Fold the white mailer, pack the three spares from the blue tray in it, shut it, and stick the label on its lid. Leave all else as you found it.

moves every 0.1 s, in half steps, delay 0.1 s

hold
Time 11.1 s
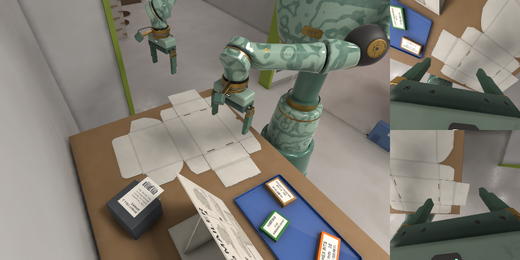C545 R469625469499600501431499573110e508542523 L527625385500600499431501572110e599562383

Le499498492
Le497492480
Le496488472
R502498499 Le496486472
hold
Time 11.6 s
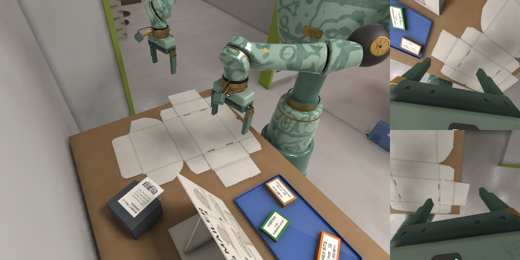C545 R469625469500600501431499573110e508542523 L527625385501600499431501572110e598561380

hold
L503498501
hold
hold
hold
B498498496
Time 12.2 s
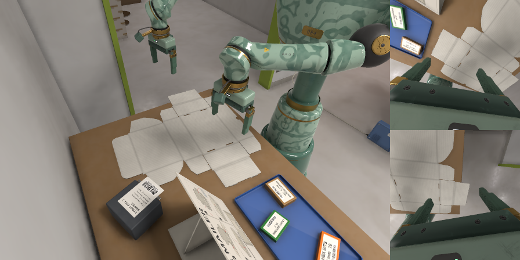C545 R469625469500600501431499573110e508542523 L527625385500600499431501572110e598560378

B494493490
B490488482
B486483474
B482479467
B479475463
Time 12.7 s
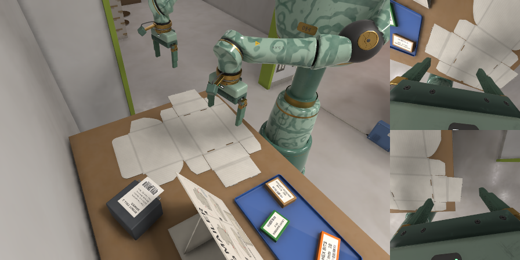C545 R470625488500600501437499578110e513542539 L522625400500600500437501577110e593560388

B477473459
B476472456
B475471456
B476472457
B477474459
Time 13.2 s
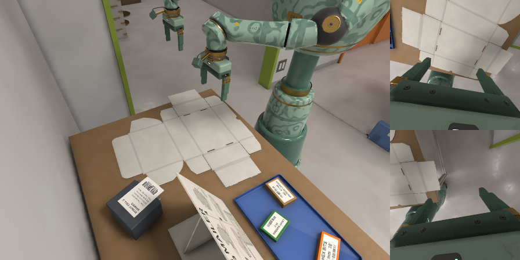C545 R478625528500600501450499586110e528542572 L516625433500600499449501586110e584560410

B480477464
B483480470
B487484477
B491489484
hold
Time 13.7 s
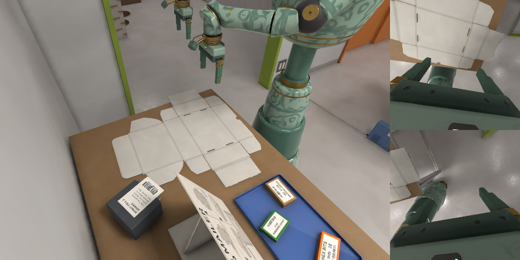C545 R487625553500600501458499591110e541542592 L515625455500600499458501591110e580560425

hold
hold
hold
hold
hold
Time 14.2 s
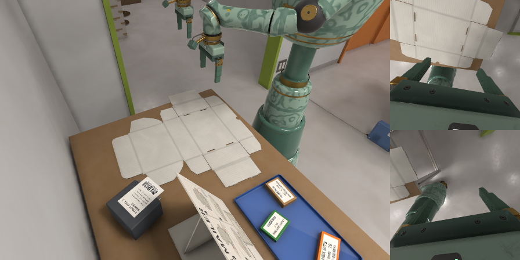C545 R487625553500600501459499591110e541542592 L515625455500600499458501591110e580560426

hold
hold
hold
R500498500e499504504 Le501510497
Re500506506
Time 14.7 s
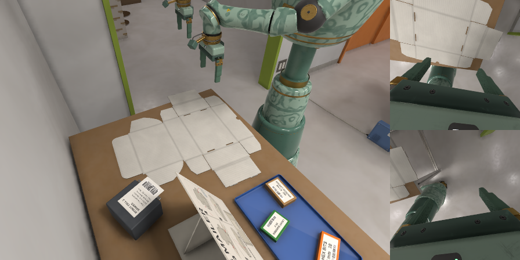C545 R487625553500600501459499591110e541543592 L515625455500600499458501591110e580560425

Re498506507 L502498499e501518496
Re498506507 Le501516496
Re498508507 Le499520496
R502498499e499508509 Le499522498
Re499510509 Le499524498
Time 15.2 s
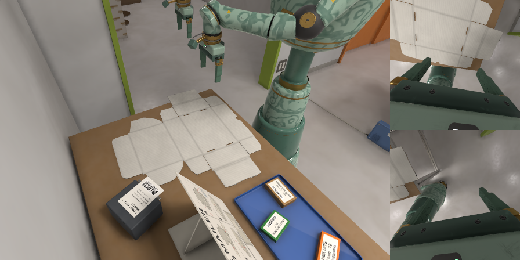C545 R487625553500600501459499591110e541544594 L515625455500600499458501591110e580564424

Re497510510 L501498502e497526497
Re497512510 Le497530497
Re497512510 Le497532497
Re497514510 Le497532499
R500498500e497514510 Le496534499
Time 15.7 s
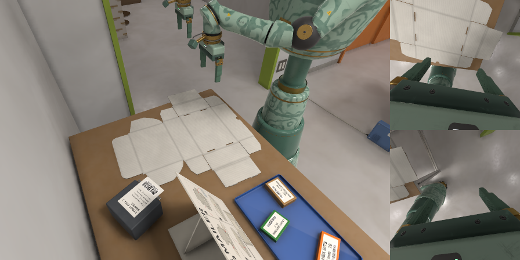C545 R487624553500600501459499591110e540548597 L515625455500600499458501591110e580574423

Re497514510 Le494536500
Re497516510 Le494536500
Re497516510 L500498500e494536500
Re497516510 Le492536501
Re497516510 Le490536501
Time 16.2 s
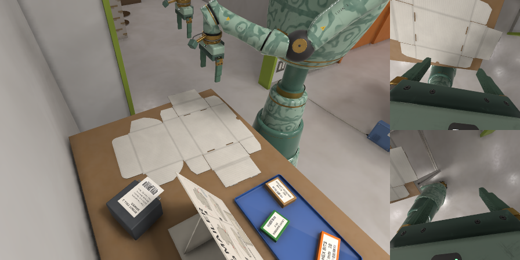C545 R487624553500600501459499591110e540551599 L515625455500600499458501591110e579581423

R500498500e497516510 Le490536501
Re498518507 Le490536501
Re498518507 Le487534500
Re498518507 Le487532498
Re498516507 Le483530495
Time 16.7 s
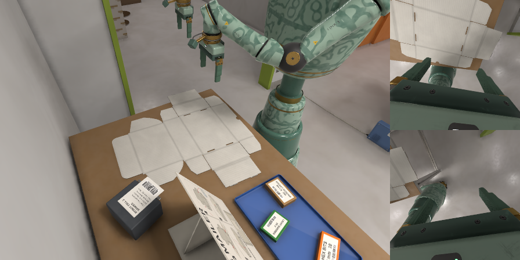C545 R487624553499600501459499591110e539556601 L515625455500600499458501591110e576592423

Re498518507 Le481526488
Re498518507 Le477520478
Re499518504 Le474514469
Re499518504 Le470508464
Re499520504 Le469504462
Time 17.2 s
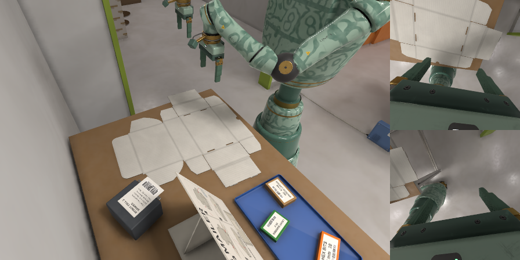C545 R487624553499600501459499591110e539560603 L515625455500600499458501591110e570597417

Re499520504 Le470502464
Re499522504 Le471500466
Re499522503 Le472500470
Re499522503 L502498499e474500473
R501500502e501522502 Le476502475
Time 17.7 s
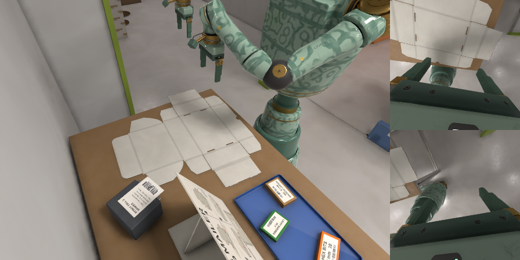C545 R487624553499600501459499591110e538566604 L515625455500600499458501591110e562598409

Re501522502 L502500499e476500479
Re500522500 Le476500481
Re498524501 Le479500482
Re498524501 Le479500484
Re498524501 Le480500486
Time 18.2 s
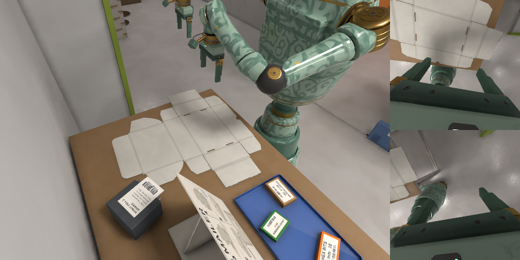C545 R487624553499600501459499591110e538571604 L515625455500600499458501591110e557598403

Re500522500 Le481502488
Re497524499 Le481502490
Re497522499 Le484502491
Re499516498 L502502499e487500492
Re499514498 L502502499e489500493
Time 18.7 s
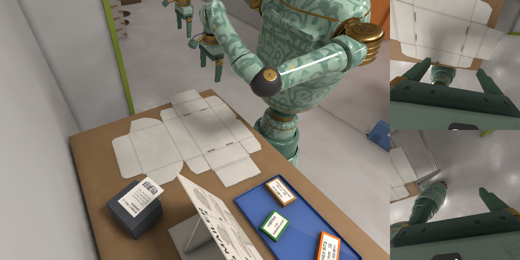C545 R487624553499600501459499591110e538576604 L515625455500600499458500591110e553598401

R503502501e499514498 Le492502494
Re499512498 Le492502496
hold
Re497508499 Le495500498
R500500500
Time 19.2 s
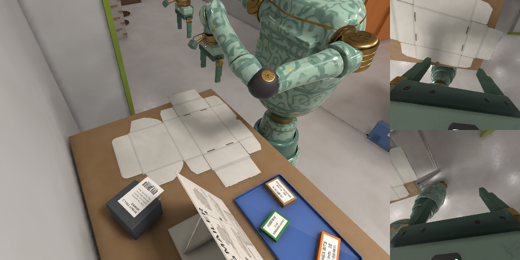C545 R487624553500600501459499591110e538579604 L515625455500600499458500591110e551598399

Re497508499 Le496502499
L500500500
hold
hold
hold
hold
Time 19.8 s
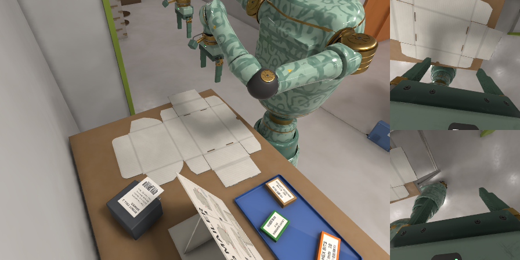C545 R487624553500600501459499591110e538580604 L515625455500600499458500591110e550599399

L500504494
L500512477499500498500
L500522453499498496500e514504461
L500534430e525506440
L501544406499496498500e538508423
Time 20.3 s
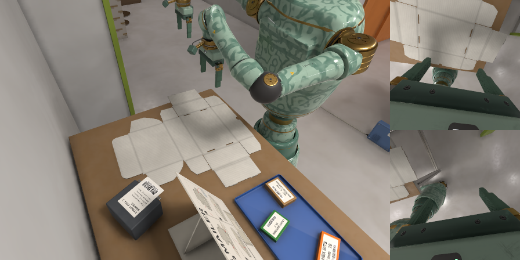C545 R487625553500600501459499591110e538580603 L515629447502600499457502590110e553600392

L507552389501496496500e551512412
L517560375501496496500e566512404
L525564368501496497500e578510404
L534566365502498499500e592508406
L546568367e600506411
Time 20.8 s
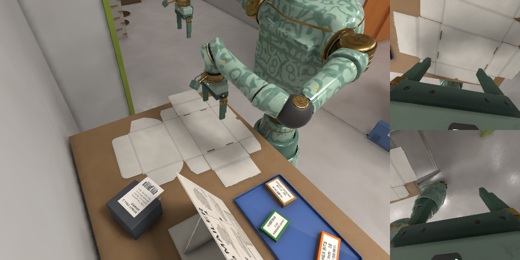C545 R487625553500600501459499591110e538580603 L519645414504600500454502589110e571603368

L552562373501502502500e604500423
L556558382499502503500e604496435
L557548399499504504500e595496451
L555540415499504504500e586494461
L547530434499504503500e569494473
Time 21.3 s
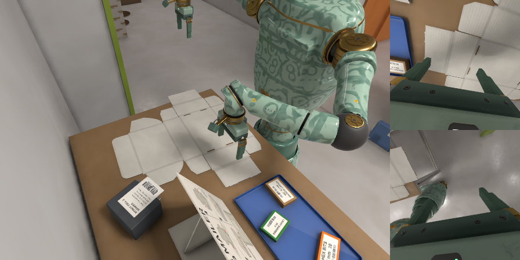C545 R487625553500600501459499591110e538580603 L532658388501600501456500590110e592603354

L534520454499502503500e549492483
L520512474
L509504490
hold
hold
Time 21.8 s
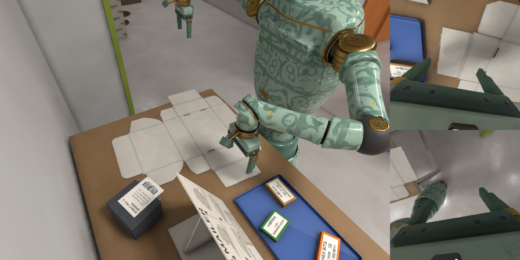C545 R487625553500600501459499591110e538580603 L538662379500600500457500590110e604602349

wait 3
R501504497
R499516490497504497500
R496534478492508494500
R494550464489510493500 L500500500
R492562448487510492500e467560484
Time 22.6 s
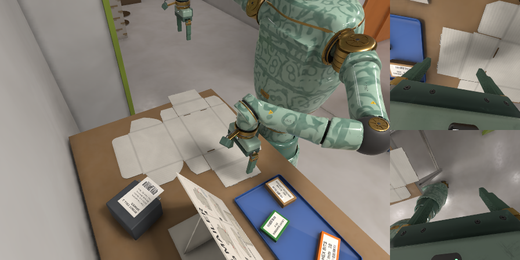C545 R486629550502600497462503593110e535586602 L538662379500600500457500590110e604602349

R493570428487510492500e458566472
R494574406488508491500e447566457
R498576388492504490500e438564446
R502570374495500493500e430556429
R506560368499496496500e428544417
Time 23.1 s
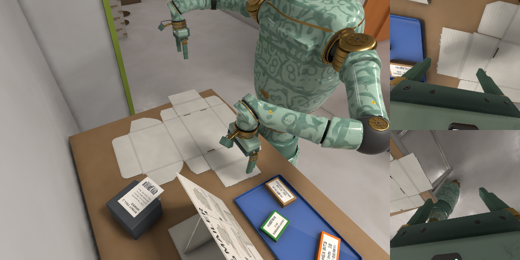C545 R485647531510599488469515594110e524600594 L538662379500600500457500590110e604602349

R512550368503494501500e430528410
R513540376506492506500e433510407
R514530391510490511500e442498408
R512522409511490513500e453490415
R511516428509492514500e464484428
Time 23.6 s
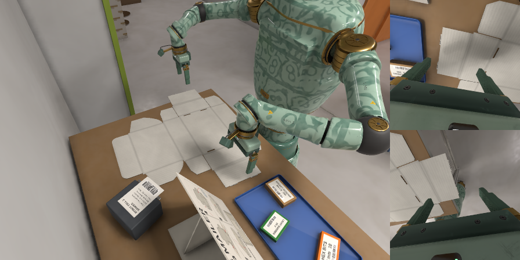C545 R487660497508600494462508592110e504605566 L538662379500600500457500590110e604602349

R507510449507494513500e474482446
R503506467505494509500e482484462
R502502482502496506500
hold
hold
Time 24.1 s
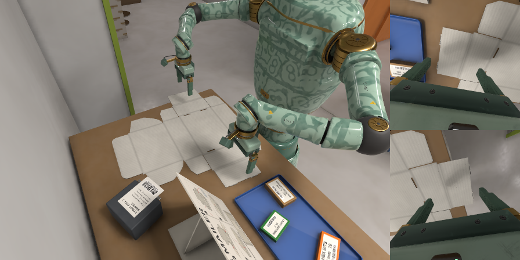C545 R488663487500600500458500591110e500602557 L538663379500600500457500590110e604602349

hold
hold
R499522503 L502524499500502500500
R500546506500502500500 L503546497
R500560506497502499500 L503558497502500499500
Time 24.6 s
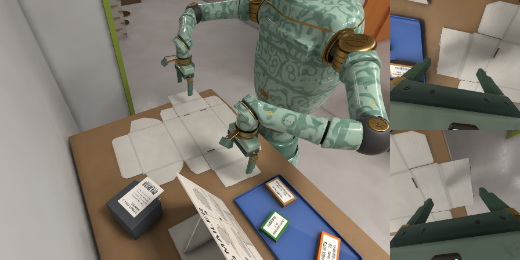C545 R488666487500600500458500591110e500605558 L539666379500600500458500591110e604604350

R498556507497502499500 L501556497503500501500
R499546504 L502548499
R501534502 L502534499
R502520499 L501520502
R500510500500500500495 L499510503500500500495
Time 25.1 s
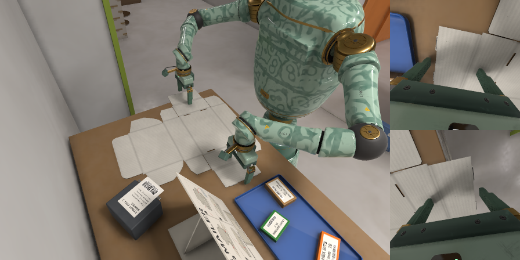C545 R488677488501600499459502591109e502611558 L539677379500600502458498591109e605609351

R503508497 L498508505
R502508495503500501495 L498508507499500498495
L498508505499500498495
R502508499503500501495
L501508502497500499495
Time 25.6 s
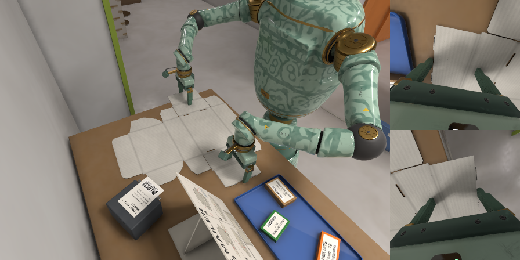C545 R488678487501600498459502591100e502611558 L538677380499600502458498591100e604609351

hold
hold
hold
hold
R497508510502500499507 L495508510499500498507
R492508520 L492510520
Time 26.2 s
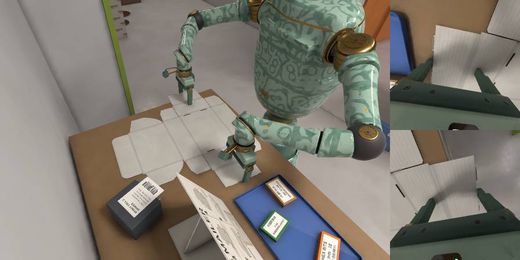C545 R488678487501600497459503591099e502611558 L538677380499600502458498591099e604609351

R488508526 L488510526
R488508526 L489510527
R490508520 L491510522
R496508512 L495510517497500499505
R498510507 L498510511492500496500
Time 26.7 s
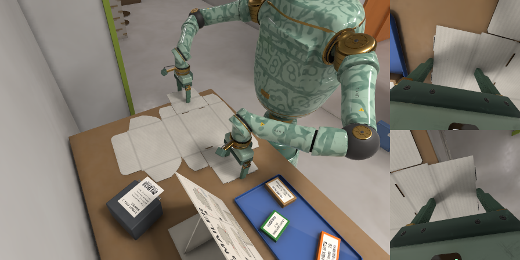C545 R486678491501600497459503591097e503610562 L536677383499600502458498591098e601610352

R498512505 L497510510485500493500
L498504511476500487500
L498500511469500484500
L496498512464500481500
L495498515464502481505
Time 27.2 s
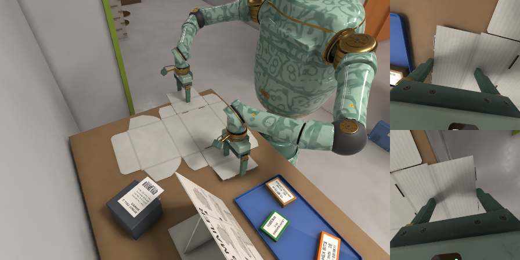C545 R486678492501600496459504591097e503611562 L536674384508598481458521589097e590607356

L495498517465502480500
L496500518466502482505
L496502518469502484505
R499512503505500502510 L494504519471502485505
L494506519473502484505
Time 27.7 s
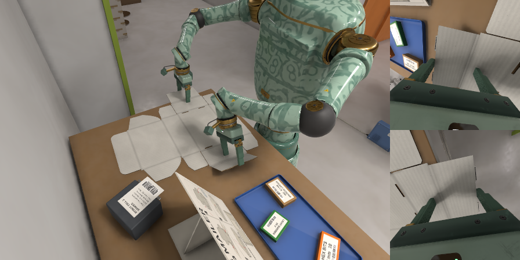C545 R486678492501600497459504591098e503611562 L535671386521587455462550578092e576601363

R501512497504500501495 L494508519476502485505
R503510497511500502500 L494510519480502486505
R501508502519500506495 L496512518483502489505
R501504502527500511500 L496514514488504491505
R500500500533500514495 L500514511499504496505
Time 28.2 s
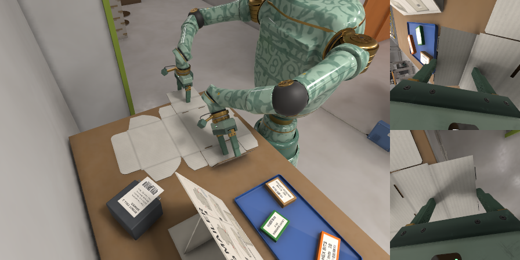C545 R486676492497600505460494591098e501609558 L534668389531569435469572562084e560595379

R501496497538498516500 L500504506506502500505
R501496496540498516500 L503494503513502502505
R502496495540498516500 L506490494524502506500e543506448
R502498495535498515505 L509492484530500513500
R503502497525496510500 L507494483521500512500
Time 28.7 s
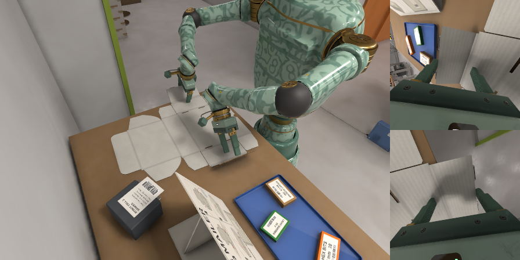C545 R487673491486594532463465586095e497604544 L534666388528577442469564570078e563595375

R500510500512496504505
R501514502504498501505 L498500501502500499500
hold
hold
R499500498500500500500
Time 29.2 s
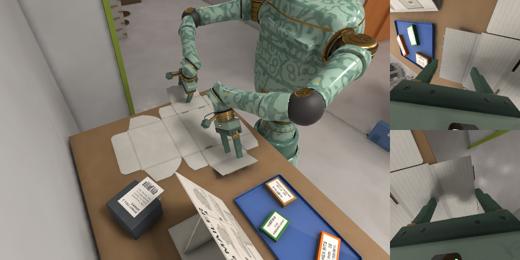C545 R487672490483591538464458583093e496602538 L535666387525581447466558574078e569596368

hold
R499504498500500500505
R500500500500500500505
R501500502500500500505
R501500502500500500505
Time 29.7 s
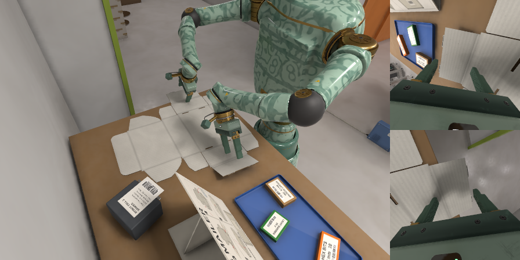C545 R487672490483591538463459583081e496602538 L535666386525581447466558574078e569596368

R500500500500500500505
R502498499500500500505
R502498499500500500505
R500500500500500500505
R500500500500500500505
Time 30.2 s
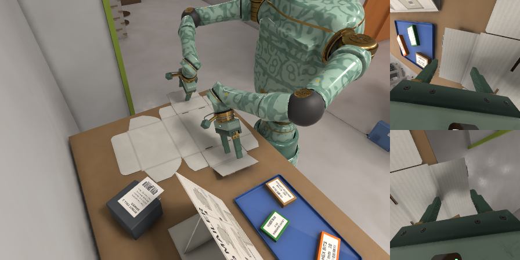C545 R487672490483591538464459583068e496602538 L535666387525581447466558574078e569596368

R503500501500500500505
R503500501500500500505
R500500500500500500505
R500500500500500500505
R500500500500500500505
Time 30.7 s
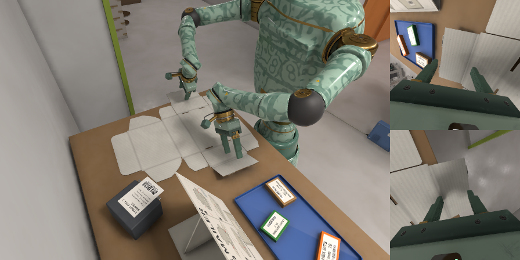C545 R487672490483591538463459583056e496602538 L535666387525581447466558574078e569596368

R501500502500500500505
R501500502500500500505
R502500499500500500505
R502500499500500500505
R502500499500500500505
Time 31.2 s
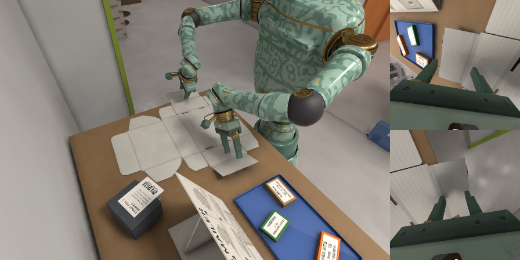C545 R487672490483591538463459583043e496602538 L535666387525581447466558574078e569596368

R501498502500500500505
R500498500500500500505
R500500500500500500505
R502500499500500500505
R503500501500500500505
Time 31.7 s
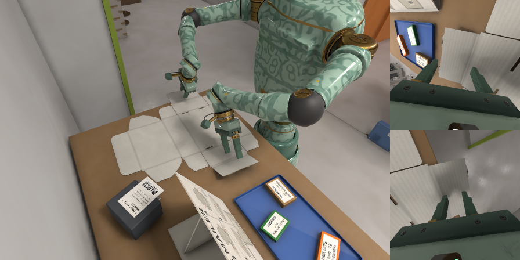C545 R487672490484591538463459583031e496602538 L535666386525581447466558574078e569596368

R501498502501500502505
R500500500501500502505
R500500500500500500505
R500500500500500500505
R500498500500500500505
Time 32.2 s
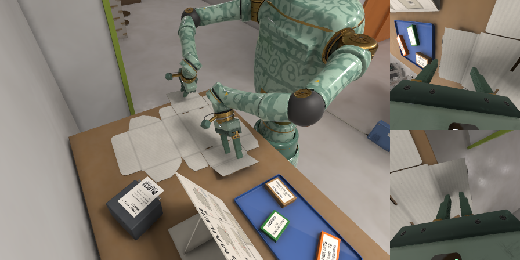C545 R487672490483591538464458583018e496602538 L535666386525581447466558574078e569596368

R502498499500500500505
R502498499500500500505
R503500501500500500505
R501500502500500500505
R501500502500500500505
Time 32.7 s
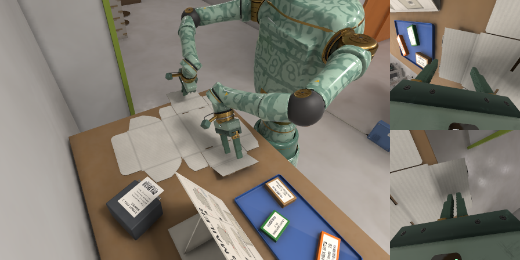C545 R487672490483591538464458583006e496602538 L535666387525581447466558574078e569596368

R500498500500500500540 L497496503503506501500
R500492500500500500540 L477484513515530505500
R500484500497500499540 L454474525529556509532
R501486502485500493540 L441480536538572510500
R500494506472500487540 L437492544538576510500
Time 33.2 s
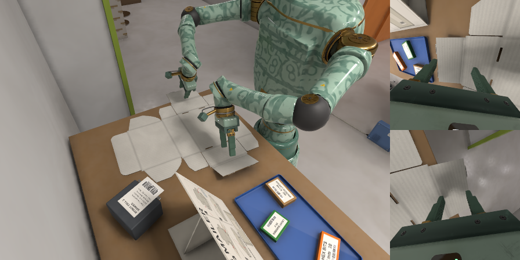C545 R487670490485593534463462585080e496601541 L527662391505590458492543590110e574600364

R497498510465500485530 L438506552538576512500
R496498508465498485500 L441514555536574513500
R498496507464498483500 L445522556538576512500
R498500507467500484500 L448522557539576514500
R499522504477500489500 L449522559539574514500
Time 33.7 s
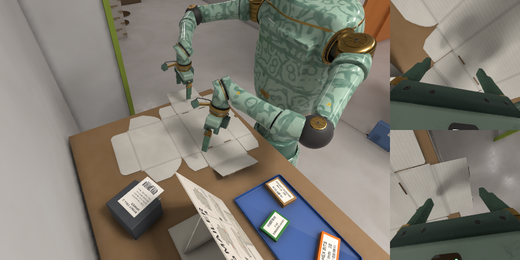C545 R486669492498600504459495591110e501605559 L512666405480598496551514585110e581616364

R501544502488500496500 L449522559539574514500
R500546500 L452522557538574512500e493548534
R500534500 L457520553536570513500
R502520499 L475526537524544508500
R502512499500500500495 L491532516510516505500
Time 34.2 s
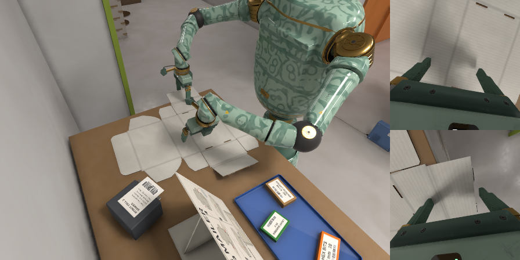C545 R486677492500600498459502591109e503610561 L501672418482591537590500543110e579626372

R505512496 L499530503
R505512496504500501495 L500522500
R503512497 L499516503
R502512499504500501495 L501514502
hold
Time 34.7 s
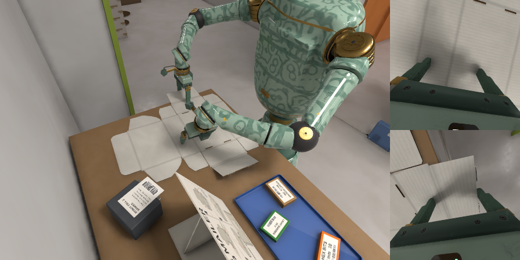C545 R486678491501600497459503591098e503610561 L501676418482590539590500543110e579628374

hold
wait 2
R503510501512500504500
R503508501518500508500
R502504499527500511500
R504498499534500513505
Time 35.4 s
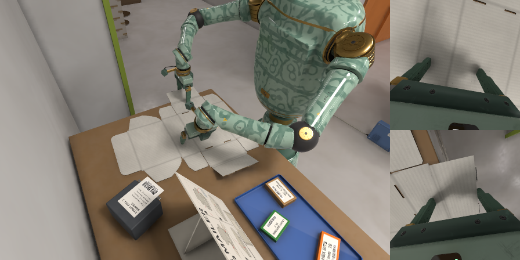C545 R486677491498600503459496591098e502610559 L501676418482590539590500543110e579628374

R503496497540500516500
R504496494540498518500
R506496492538498516505
R506498492537498514505
R506500492535496515505
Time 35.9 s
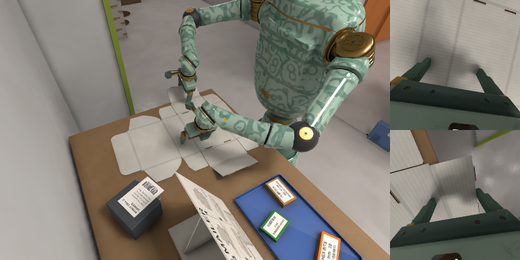C545 R487672489484592537464460584094e496602538 L501676418482590539590500543110e579628374

R505502490534496513505
R505504490532496512505e503494420
R505504490529496511505e507498430
R505506490527496510505
R506508492524496508505
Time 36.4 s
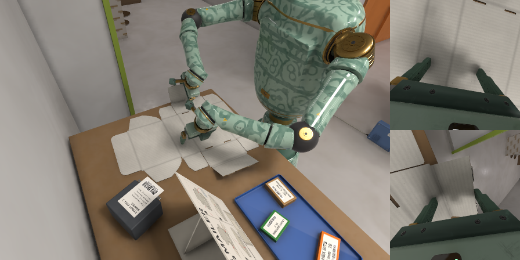C545 R488669487474577558470437572087e496598522 L501676418482590539590500543110e579628374

R504510494517496505505
R501510497508496499505
R501502502501496497505
R498492507496496495500
R494488513481498490500
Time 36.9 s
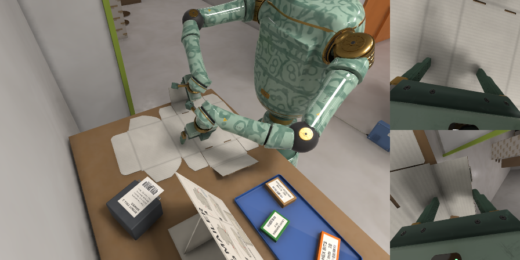C545 R489668486470570565472429564079e498595513 L501676418482590539590500543110e579628374

R495484517471494483500 L501514502
R520480508474468473500
R551476488482436466532e496518567
R571478473487420464500e502530546
R576486469487416464500
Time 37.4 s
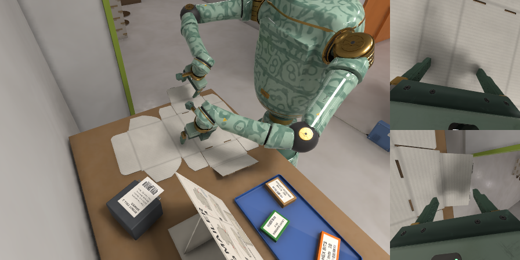C545 R497662485472588538433454558110e496598533 L501676418482590539590500543110e579628374

R578498464487416464500
R579508459487416464500
R577516453489416464500e518574508
R577520453487416464500e525582504
R574520457487420464500e527578499
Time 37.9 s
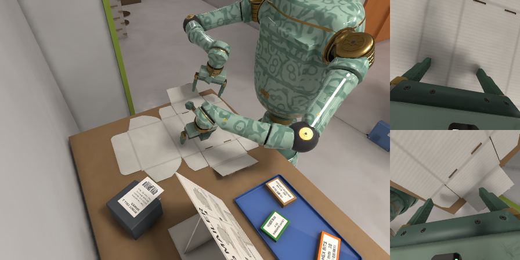C545 R517664475485598509401485495110e499613536 L501676418482590539590500543110e579628374

R567518461489428468500e526568495
R546514473493450479500
R522508486494476489500
R507502495
R500500500499498498500
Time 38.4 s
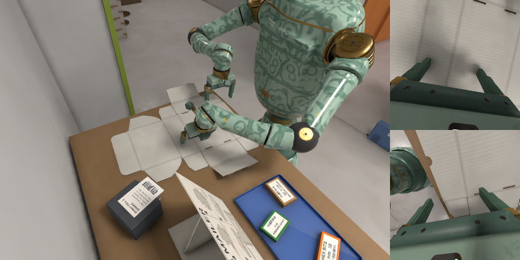C545 R527667469500600500409500459110e503623536 L501676418482590539590500543110e579628373

hold
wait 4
R498502501
hold
hold
R500500500
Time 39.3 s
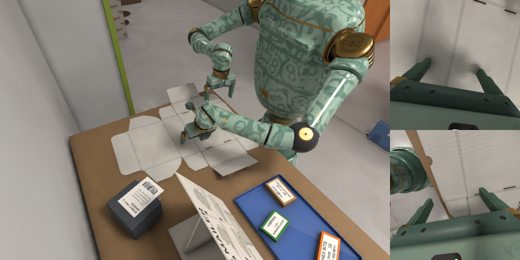C545 R527667469500600500409500459110e503624536 L501676418482590539590500543110e579628373

hold
R499518498
R502548495499500503500
R502562495
R501550497
R499532498
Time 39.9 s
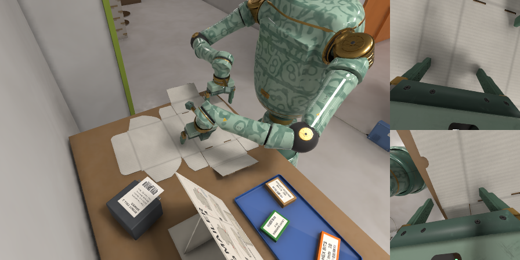C545 R527677468499600500409499459110e507631537 L501676418482590539590500543110e579628373

R499516498
R497512499500500500494
R492512496
R492514496501500497494
R495512498501502497494
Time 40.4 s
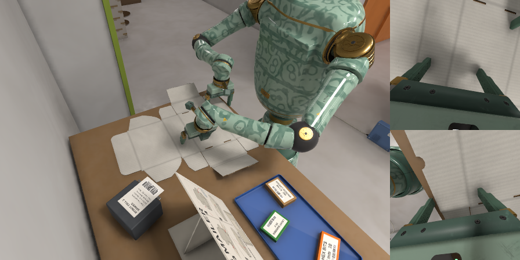C545 R527678468498600499409497459101e508631537 L501676418482590539590500543110e579628374

R495512498501502497494
R497512499501500497494
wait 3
R497510499504500492500
R497506499507500485500e503504497
R497502499510500475500
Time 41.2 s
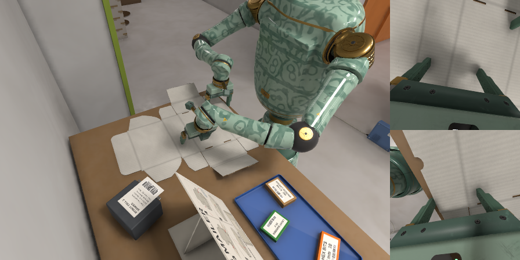C545 R526677468499600500409499459098e508631536 L501676418482590539590500543110e579628374

R497498499515500469500
R495494498515500465500
R493494498516500462504
R492494496517500464500
R490496497516500467504
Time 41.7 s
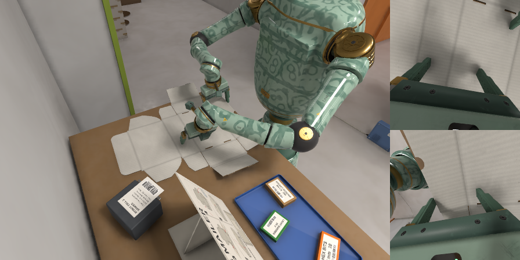C545 R526674467525596511412527461096e504626532 L501676418482590539590500543110e579628374

R490496495514500467500
R490498495512502468504
R488500496513502470504
R488502496511500473504
R488502496511500477504
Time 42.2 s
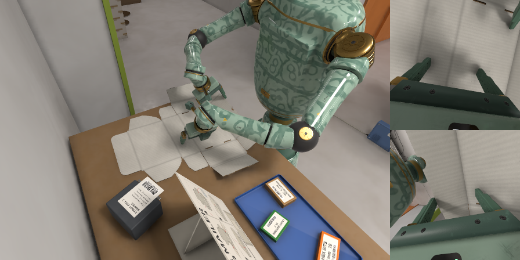C545 R524670466549584522423554466090e503621525 L501676418482590539590500543110e579628374

R490504495510500480504
R490508497508500487504
R493508498504500492504
R498502501500500500504
R501492502498500505500
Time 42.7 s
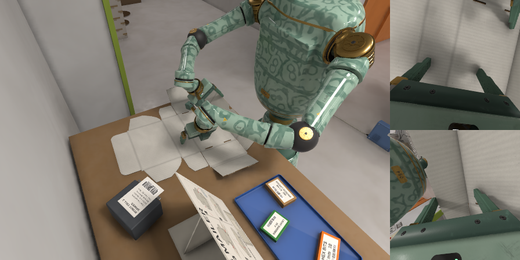C545 R523669466560575527432566469084e502619521 L501676418482590539590500543110e579628374

R508488504492502518500e497504527
R516490509485500531518e500510540
R524514513478500550500e507526550
R519538510472500565522e516540552
R513548506467500569500e525552546
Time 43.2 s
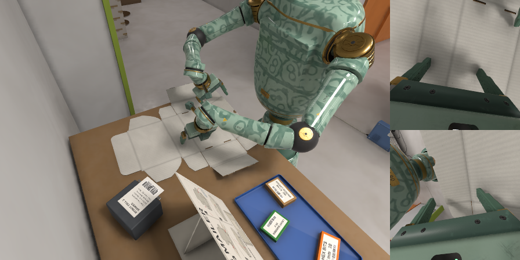C545 R526669468536592517416540463109e504624532 L501676418482590539590500543110e579628374

R504544501470500564500
R489528493480500539500
R476512487493500515500
R469484485
R469460485
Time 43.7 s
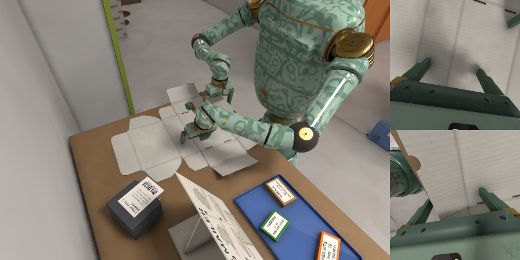C545 R525677467500600500409500459110e507631536 L501676418482590539590500543110e579628373

R465452485
R457456481497500499494
R452464479490500497500e494490502
R452472479483502493494e504508518
R455482480475502490500
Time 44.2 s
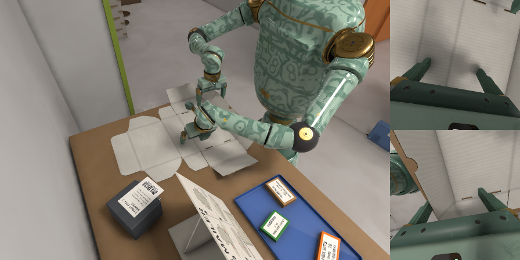C545 R516666463502600496409500459102e504624535 L501676418481590539590500543110e579628373

R455486482470500487494
R460496484470500487500
R466504487474500486494
R466516487478502480500
R468526488484502474494
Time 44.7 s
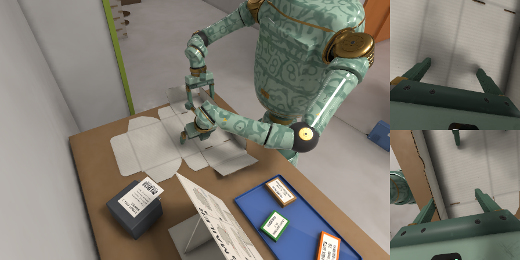C545 R506664458514595473409502459091e508631542 L501676418481590539590500544109e579628374

R471536489490502465500
R475540490492504460494
R481538494494506460500
R488530496494506464495
R490524497495504480500
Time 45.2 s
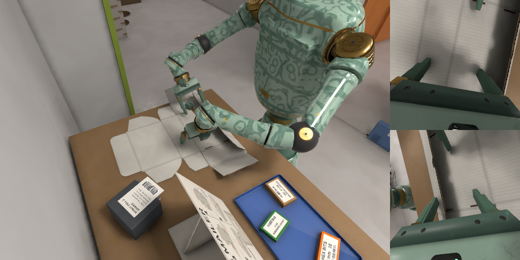C545 R501671456544582464413530461079e510634539 L501676418482590539590500543110e579628374

R500496500502498512500 L497500499500500500500
hold
hold
hold
hold
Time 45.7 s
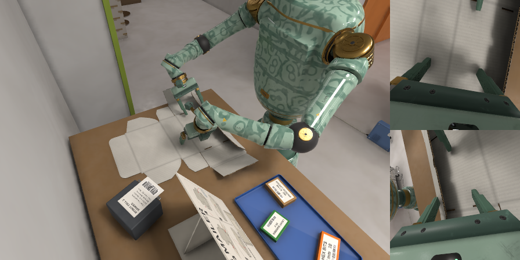C545 R500670456544582464413529461077e509634539 L501676418481590539590500543110e579628373

R511494502504498528500 L501506504
R517486505505496549500 L502510506
R506500500502498523500 L504510505
R490524495498502482500 L503512503499500498500
R483534493495504462500
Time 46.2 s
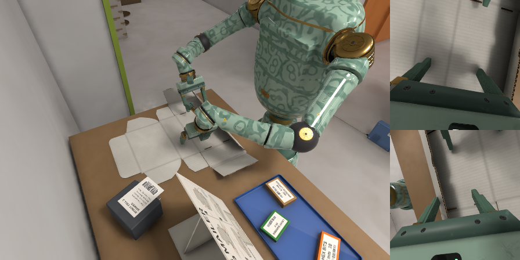C545 R502669456530589466410516460077e510633541 L501676418481590539590500543109e579628373

R490530497493504462500
R493524498494504479500
hold
hold
hold
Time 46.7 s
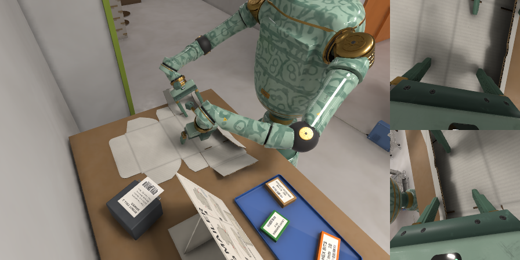C545 R501672456549578461414534461078e510635539 L501676418482590538590500543109e579628374

L496492495
L492474484499494498500
L492464465495458487500
L497468450491418476500
L501472444489398468500
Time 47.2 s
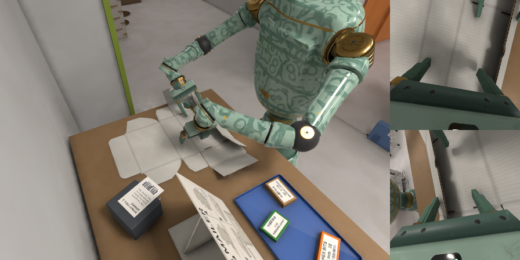C545 R500672456548578461414534461077e510635539 L500672415481592535585497553110e579625372

L505474443489394468500
L506480440489392468500
L508486440490394467500
L511498443490398467500
L512506449490408472500
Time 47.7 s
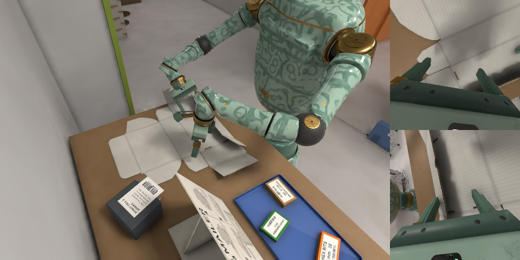C545 R500672456548578461414534461077e510635539 L502666400487599509505492600110e576613368

L509508467493438481500
L504504482497468491500
hold
L499502498499498498500
hold
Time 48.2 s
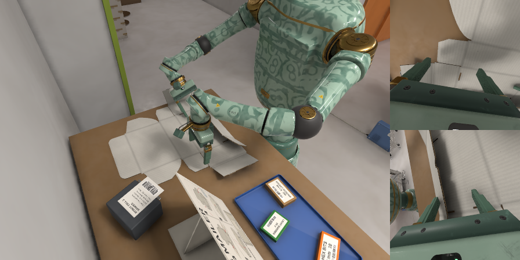C545 R500672456548578461414534461077e510635539 L504667392499600500457500590110e572609369

hold
hold
hold
L496502501
hold
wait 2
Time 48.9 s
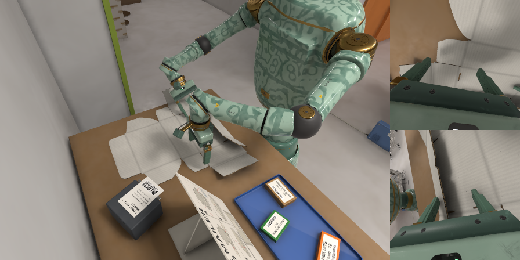C545 R500672456548578461414534461077e510635539 L504667392500600500457500590110e572609369

L495534493502496499500
L494564489503492501500
L495564491503492501500
L497542497
L498522501
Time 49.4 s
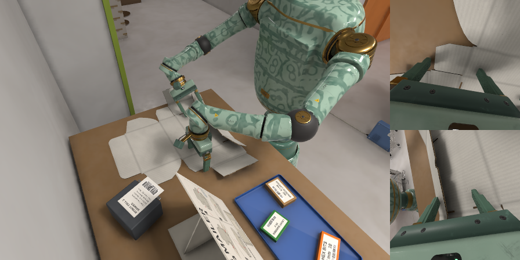C545 R500672456548578461414534461077e510635539 L503677391499600501453498588110e572614371

L498516501500500500494
L497516503
L496516508
L496518506499500498494
hold
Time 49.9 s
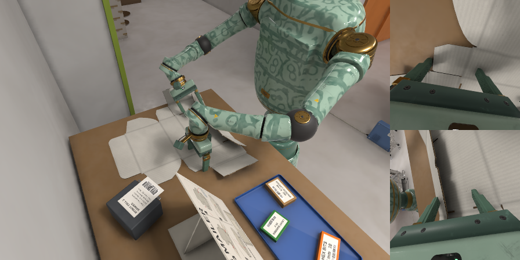C545 R500672456548579461414534461077e510635538 L503677392499600501453498588102e572614372

L497518503500500500494
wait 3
L497516503499500498500
L499514503494500496500
L499510503487500492500
L498504505478502487500
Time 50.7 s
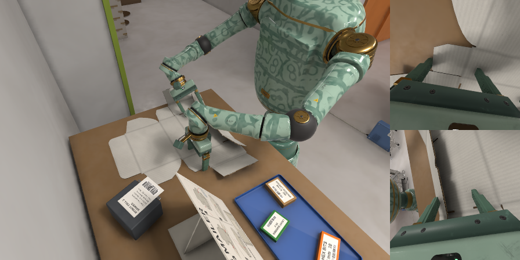C545 R500672456548579461414534461077e510635538 L503677392500600499453501588101e571614372

L498500505471502485500
L496498508468502482500
L494498508468502482504
L495500510468502482500
L493500511469502484504
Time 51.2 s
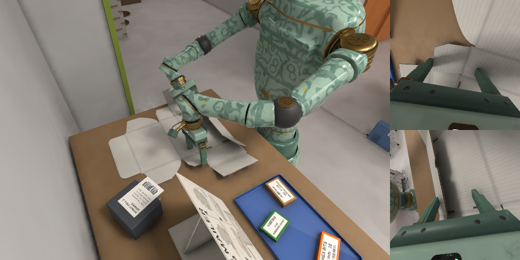C545 R500672456548579461414533461077e510635538 L502673392514595473455530584098e560609382

L494502513471502483504
L494504513473502484504
L494506513476502485504
L494508513476502487504
L494510513479502488504
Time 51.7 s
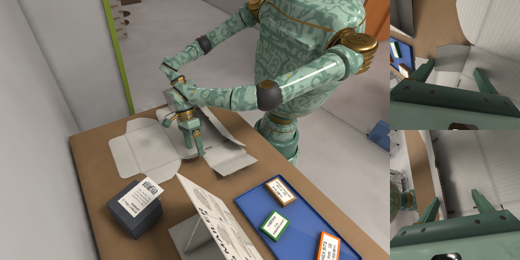C545 R500672456548579461414533461077e510635538 L501669395526583450460556573091e552607398

L494512513481502490504
L495514510489502493504
L498516505497502497504
L499508503504502501504
L501498497508502504500
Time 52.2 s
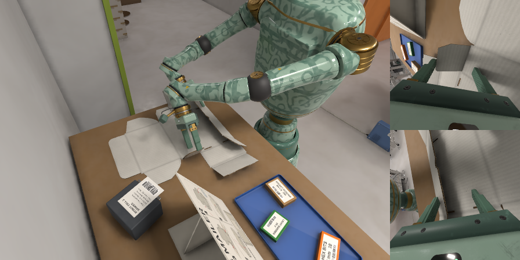C545 R500672456548579461414533461077e510635538 L500668396531575441464566566085e549608408

L504496492520502510500
L509498484533500516517
L512516479549500525500
L510536480565500532512
L505546485570500535500
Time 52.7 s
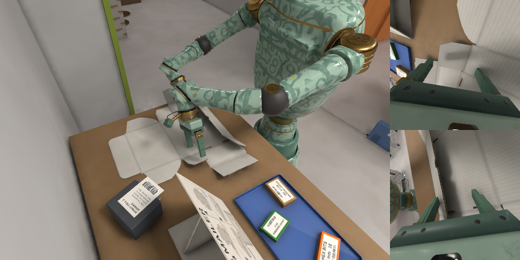C545 R500672456548578461414534461077e510635539 L503671393515594470457534583109e560608382

L502542489565498532500
L500526494542498521500
hold
L498502501503500503500
L498502501
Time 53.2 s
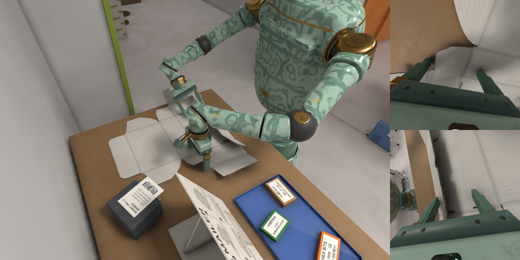C545 R500672456548578461414534461077e510635539 L503676391500600500453500588109e572614371

hold
hold
hold
L493502509
L488498519
L484478527
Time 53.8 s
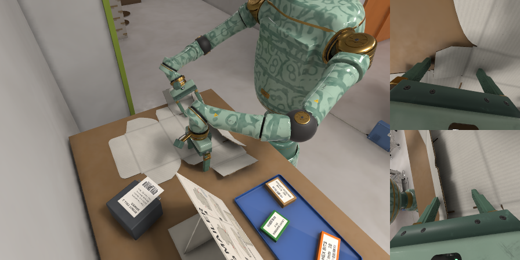C545 R500672456548579461414534461077e510635539 L502677392500600500453500588109e571614372

L483458529500500500490
L480452535
L476458547502502499478
L476474545
L474494547502500499482
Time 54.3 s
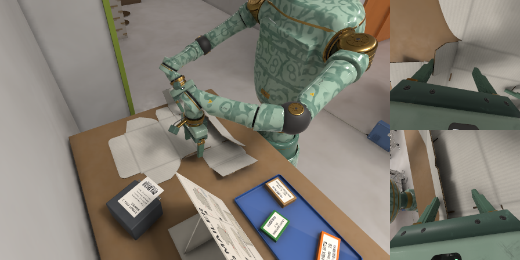C545 R500672456548579461414533462077e510634539 L499667399499600500453500588080e566609375

L478504540
L482508532500500500489
L484516527
L486526526
L487534524
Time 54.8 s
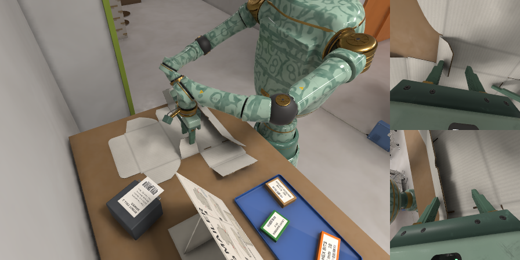C545 R500672456548579461414534462077e510635539 L493667409500600500453500588052e560609383

L488534519
L491530512
L494522506
L499514503
hold
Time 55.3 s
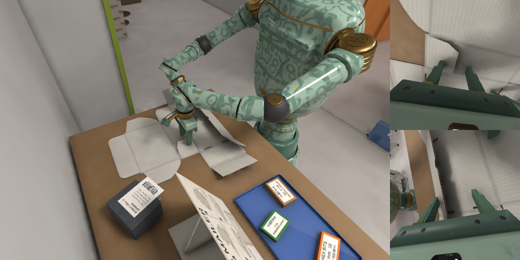C545 R500672456548579461414534462077e510635539 L491675414500600500453500589052e558613389

hold
L500502500
hold
hold
L500504500
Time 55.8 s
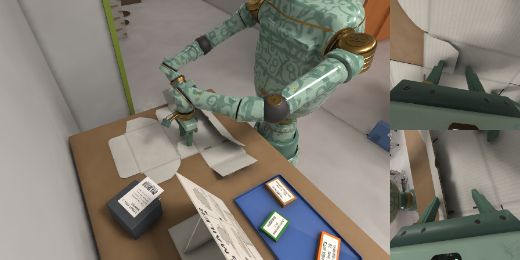C545 R500672456548579461414534462077e510635539 L491675414500600500453500588051e558613388

L501504502
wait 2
L501506502
hold
L503506501
L503504501
L502488495
R498510501 L503468484
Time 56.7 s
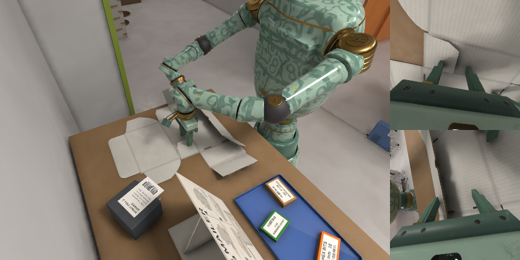C545 R500672456548579461414534462077e510635539 L492675414500600499454501589051e559613388

R496496501498496511500 L509454467
R499478504492492524485 L521448452502504499478
R517464513486494533500 L539436437504524499500
R542458521483498536469e523516564 L556426431508548497500
R559466528484500533500 L584442438509560497500
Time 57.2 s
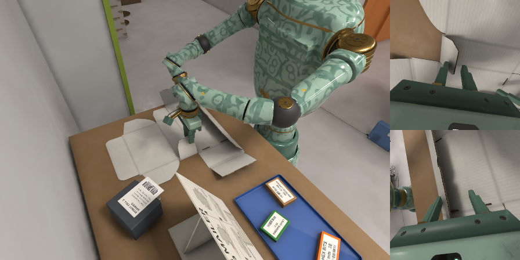C545 R502667457536583457411516457048e512636547 L497662403500600501463499593029e566606374

R565480532486500526484 L608468451509564497500
R561514534491498516500 L623490463509564497500
R551542531496498506492 L627504474507562495500
R533546516 L631512487509562495500
R515530499500500500494 L630518500509562495500e595518462
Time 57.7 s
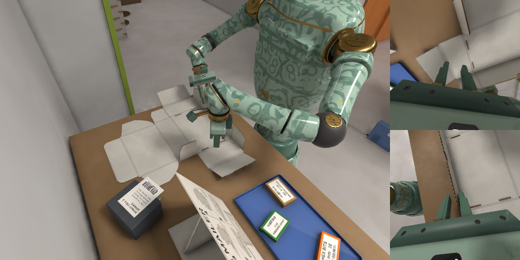C545 R516669465522584450410497456020e521641560 L526656392504600507518492598029e591608356

R504518494 L630522513509564495500e588520473
R507518495501500497491 L625528530509564495500e579520483
R506516498503498497491 L619534547509564495500e564522490
R506514500503498497495 L602538561509562495500
R504508501503500497491 L561548580509562495500
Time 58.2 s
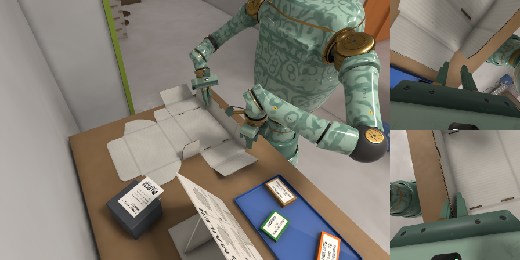C545 R516672464521584449410496456004e522642560 L558663399512599510567484573029e610613351

R504508501 L515550590509558495500
R503508501501500497500 L496534565507538495500
L497514527504516499500
L501502504
L501500502500500500500
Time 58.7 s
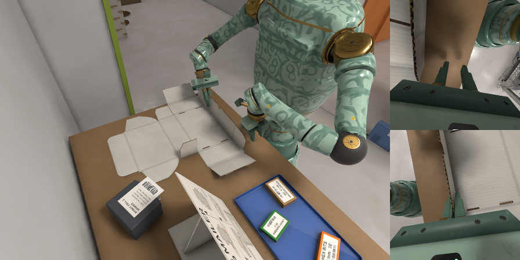C545 R517672464521584450410496457003e522642559 L562671413518598510587479545029e602621356

hold
L500498500
L497500497
L481502490498500505500
L466504482495500510515
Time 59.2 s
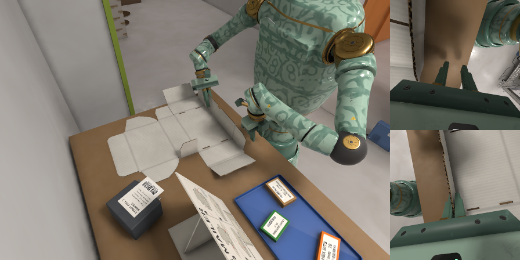C545 R517672464521584450410496457003e522642559 L561671413518598510587479546029e602621356

L457502479493500515500
L451500481490500519517
L447498487488500521500e486514514
L444498497490500519512
L442498516494500513500
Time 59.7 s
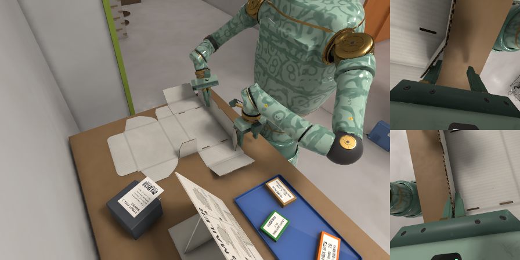C545 R517672464520584450410496457003e522642560 L549672409504600502589496546071e598623359

R503508501 L443500531498500505505
L446500540
L454498544500500500490
L464498547
L473500548501500502482
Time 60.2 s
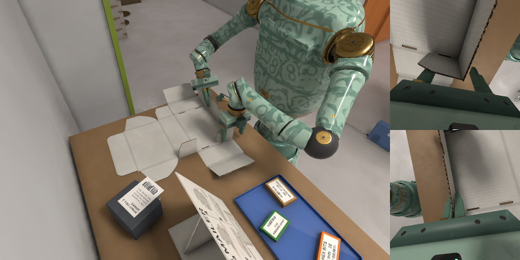C545 R517672464521584450410496457003e522642559 L536672416501600500589499546066e587624365

L483500542501500502500
L496498537500500500478
L505498526
L510500517500500500490e500508506
L510500509500500500483
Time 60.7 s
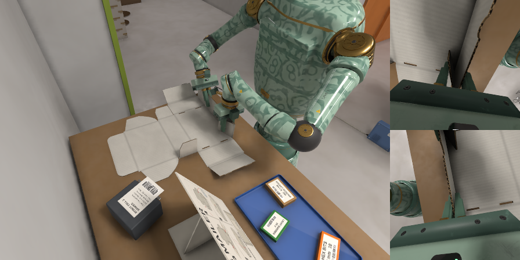C545 R517672464521584450410497457003e522642559 L533672426500600500588500547026e579624371

L504502505
L501502502502500499497
L501504502
hold
hold
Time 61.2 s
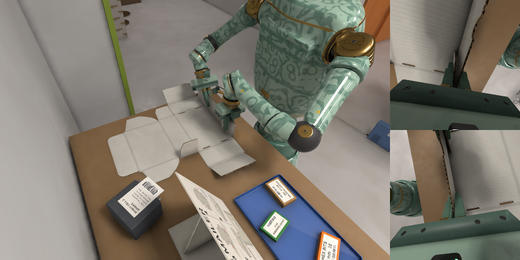C545 R517672464522584450410497456003e522642559 L534672427499600500588501547010e579626372

L501506502
L500506500
L489498493
L479484484501500497532
L481458483
L493434487
L504422488
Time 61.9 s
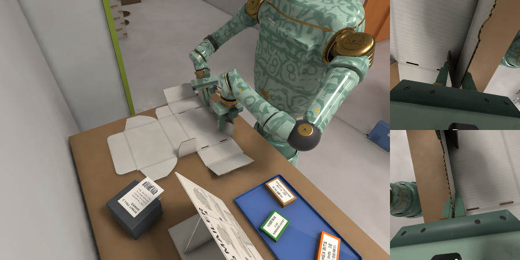C545 R517672464521584450410497457003e522642559 L531666425500600500588500547042e577620370

L506422481500498500514
L486444460499488498500e501458478
L463474445501472496500
L449494440499450492500
L445498441497432491500
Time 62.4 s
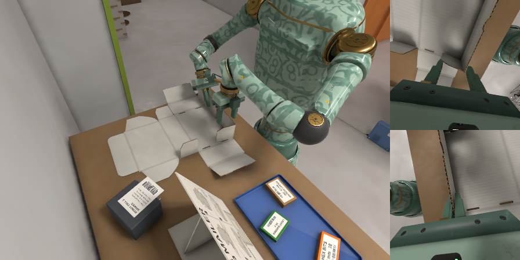C545 R517672464521584450410497457003e522642559 L529653417501600500584499555056e577611365

L441502449497422491500
L436504453497418491500e473480518
L434508458497420491500e467486527
L431510461497420491500e463486532
L430512464495418491500e458486538
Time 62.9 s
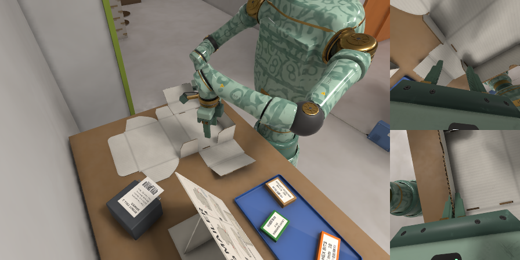C545 R517672464521584450410497457003e522642559 L511654403511599502524495597056e569603370

L430512465495420491500
L433512467495424493500
L441510470496432495500
L459506481497454497500
L478504491497476499500
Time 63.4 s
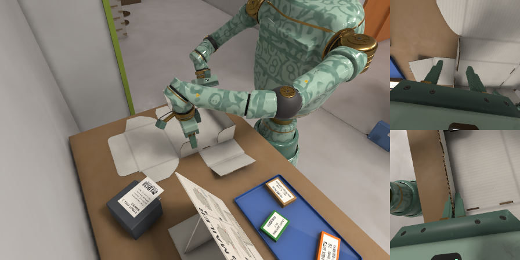C545 R517672464521584450410497457003e522642559 L495656394516598508459499591056e558600383

hold
hold
hold
hold
hold
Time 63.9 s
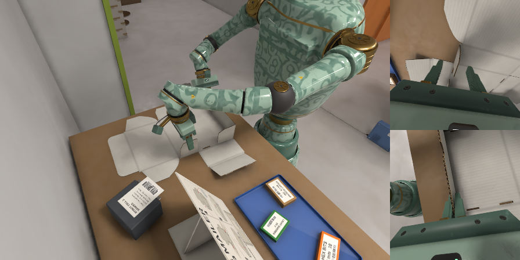C545 R517672464521584450410497456003e522642559 L493657394515599508453500588056e557600384

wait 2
L496518506500502500500
L493536509500504500476
L495544510
L502536506500502500460
L503522503500500500468
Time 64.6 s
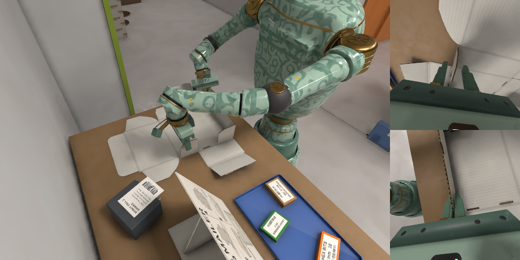C545 R517672464521584450410497457003e522642559 L493663395516598508455500589032e556603387

hold
L503506501
L505504502499500503500
L511498507498500505500
L519494510498500505500
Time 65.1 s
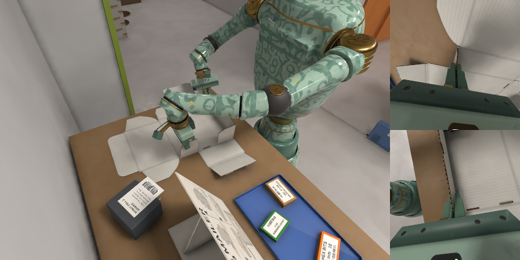C545 R517672464521584450410497456003e522642559 L493664395514599507455500589002e558604384

L529488517498500507500
L540484524498500507500
L552486532500502506500
L559494541504504505500
L560506542501504510500
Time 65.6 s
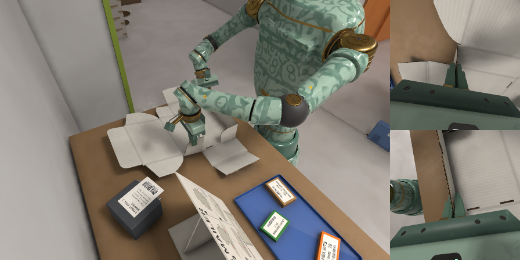C545 R517672464523584451411498454003e522642559 L500662397506600500454502589003e565604374

L559520541496504518500
L553534534485504535500
L544542529478504550500
L533546522478504552500
L521546516482504545500
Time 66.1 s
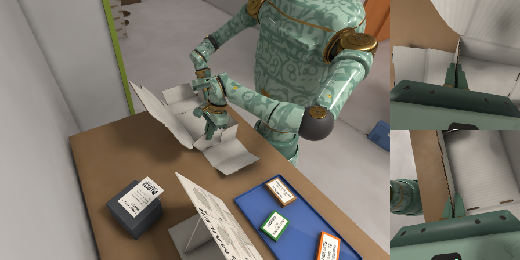C545 R518672465522584450411497455003e522642559 L514664405472595484454502589003e581609362

L513540512491502522500
L512532509
L506526504503502497500
L501520504
L498516501
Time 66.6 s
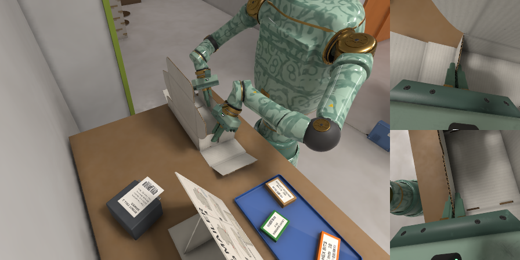C545 R517672464522584450410497456003e522642559 L517669407456587478455500589003e584614362

hold
hold
R496504499500502500527
R493496505500502500533
R483460525
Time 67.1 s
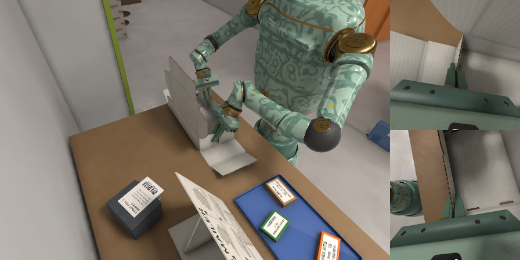C545 R517672464521584450410497456014e522642560 L517669407457587478455500589002e584614362

R469426545499500498500e477452538
R444422552e474446539
R421438547499500498500e474450528
R402458539499500496500e476460515
R391472533e478468499
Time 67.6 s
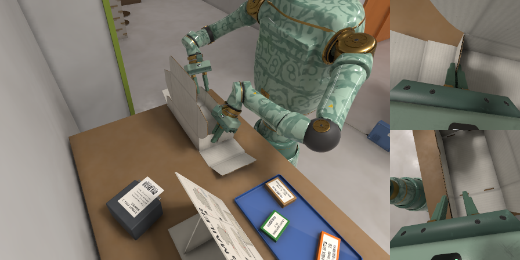C545 R504656475522584450410497457036e516630568 L517669407457587478455500589002e584614362

R387482528e476476485
R385490524500502500500
R388506512499502498500
R394524495
R430554472
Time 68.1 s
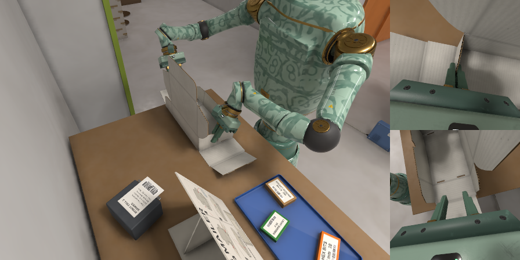C545 R478654482524582449410499457036e510626563 L517669407457587478455500589002e584614362

R474578452
R505582443501502502500
R517570445501502502481
R499502498500500500500 L500500500500500500500
R501504497499500498511
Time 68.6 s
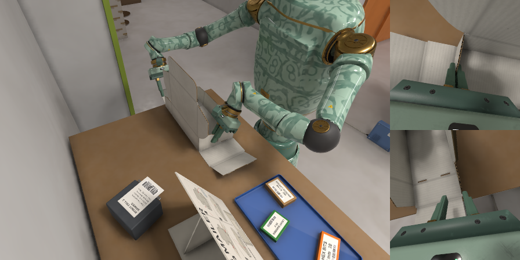C545 R469665475524582448410499457025e509629552 L517670407457588478455500589002e584614362

R499500498500500500500
hold
hold
R509522478 L503504501502500499500
R517544458501500497481 L503506501501502497500
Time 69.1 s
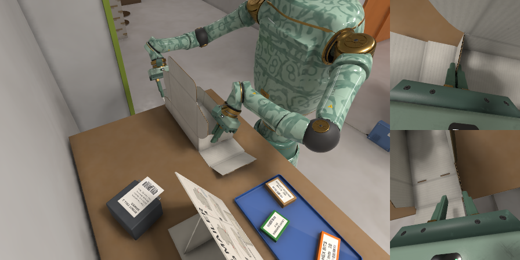C545 R469665475524582448410499457036e509630550 L517670407457588478455500589002e584614362

R520548450 L503508503
R519550457501498497492
R515548465 L496506508
R513538472 L496504508506506500500
R514532480
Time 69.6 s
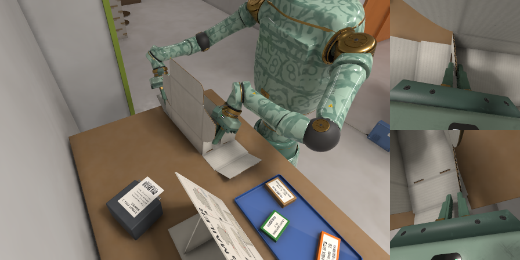C545 R470672468523582448409499458013e510633545 L518670406459588476453502588010e584614362

R515530482
R514524486
R517520490501496497487
R517518490
R510512492
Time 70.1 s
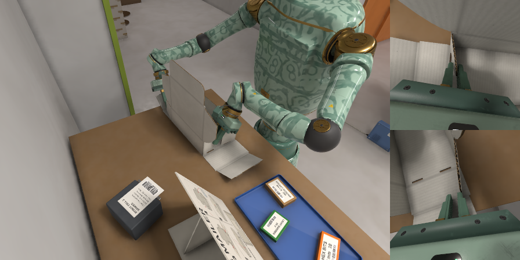C545 R472676467524582448410499457012e511635545 L518670406458588477454501589006e584614362

R499502503500500500508 L499500498498498501500
hold
L499500498500500500500
hold
hold
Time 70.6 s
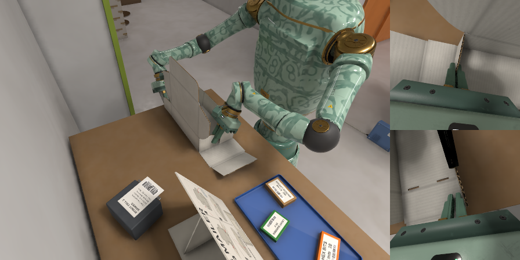C545 R472676466524582448410499457006e511635545 L517670406458588478454501589002e584614362

R501502502502500499494 L500502500
R503502501 L499504503500502500500
R504504501 L498504505500504500528
R504504501502500499500 L500502506
L504494505502502499500
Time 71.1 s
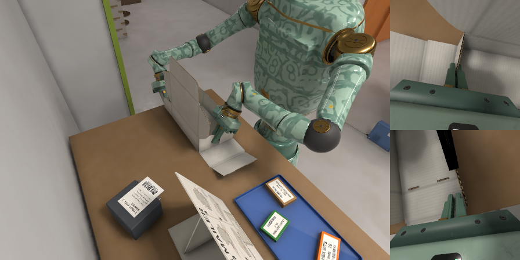C545 R472676466524582448410500457006e511635545 L517670407458588478455501589023e584614362

L513472506
L522452507500500500516
L536432500
L545424482504500499500
R502504499 L541442449527506497500
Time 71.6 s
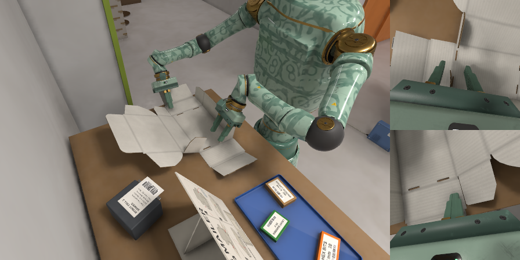C545 R473676466525582448410500457000e511635545 L523659408458588479456500590046e587607357

L533468420552512496500
L531488402565514498500
L530500400568514499500
L534518405570514500500
L538532410568514501500
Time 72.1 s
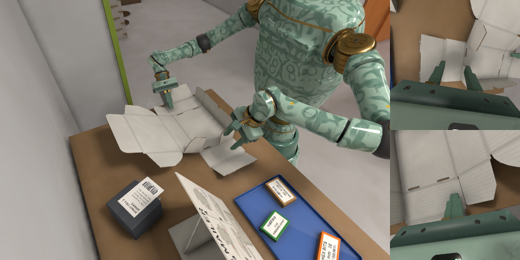C545 R473676466524582449410500457000e511635544 L532654387461588527464459584046e623603347

L539542418564512501500
L536544430558510501500
L524530455540508500500
L512514481520504501500
L503504497
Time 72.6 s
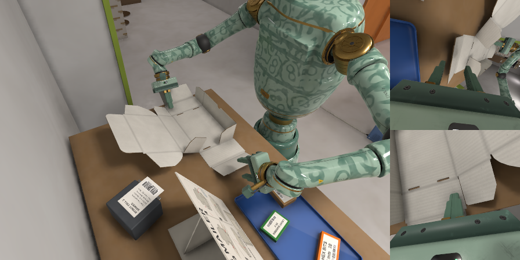C545 R473676466525582449410500457000e511635545 L540663370466565568471424558046e627608348

hold
L500500500500500500500
hold
hold
R505490502 L489472529491500493510
R510480503500500500540 L474446558479500484500
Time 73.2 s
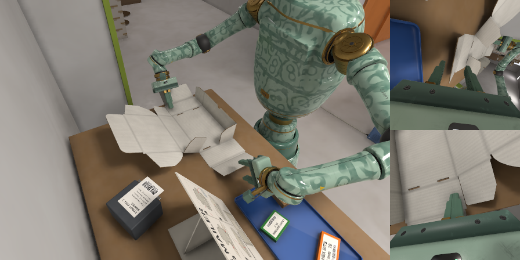C545 R473676466525582449410500457000e511635545 L541664370466565568471424558047e627607348

R519478510500498500540 L452444568464502477500
R529490515500496500540 L437464563455502469500
R536496517500496500540 L424478555450500467500
R538498516500496500537 L418484549450498467500
R536496517500494500500 L412490546448500468500
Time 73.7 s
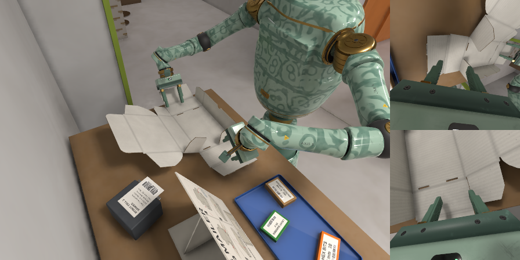C545 R478673469525582449410500456077e512635550 L528654384483588544458453578056e608603349

R534498518499494498500 L411496542451500469500
R523512511 L412500540459500474500
R513526506 L420502537471498483500
R504526501 L447502525484500491500
R502518499 L475502513492500496500
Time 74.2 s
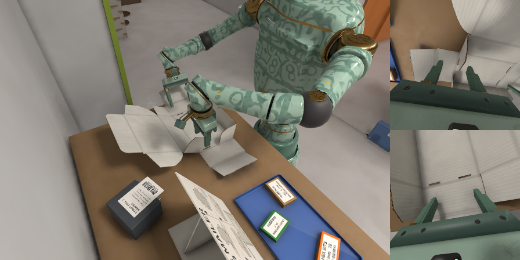C545 R485676472527582450412500453086e515637555 L503652396507600506451498587056e567594370

R502514499
hold
hold
hold
L498500501
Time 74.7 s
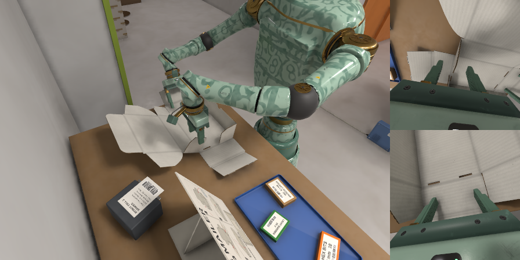C545 R485676472527582449412500453086e516637555 L502653397508600504452500587056e566594371

hold
L496510501
L495530504
L497542503500498500476
L499542503
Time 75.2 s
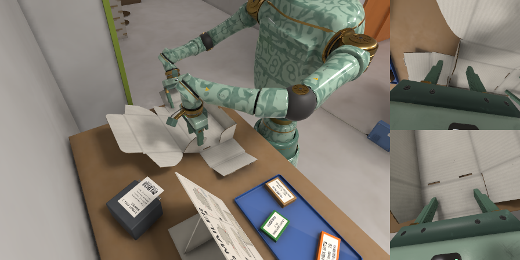C545 R485676472527582449412500453086e516637555 L501658397508600504451500587045e565597373

L501528502500500500460
L501514502500500500468
L501504502500500500500
L503504501
L513504506500500500500
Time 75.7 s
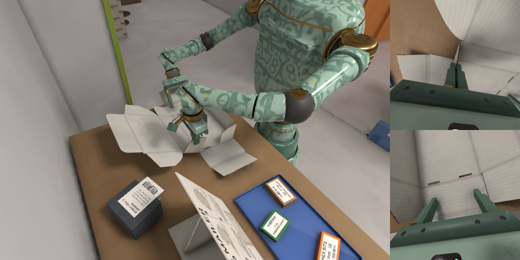C545 R485676472527582449412500453086e516637555 L501661398507600504451500587002e565599373

L529502517499500503500
L545508524496500508500
L553516530494500513500
L553528530483502525500
L547538524472502542500
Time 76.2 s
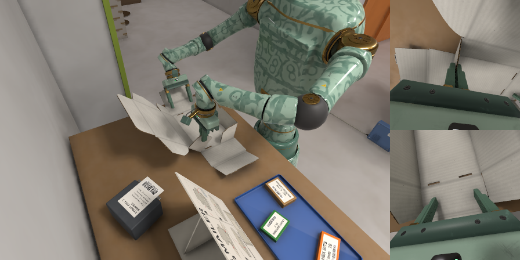C545 R485676472528582450412500452086e515637555 L510662403492600495450500587003e574598365

L536542519471502551500
L526542512474502547500
L516538509484500531500
L510534505
L505528502
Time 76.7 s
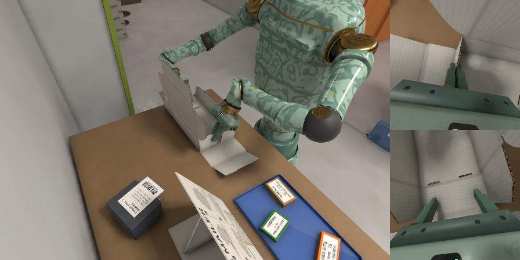C545 R485676472528582450412500452086e515637555 L517668407458587476450500587002e580605361

L502522499503502497500
L499518498
hold
hold
hold
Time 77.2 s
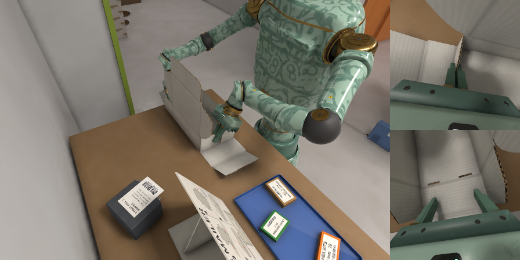C545 R485676472527582449412500452086e515637555 L518669407458588476451500587002e580606361

R499502503
R494488506503500501462
R475474519
R453462528
R433462522
R427466503
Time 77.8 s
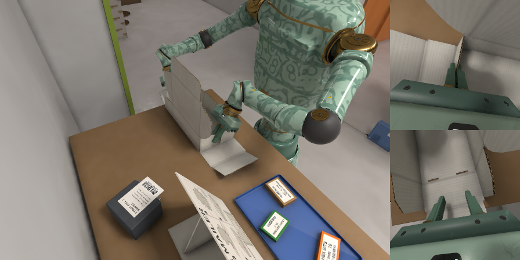C545 R479670476527582450412500452048e512632555 L518669407458588477451500587002e580606361

R426472488
R433478486
R454486489
R476492494
R492498496
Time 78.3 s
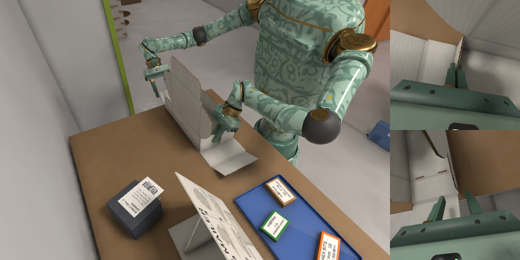C545 R464664475528582450412501452048e505626545 L518669407458588477451500587002e580606361

hold
R497502499
hold
R499504496500500500496
R505512483500498500500
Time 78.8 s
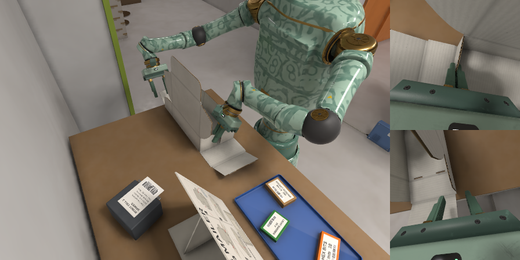C545 R463664474527582450412500452044e505626545 L518669407458588477451500587002e580606361

R510524469500498500492
R516534460500498500500
R518538462500500500481
R516538467500500500500
R509534471500500500497
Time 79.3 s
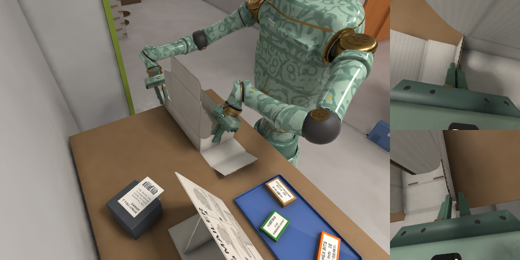C545 R467672466528582450413500451017e507630539 L518669407458588477451500587002e580606361

R503528480
R504520486
R502512493
R501510496
R504510499
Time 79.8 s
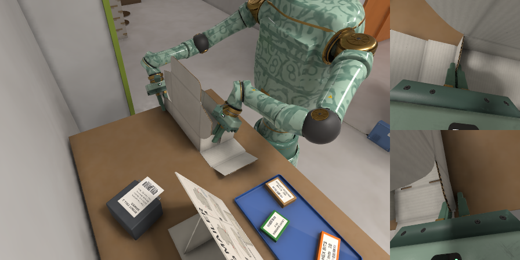C545 R467676463528582451413500451014e507631536 L518669407458588477451500587002e580606361

R506510500500500500486
R506510500
R506512500
hold
hold
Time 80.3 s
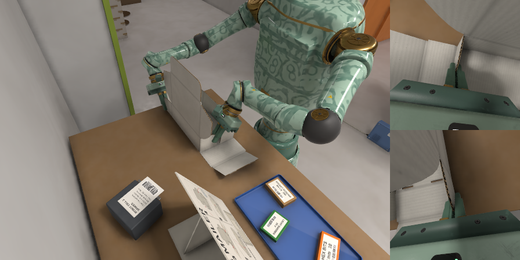C545 R468676464527582450413499450003e508632537 L518669407458588477451500587002e580606361

hold
L502504499501500497528
L506496504
L514476510e497478497
L522452509500500500516
L535432498
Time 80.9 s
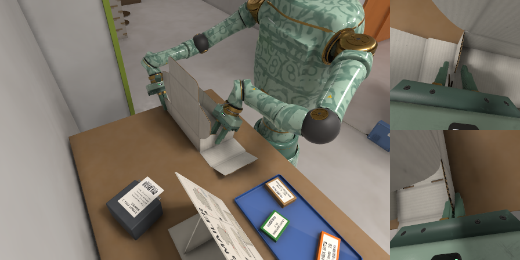C545 R468676464529582451413500450003e508631537 L519667408459588477451500587030e580604361

L545424482504500501500
L544442450527504499500
L540470422552510498500
L539492406564514501500
L538502404567514504500
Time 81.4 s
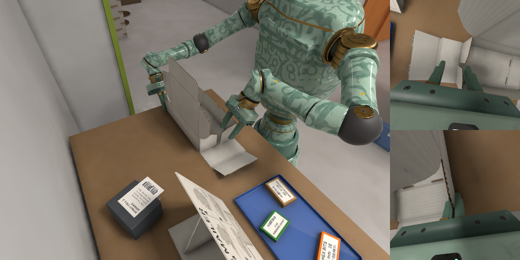C545 R468676464529582450413500450002e508631537 L529653400459591495454484587046e601596350

L539520407569514503500
L541534413567512504500
L543546419565510504500
L540544433559510504500
L527530456540508505500
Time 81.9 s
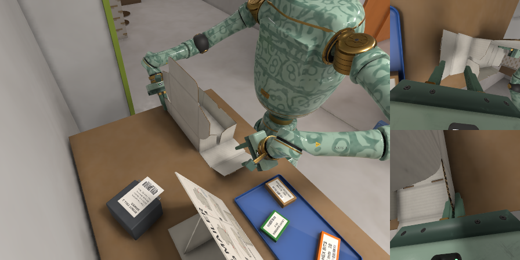C545 R468676464529582450413500450002e508631537 L540659377461577551464436568046e631598347

L512512481520504503500
L504504494
hold
hold
hold
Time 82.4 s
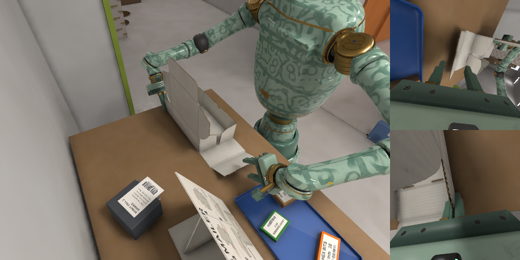C545 R468676464529582450413500450002e508631537 L545664371461564566468423556046e632601347

R500512500 L494526506500502500500
R499512503 L488550513
L482544526
L477518538
L476502545
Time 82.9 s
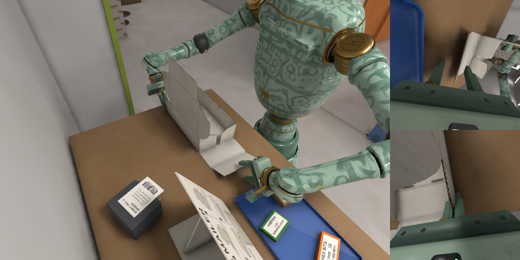C545 R468676464529582450413500450002e508631537 L541671376462564567468423556046e627606348

L474496545
L474486545e480496499
L474482541500500500474
L488498515503500501500
L505520490503500501471
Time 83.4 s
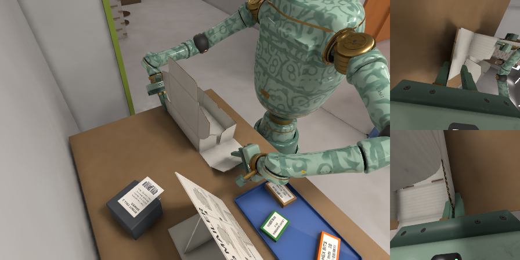C545 R468676464529582450413500450002e508631537 L536669386462564567468423556020e623606348

L509520484
L504508492497500499500
L502498495495500498500
L502494495492500494500
L500480500483502489500
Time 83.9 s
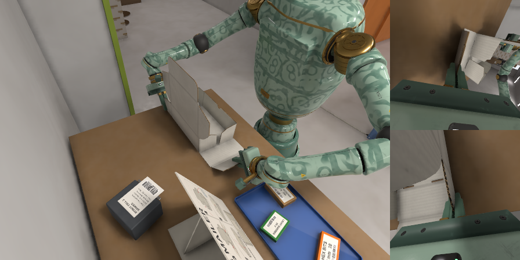C545 R468676463529582450413500450002e508631537 L536671385462565566468424556002e623606348

L499462504473502484500
L496452512465502480500
L492448518463502479500
L485448524463502479500
L482452532465502479500
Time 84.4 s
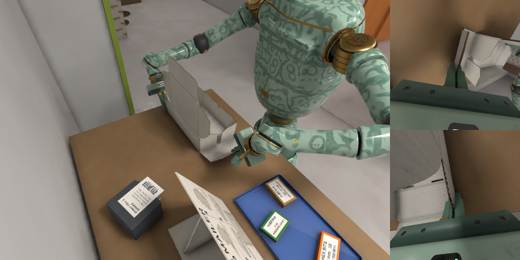C545 R469676463529581449413500450003e508631537 L534660388475587543457450575002e616597347

L480458535465502479500
L477462538465502479500e407452518
R498512505 L477466542465502479500
L479472542471502483524
L488486526494502496500
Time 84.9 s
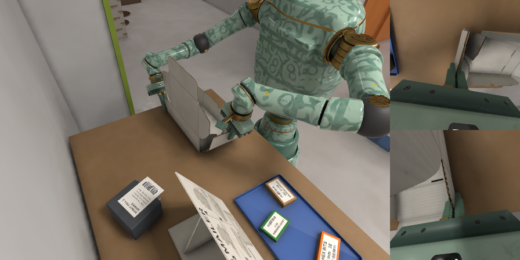C545 R468676463529582450413500450002e508631537 L529650397492599513451485586020e594585352

L499494503518502508500
L515470476531500516500
L524440455535500520500
L540450426542500523500
L554486402547502526510
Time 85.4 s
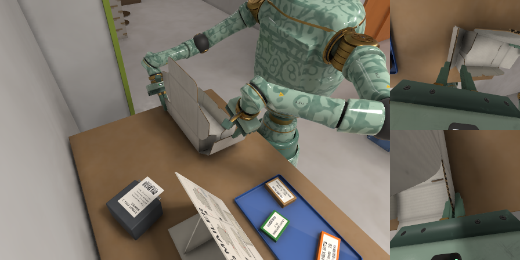C545 R468676463528582451413500451002e508631536 L534641390479591537455458579026e613588347

L560532394550500527500
L551564405545500526528
L533582437537498521500
L513584472525498517500
L498584501513500508500
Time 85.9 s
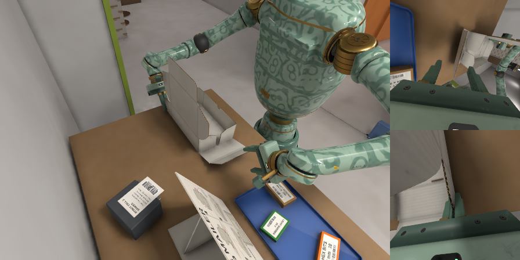C545 R468676463528582451413500451002e508631537 L544654370464567564466426558062e632595347

L494582513
L493554511
L498520505
hold
hold
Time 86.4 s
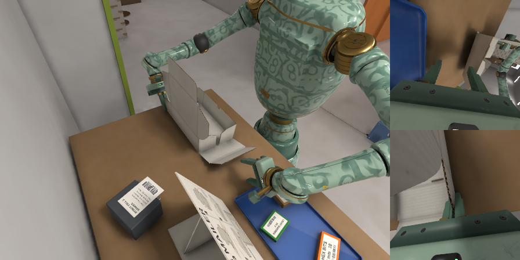C545 R468676463528582451413500451002e508631537 L544668372462564567468423556062e629602347

L480504526e482498498
L461506552500502500500
L452502568
L455496571
L458490572
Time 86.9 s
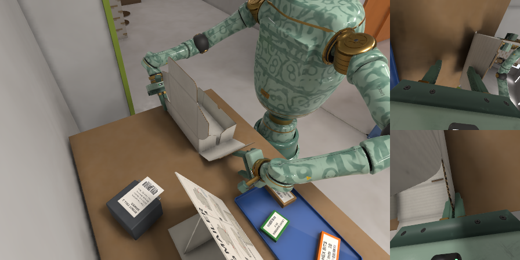C545 R468676463528582451413500451002e508631537 L536668384463564567469423556061e622603347

L459486570498500501500
L462478565497500503500
L460472561494500508500
L462470554493500511500
L464470549491500512500e470484500
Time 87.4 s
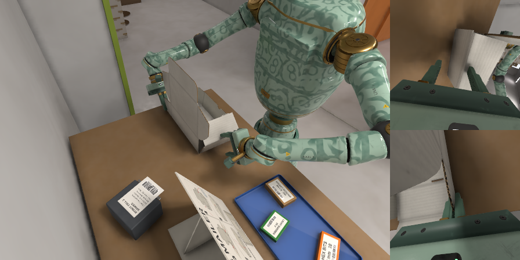C545 R468676463528583451413500451002e508631537 L526661400459563566473423558062e615603348

L466472542491500512500
L469476537491500512500
L474486528493500511500
L478498523490500508500
L479512518470496498500
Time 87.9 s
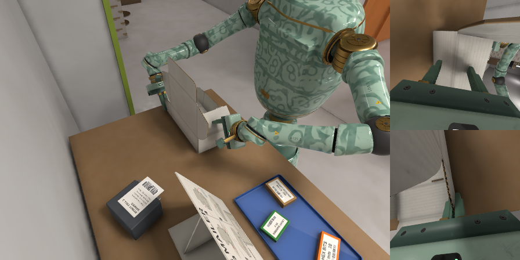C545 R468676463528582451413500451002e508631537 L519657408453564561480425563061e609600348

L479520514447490489500
L479524507435484485500
L478528499433480484500
L478530493435478485500
L480530490440478487497
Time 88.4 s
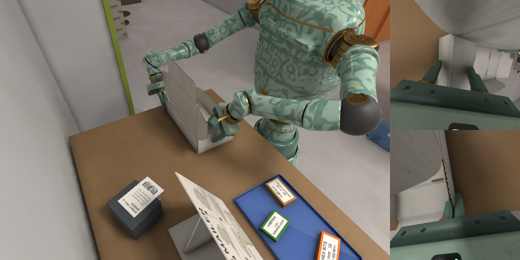C545 R468676463528582451413500451002e508631537 L514663410457589515464468588062e586587355

L488530490450480486497
L494526489462484484495
L500520489474490488500
L503516490485494493500
L502510493
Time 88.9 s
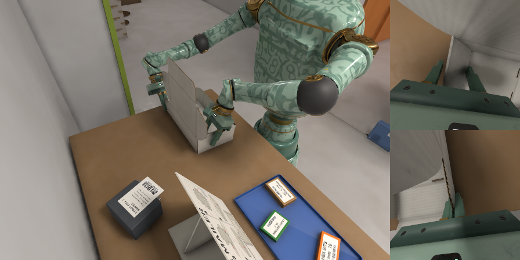C545 R468676463528582451413500451002e508631537 L513668408466593483452499588054e571585366

hold
hold
hold
L501510497499500498482
L502518495499500498479
L502522495
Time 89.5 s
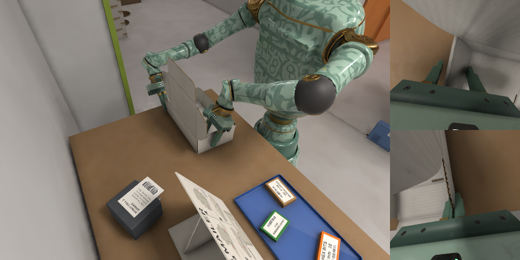C545 R468676463528582450413500451002e508631537 L513670407467593482452499588037e570586367

L504522492
L502522495
L501518497
L499512498
L499506498498500501482
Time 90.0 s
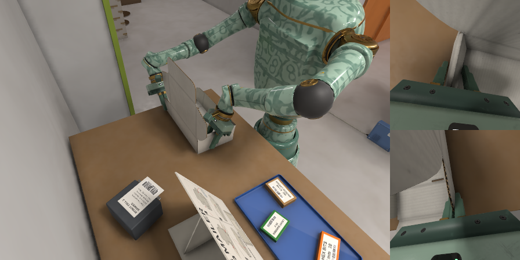C545 R468676463528582451413500451002e508631537 L513674406467593482452500588034e571588366

L504502492
L504500488500500500490
L506500487500500500490
L506498487498500501491
L505498490
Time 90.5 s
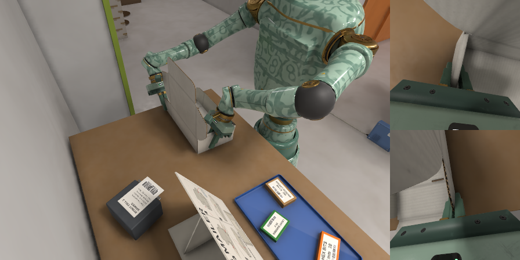C545 R468676463528582450413500451002e508631537 L514674405467593482452500588013e572588365

L503496490
L502496493500500500495
hold
hold
hold
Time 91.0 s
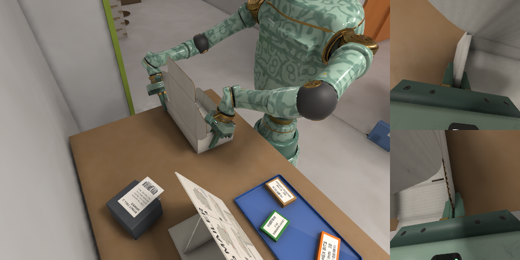C545 R468676463528582450413500451002e508632537 L514674404468593482452500588010e572588365

L501506497
L500512500
L500516500
L500518500
L500520500
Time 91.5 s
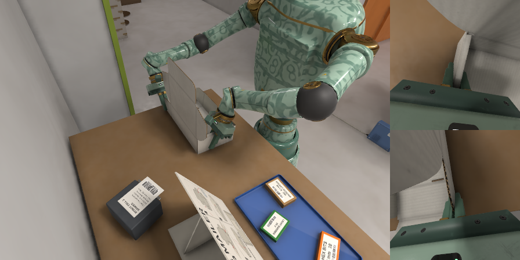C545 R468676463528582451413500451002e508631537 L514674404467593482452500588009e572589365

L500522500
L500522500500498500500
hold
hold
hold
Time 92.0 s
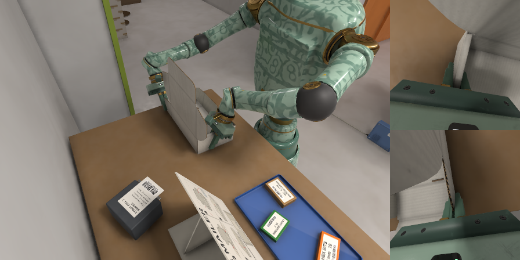C545 R468676463528582451413500451002e508631537 L514675404467593482452500588009e572589365

L501524502
L501528502
L501530502
L501532502
hold
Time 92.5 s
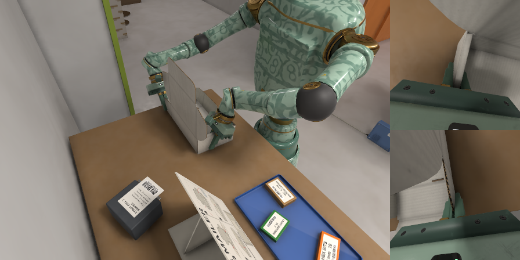C545 R468676463528582450413500451002e508631537 L514675404467593482452500588009e572589365

hold
hold
hold
L498532501
hold
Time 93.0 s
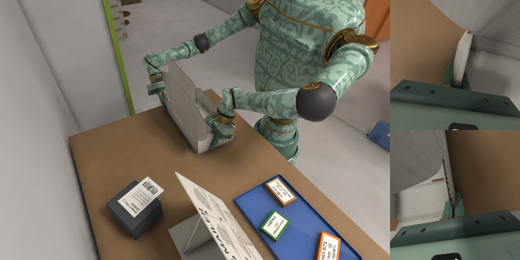C545 R468676463527582450413500451002e508632537 L514675404468593482452500587009e572589365

L498532501
hold
hold
hold
hold
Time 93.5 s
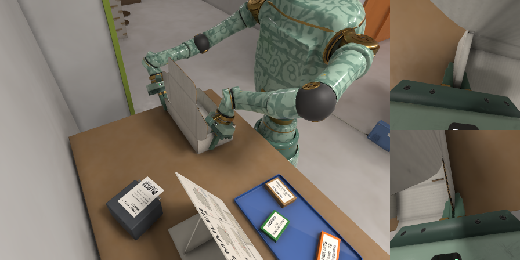C545 R468676463527582450413500451002e508632537 L515675404468593482451500587009e572589365

hold
R507500508497500497532 L498524501
R519490512492502496540 L500518500499500503495
R536480517485500505540 L500514500
R549474523481500517539 L500510500
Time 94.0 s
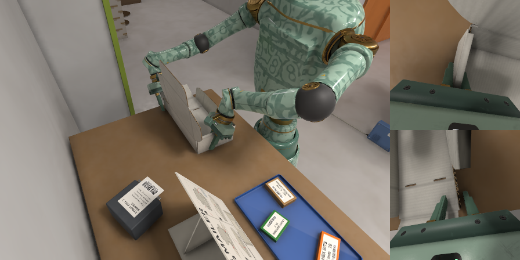C545 R471675465528581447412499452057e510634544 L515676404469593482452500587009e572589365

R556486527490500525500e549532582
R557498522503502527490
R553502506521504522500
R550500493536506519491
R545498478544506516500
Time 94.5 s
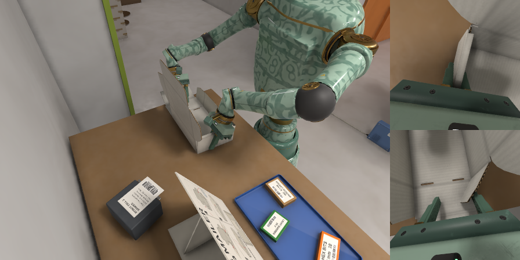C545 R485672469509586450414482453066e516637556 L515676405468593483452500588009e572589365

R543496466543506514506
R536498457539506514500
R530498453531504515518
R522500454521502512500
R516502456513502508508
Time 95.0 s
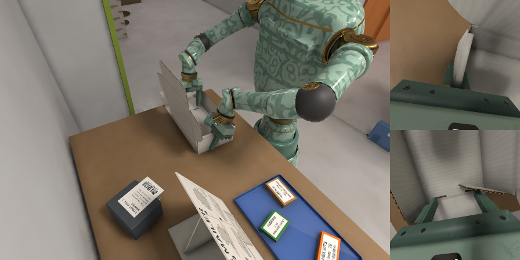C545 R494672460494598481413486453090e508632537 L515676404469593482451500587009e572589365

R506502462508500504500e501500449
R497502469
R493500481
R493500492
R496500495
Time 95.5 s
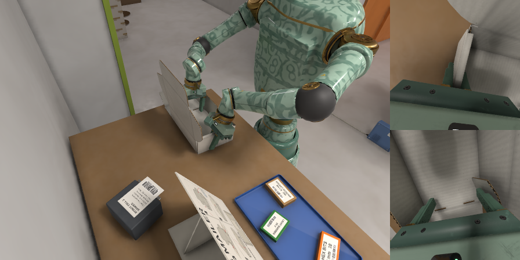C545 R494672452492599486413486452098e508632529 L515676404469593482451500587009e572589365

hold
R500498500
hold
hold
R500498500
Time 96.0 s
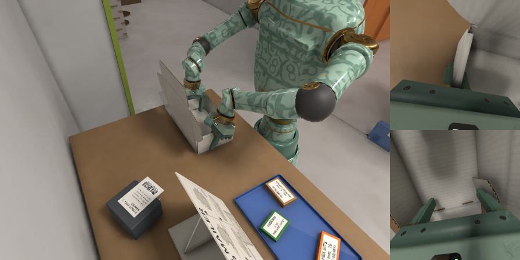C545 R494672452492599486413486452098e508632529 L515676404469593482451500587009e572589365

hold
hold
R499498498
hold
R500498500
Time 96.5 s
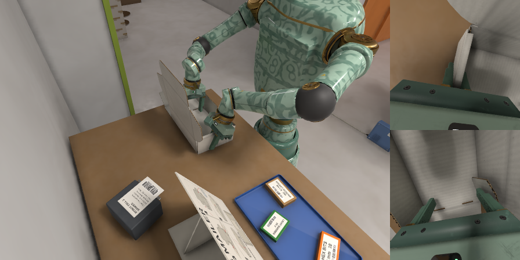C545 R494671452492599486413486452098e508631529 L515676404469593482451500587009e572589365

R501494502500500500486
R505474507
R511450513500500500475
R512426521
R507418531502500499470
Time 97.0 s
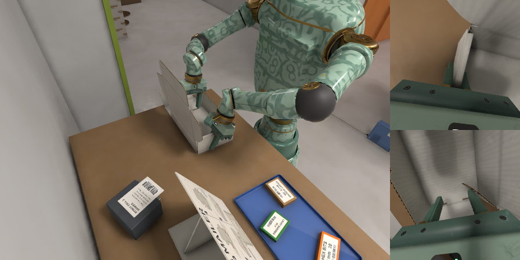C545 R496664453492599486413486452060e506628530 L515676404469593482451500587009e572589365

R496436567506500494500
R491466605512500487500e485460582
R499492628514500485500e500476602 L498508501
R516510628515500484500e512484604
R531522627515500484500e522488605
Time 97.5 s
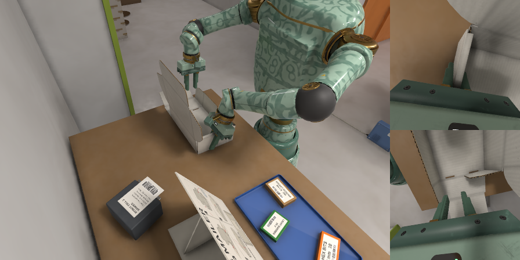C545 R496654476499600493413495452030e501618546 L515676404469593482451500587009e572589365

R541534621515500484500
R557550601515500484500
R570564571515500484500
R571566509515500484500
R563556456515500484500
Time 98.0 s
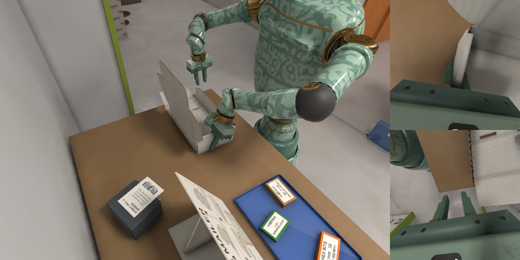C545 R512667499513599506413515452030e509619567 L515676404469593482452500587009e572589365

R538532452
R514510480
hold
hold
hold
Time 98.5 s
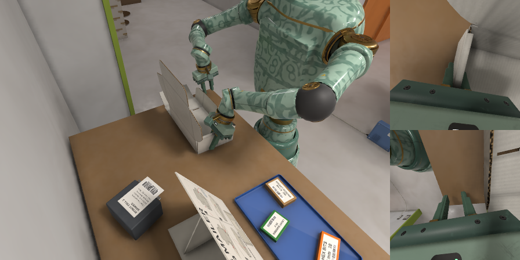C545 R517671493518598510414520453030e507622559 L515676404469593483452500587009e572589365

hold
hold
R499500498
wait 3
R484500491498500505500e502510495
R465502480495500510515
R456502473492500513500
R455502469489500517530
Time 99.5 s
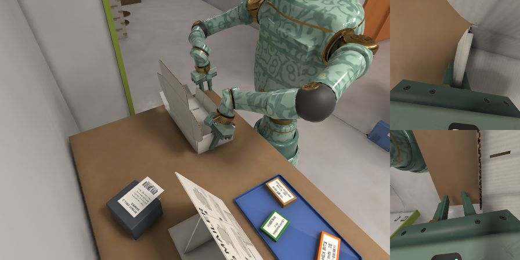C545 R512671490513599508413516453042e507624557 L515676404469593483452500587009e572589365

R461500463488500519500
R467500455490500519513
R482498443494500513500
R494498434498500505504
R506498432e495510434
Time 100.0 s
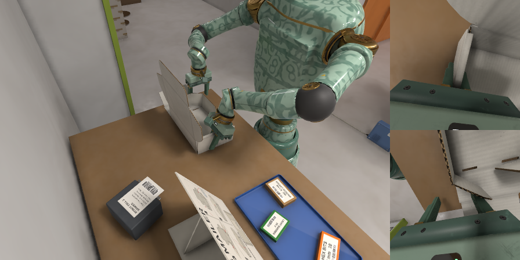C545 R504672479500600501412500452076e506627547 L515676404469593482451500587009e572589365

R512500438500500500490
R518500445
R523500451499498503482
R527500463
R528500477500500500478
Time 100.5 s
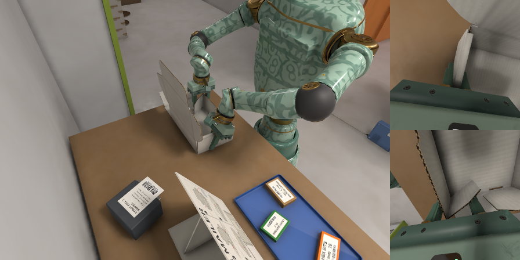C545 R508672464499600501412500452048e506628533 L515676404469593483452500588009e572589365

R524498491
R521500499499500498490
R511500502500500500483
R503502503500500500500
R501502502500500500497
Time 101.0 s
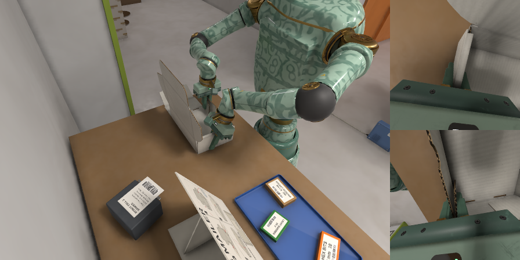C545 R513672462499600501412500452010e506628532 L515676404469593483452500588009e572589365

R501504502
hold
R501506502
hold
R498506501
R488498496
R476486492499498498532
R476460494e487476492
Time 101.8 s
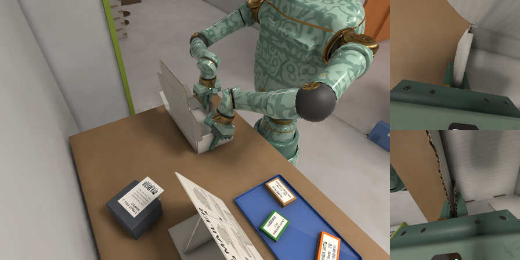C545 R512671462500600501412500452009e505627532 L515676404469593482451500587009e572589365

R485434501e477458495
R491422512e472442504
R488422521500500500504e473438514
R471446544501502497500e483456542
R454476567499510492500e498482571
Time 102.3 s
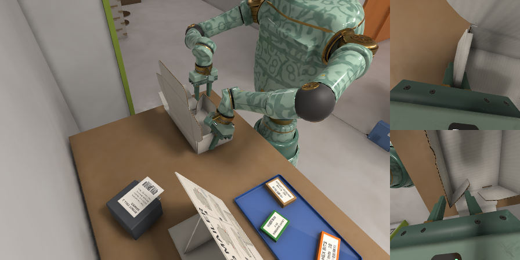C545 R507654464500600500412500452046e499615535 L515676404469593482451500587009e572589365

R449494578494536477500e508498593
R451498577490564459500e517502600
R448502569489578451500e523504594
R444508564486580450500
R442518557486578450500
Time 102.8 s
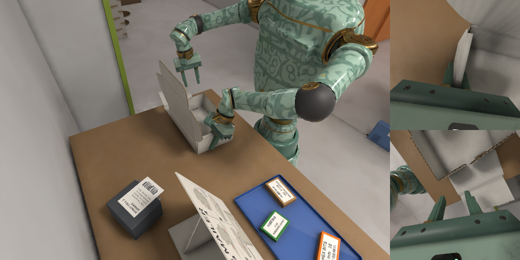C545 R494653483526596486403525495046e504615559 L515676404469593483451500587009e572589365

R436526553486578450500
R433530545486578450500
R431532544486580450500
R433532543486576454500
R438530539488568460500
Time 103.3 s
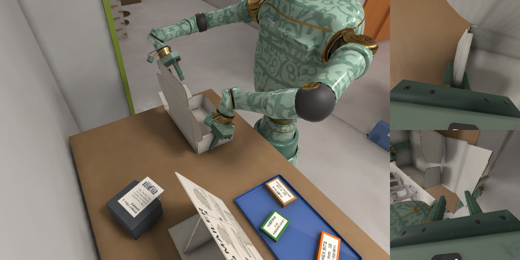C545 R478660496543574449442566547046e511618570 L515676404469593483451500587009e572589365

R456520526492546473500
R478510510497522486500
R496504499499508496500
hold
R502500499500500500500
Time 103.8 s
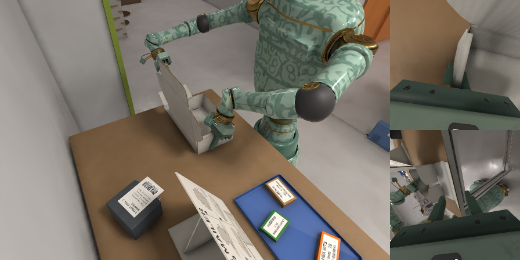C545 R470664501537564433469577556046e512620572 L515676404469593483451500587009e572589365

hold
hold
hold
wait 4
R502524495
R506548487
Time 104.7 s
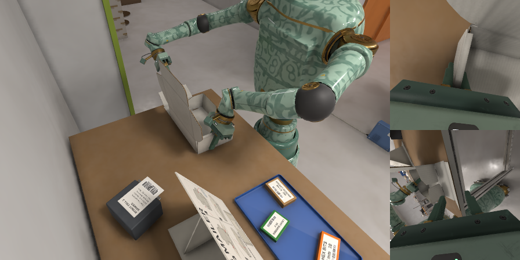C545 R470665501537564433469577556046e512621571 L515676404469593483451500587009e572589365

R515542476 L500508500
R521518463
R525502457
R526496455
R526486455
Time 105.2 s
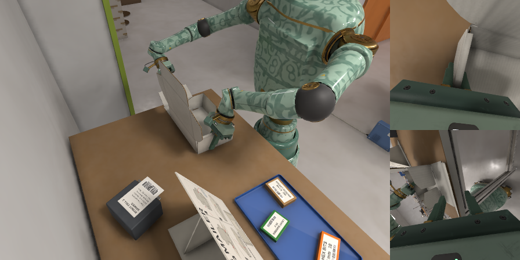C545 R475671491537564433469577556046e513625569 L515675404469593483451500587009e572589365

R524482460500500500474
R507498485497500499500
R495520510497500499462
R491520516
R496508508503500501500
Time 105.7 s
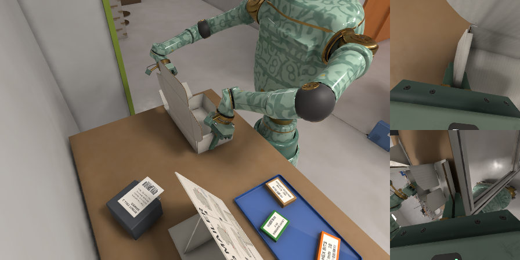C545 R477672488538563432470578555002e513626568 L515675405469593483451500587009e572589365

R496498506505500502500
R497492503508500506500
R500476500519500510500
R502460495527500516500
R505450490535500520500
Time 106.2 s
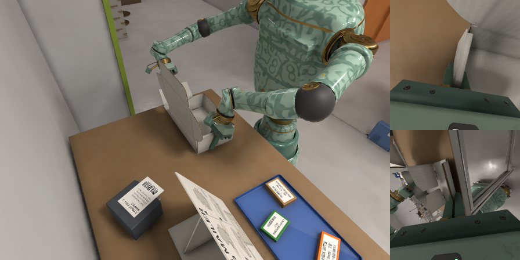C545 R478667487534573440466569564002e511622569 L515676405469593483451500587009e572589365

R509448484537498521500
R513448476538498523500
R517450471537498521500
R520454465535498521500
R523460462533498520500
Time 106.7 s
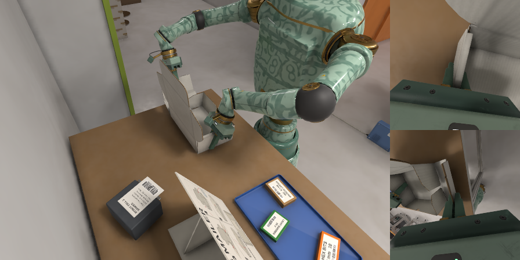C545 R481655481518594470456535583002e503611561 L515675405468593483451499587009e572589365

R524468460533500520500
R524474460528500518524
R514486474506498506500
R503492497482498492500
R486468526469500484500
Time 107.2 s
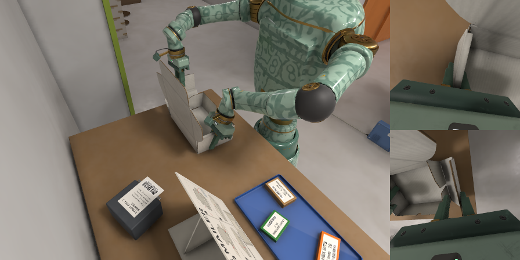C545 R485650474509599485453517587026e498604550 L515676405469593483451499587009e572589365

R474440547464500481500
R459450574458500477500
R444486599452500473510
R440532604450500473500
R448566591453500474534
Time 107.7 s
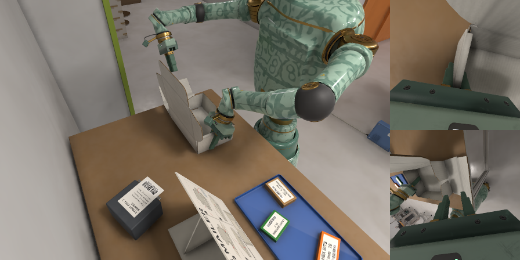C545 R474643494529580448461560570036e508608573 L515676405469593482451500587009e572589365

R466582559463500479500
R484586527476502485500
R501586497489500493500
R508582487497500497500
R507554489
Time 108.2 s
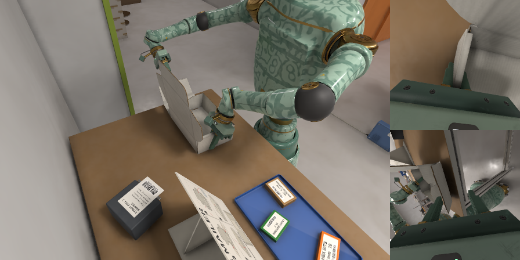C545 R470665501538564433469577556062e512619571 L515676405469593482451500587009e572589365

hold
hold
hold
R517504471
R532506442
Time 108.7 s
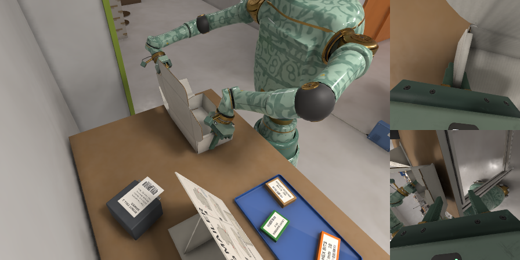C545 R471668499538564433470577556062e512621571 L515676405469593482451500587009e572589365

R541502426
R541496426
R540492428
R539486431
R535478432498500505500
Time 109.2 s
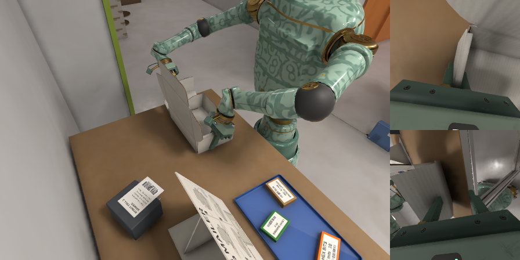C545 R481667480537564433470577556062e512624567 L515676405469593482451500587009e572589365

R530470436495500510500
R525466440494500513500
R520466444494498513500
R516472450494498513500
R514478455493500511500
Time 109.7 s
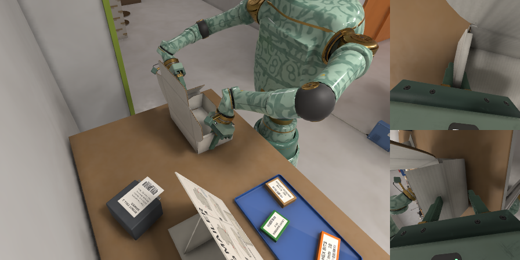C545 R487658466531564430462576552062e510625564 L515676405469593482451500587009e572589365

R513486464493500511500
R508496469498502513500
R503510473518506526500e491498482
R498520477538512540500
R495524480547516547500
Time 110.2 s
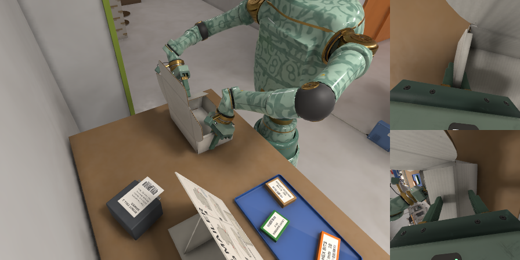C545 R489658458520572433452566557062e509625561 L515676405469593482451500587009e572589365

R490528483549518548500
R486530486546520545500
R483530489543520542497
R485528495537518533500
R490526501532516525495
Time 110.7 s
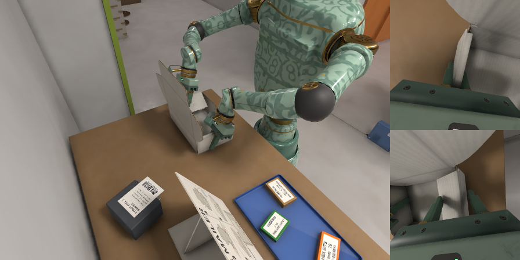C545 R486665455479592467447518583059e503620546 L515676405469593482451500587009e572589365

R491520505522512515500
R492516507513506508500
R496508506508502504500
hold
R500502500
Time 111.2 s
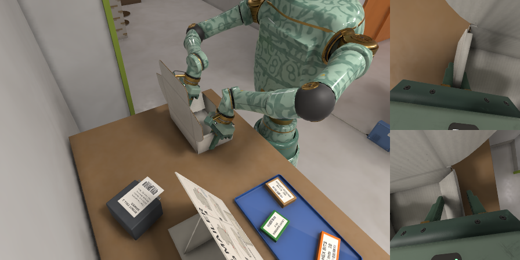C545 R485669456467593482452500588055e501619537 L515676405469593482451500587009e572589365

hold
R500502500500500500482
R499508503
R496516508500500500487
R494522508
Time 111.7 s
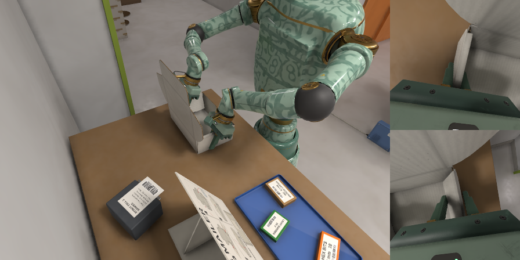C545 R485670456468593482452501588035e502620538 L515676405469593482451500587009e572589365

R496526506
R497524503
R499518503
R499510503
R499504503502500499481
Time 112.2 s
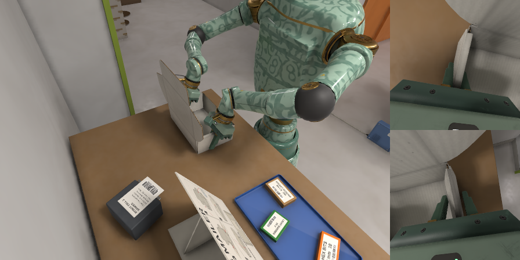C545 R484674456468593482452501588035e503622538 L515676405469593483451500587009e572589365

R494502508
R490500514501500502477
R488496515501500502500
R491496512
R491494510
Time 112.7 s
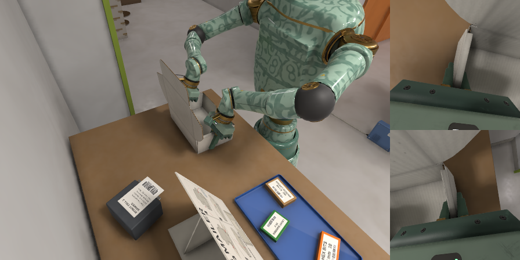C545 R484674458468593482452500588010e503622540 L515675405469593483451500587009e572589365

R493494509501500502497
R492494507
hold
hold
hold
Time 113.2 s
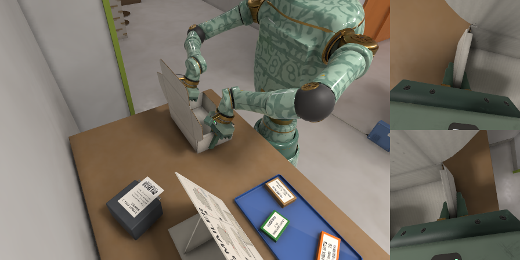C545 R484674458468593483452500588009e502622540 L514676405468593483451499587009e572589365

R493498505
R496504501
R499510498
R499512498
R499514498
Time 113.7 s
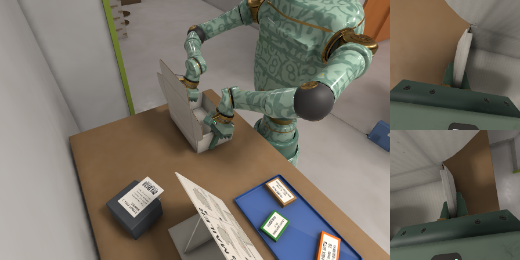C545 R483675458468593483452500588009e503622539 L514676405469593482451500587009e571589366

R499518498
R499520498
hold
hold
R499522498
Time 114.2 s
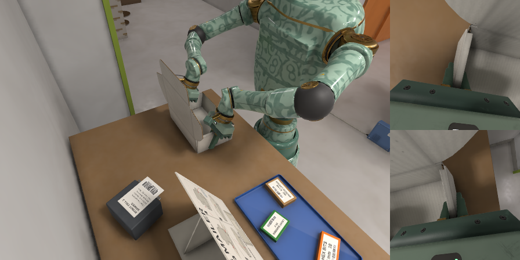C545 R483675458467593483452500588009e503622539 L514676405469593482451500587009e571589366

R499526498
R499528498
R499530498
R501530497
hold
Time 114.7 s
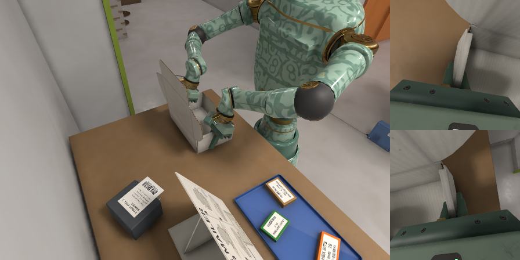C545 R483676458468593483452500588009e503623539 L514676405469593482451500587009e571589366

hold
hold
hold
R499528498
R499530498
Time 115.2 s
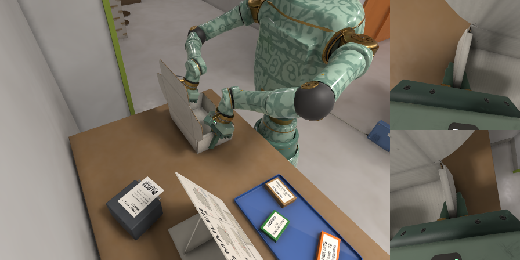C545 R483676458468593483452500588009e503623539 L514676405469593482451500587009e571589366

hold
R499532498
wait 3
R499532498
hold
hold
R499514498 L500502494
R499496498498500501531 L500494494498500505531
R499476498 L502478493
R501454502499500503520 L502458495499502503527e507466495
R506432506502498495500 L505436502502502495500
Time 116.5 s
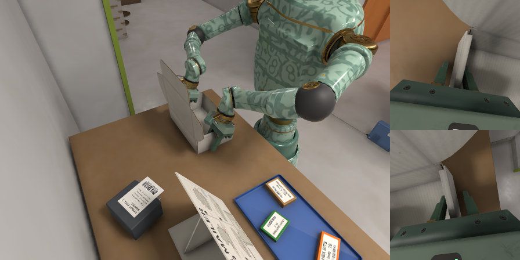C545 R483673458468593483452500588044e502621540 L515673404468593482451500587044e573586365

R515420512508498487500 L513420508508500487500
R526410525513500476500 L535410509513500476500
R534406541515500471496 L555408506515500471496
R525414565515500476500 L570416488514500474500
R509430584512500481500 L576432464510500480500
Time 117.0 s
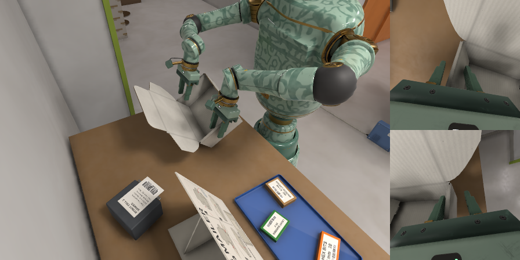C545 R488654463482598489452501588042e497608540 L521654406481598490451499587042e578573363

R490454603511500483500 L583458436505500483500
R501502497500500500500 L498502501500500500500
R502508476497500503472 L481510513497498503500
R505502483495496498500
hold
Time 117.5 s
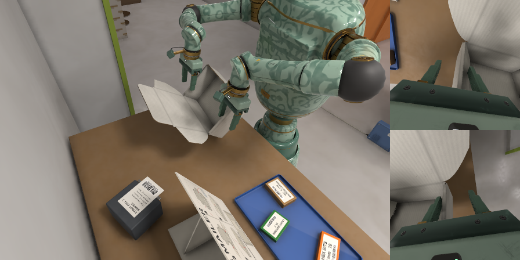C545 R491646469490599495453500588053e496599544 L528644406486599500454494588040e586569358

hold
L500500500
hold
hold
hold
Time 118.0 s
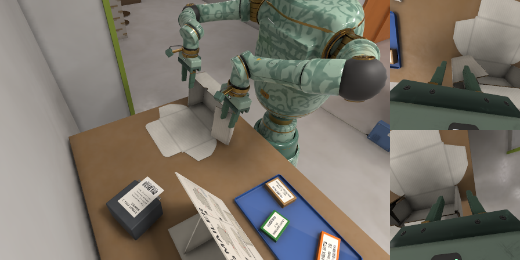C545 R492646470490599494452501588053e496600545 L528644406486599498453495588040e586568358

R497502499507500489493 L497494480
R493508498513498476487 L492490460
R500518500516498469500 L494490449507500502500
R511524507520498465494 L501492451517500505522
R522528513523500462500 L510494456527502510500
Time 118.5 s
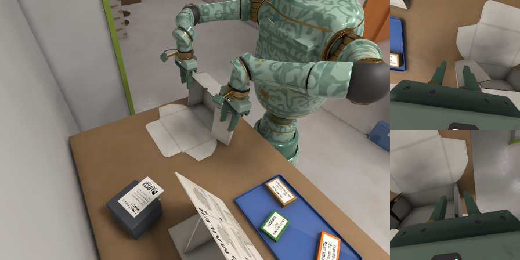C545 R491649470507600503451501587034e496599539 L527642398485599501453492588040e594571354

R526526514523500462496e500508464 L518498460534502511500
R528520513520500465500 L522500460538502512500
R524512513515500471492 L525500463538500512500
R514504510510500481500 L526500465538500512500
R508502506506500492478 L528500467538502512500
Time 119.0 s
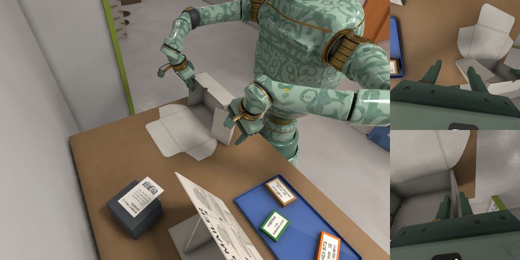C545 R497654473536591519452501587022e496600532 L532642387476592532457461581062e615582346

L527500467536502513500
R503502501 L523500470533502509500
L514500480522500507500
L507500491510500503500
L504500499503500501500
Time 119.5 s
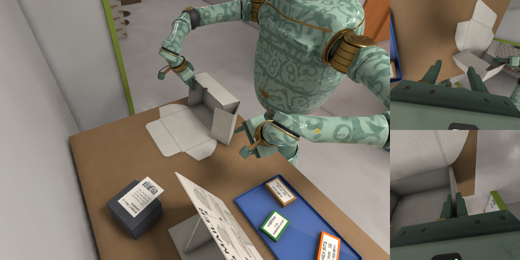C545 R498654474538590521451500587009e496599532 L538642380469578555462437568062e626588346

hold
R503502501
hold
L501498502
hold
R503500501498500501500
R505494502496500506500
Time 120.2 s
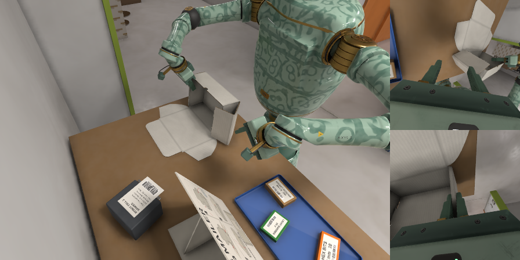C545 R498654474538590521451500587009e496599532 L538642380469577555462437568062e626588346

R508488504490502514500
R508480504485502524500
R509478501480500533500
R508480499476498540500
R508486497472498546500e507516550
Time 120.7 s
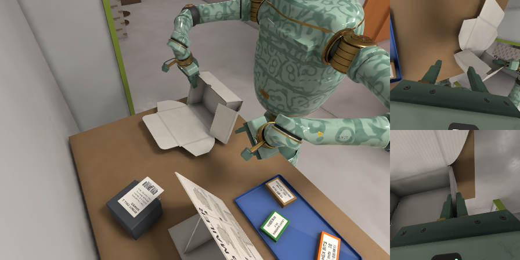C545 R499651474522597512452500588009e496598539 L538642380469577555462437568062e626588346

R504492494468500552500
R501502491466500554500
R499508490467498556500
R495516487467498556500
R490522483467500556500
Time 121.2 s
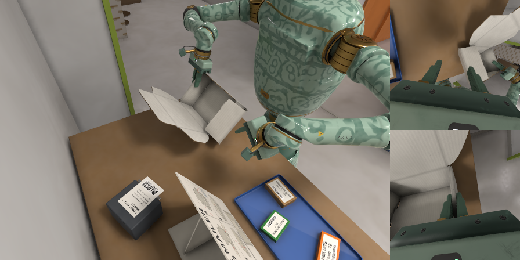C545 R500650472474596485451501587009e498604550 L538642380469577555462437568062e626588346

R484528480468500554500
R483532481471500551500
R483534481474500545500
R483534483478500540500
R485532486484498531500
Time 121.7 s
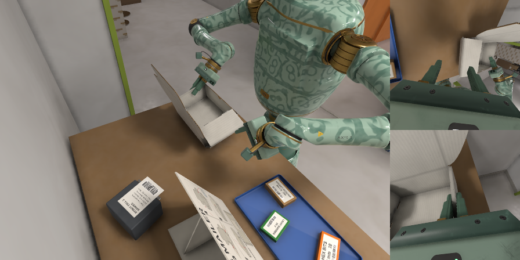C545 R496658467433564462452502587009e506624555 L538642380469577555462437568062e626588346

R488528490489498523500
R492522494494500513500
R496516499
R498512501502500499500 L500500500
hold
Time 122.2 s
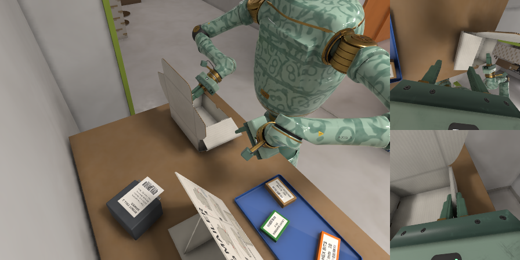C545 R493662465425550457451501587009e508627555 L538642380469577555462437568062e626588346

hold
hold
L482526532508498506500
L465554561515498514500
L457570577519498517500
L456566573517496517500e456534503
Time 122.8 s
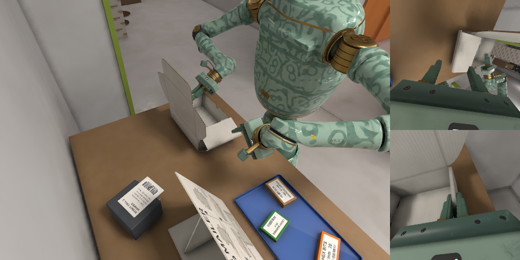C545 R493662465425550457451501587009e508627555 L534649388464572560466430563062e621593346

L460552565509496514500
L462534554501498510500
L467514546496498508500
L471500538496498508500
L472490535495500510500
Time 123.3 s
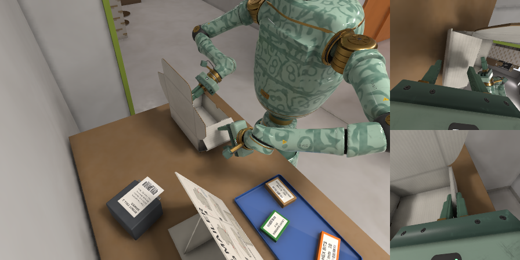C545 R493662465425550457451501587009e508627555 L524659403457565562472425559062e611597347

L472488533493500511500
L473492526493500511500
L476496523491498510500
L479508518474496499500
L483516512454492489500
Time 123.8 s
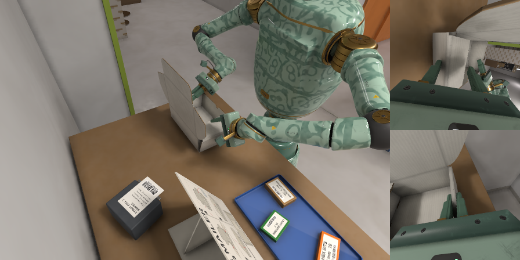C545 R493662465425550457451501587009e508627555 L518657410451566557477427565062e602592349

L482522504441486483500e412430533
L480526499438482482500
L479528495439480484500
L480528492440480485497
L486526490448480487500
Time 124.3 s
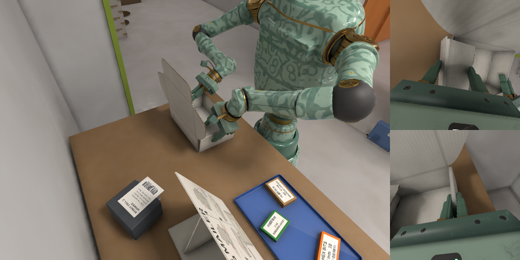C545 R493662465424550457451501587009e508627555 L514663411457589516461466586062e583580358

L492526490459482485494
L499524490472488487500
L502520489481492490500
L504510492492496494500
hold
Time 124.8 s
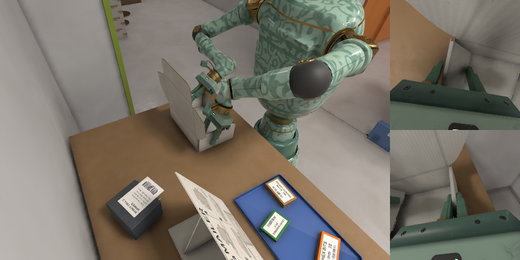C545 R493662465424550457451501587009e508627555 L512669408468593480448500586054e566577372

hold
L503508497500500500483
L504516494500500500480e504518492
L504520492e501522496
L501522496e501520496
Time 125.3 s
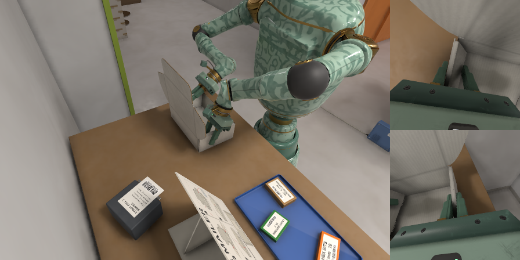C545 R493662465425550457451501587009e508627555 L513671408468593480448500585034e566580371

L499518498
L500514500
hold
L499502498500500500482
L504500492
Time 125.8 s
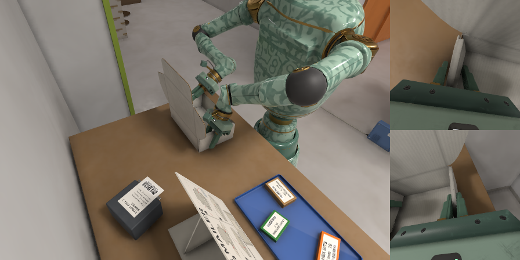C545 R493662465425550457451501587009e508627555 L513674407468593480448500585034e566582371

L507498489500500500490
L507496489499500498492
L504496492498500501496e509508490
L502496493e514514485
L502496493e510514488
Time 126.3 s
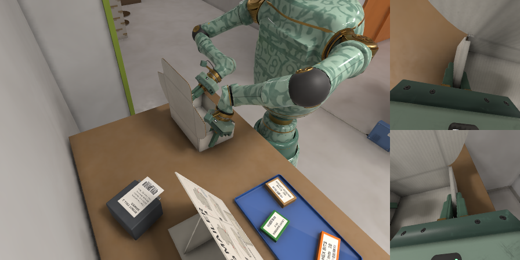C545 R493662465425550456450501587009e508627555 L514674406468593480448501586009e568583369

L500496494
hold
hold
hold
L499506496
L497512499
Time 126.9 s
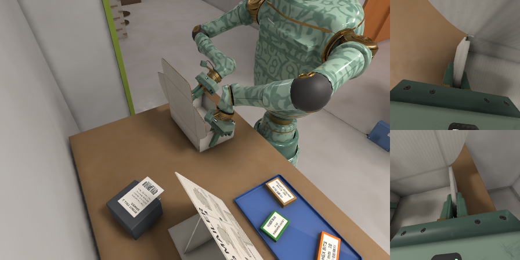C545 R493662465425550456450502587009e508627555 L514673406469593480448501586009e569584368

L497516499
L497516499
L497520499
L499520498
L499520498
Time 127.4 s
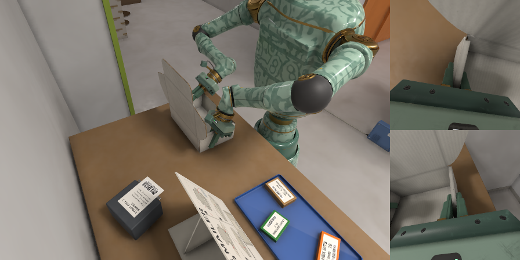C545 R494662465425550457450501587009e508627555 L514675405468593480449500586009e569585368

hold
hold
hold
L498522501
L498526501
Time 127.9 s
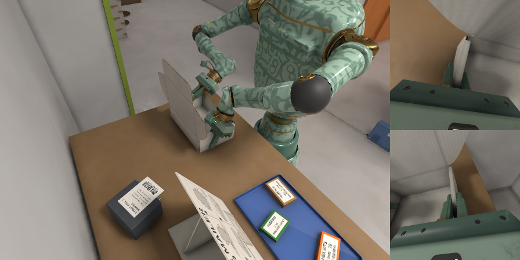C545 R494662465425550457450501587009e508627555 L514675405468593480448501586009e569586368

L498528501
L497530499
hold
hold
hold
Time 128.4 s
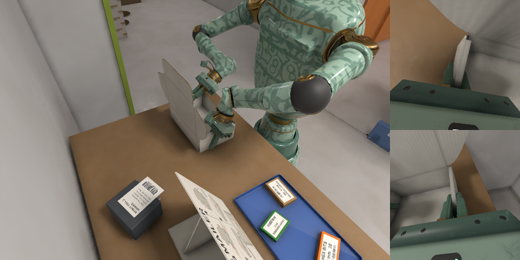C545 R494662465425550457451501587009e508627555 L514675406469593480449501586009e569586368

L497530499
L497532499
hold
hold
hold
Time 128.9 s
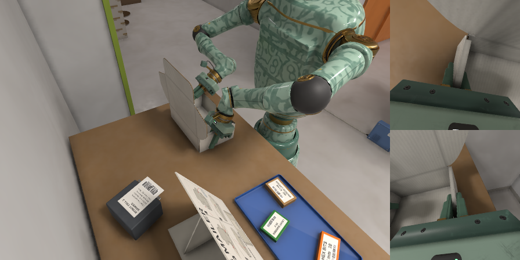C545 R494662465425550457451501587009e508627555 L514676406469593481448501586009e569586368

hold
L498528501498498501531
L500522500
L500516500
L499506498
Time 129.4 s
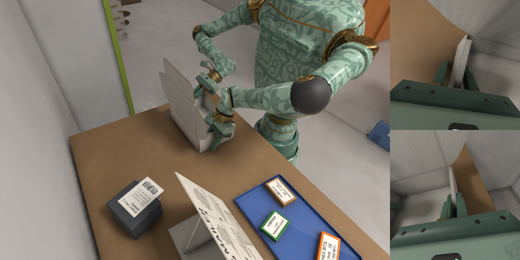C545 R494662465425550457451501587009e508628555 L515676406470594482448500586040e569586368

L497496499
L497488499
L498476501497500503500
L498470501
L500480500
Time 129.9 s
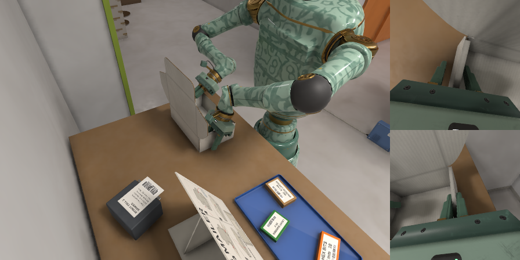C545 R493662465425550456451502587009e508627555 L514672406469593480448501586040e569583368

L500494500
hold
hold
L503468501502500495504
L510436503507500489500
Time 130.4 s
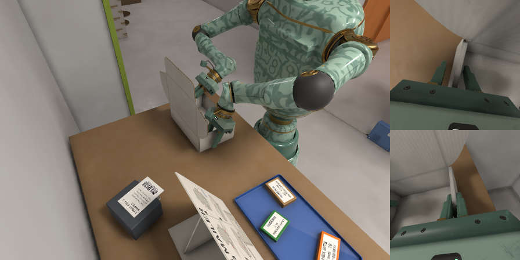C545 R493662465425550456451501587009e508627555 L515669406470593480448501585044e570581367

L524414508512500481500
L542410511515500476496
L559412494515500476500
R499510503502502499527 L573424472512500479500
R500506500 L586448448510500481500
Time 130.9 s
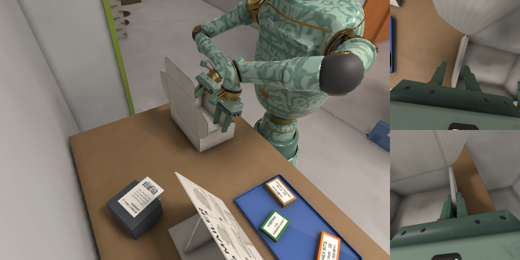C545 R493662465425550457451502587011e508628555 L526647404486599491448500586040e582567362

R502502499503500501500 L591474434510500481500
R504494499e496494495 L590490430510500481500
R502494499 L583496434508500482500
L557500456504500488500
R498498501 L529500479502500493500
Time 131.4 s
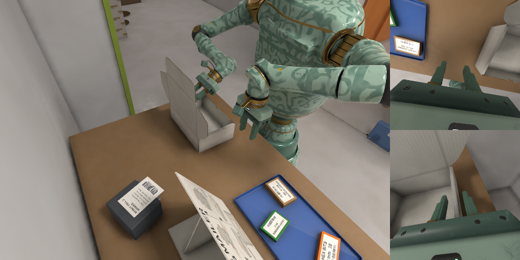C545 R494662465425550457451500587036e508627554 L546643389498600499448500586040e602568352

L511500494501500496500
hold
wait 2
L500500500
hold
R503500501
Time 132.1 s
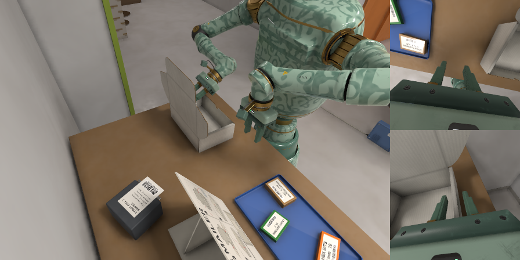C545 R494662465425550457451500587036e508627554 L548643388501600499448501586040e606568351

R501500504
hold
hold
R502500499
hold
R502488499 L512504485500520500538
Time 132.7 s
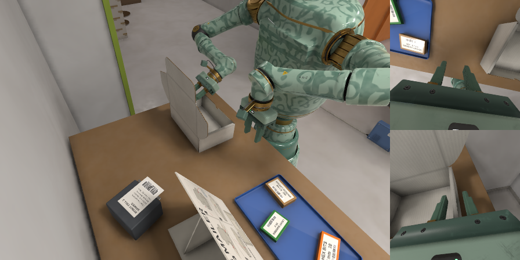C545 R494662465425550457451500587036e508627555 L548643388501600499448501586040e606568351

R503468501 L528514458500554500500
R505442507503500497504 L542520438500580500500
R503418514507500489500e483464506 L547524430500590500500
R494422532515500476500e476438515 L546522433500588500500
R481446554528500454500e474412535 L543522436498582501500
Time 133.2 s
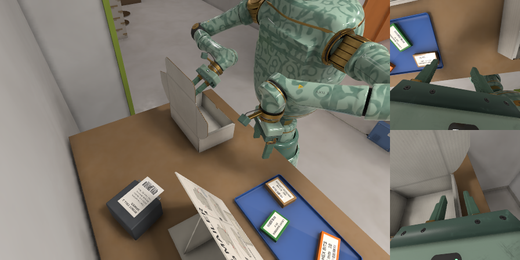C545 R494649467428555459451501587040e505620557 L556647375500600499503501600078e622579346

R472470571539500437500 L541522441498580501500
R467484586543500425500 L542528438498586501500
R464494596546500420500 L539534437500588500500
R463496598545500418500 L537542444500584500500
R467494586538500429500 L531542455498572501500
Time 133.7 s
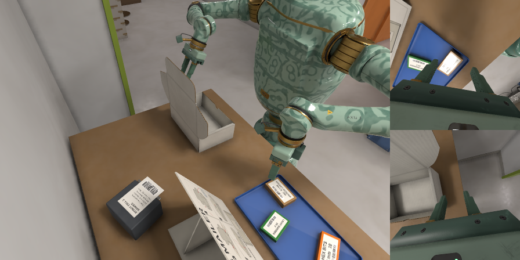C545 R487644487474596486450499587040e503599567 L567655359499600500571501571078e638587347

R481494549522500456500 L518528472498546501500
R494498519 L508510487498522501500
R499500504 L503502497
L503500501500502500500
hold
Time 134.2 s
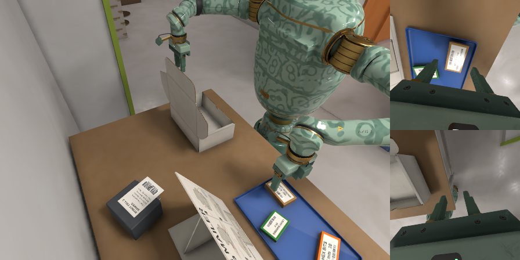C545 R483643496501600499450501587040e502596566 L570660354499600499588501547078e641588348

hold
L501528504500500500492
L504556505
L503566503
L503558501e482504496
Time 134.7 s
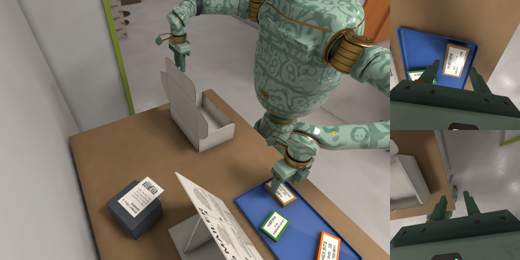C545 R483643496500600499450501587040e502596566 L570669354499600500588501547070e638590347

L501542502e484500497
L500526500
hold
hold
hold
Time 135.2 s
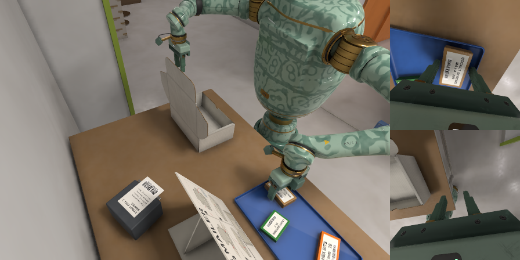C545 R483643496500600499450501587040e502596566 L571676355499600500588501547070e636590347

L500500500500500500473
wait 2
L501502502
L501500502
hold
L501492502
L501478502
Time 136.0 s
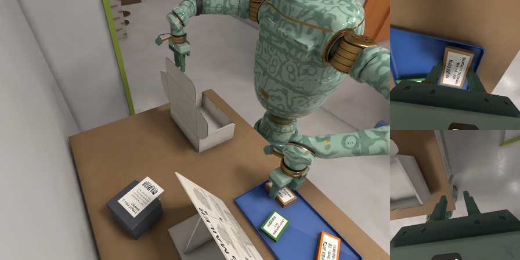C545 R483643496500600499450501587040e502596566 L571676355499600500589501547055e636590347

L500472500
hold
L502492499
hold
L500496500
hold
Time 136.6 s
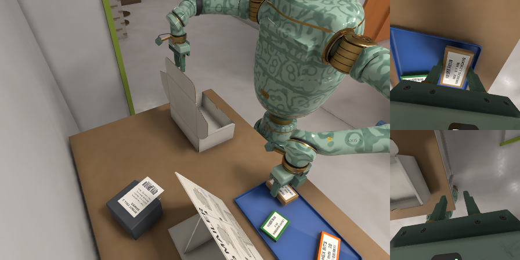C545 R483643496500600499450501587040e502596566 L571672355499600500589501547055e637590347

L499488503
L498442505500498500500
L488398515500490500500
L463400545500470500500
L434430577499448498500e419462488
L415460596499436498500e382450491
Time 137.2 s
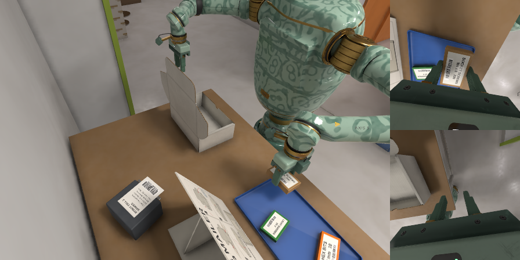C545 R483643496500600499450501587040e502596566 L567657359499600500583501555055e638587347

L409478602500434500500
L412486606500434500500
L413488607501434502500
L411490608501434502500
L411492608503434501500
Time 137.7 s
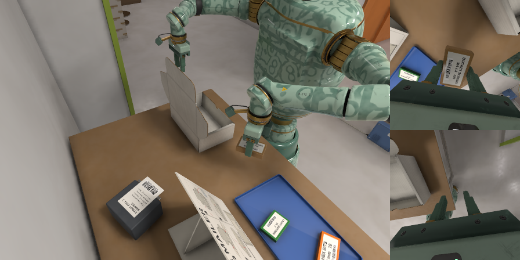C545 R483643496500600499450501587040e502596566 L545651384500600498539502592055e604575350

L414494611503434501500
L417496612501434502500
L422500615501434502500
L423504619501436502500
L425506618501444502500
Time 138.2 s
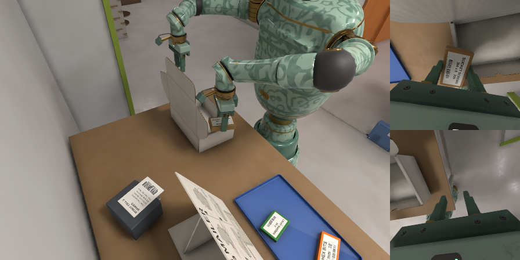C545 R483643496500600499450501587040e502596566 L521651416501600498474502597055e567567375

L427506617501454502500
L432506613503474501500
L439506602
L459504570
L479500535501500502500
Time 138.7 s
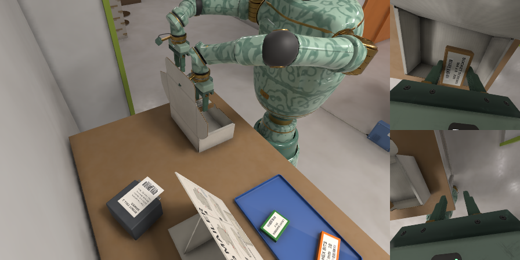C545 R483643496500600499450501587040e502596566 L503653444502600499450502586055e551571399

L493498511
L499498503501500502500
hold
hold
hold
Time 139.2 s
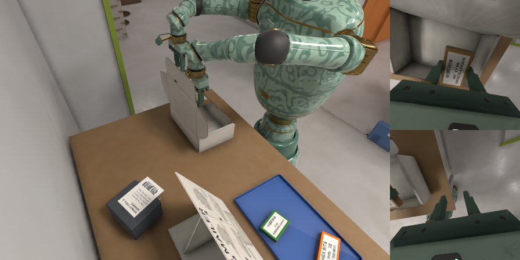C545 R483643496500600499450501587040e502596566 L502653446501600499450501586055e551572401

hold
L502496499
hold
L502496499
L502496499
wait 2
L496524499
L492552501
L496566499
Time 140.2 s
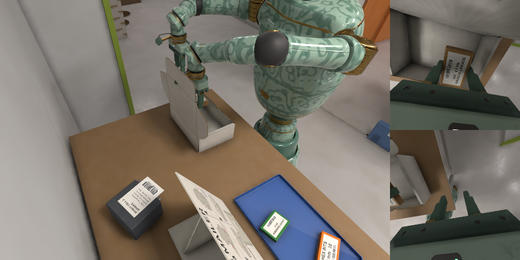C545 R483643496500600499450501587040e502596566 L501658446501600499450501586055e550575401

L498566501e491538512
L503566501
L503564501
L502546499
L500526500
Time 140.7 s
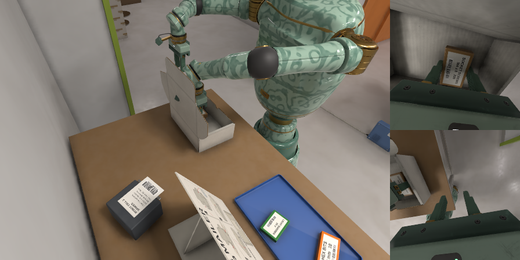C545 R483643496500600499450501587040e502596566 L501674446501600499450501586055e548584404

hold
L503504501500500500510
L502502499500500500509
hold
hold
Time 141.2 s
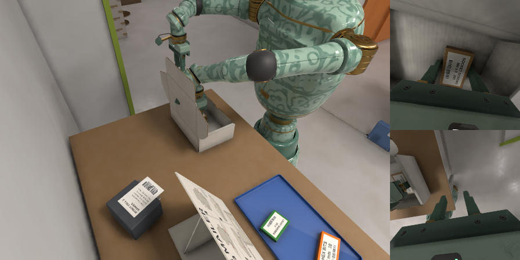C545 R483643496500600499450501587040e502596566 L501676446501600499450501586064e548587404

L503496501
L501486502
L500472500
L500444500
L502420499
L502404499
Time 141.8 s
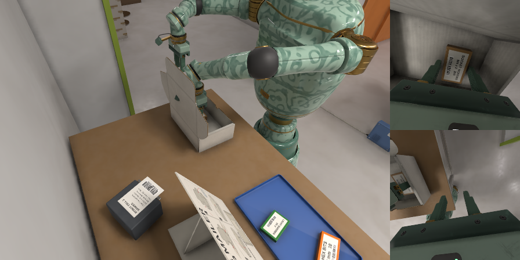C545 R483643496500600499450501587040e502596566 L500668446500600499450501586064e549580402

L506408492500500500516
L529438451
L557472405e548460409
L573490376e565466390
L576492375
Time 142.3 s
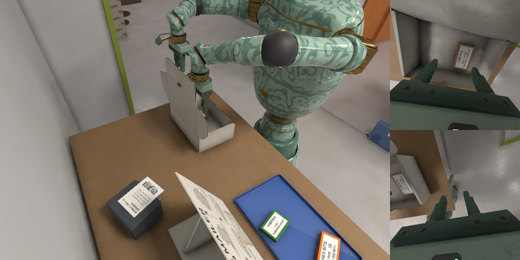C545 R483643497501600499450501587040e502596566 L506653436500600499449501586080e555569391

L575492376
L574492374499496496500
L571496371499492496500
L570498369499490498500
L566500370499488498500e609522425
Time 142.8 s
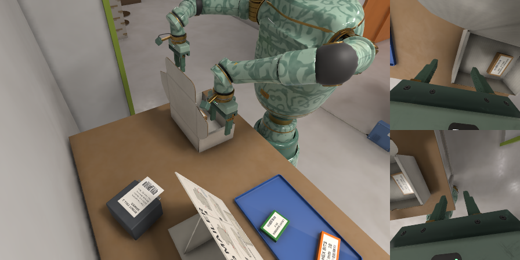C545 R483643496500600499450501587040e502596566 L526651401500600499447501585080e583566361

L566502368499488498500e611532435
L563504367499488498500e613546443
L563504367499488498500e610546457
L563504367497486499500
L563508367497486499500
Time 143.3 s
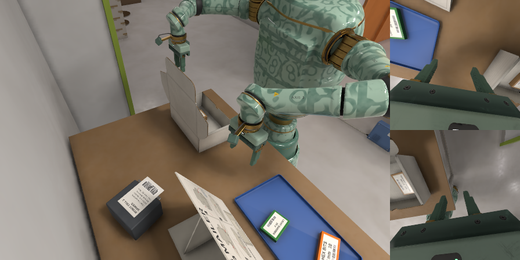C545 R483643496500600499450501587040e502596566 L542651367500600500438500578080e611576348

L561512368497488499500
L560522370499488498500
L556534378499488498500
L551542393497488499500
L534532428
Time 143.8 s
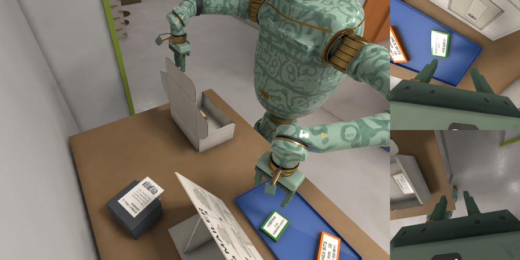C545 R483643496500600499450501587040e502596566 L556655338501600500430500572080e625582346

L519518464498496501500
L506506487
hold
hold
hold
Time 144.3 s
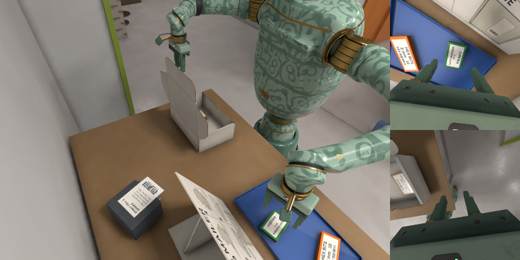C545 R483643496500600499450501587040e502596566 L560660328500600500428501569080e627584346

hold
hold
L501500502
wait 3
L501528497500500500497
L500556494
L498568494
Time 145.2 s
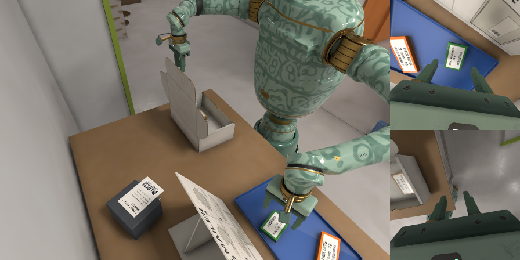C545 R483643496500600499450501587040e502596566 L560664328501600499428501569077e627585346

L499560498
L501542502
L503524501500502500466
L502512499
hold
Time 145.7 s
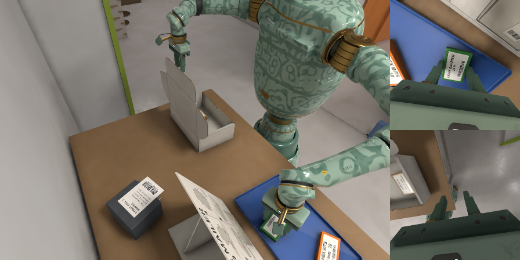C545 R483643497500600499450501587040e502596566 L560675327501600500428501570054e622589346

hold
L500502500
L500490500
L500478500
L502478499
L503488501
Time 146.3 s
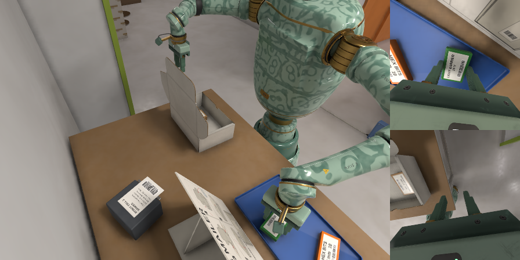C545 R483643496500600499450501587040e502596566 L560672327501600500428501570054e623588346

hold
hold
L498446505
L493398515
L480398550500504500500
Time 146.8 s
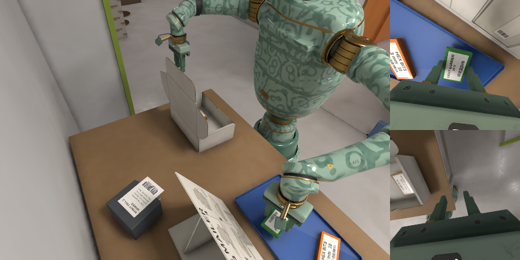C545 R483643496500600499450501587040e502596566 L559662328500600499428501570054e626585346

L465430587499510498500
L450460611499512498500
L447480621502512499500e446476502
L449490624502512499500e436474506
L450492626502510499500
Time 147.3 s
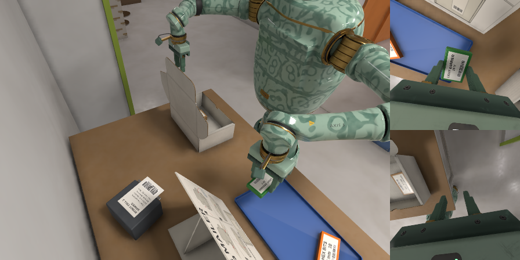C545 R483643496500600499450501587040e502596566 L548652355501600499435502576054e617579347

L447492625503510501500
L447494625503512501500
L447494625501512502500
L448494627500512500500
L445494626502512499500
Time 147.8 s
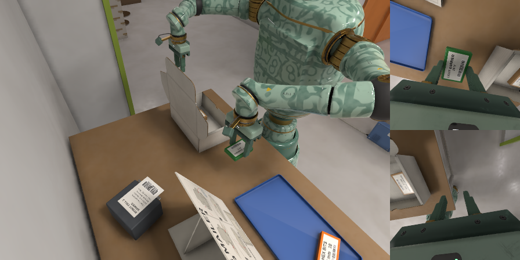C545 R483643496500600499450501587040e502596566 L534650387501600498443502582054e594574353

L444496624503510501500
L439502621503510501500
L436508618501508502500
L435512610
L439514598
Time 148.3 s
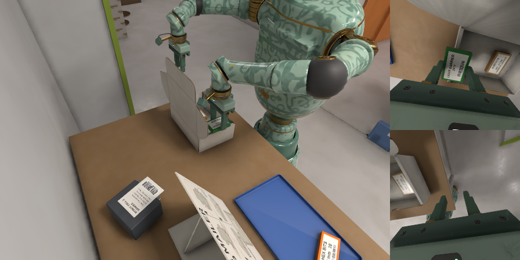C545 R483643496500600499450501587040e502596566 L518651417501600498449502586054e568573371

L458510568
L480504533
L495500510
hold
hold
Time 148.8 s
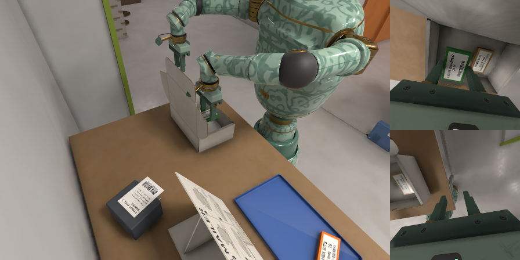C545 R483643496500600499450501587040e502596566 L512653426500600499449501586054e561575379

hold
L502526499
L502554499
L502568499
L500566500
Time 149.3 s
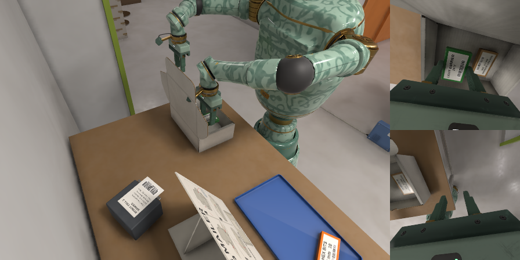C545 R483643496500600499450501587040e502596566 L512662426501600499449501586054e560581379

L503568501
L503564501
L500548500
L500526500
L500510500
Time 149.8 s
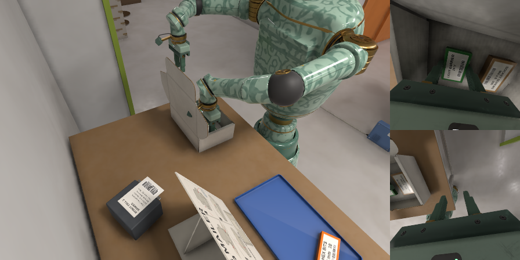C545 R483643496500600499450501587040e502596566 L512675426501600499449501586054e559590380

L502508499500500500510
hold
L502506499
hold
L501494502
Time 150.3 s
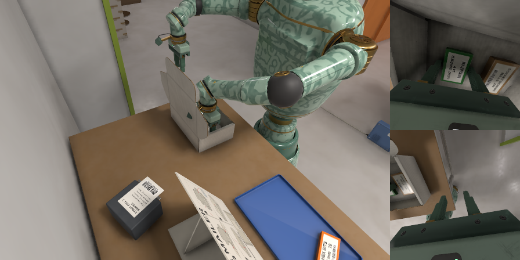C545 R483643496500600499450501587040e502596566 L512677426501600499449501586064e558590380

L501486502
L500472500
L502444499
L502420499
L502406499
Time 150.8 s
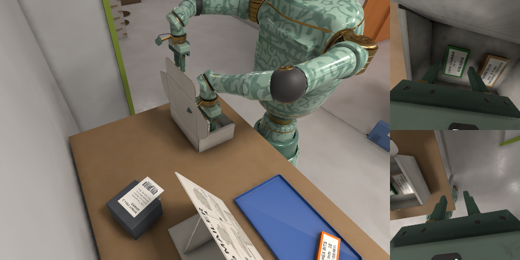C545 R483643496500600499450501587040e502596566 L513666426500600499449501586064e560583379

L506408492500500500510
L532436448
L562464399
L581484371
L586490365
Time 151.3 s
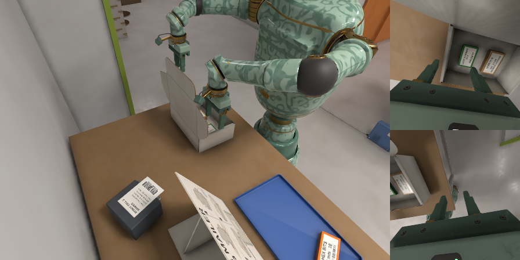C545 R483643496501600499450501587040e502596566 L521652412499600499449501586074e569574370

L587494369499496498500
L586498372499492498500
L588502371499486496500e629508450
L590502370499480498500
L590502370499476498500
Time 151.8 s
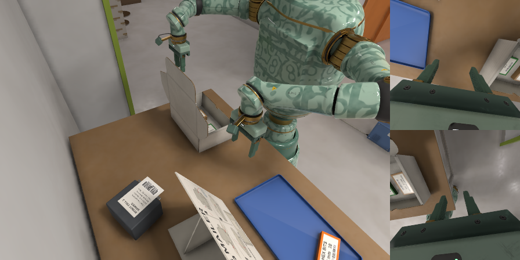C545 R483643496500600499450501587040e502595566 L545650375500600500442500581074e609576348

L590504372499476498500
L588502371499476498500
L590502370499474498500
L590502370497474499500
L589504368497474499500
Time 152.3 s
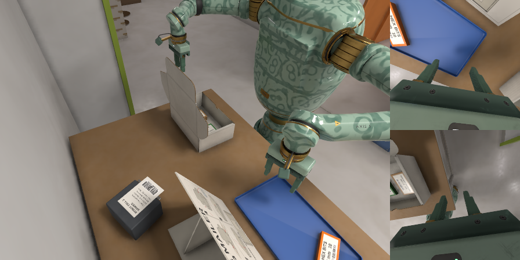C545 R483643496500600499450501587040e502596566 L567651343500600500425500567074e639585347

L589512368497476499500
L588520371499476496500
L582534379499476498500
L573542395497478499500
L551534429497484499500
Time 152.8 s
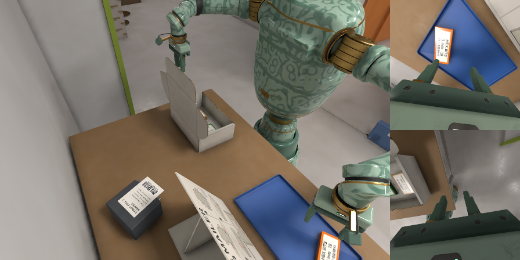C545 R483643496500600499450501587040e502596566 L586656314500600501414500551074e647589350

L527518463
hold
hold
L502500499
hold
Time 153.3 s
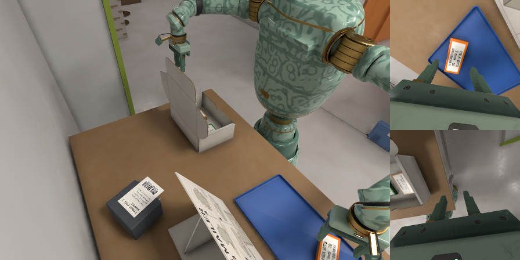C545 R483643496500600499450501587040e502596566 L591660307501600500412501547074e647589350

L502504499
L503528501
L503554501500502500500
L503566501
L501560502
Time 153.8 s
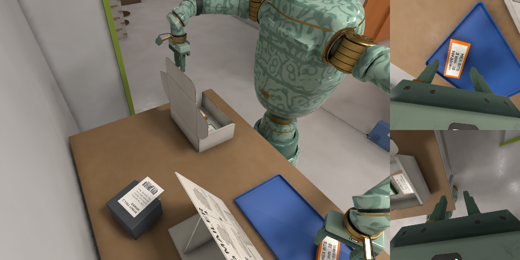C545 R483643496500600499450501587040e502596566 L592667307501600500412501548074e646590349

L501542502
L501524502498500501464
L500512500
hold
hold
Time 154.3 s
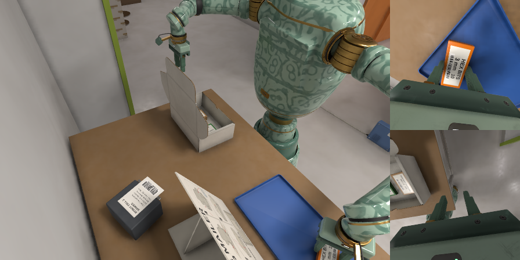C545 R483643496500600499450501587040e502596566 L592675307501600499412501548049e643591348

L500500500
L502486499
L502474499
L501476502
hold
hold
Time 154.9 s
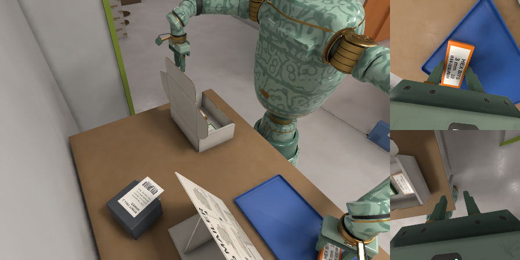C545 R483643496500600499450501587040e502596566 L592672307501600499412501548049e644590349

hold
L496442506
L488390519
L464394555500506500500
L441436591502512499500
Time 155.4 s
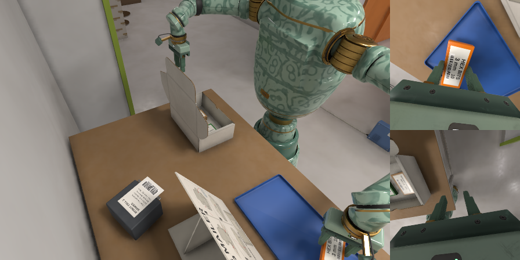C545 R483643496500600499450501587040e502596566 L590658310500600499412501548049e649589350

L425468612502514499500
L420484620502516499500
L419492624502518499500
Re500502500 L419492624502518499500e435480485
L421492624502516499500e423472485
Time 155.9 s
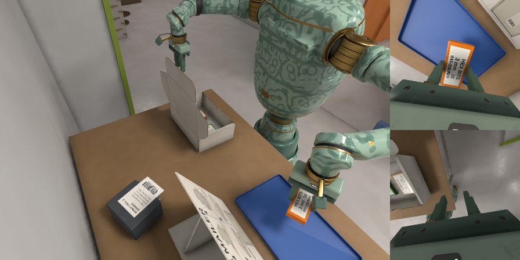C545 R483643496500600499450501587040e502596566 L570652339501600499420501559049e639587347

L421492624501516502500
L419494624501518502500
L419494624503518501500
L421494624502518499500
L421494624500518500500
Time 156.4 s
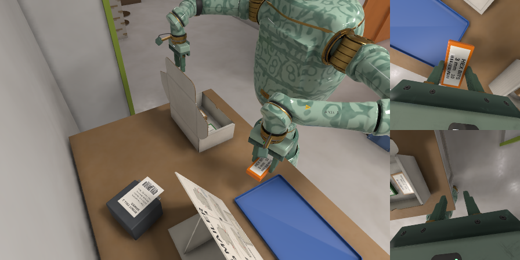C545 R483643496500600499450501587040e502596566 L549651370501600499429501571049e612580347

L419494624501516502500
L419494624503516501500e371476550
L421496624503518501500e375480561
L422498626501518502500e383492570
L424504625501516502500
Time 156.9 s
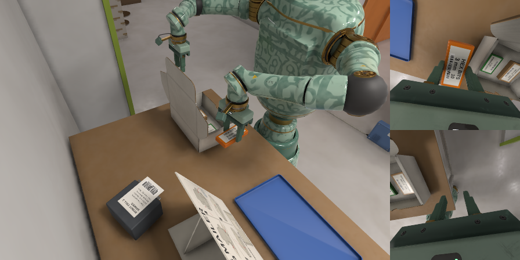C545 R483643496500600499450501587040e502596566 L529650401501600499441502581049e580575361

L422504626501516502500
L422508628501512502500
L424508625
L429508621503502501500
L436506608
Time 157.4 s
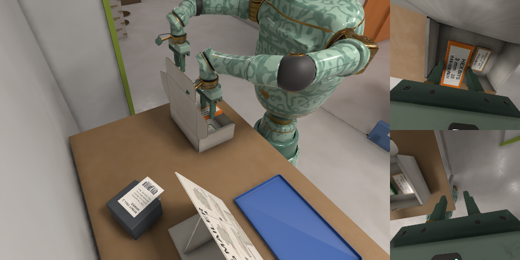C545 R483643496500600499450501587040e502596566 L509652433502600498449502586049e555578387

L458506572
L477502538
L494498513
L499498504
hold
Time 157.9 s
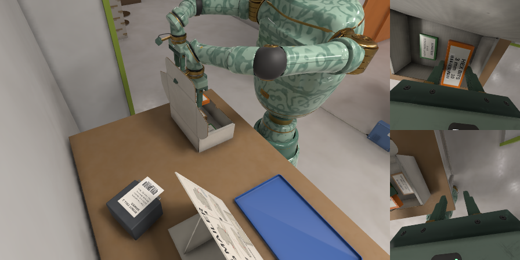C545 R483643496500600499450501587040e502596566 L501653446501600499449501586049e550580397

hold
L501526502500502500500
L501554502
L501574502
L501574502
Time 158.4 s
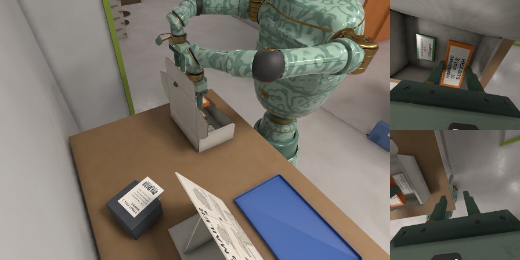C545 R483643496500600499450501587040e502596566 L501660446501600499450501586049e550587398

L502556499
L500528500
L500510500
L500506500500500500510
hold
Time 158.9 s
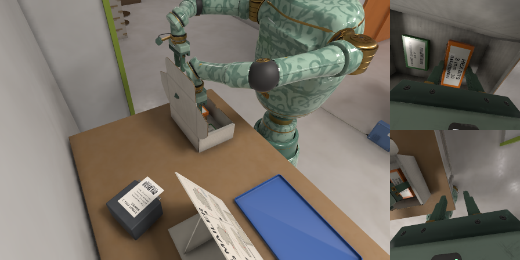C545 R483643496500600499450501587040e502596566 L500670446501600499450501586049e549592399

L502498499
L503484501
L503472501
L500454500
L500440500
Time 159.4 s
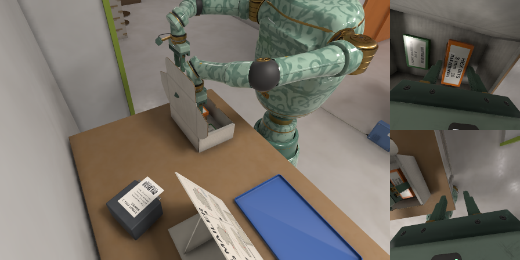C545 R483643496500600499450501587040e502596566 L501668446501600499450501586059e549591399

L502430499
L502434499
L502460499
L501484502
hold
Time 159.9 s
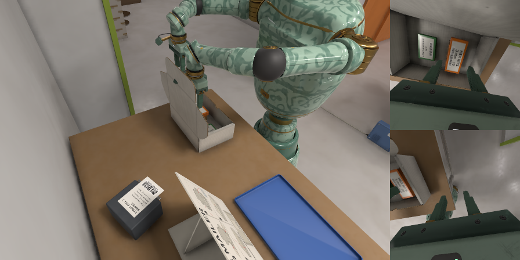C545 R483643496500600499450501587040e502596566 L501653446501600499450501586059e550581397

hold
L502500499
B495495506
B488487516
B481479524
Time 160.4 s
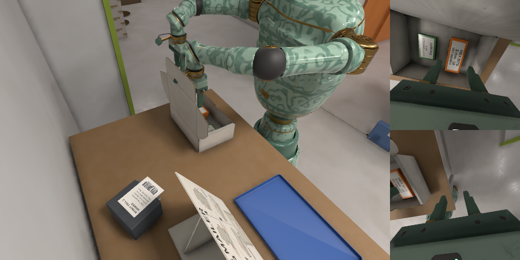C545 R483643496501600499449501586040e501596567 L501654446501600500449501586059e553581399

B478476527
B479477527
B485483521
B493492510
hold
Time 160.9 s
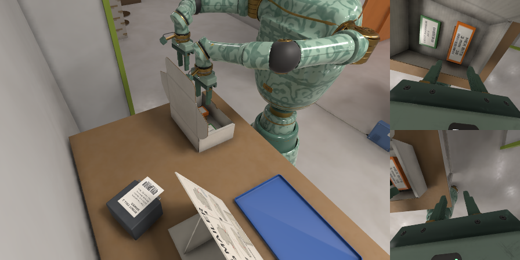C545 R487643499500600499442501582040e499596570 L509653451501600499442501581059e563581407

hold
hold
hold
hold
hold
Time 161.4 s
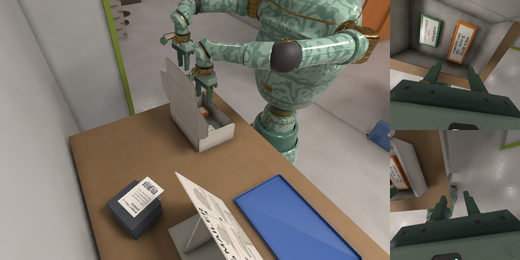C545 R487643499500600499442501581040e499596570 L509653451501600499442501581059e563581407

R489484487488478502500 L510470473500500500481
R478470474474458505500 L519442446501502502500
R475464466469448507500 L525440421503512508500
R476464464469448509500 L529456409503528514500
R475464464467446510500 L528462401505550526500
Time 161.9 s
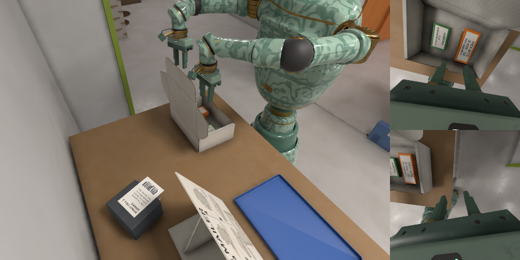C545 R483637494500598482421511560040e500599572 L513644439497600501446498584040e573576393

R475464466467446508500 L527464403508566535500
R475464466469448507500 L526464406510576539500
R475464464469448507500 L528464405508578542500
R475468464469448509500 L528464405508578542500
R473470465467446510500 L528462407508578542500
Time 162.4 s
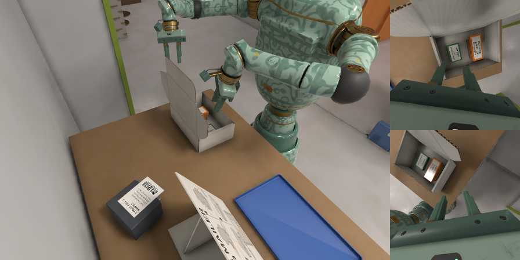C545 R476628485508590457402516513040e500604569 L520635415470594518509484598040e603587369

R471474466467446508500 L529462409508578542500
R469478466469448507500 L525462410509578543500
R469482466469448507500 L506462411509578543500
R469484466469450509500 L482464415510574539500
R466490470477466508500 L449472435508552527500
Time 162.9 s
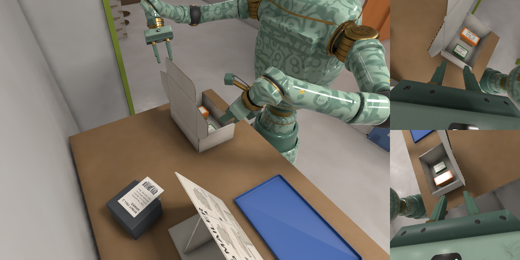C545 R468622476528576442407506463040e498607556 L525625391462577551574493566040e615596365

R467492473489482504500 L430480457503528516500
R479494484 L442488480500512506500
R491496493499498503500 L470494494499504503500
hold
hold
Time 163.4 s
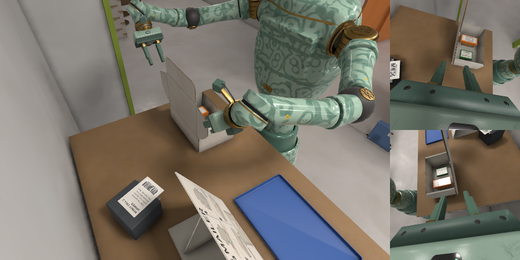C545 R462621471534572440413500451040e497605547 L513621382465572560587500550040e600595370

L498498501
hold
L501498502
hold
hold
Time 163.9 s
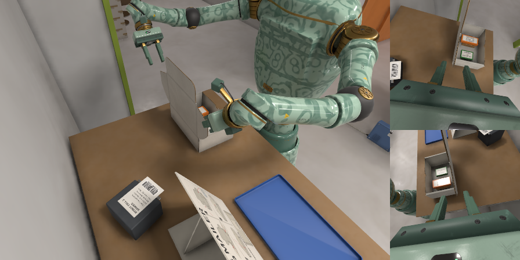C545 R462621471534572439413500451040e497605547 L513621382465572560586500550040e600595370

hold
R513522483 L495522517
R524544466500502500486 L491544533500500500485
R528554458 L484554540
R523544464500500500487 L483544536500500500478
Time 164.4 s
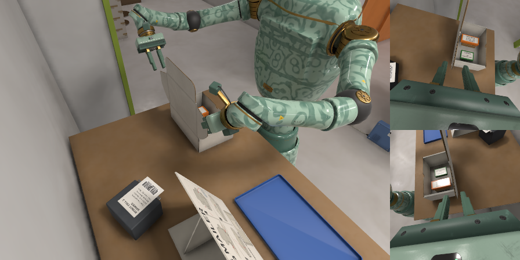C545 R466629465533572439413500451026e498610546 L511628387465572560587500550025e600599371

R515526478 L489526523
R507510491500500500486 L496510512500500500486
R504500499500504500500 L501502504500498500500
R503500501 L501500504500496500500e507496495
R503500501500506500500 L501500504500496500500e509494495
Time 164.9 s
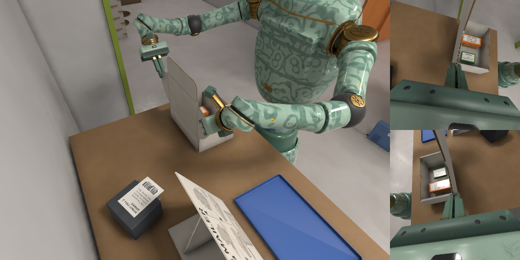C545 R468632463533572439412500452002e499612545 L509632390464572559586500552002e600601371

L501500504500496500500
hold
R500500500498502501500
hold
hold
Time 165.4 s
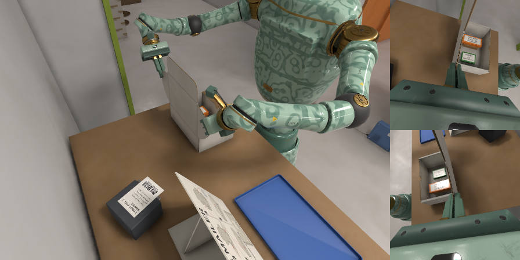C545 R468632463532572438411500454002e499613546 L510632391463572559585500553002e601600371

R507500502500520500504 L506500506500480500504
R515500505500542500500 L514498510500458500500
R525502506500568500500e523538581 L522500520500434500500
R532502506500582500500e526532580 L522500526500420500500
R534502501500584500500e522520560 L520500531500418500500
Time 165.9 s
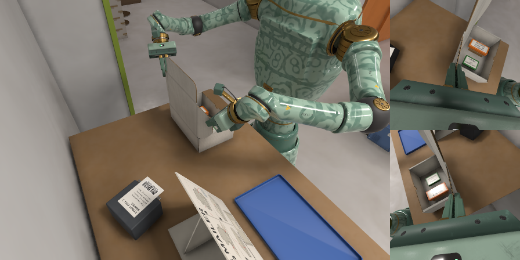C545 R471632464509572432401500488003e501617556 L512632393445572542561500580002e612601367

R530502496500578500500e510508528 L515500529502424499500
R528504490500576500500e503510497 L508502529502426499500
R527504486498578501500e503528461 L504502530500424500500e463510509
R526506484498578501500e502534429 L501504532498424501500e433540522
R525506481497582503500e502530406 L496504531499418504500e408544535
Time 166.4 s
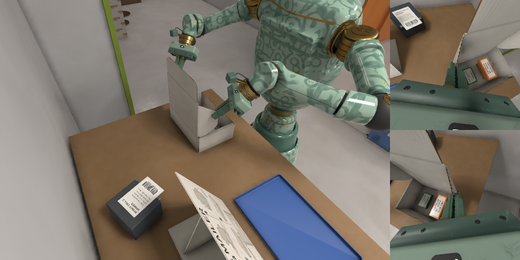C545 R481632462458571444420500560003e504624557 L516632403431572492489501599003e613600366

R524508479496586506504 L494506530498414507500e388528549
R523510481491576510500 L497508529496424514500e394516553
R521512488486560515500 L502512525494440519504
R524520502482538526500e526536472 L513518519487462528500
R529528515479520535500e517528519 L527526516479482537500
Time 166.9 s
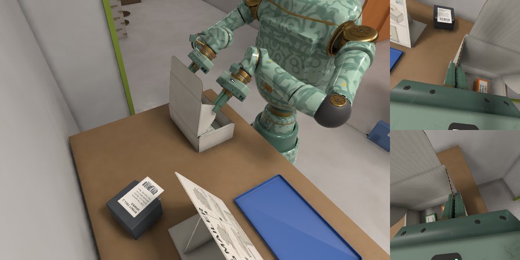C545 R487634458428562469463503593003e507631537 L516633410437562454439497579003e593605376

R530536523476506545500e509518550 L535536515473494544500
R528542524476500547500e508514552 L534542513472500546500e527580516
R523546524477496549500e505510545 L531546510471502544504e536584517
R521550522481494547500e506506536 L530548506468506541500e541574515
R516544520487492541500e503502527 L524544502469508532500e536552511
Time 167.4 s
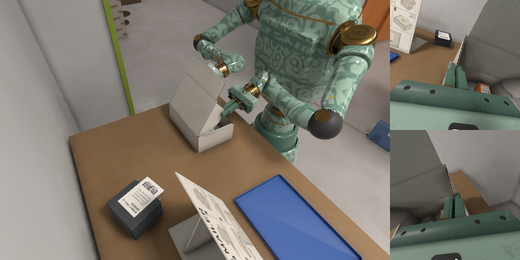C545 R496644463410514459460508591003e510635548 L524644415418514444443492581004e598624381

R508534516494490532500 L519534500476508521500e529532504
R504522511499494520500 L511520496485504512500e520518501
R500510506
hold
hold
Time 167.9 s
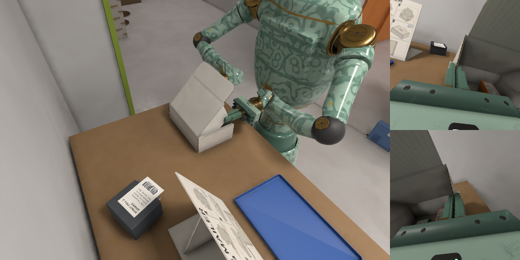C545 R497648465412498453453504588003e510634550 L527648415415498448448496585003e602628381

R501502502501504497523 L501502497499498498490
R505502502
R520502510 L501502497500496500500
R535502520
R548502527500502500500
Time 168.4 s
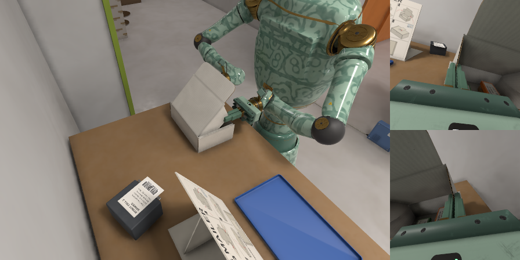C545 R501648466411498454454503589003e512636551 L527648416415498448448495585002e602629381

R551502531
R540500528e515518514
R517496530e503502520
R473494544e482470545
R430490553504498499500e463434568
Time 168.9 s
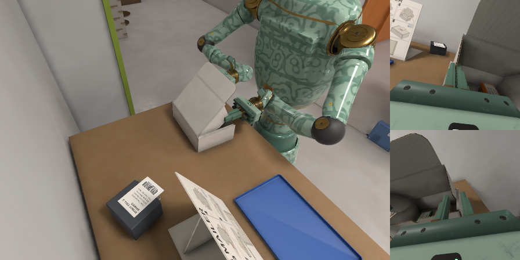C545 R507648475411498455454504589026e514638557 L527648416415498448448495585002e602629381

R402486535520488497500e443388571
R395484510542474493500e440352564
R400478487561462491500e447328555
R412472474573456489500
R434454464578454487500
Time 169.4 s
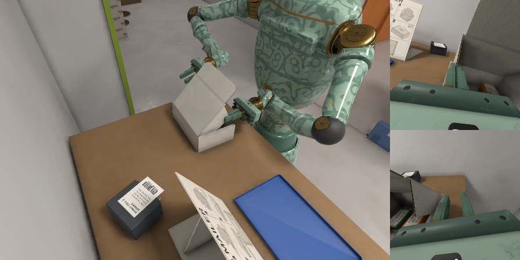C545 R484644478422519440437479575026e502610571 L527648416415498448448495585002e602629381

R460436459577452485500e493336498
R488424460572454487500e502332470 Le501502502
R504422463566456489500e515326446
R514430467564460488540e529336426
R520436461562464490540e531370415
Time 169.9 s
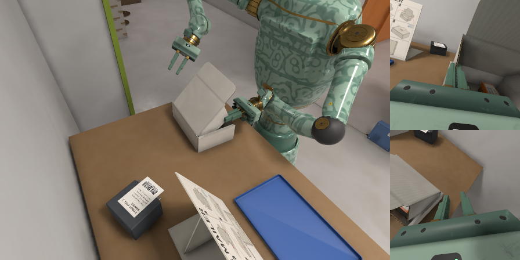C545 R478627467455570444412455515037e503560564 L527648416415498448448496585002e602629381

R530444453561464491540e520422408
R546458443566460489535e512456385
R564472435574454486500e518468353
R577484424564458488500e530476341
R582486415542472492500
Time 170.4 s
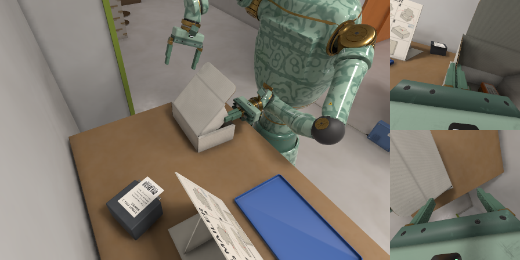C545 R488617454475594477412468464100e507547541 L527648416415498447448495585002e602629381

R574488416520488497500
R567488419
R552492437
R531494461
R512496485
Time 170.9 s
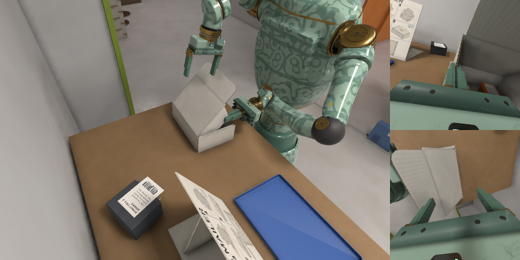C545 R505614434479597489415476453100e517546511 L527648415415498448448496585002e602629381

hold
R500500500
hold
hold
R525516498500504500500
R547534496502506499500
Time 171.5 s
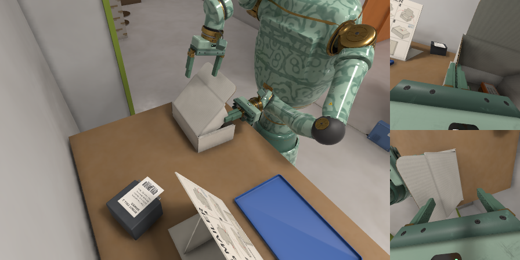C545 R505614434479597488415476454100e517546511 L527648415415498448448496585002e602629381

R551546501503504497500
R538548510504502492500e501506491
R526552512504502488500
R518556508506500487500
R512560504508500487500
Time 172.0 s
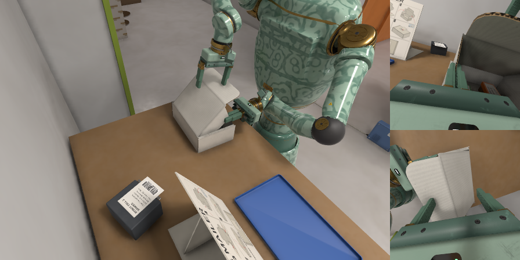C545 R515625435484598492412482456099e518547508 L527649415415498447447495585002e603629381

R503558501508500487500
R494554496507500485500
R487552494507500485500
R482546492506500487500e480562486
R481540490504500488492e483560487
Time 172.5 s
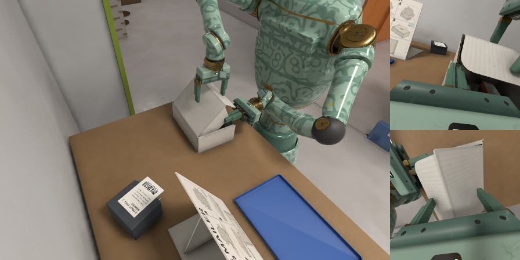C545 R514640434498600499411498455100e513562503 L527649415415499448448495585002e603629381

R485534493508500482500e489564481
R492528496512500474500e494568477
R495520498508500482500e497550484
R497514499
hold
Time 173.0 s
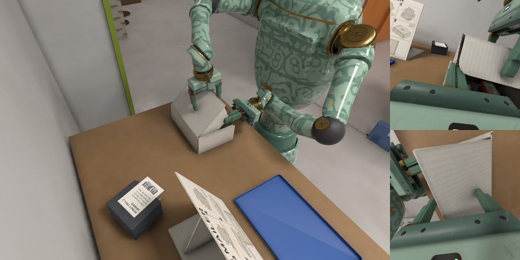C545 R512644433513599507412514454093e511574499 L527649415415498447447496585002e602629381

R498512501
hold
hold
L503496501500500500524
hold
L504496501
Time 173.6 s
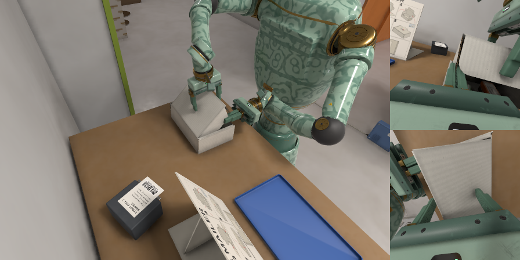C545 R511644433512599506412514454094e511574500 L527649414416498447447496584025e603629381

L505494509
L518496515
L531496523
L545496531e530536513
R499510498499502503490 L552498532
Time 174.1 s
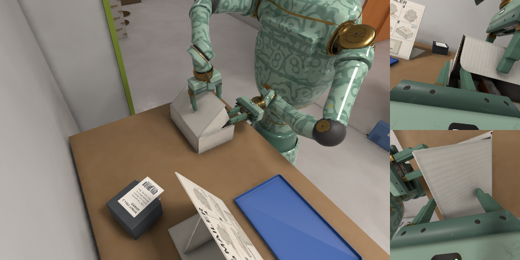C545 R512644433513599507412514454096e511574500 L531649417416499446446497584026e604631382

R497514497 L549496523
R497518497498502505489 L541492507
R500520500496502508500 L530496470
R501522502493502511500 L522498437497502497503
R503526503492502513500 L514496421476506481500
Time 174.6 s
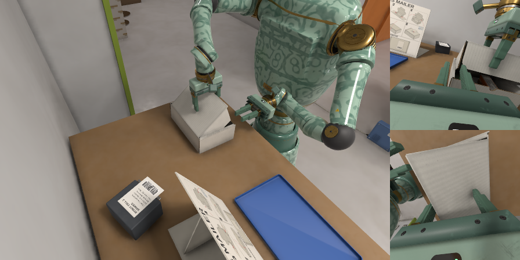C545 R512647433505600503411506454082e511573500 L542648415415499447447497585028e615632378

R503528503490500514500 L507496419454512461500
R504526505490500514500 L493494422439516448500e517378441
R504526505492500513500 L481494422433516443500e522386454
R503526503494500513500 L469494424430516440500e535410468
R503526503492500513500 L462494429429518438500e539432480
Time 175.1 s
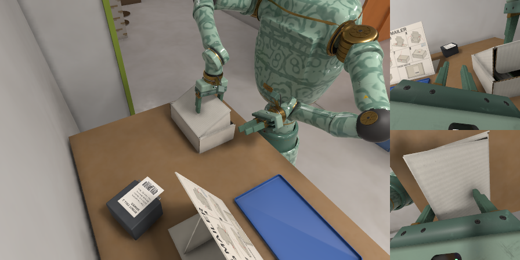C545 R513651433491599495412490454082e510571503 L541647396411510455466553578029e621610366

R503524503494502513500 L457492433429520438500e531442487
R501520504495502510500 L455490433429520438500e516448492
R501514502 L457490433429518438500e499452496
L460490436433518443500e491462499
L473492459457512462500e495474498
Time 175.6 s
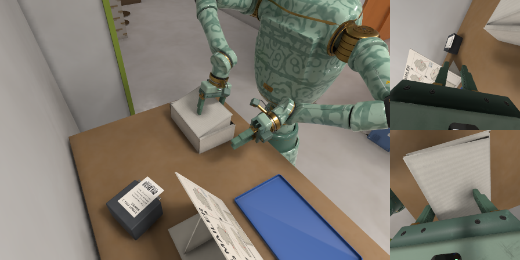C545 R514655434480598490413478456082e511568502 L529644376416532456524594523029e626592363

hold
hold
hold
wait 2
L500502500
hold
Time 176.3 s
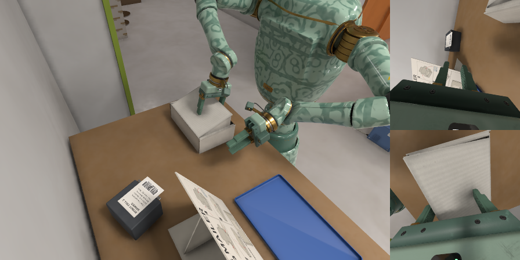C545 R514655434480598490413478456082e511569502 L527644375417534456530594517029e625591363

L498502501
hold
hold
hold
R501500504508500482500
R506496504518500466516
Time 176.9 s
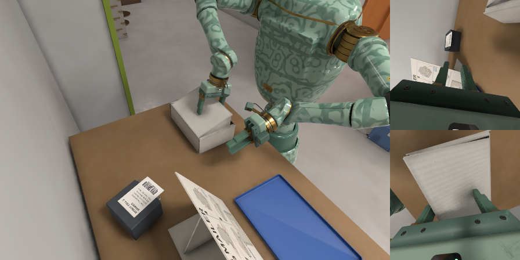C545 R514655434481598491413479456083e511569502 L527644375417534456530594517029e625592363

R511492507521500457500
R513490508519500459512
R516494509517500464500
R515500507513500472500
R513508506
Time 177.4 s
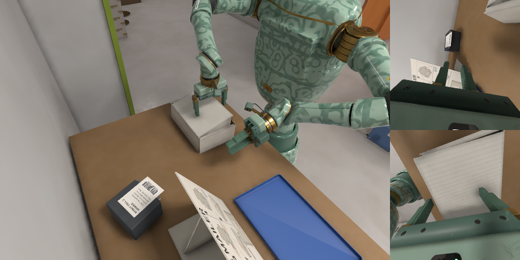C545 R516652435512599506412514455110e510577501 L527644375417534456530594517029e625592363

R508514504504500492500
R505516502
R505516502
R503516503
R503514503
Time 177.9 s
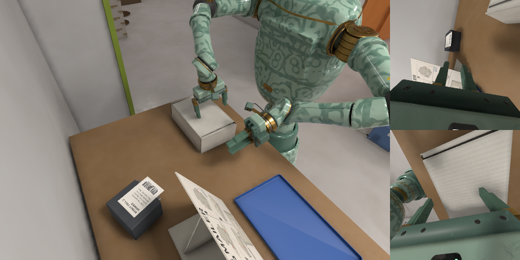C545 R517655436516598508412518456110e510579500 L527644375417534456530594517029e625592363

R503510503
hold
hold
R503494503
R502474506503500497460
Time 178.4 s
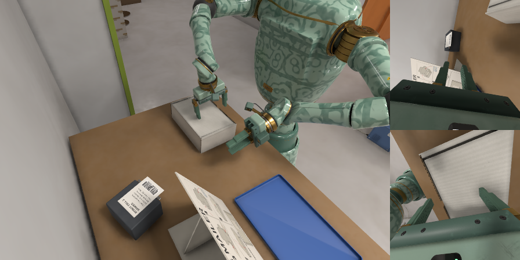C545 R517656436515599508412517455110e510579500 L527644375417534456530594517029e625592363

R488442521499500503460e491452529
R472418540494500508460e483428553
R451426564492500513460
R435452579494500513460
R423472587494500513484
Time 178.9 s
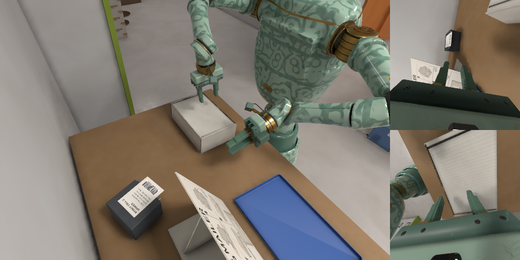C545 R510641445508600504411509455030e504566515 L527644375417534456530594517029e625592363

R419482588493500515500
R423486587493500515500
R432488577494500513500
R455492552497500510500e494492555
R477496525
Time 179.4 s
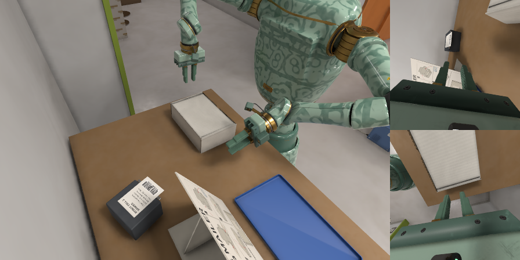C545 R493637465497600498411497455024e499564536 L527644375417534456530594517029e625592363

hold
R499500503 L502500499
hold
hold
L454494502502496495500
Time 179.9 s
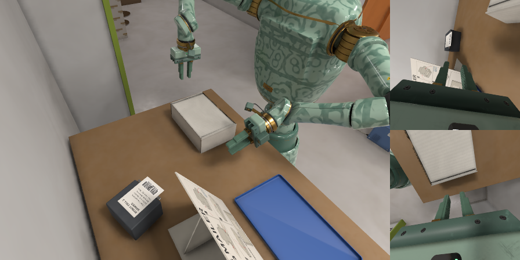C545 R490637468495600498411495455024e499563539 L527644375417534456530594517029e625591363

L407490501507494489500
L380490498507492485500e387474528
L381494489507490485500e391472535
L390500471508490487500e402478539
L397508454510490486500e415488541
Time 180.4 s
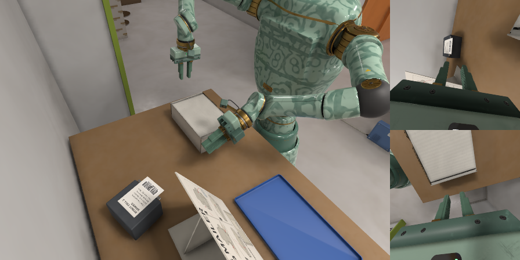C545 R490637468495600498411495455024e499563539 L503643373424545452538590524029e600586370

L405512443509492488500e424494544
L418514444506494492500
L447508459
L476504479501500497500
hold
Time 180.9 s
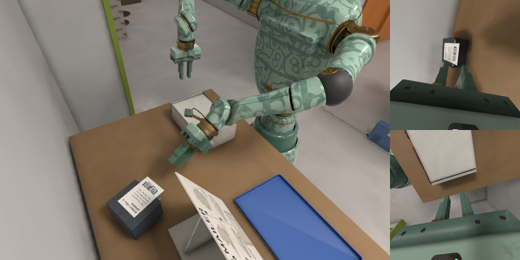C545 R490637468495600498411495455024e499563539 L483646360431553451543585530029e586587379

hold
hold
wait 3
L502498499
hold
hold
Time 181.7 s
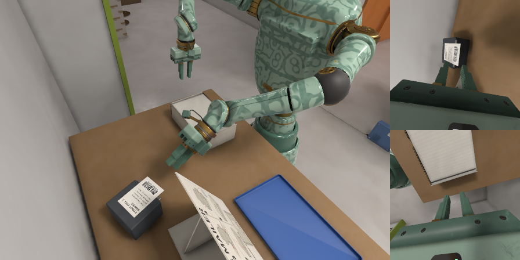C545 R490637468495600498411495455024e499563539 L482646360431553451544585530029e586587379

hold
L492516494494500508500
L483534489489498517500
L478544485485498522500
L475540483485500522500
L470532481485500522500
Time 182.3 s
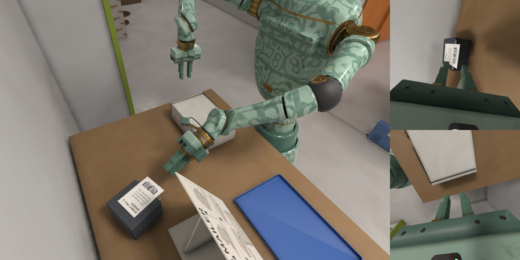C545 R490637468495600498411495455024e499563539 L479653357426541447533591524029e583599382

L466522476487500522500
L463518475490500514500
L469514477
L478508485
L486502490
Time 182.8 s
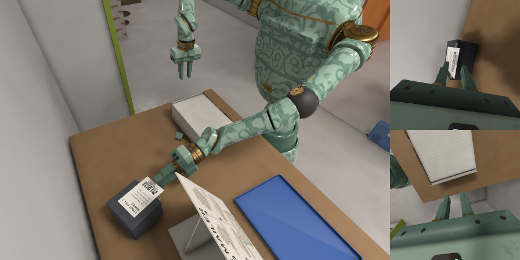C545 R490637468495600498411495455024e499563539 L470658351422528444523596516029e576610392

hold
hold
hold
L500498500500500500471
hold
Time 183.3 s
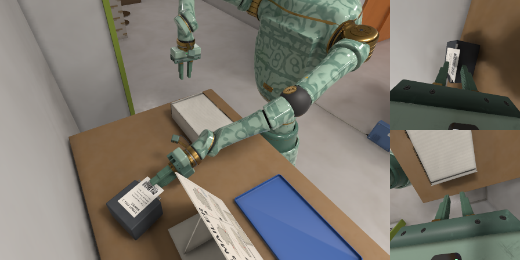C545 R490637468495600498411495455024e499563539 L469659350422528444523596516029e575611394

L500500500
hold
hold
hold
hold
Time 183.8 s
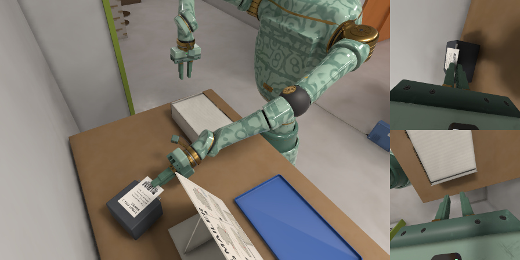C545 R490637468495600498411495455024e499563539 L468658350422527444522596516003e575611394

hold
hold
hold
L503504501499502498500
L502498499494500502500
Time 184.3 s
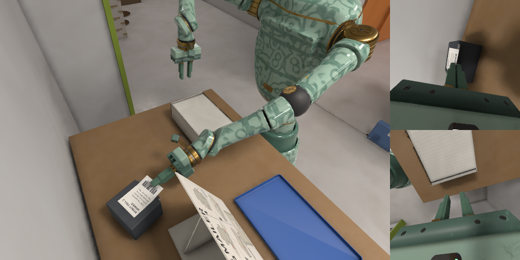C545 R490637468495600498411495455024e499563539 L468657350421526444520597516001e575611394

L500488500490500508500
L499472496488502513500
L498456494483500519500
L499448498482500521500e502496493
L504442505483500523500e506490487
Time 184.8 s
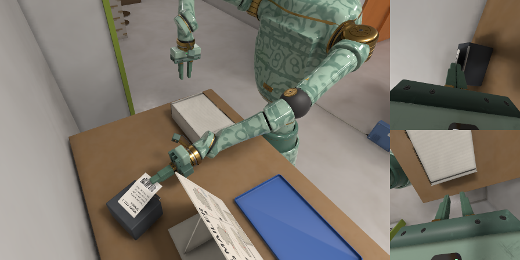C545 R490637468495600498411495455024e499563539 L468651349419511442508599506000e576613394

L513444512
L517452519496500506500
L514466516
L508484510
L503494503
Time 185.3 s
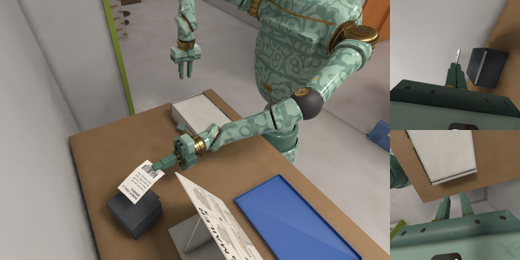C545 R490637468495600498411495455024e499563539 L471640353419500442500600500000e580608387

hold
hold
hold
R492502501499534498500 L519472540500504500500
R485504499499568498500 L539448580500510500500
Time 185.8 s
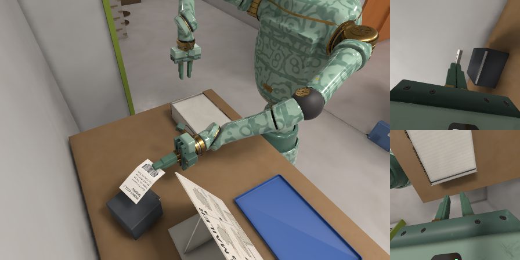C545 R489637468496600498408495462024e499563538 L472638356418500443500600500000e582606385

R481504500499584498500 L555448601500512500500e550470450
R483504500499582498500 L557470607498512501500e538486469
R480506499499582496500e500500489 L557486613498510501500e527502482
R478508499499584496500e496514495 L557492618501510502500e521512488
R478508499499584498500e494516496 L559494617501512502500e515520495
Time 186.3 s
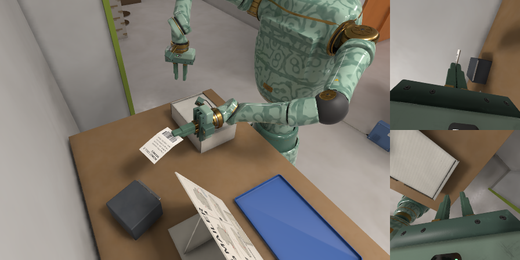C545 R484639468498600500407498536024e500562535 L486631384413500451500600500000e592603376

R480504499499582498500e495516498 L557496613500512500500e509526501
R484504497499580498500e497512497 L560498615498510501500e503532508
R485506499499572498500e496516499 L558500615499510503500e495538515
R489504500497550499500e496512501 L559502617501512502500e490542520
R494502502498524501500 L560506615500512500500e489550527
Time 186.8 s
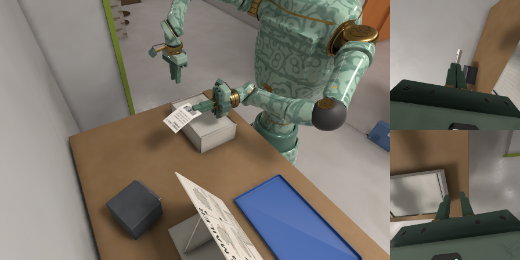C545 R480640467500600500444500583024e499565534 L500630410409500459500600500000e593609377

R500500500500508500500 L561510616500510500500e484558538
R502498499 L559518611501510502500e483564547
L553538602501510502500e487566547
L545552586498510501500e493560545
L530540555498506501500
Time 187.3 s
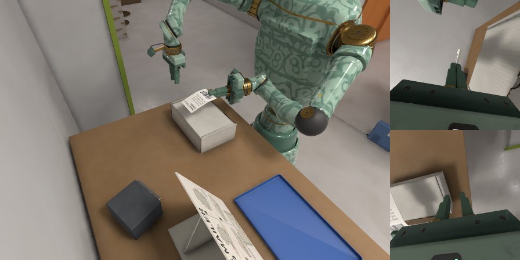C545 R479640467500600500450500587024e499566534 L515638439405500469500600500000e589627389

L516520526
L505506509
hold
hold
hold
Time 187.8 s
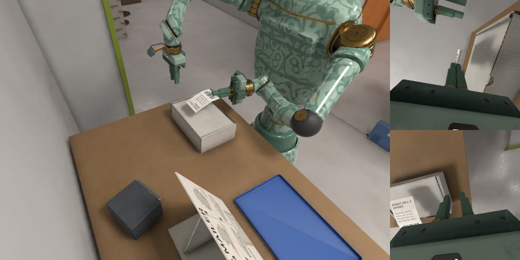C545 R479640467500600500450500586024e499566534 L517641443405500470500600500000e589630391

hold
R516500469 L492518507502504495500
R530504436 L483534512504506488500
R539506418 L486542509507504483500
R539510420 L495540504507502478500
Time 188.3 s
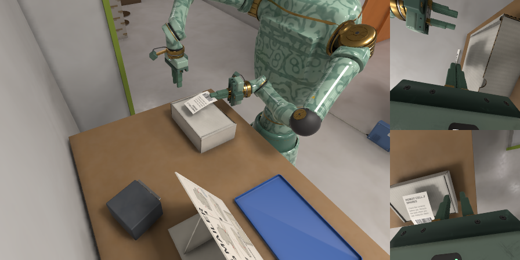C545 R484641457501600500450500586024e501567524 L515646444404507472507600502000e588630392

R541514424 L501536502505500479500e497498499
R541522426 L503530501504500482500
R540530428 L503520501505500485500
R538538435 L502512499504500488500
R524546460 L500506500
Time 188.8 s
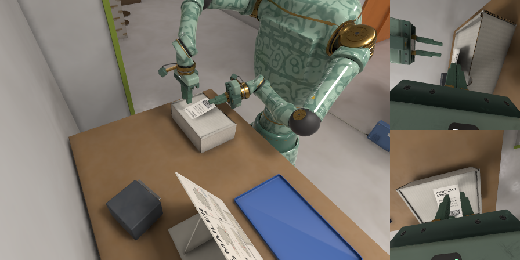C545 R493647440501600501450500586024e506571509 L515653445406522473521598507000e588630392

R510554486
R500546500
R499530503 L501498502
R500516500
R501510502e501500497
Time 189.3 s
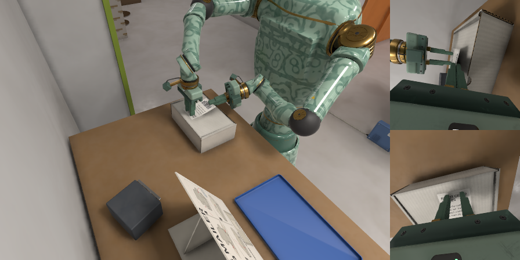C545 R495657436500600500450500586023e508579503 L515654445407524473523597507000e588630392

R501510502
hold
hold
L503498501499500498510
L503498501497500499509
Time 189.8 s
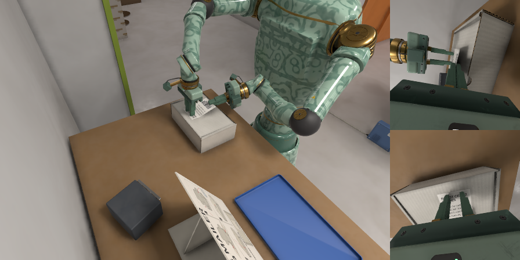C545 R495658436500600500450501587024e508579503 L515654445407524473523597507005e588630392

L503496501
L503496501
L507494502
L516494503
L523492505
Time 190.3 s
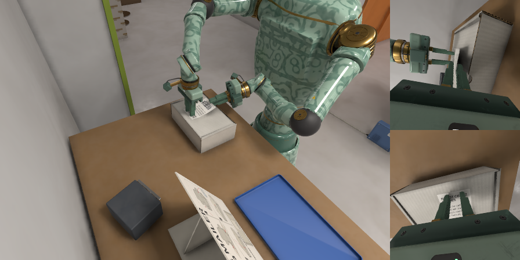C545 R495658436500600500450500587024e508579503 L517653445407524473523597506008e589630392

L526490508
L522490507
L520490497500500500521
L531490461e528478460
R503504501 L543488423e553454428
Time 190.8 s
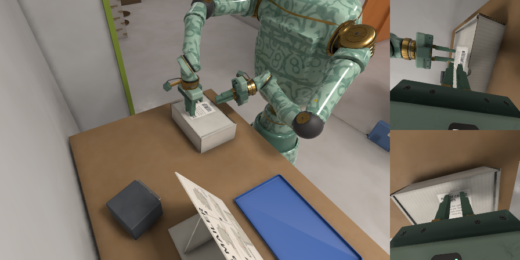C545 R495658436500600500450500587024e508579503 L524650444407524473523597506030e593631389

R505494502 L545484399e571436413
R513482508 L538480393e578426415
R531480521 L530474394e581416424
R547492530 L521468393500500500500e587410435
R538508524 L513466393e593412450
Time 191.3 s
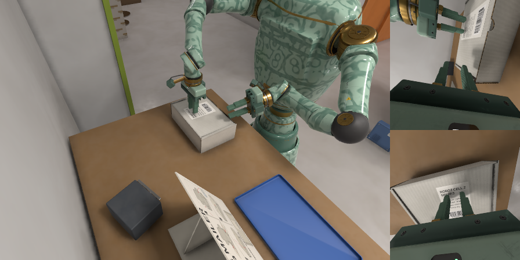C545 R501655439500600500450500586024e507574506 L532644417407524473523597506029e613611369

R519518512 L510468397e591420463
R505516502 L506480434e559454481
R503510501 L502494476
R504492505 L499498498
R512480509
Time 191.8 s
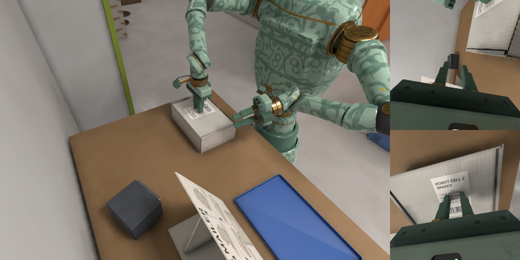C545 R503658441500600500450500587024e506574507 L534640402407524473523597507029e626601364

R532480518
R548492527
R538510524
R519520512
R506518504
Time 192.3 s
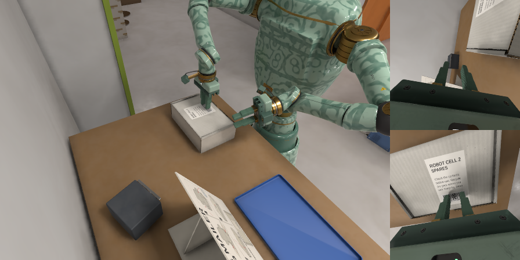C545 R511657446500600500450500586024e506570510 L534640402407524473523597507029e626601364

R503506501
R501484502
R499464503
R492432513
R482410528500500500536
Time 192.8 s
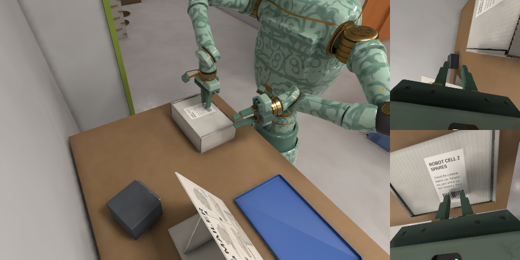C545 R511651447500600500450500586024e506566512 L534640402407524473523597507029e626601364

R463418551
R445440571 L501500502
R432462584e482478587
R432474588
R434480587
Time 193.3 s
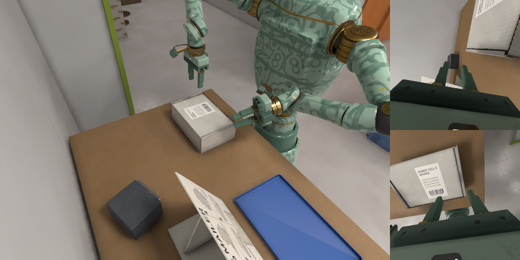C545 R497637464500600499450501586060e502558533 L533640402407524473523597507029e626601364

R438484577
R459488551
R480494526
R494498508
hold
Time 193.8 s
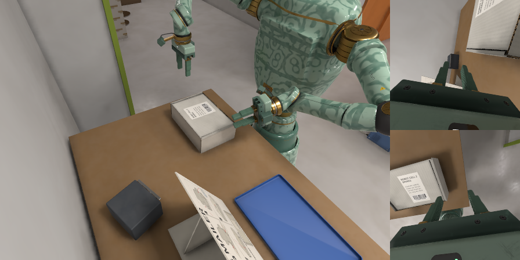C545 R488634476501600500450501586060e501559544 L534640402407524473523597507029e626601364

hold
hold
hold
hold
hold
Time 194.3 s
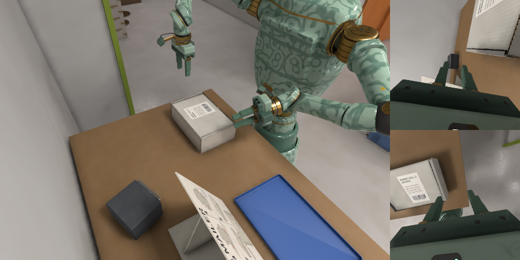C545 R488634476500600500450500586060e501559544 L534640402407524473523597507029e626601364

hold
hold
hold
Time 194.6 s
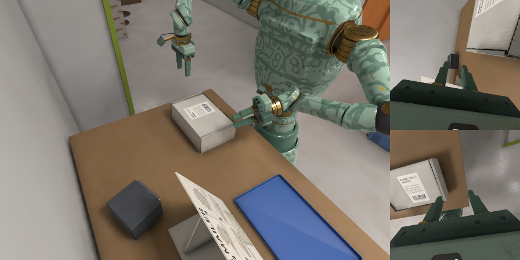C545 R488634476500600500450500586060e501559544 L534640402407524473523597507029e626601364

hold
R501498502
done
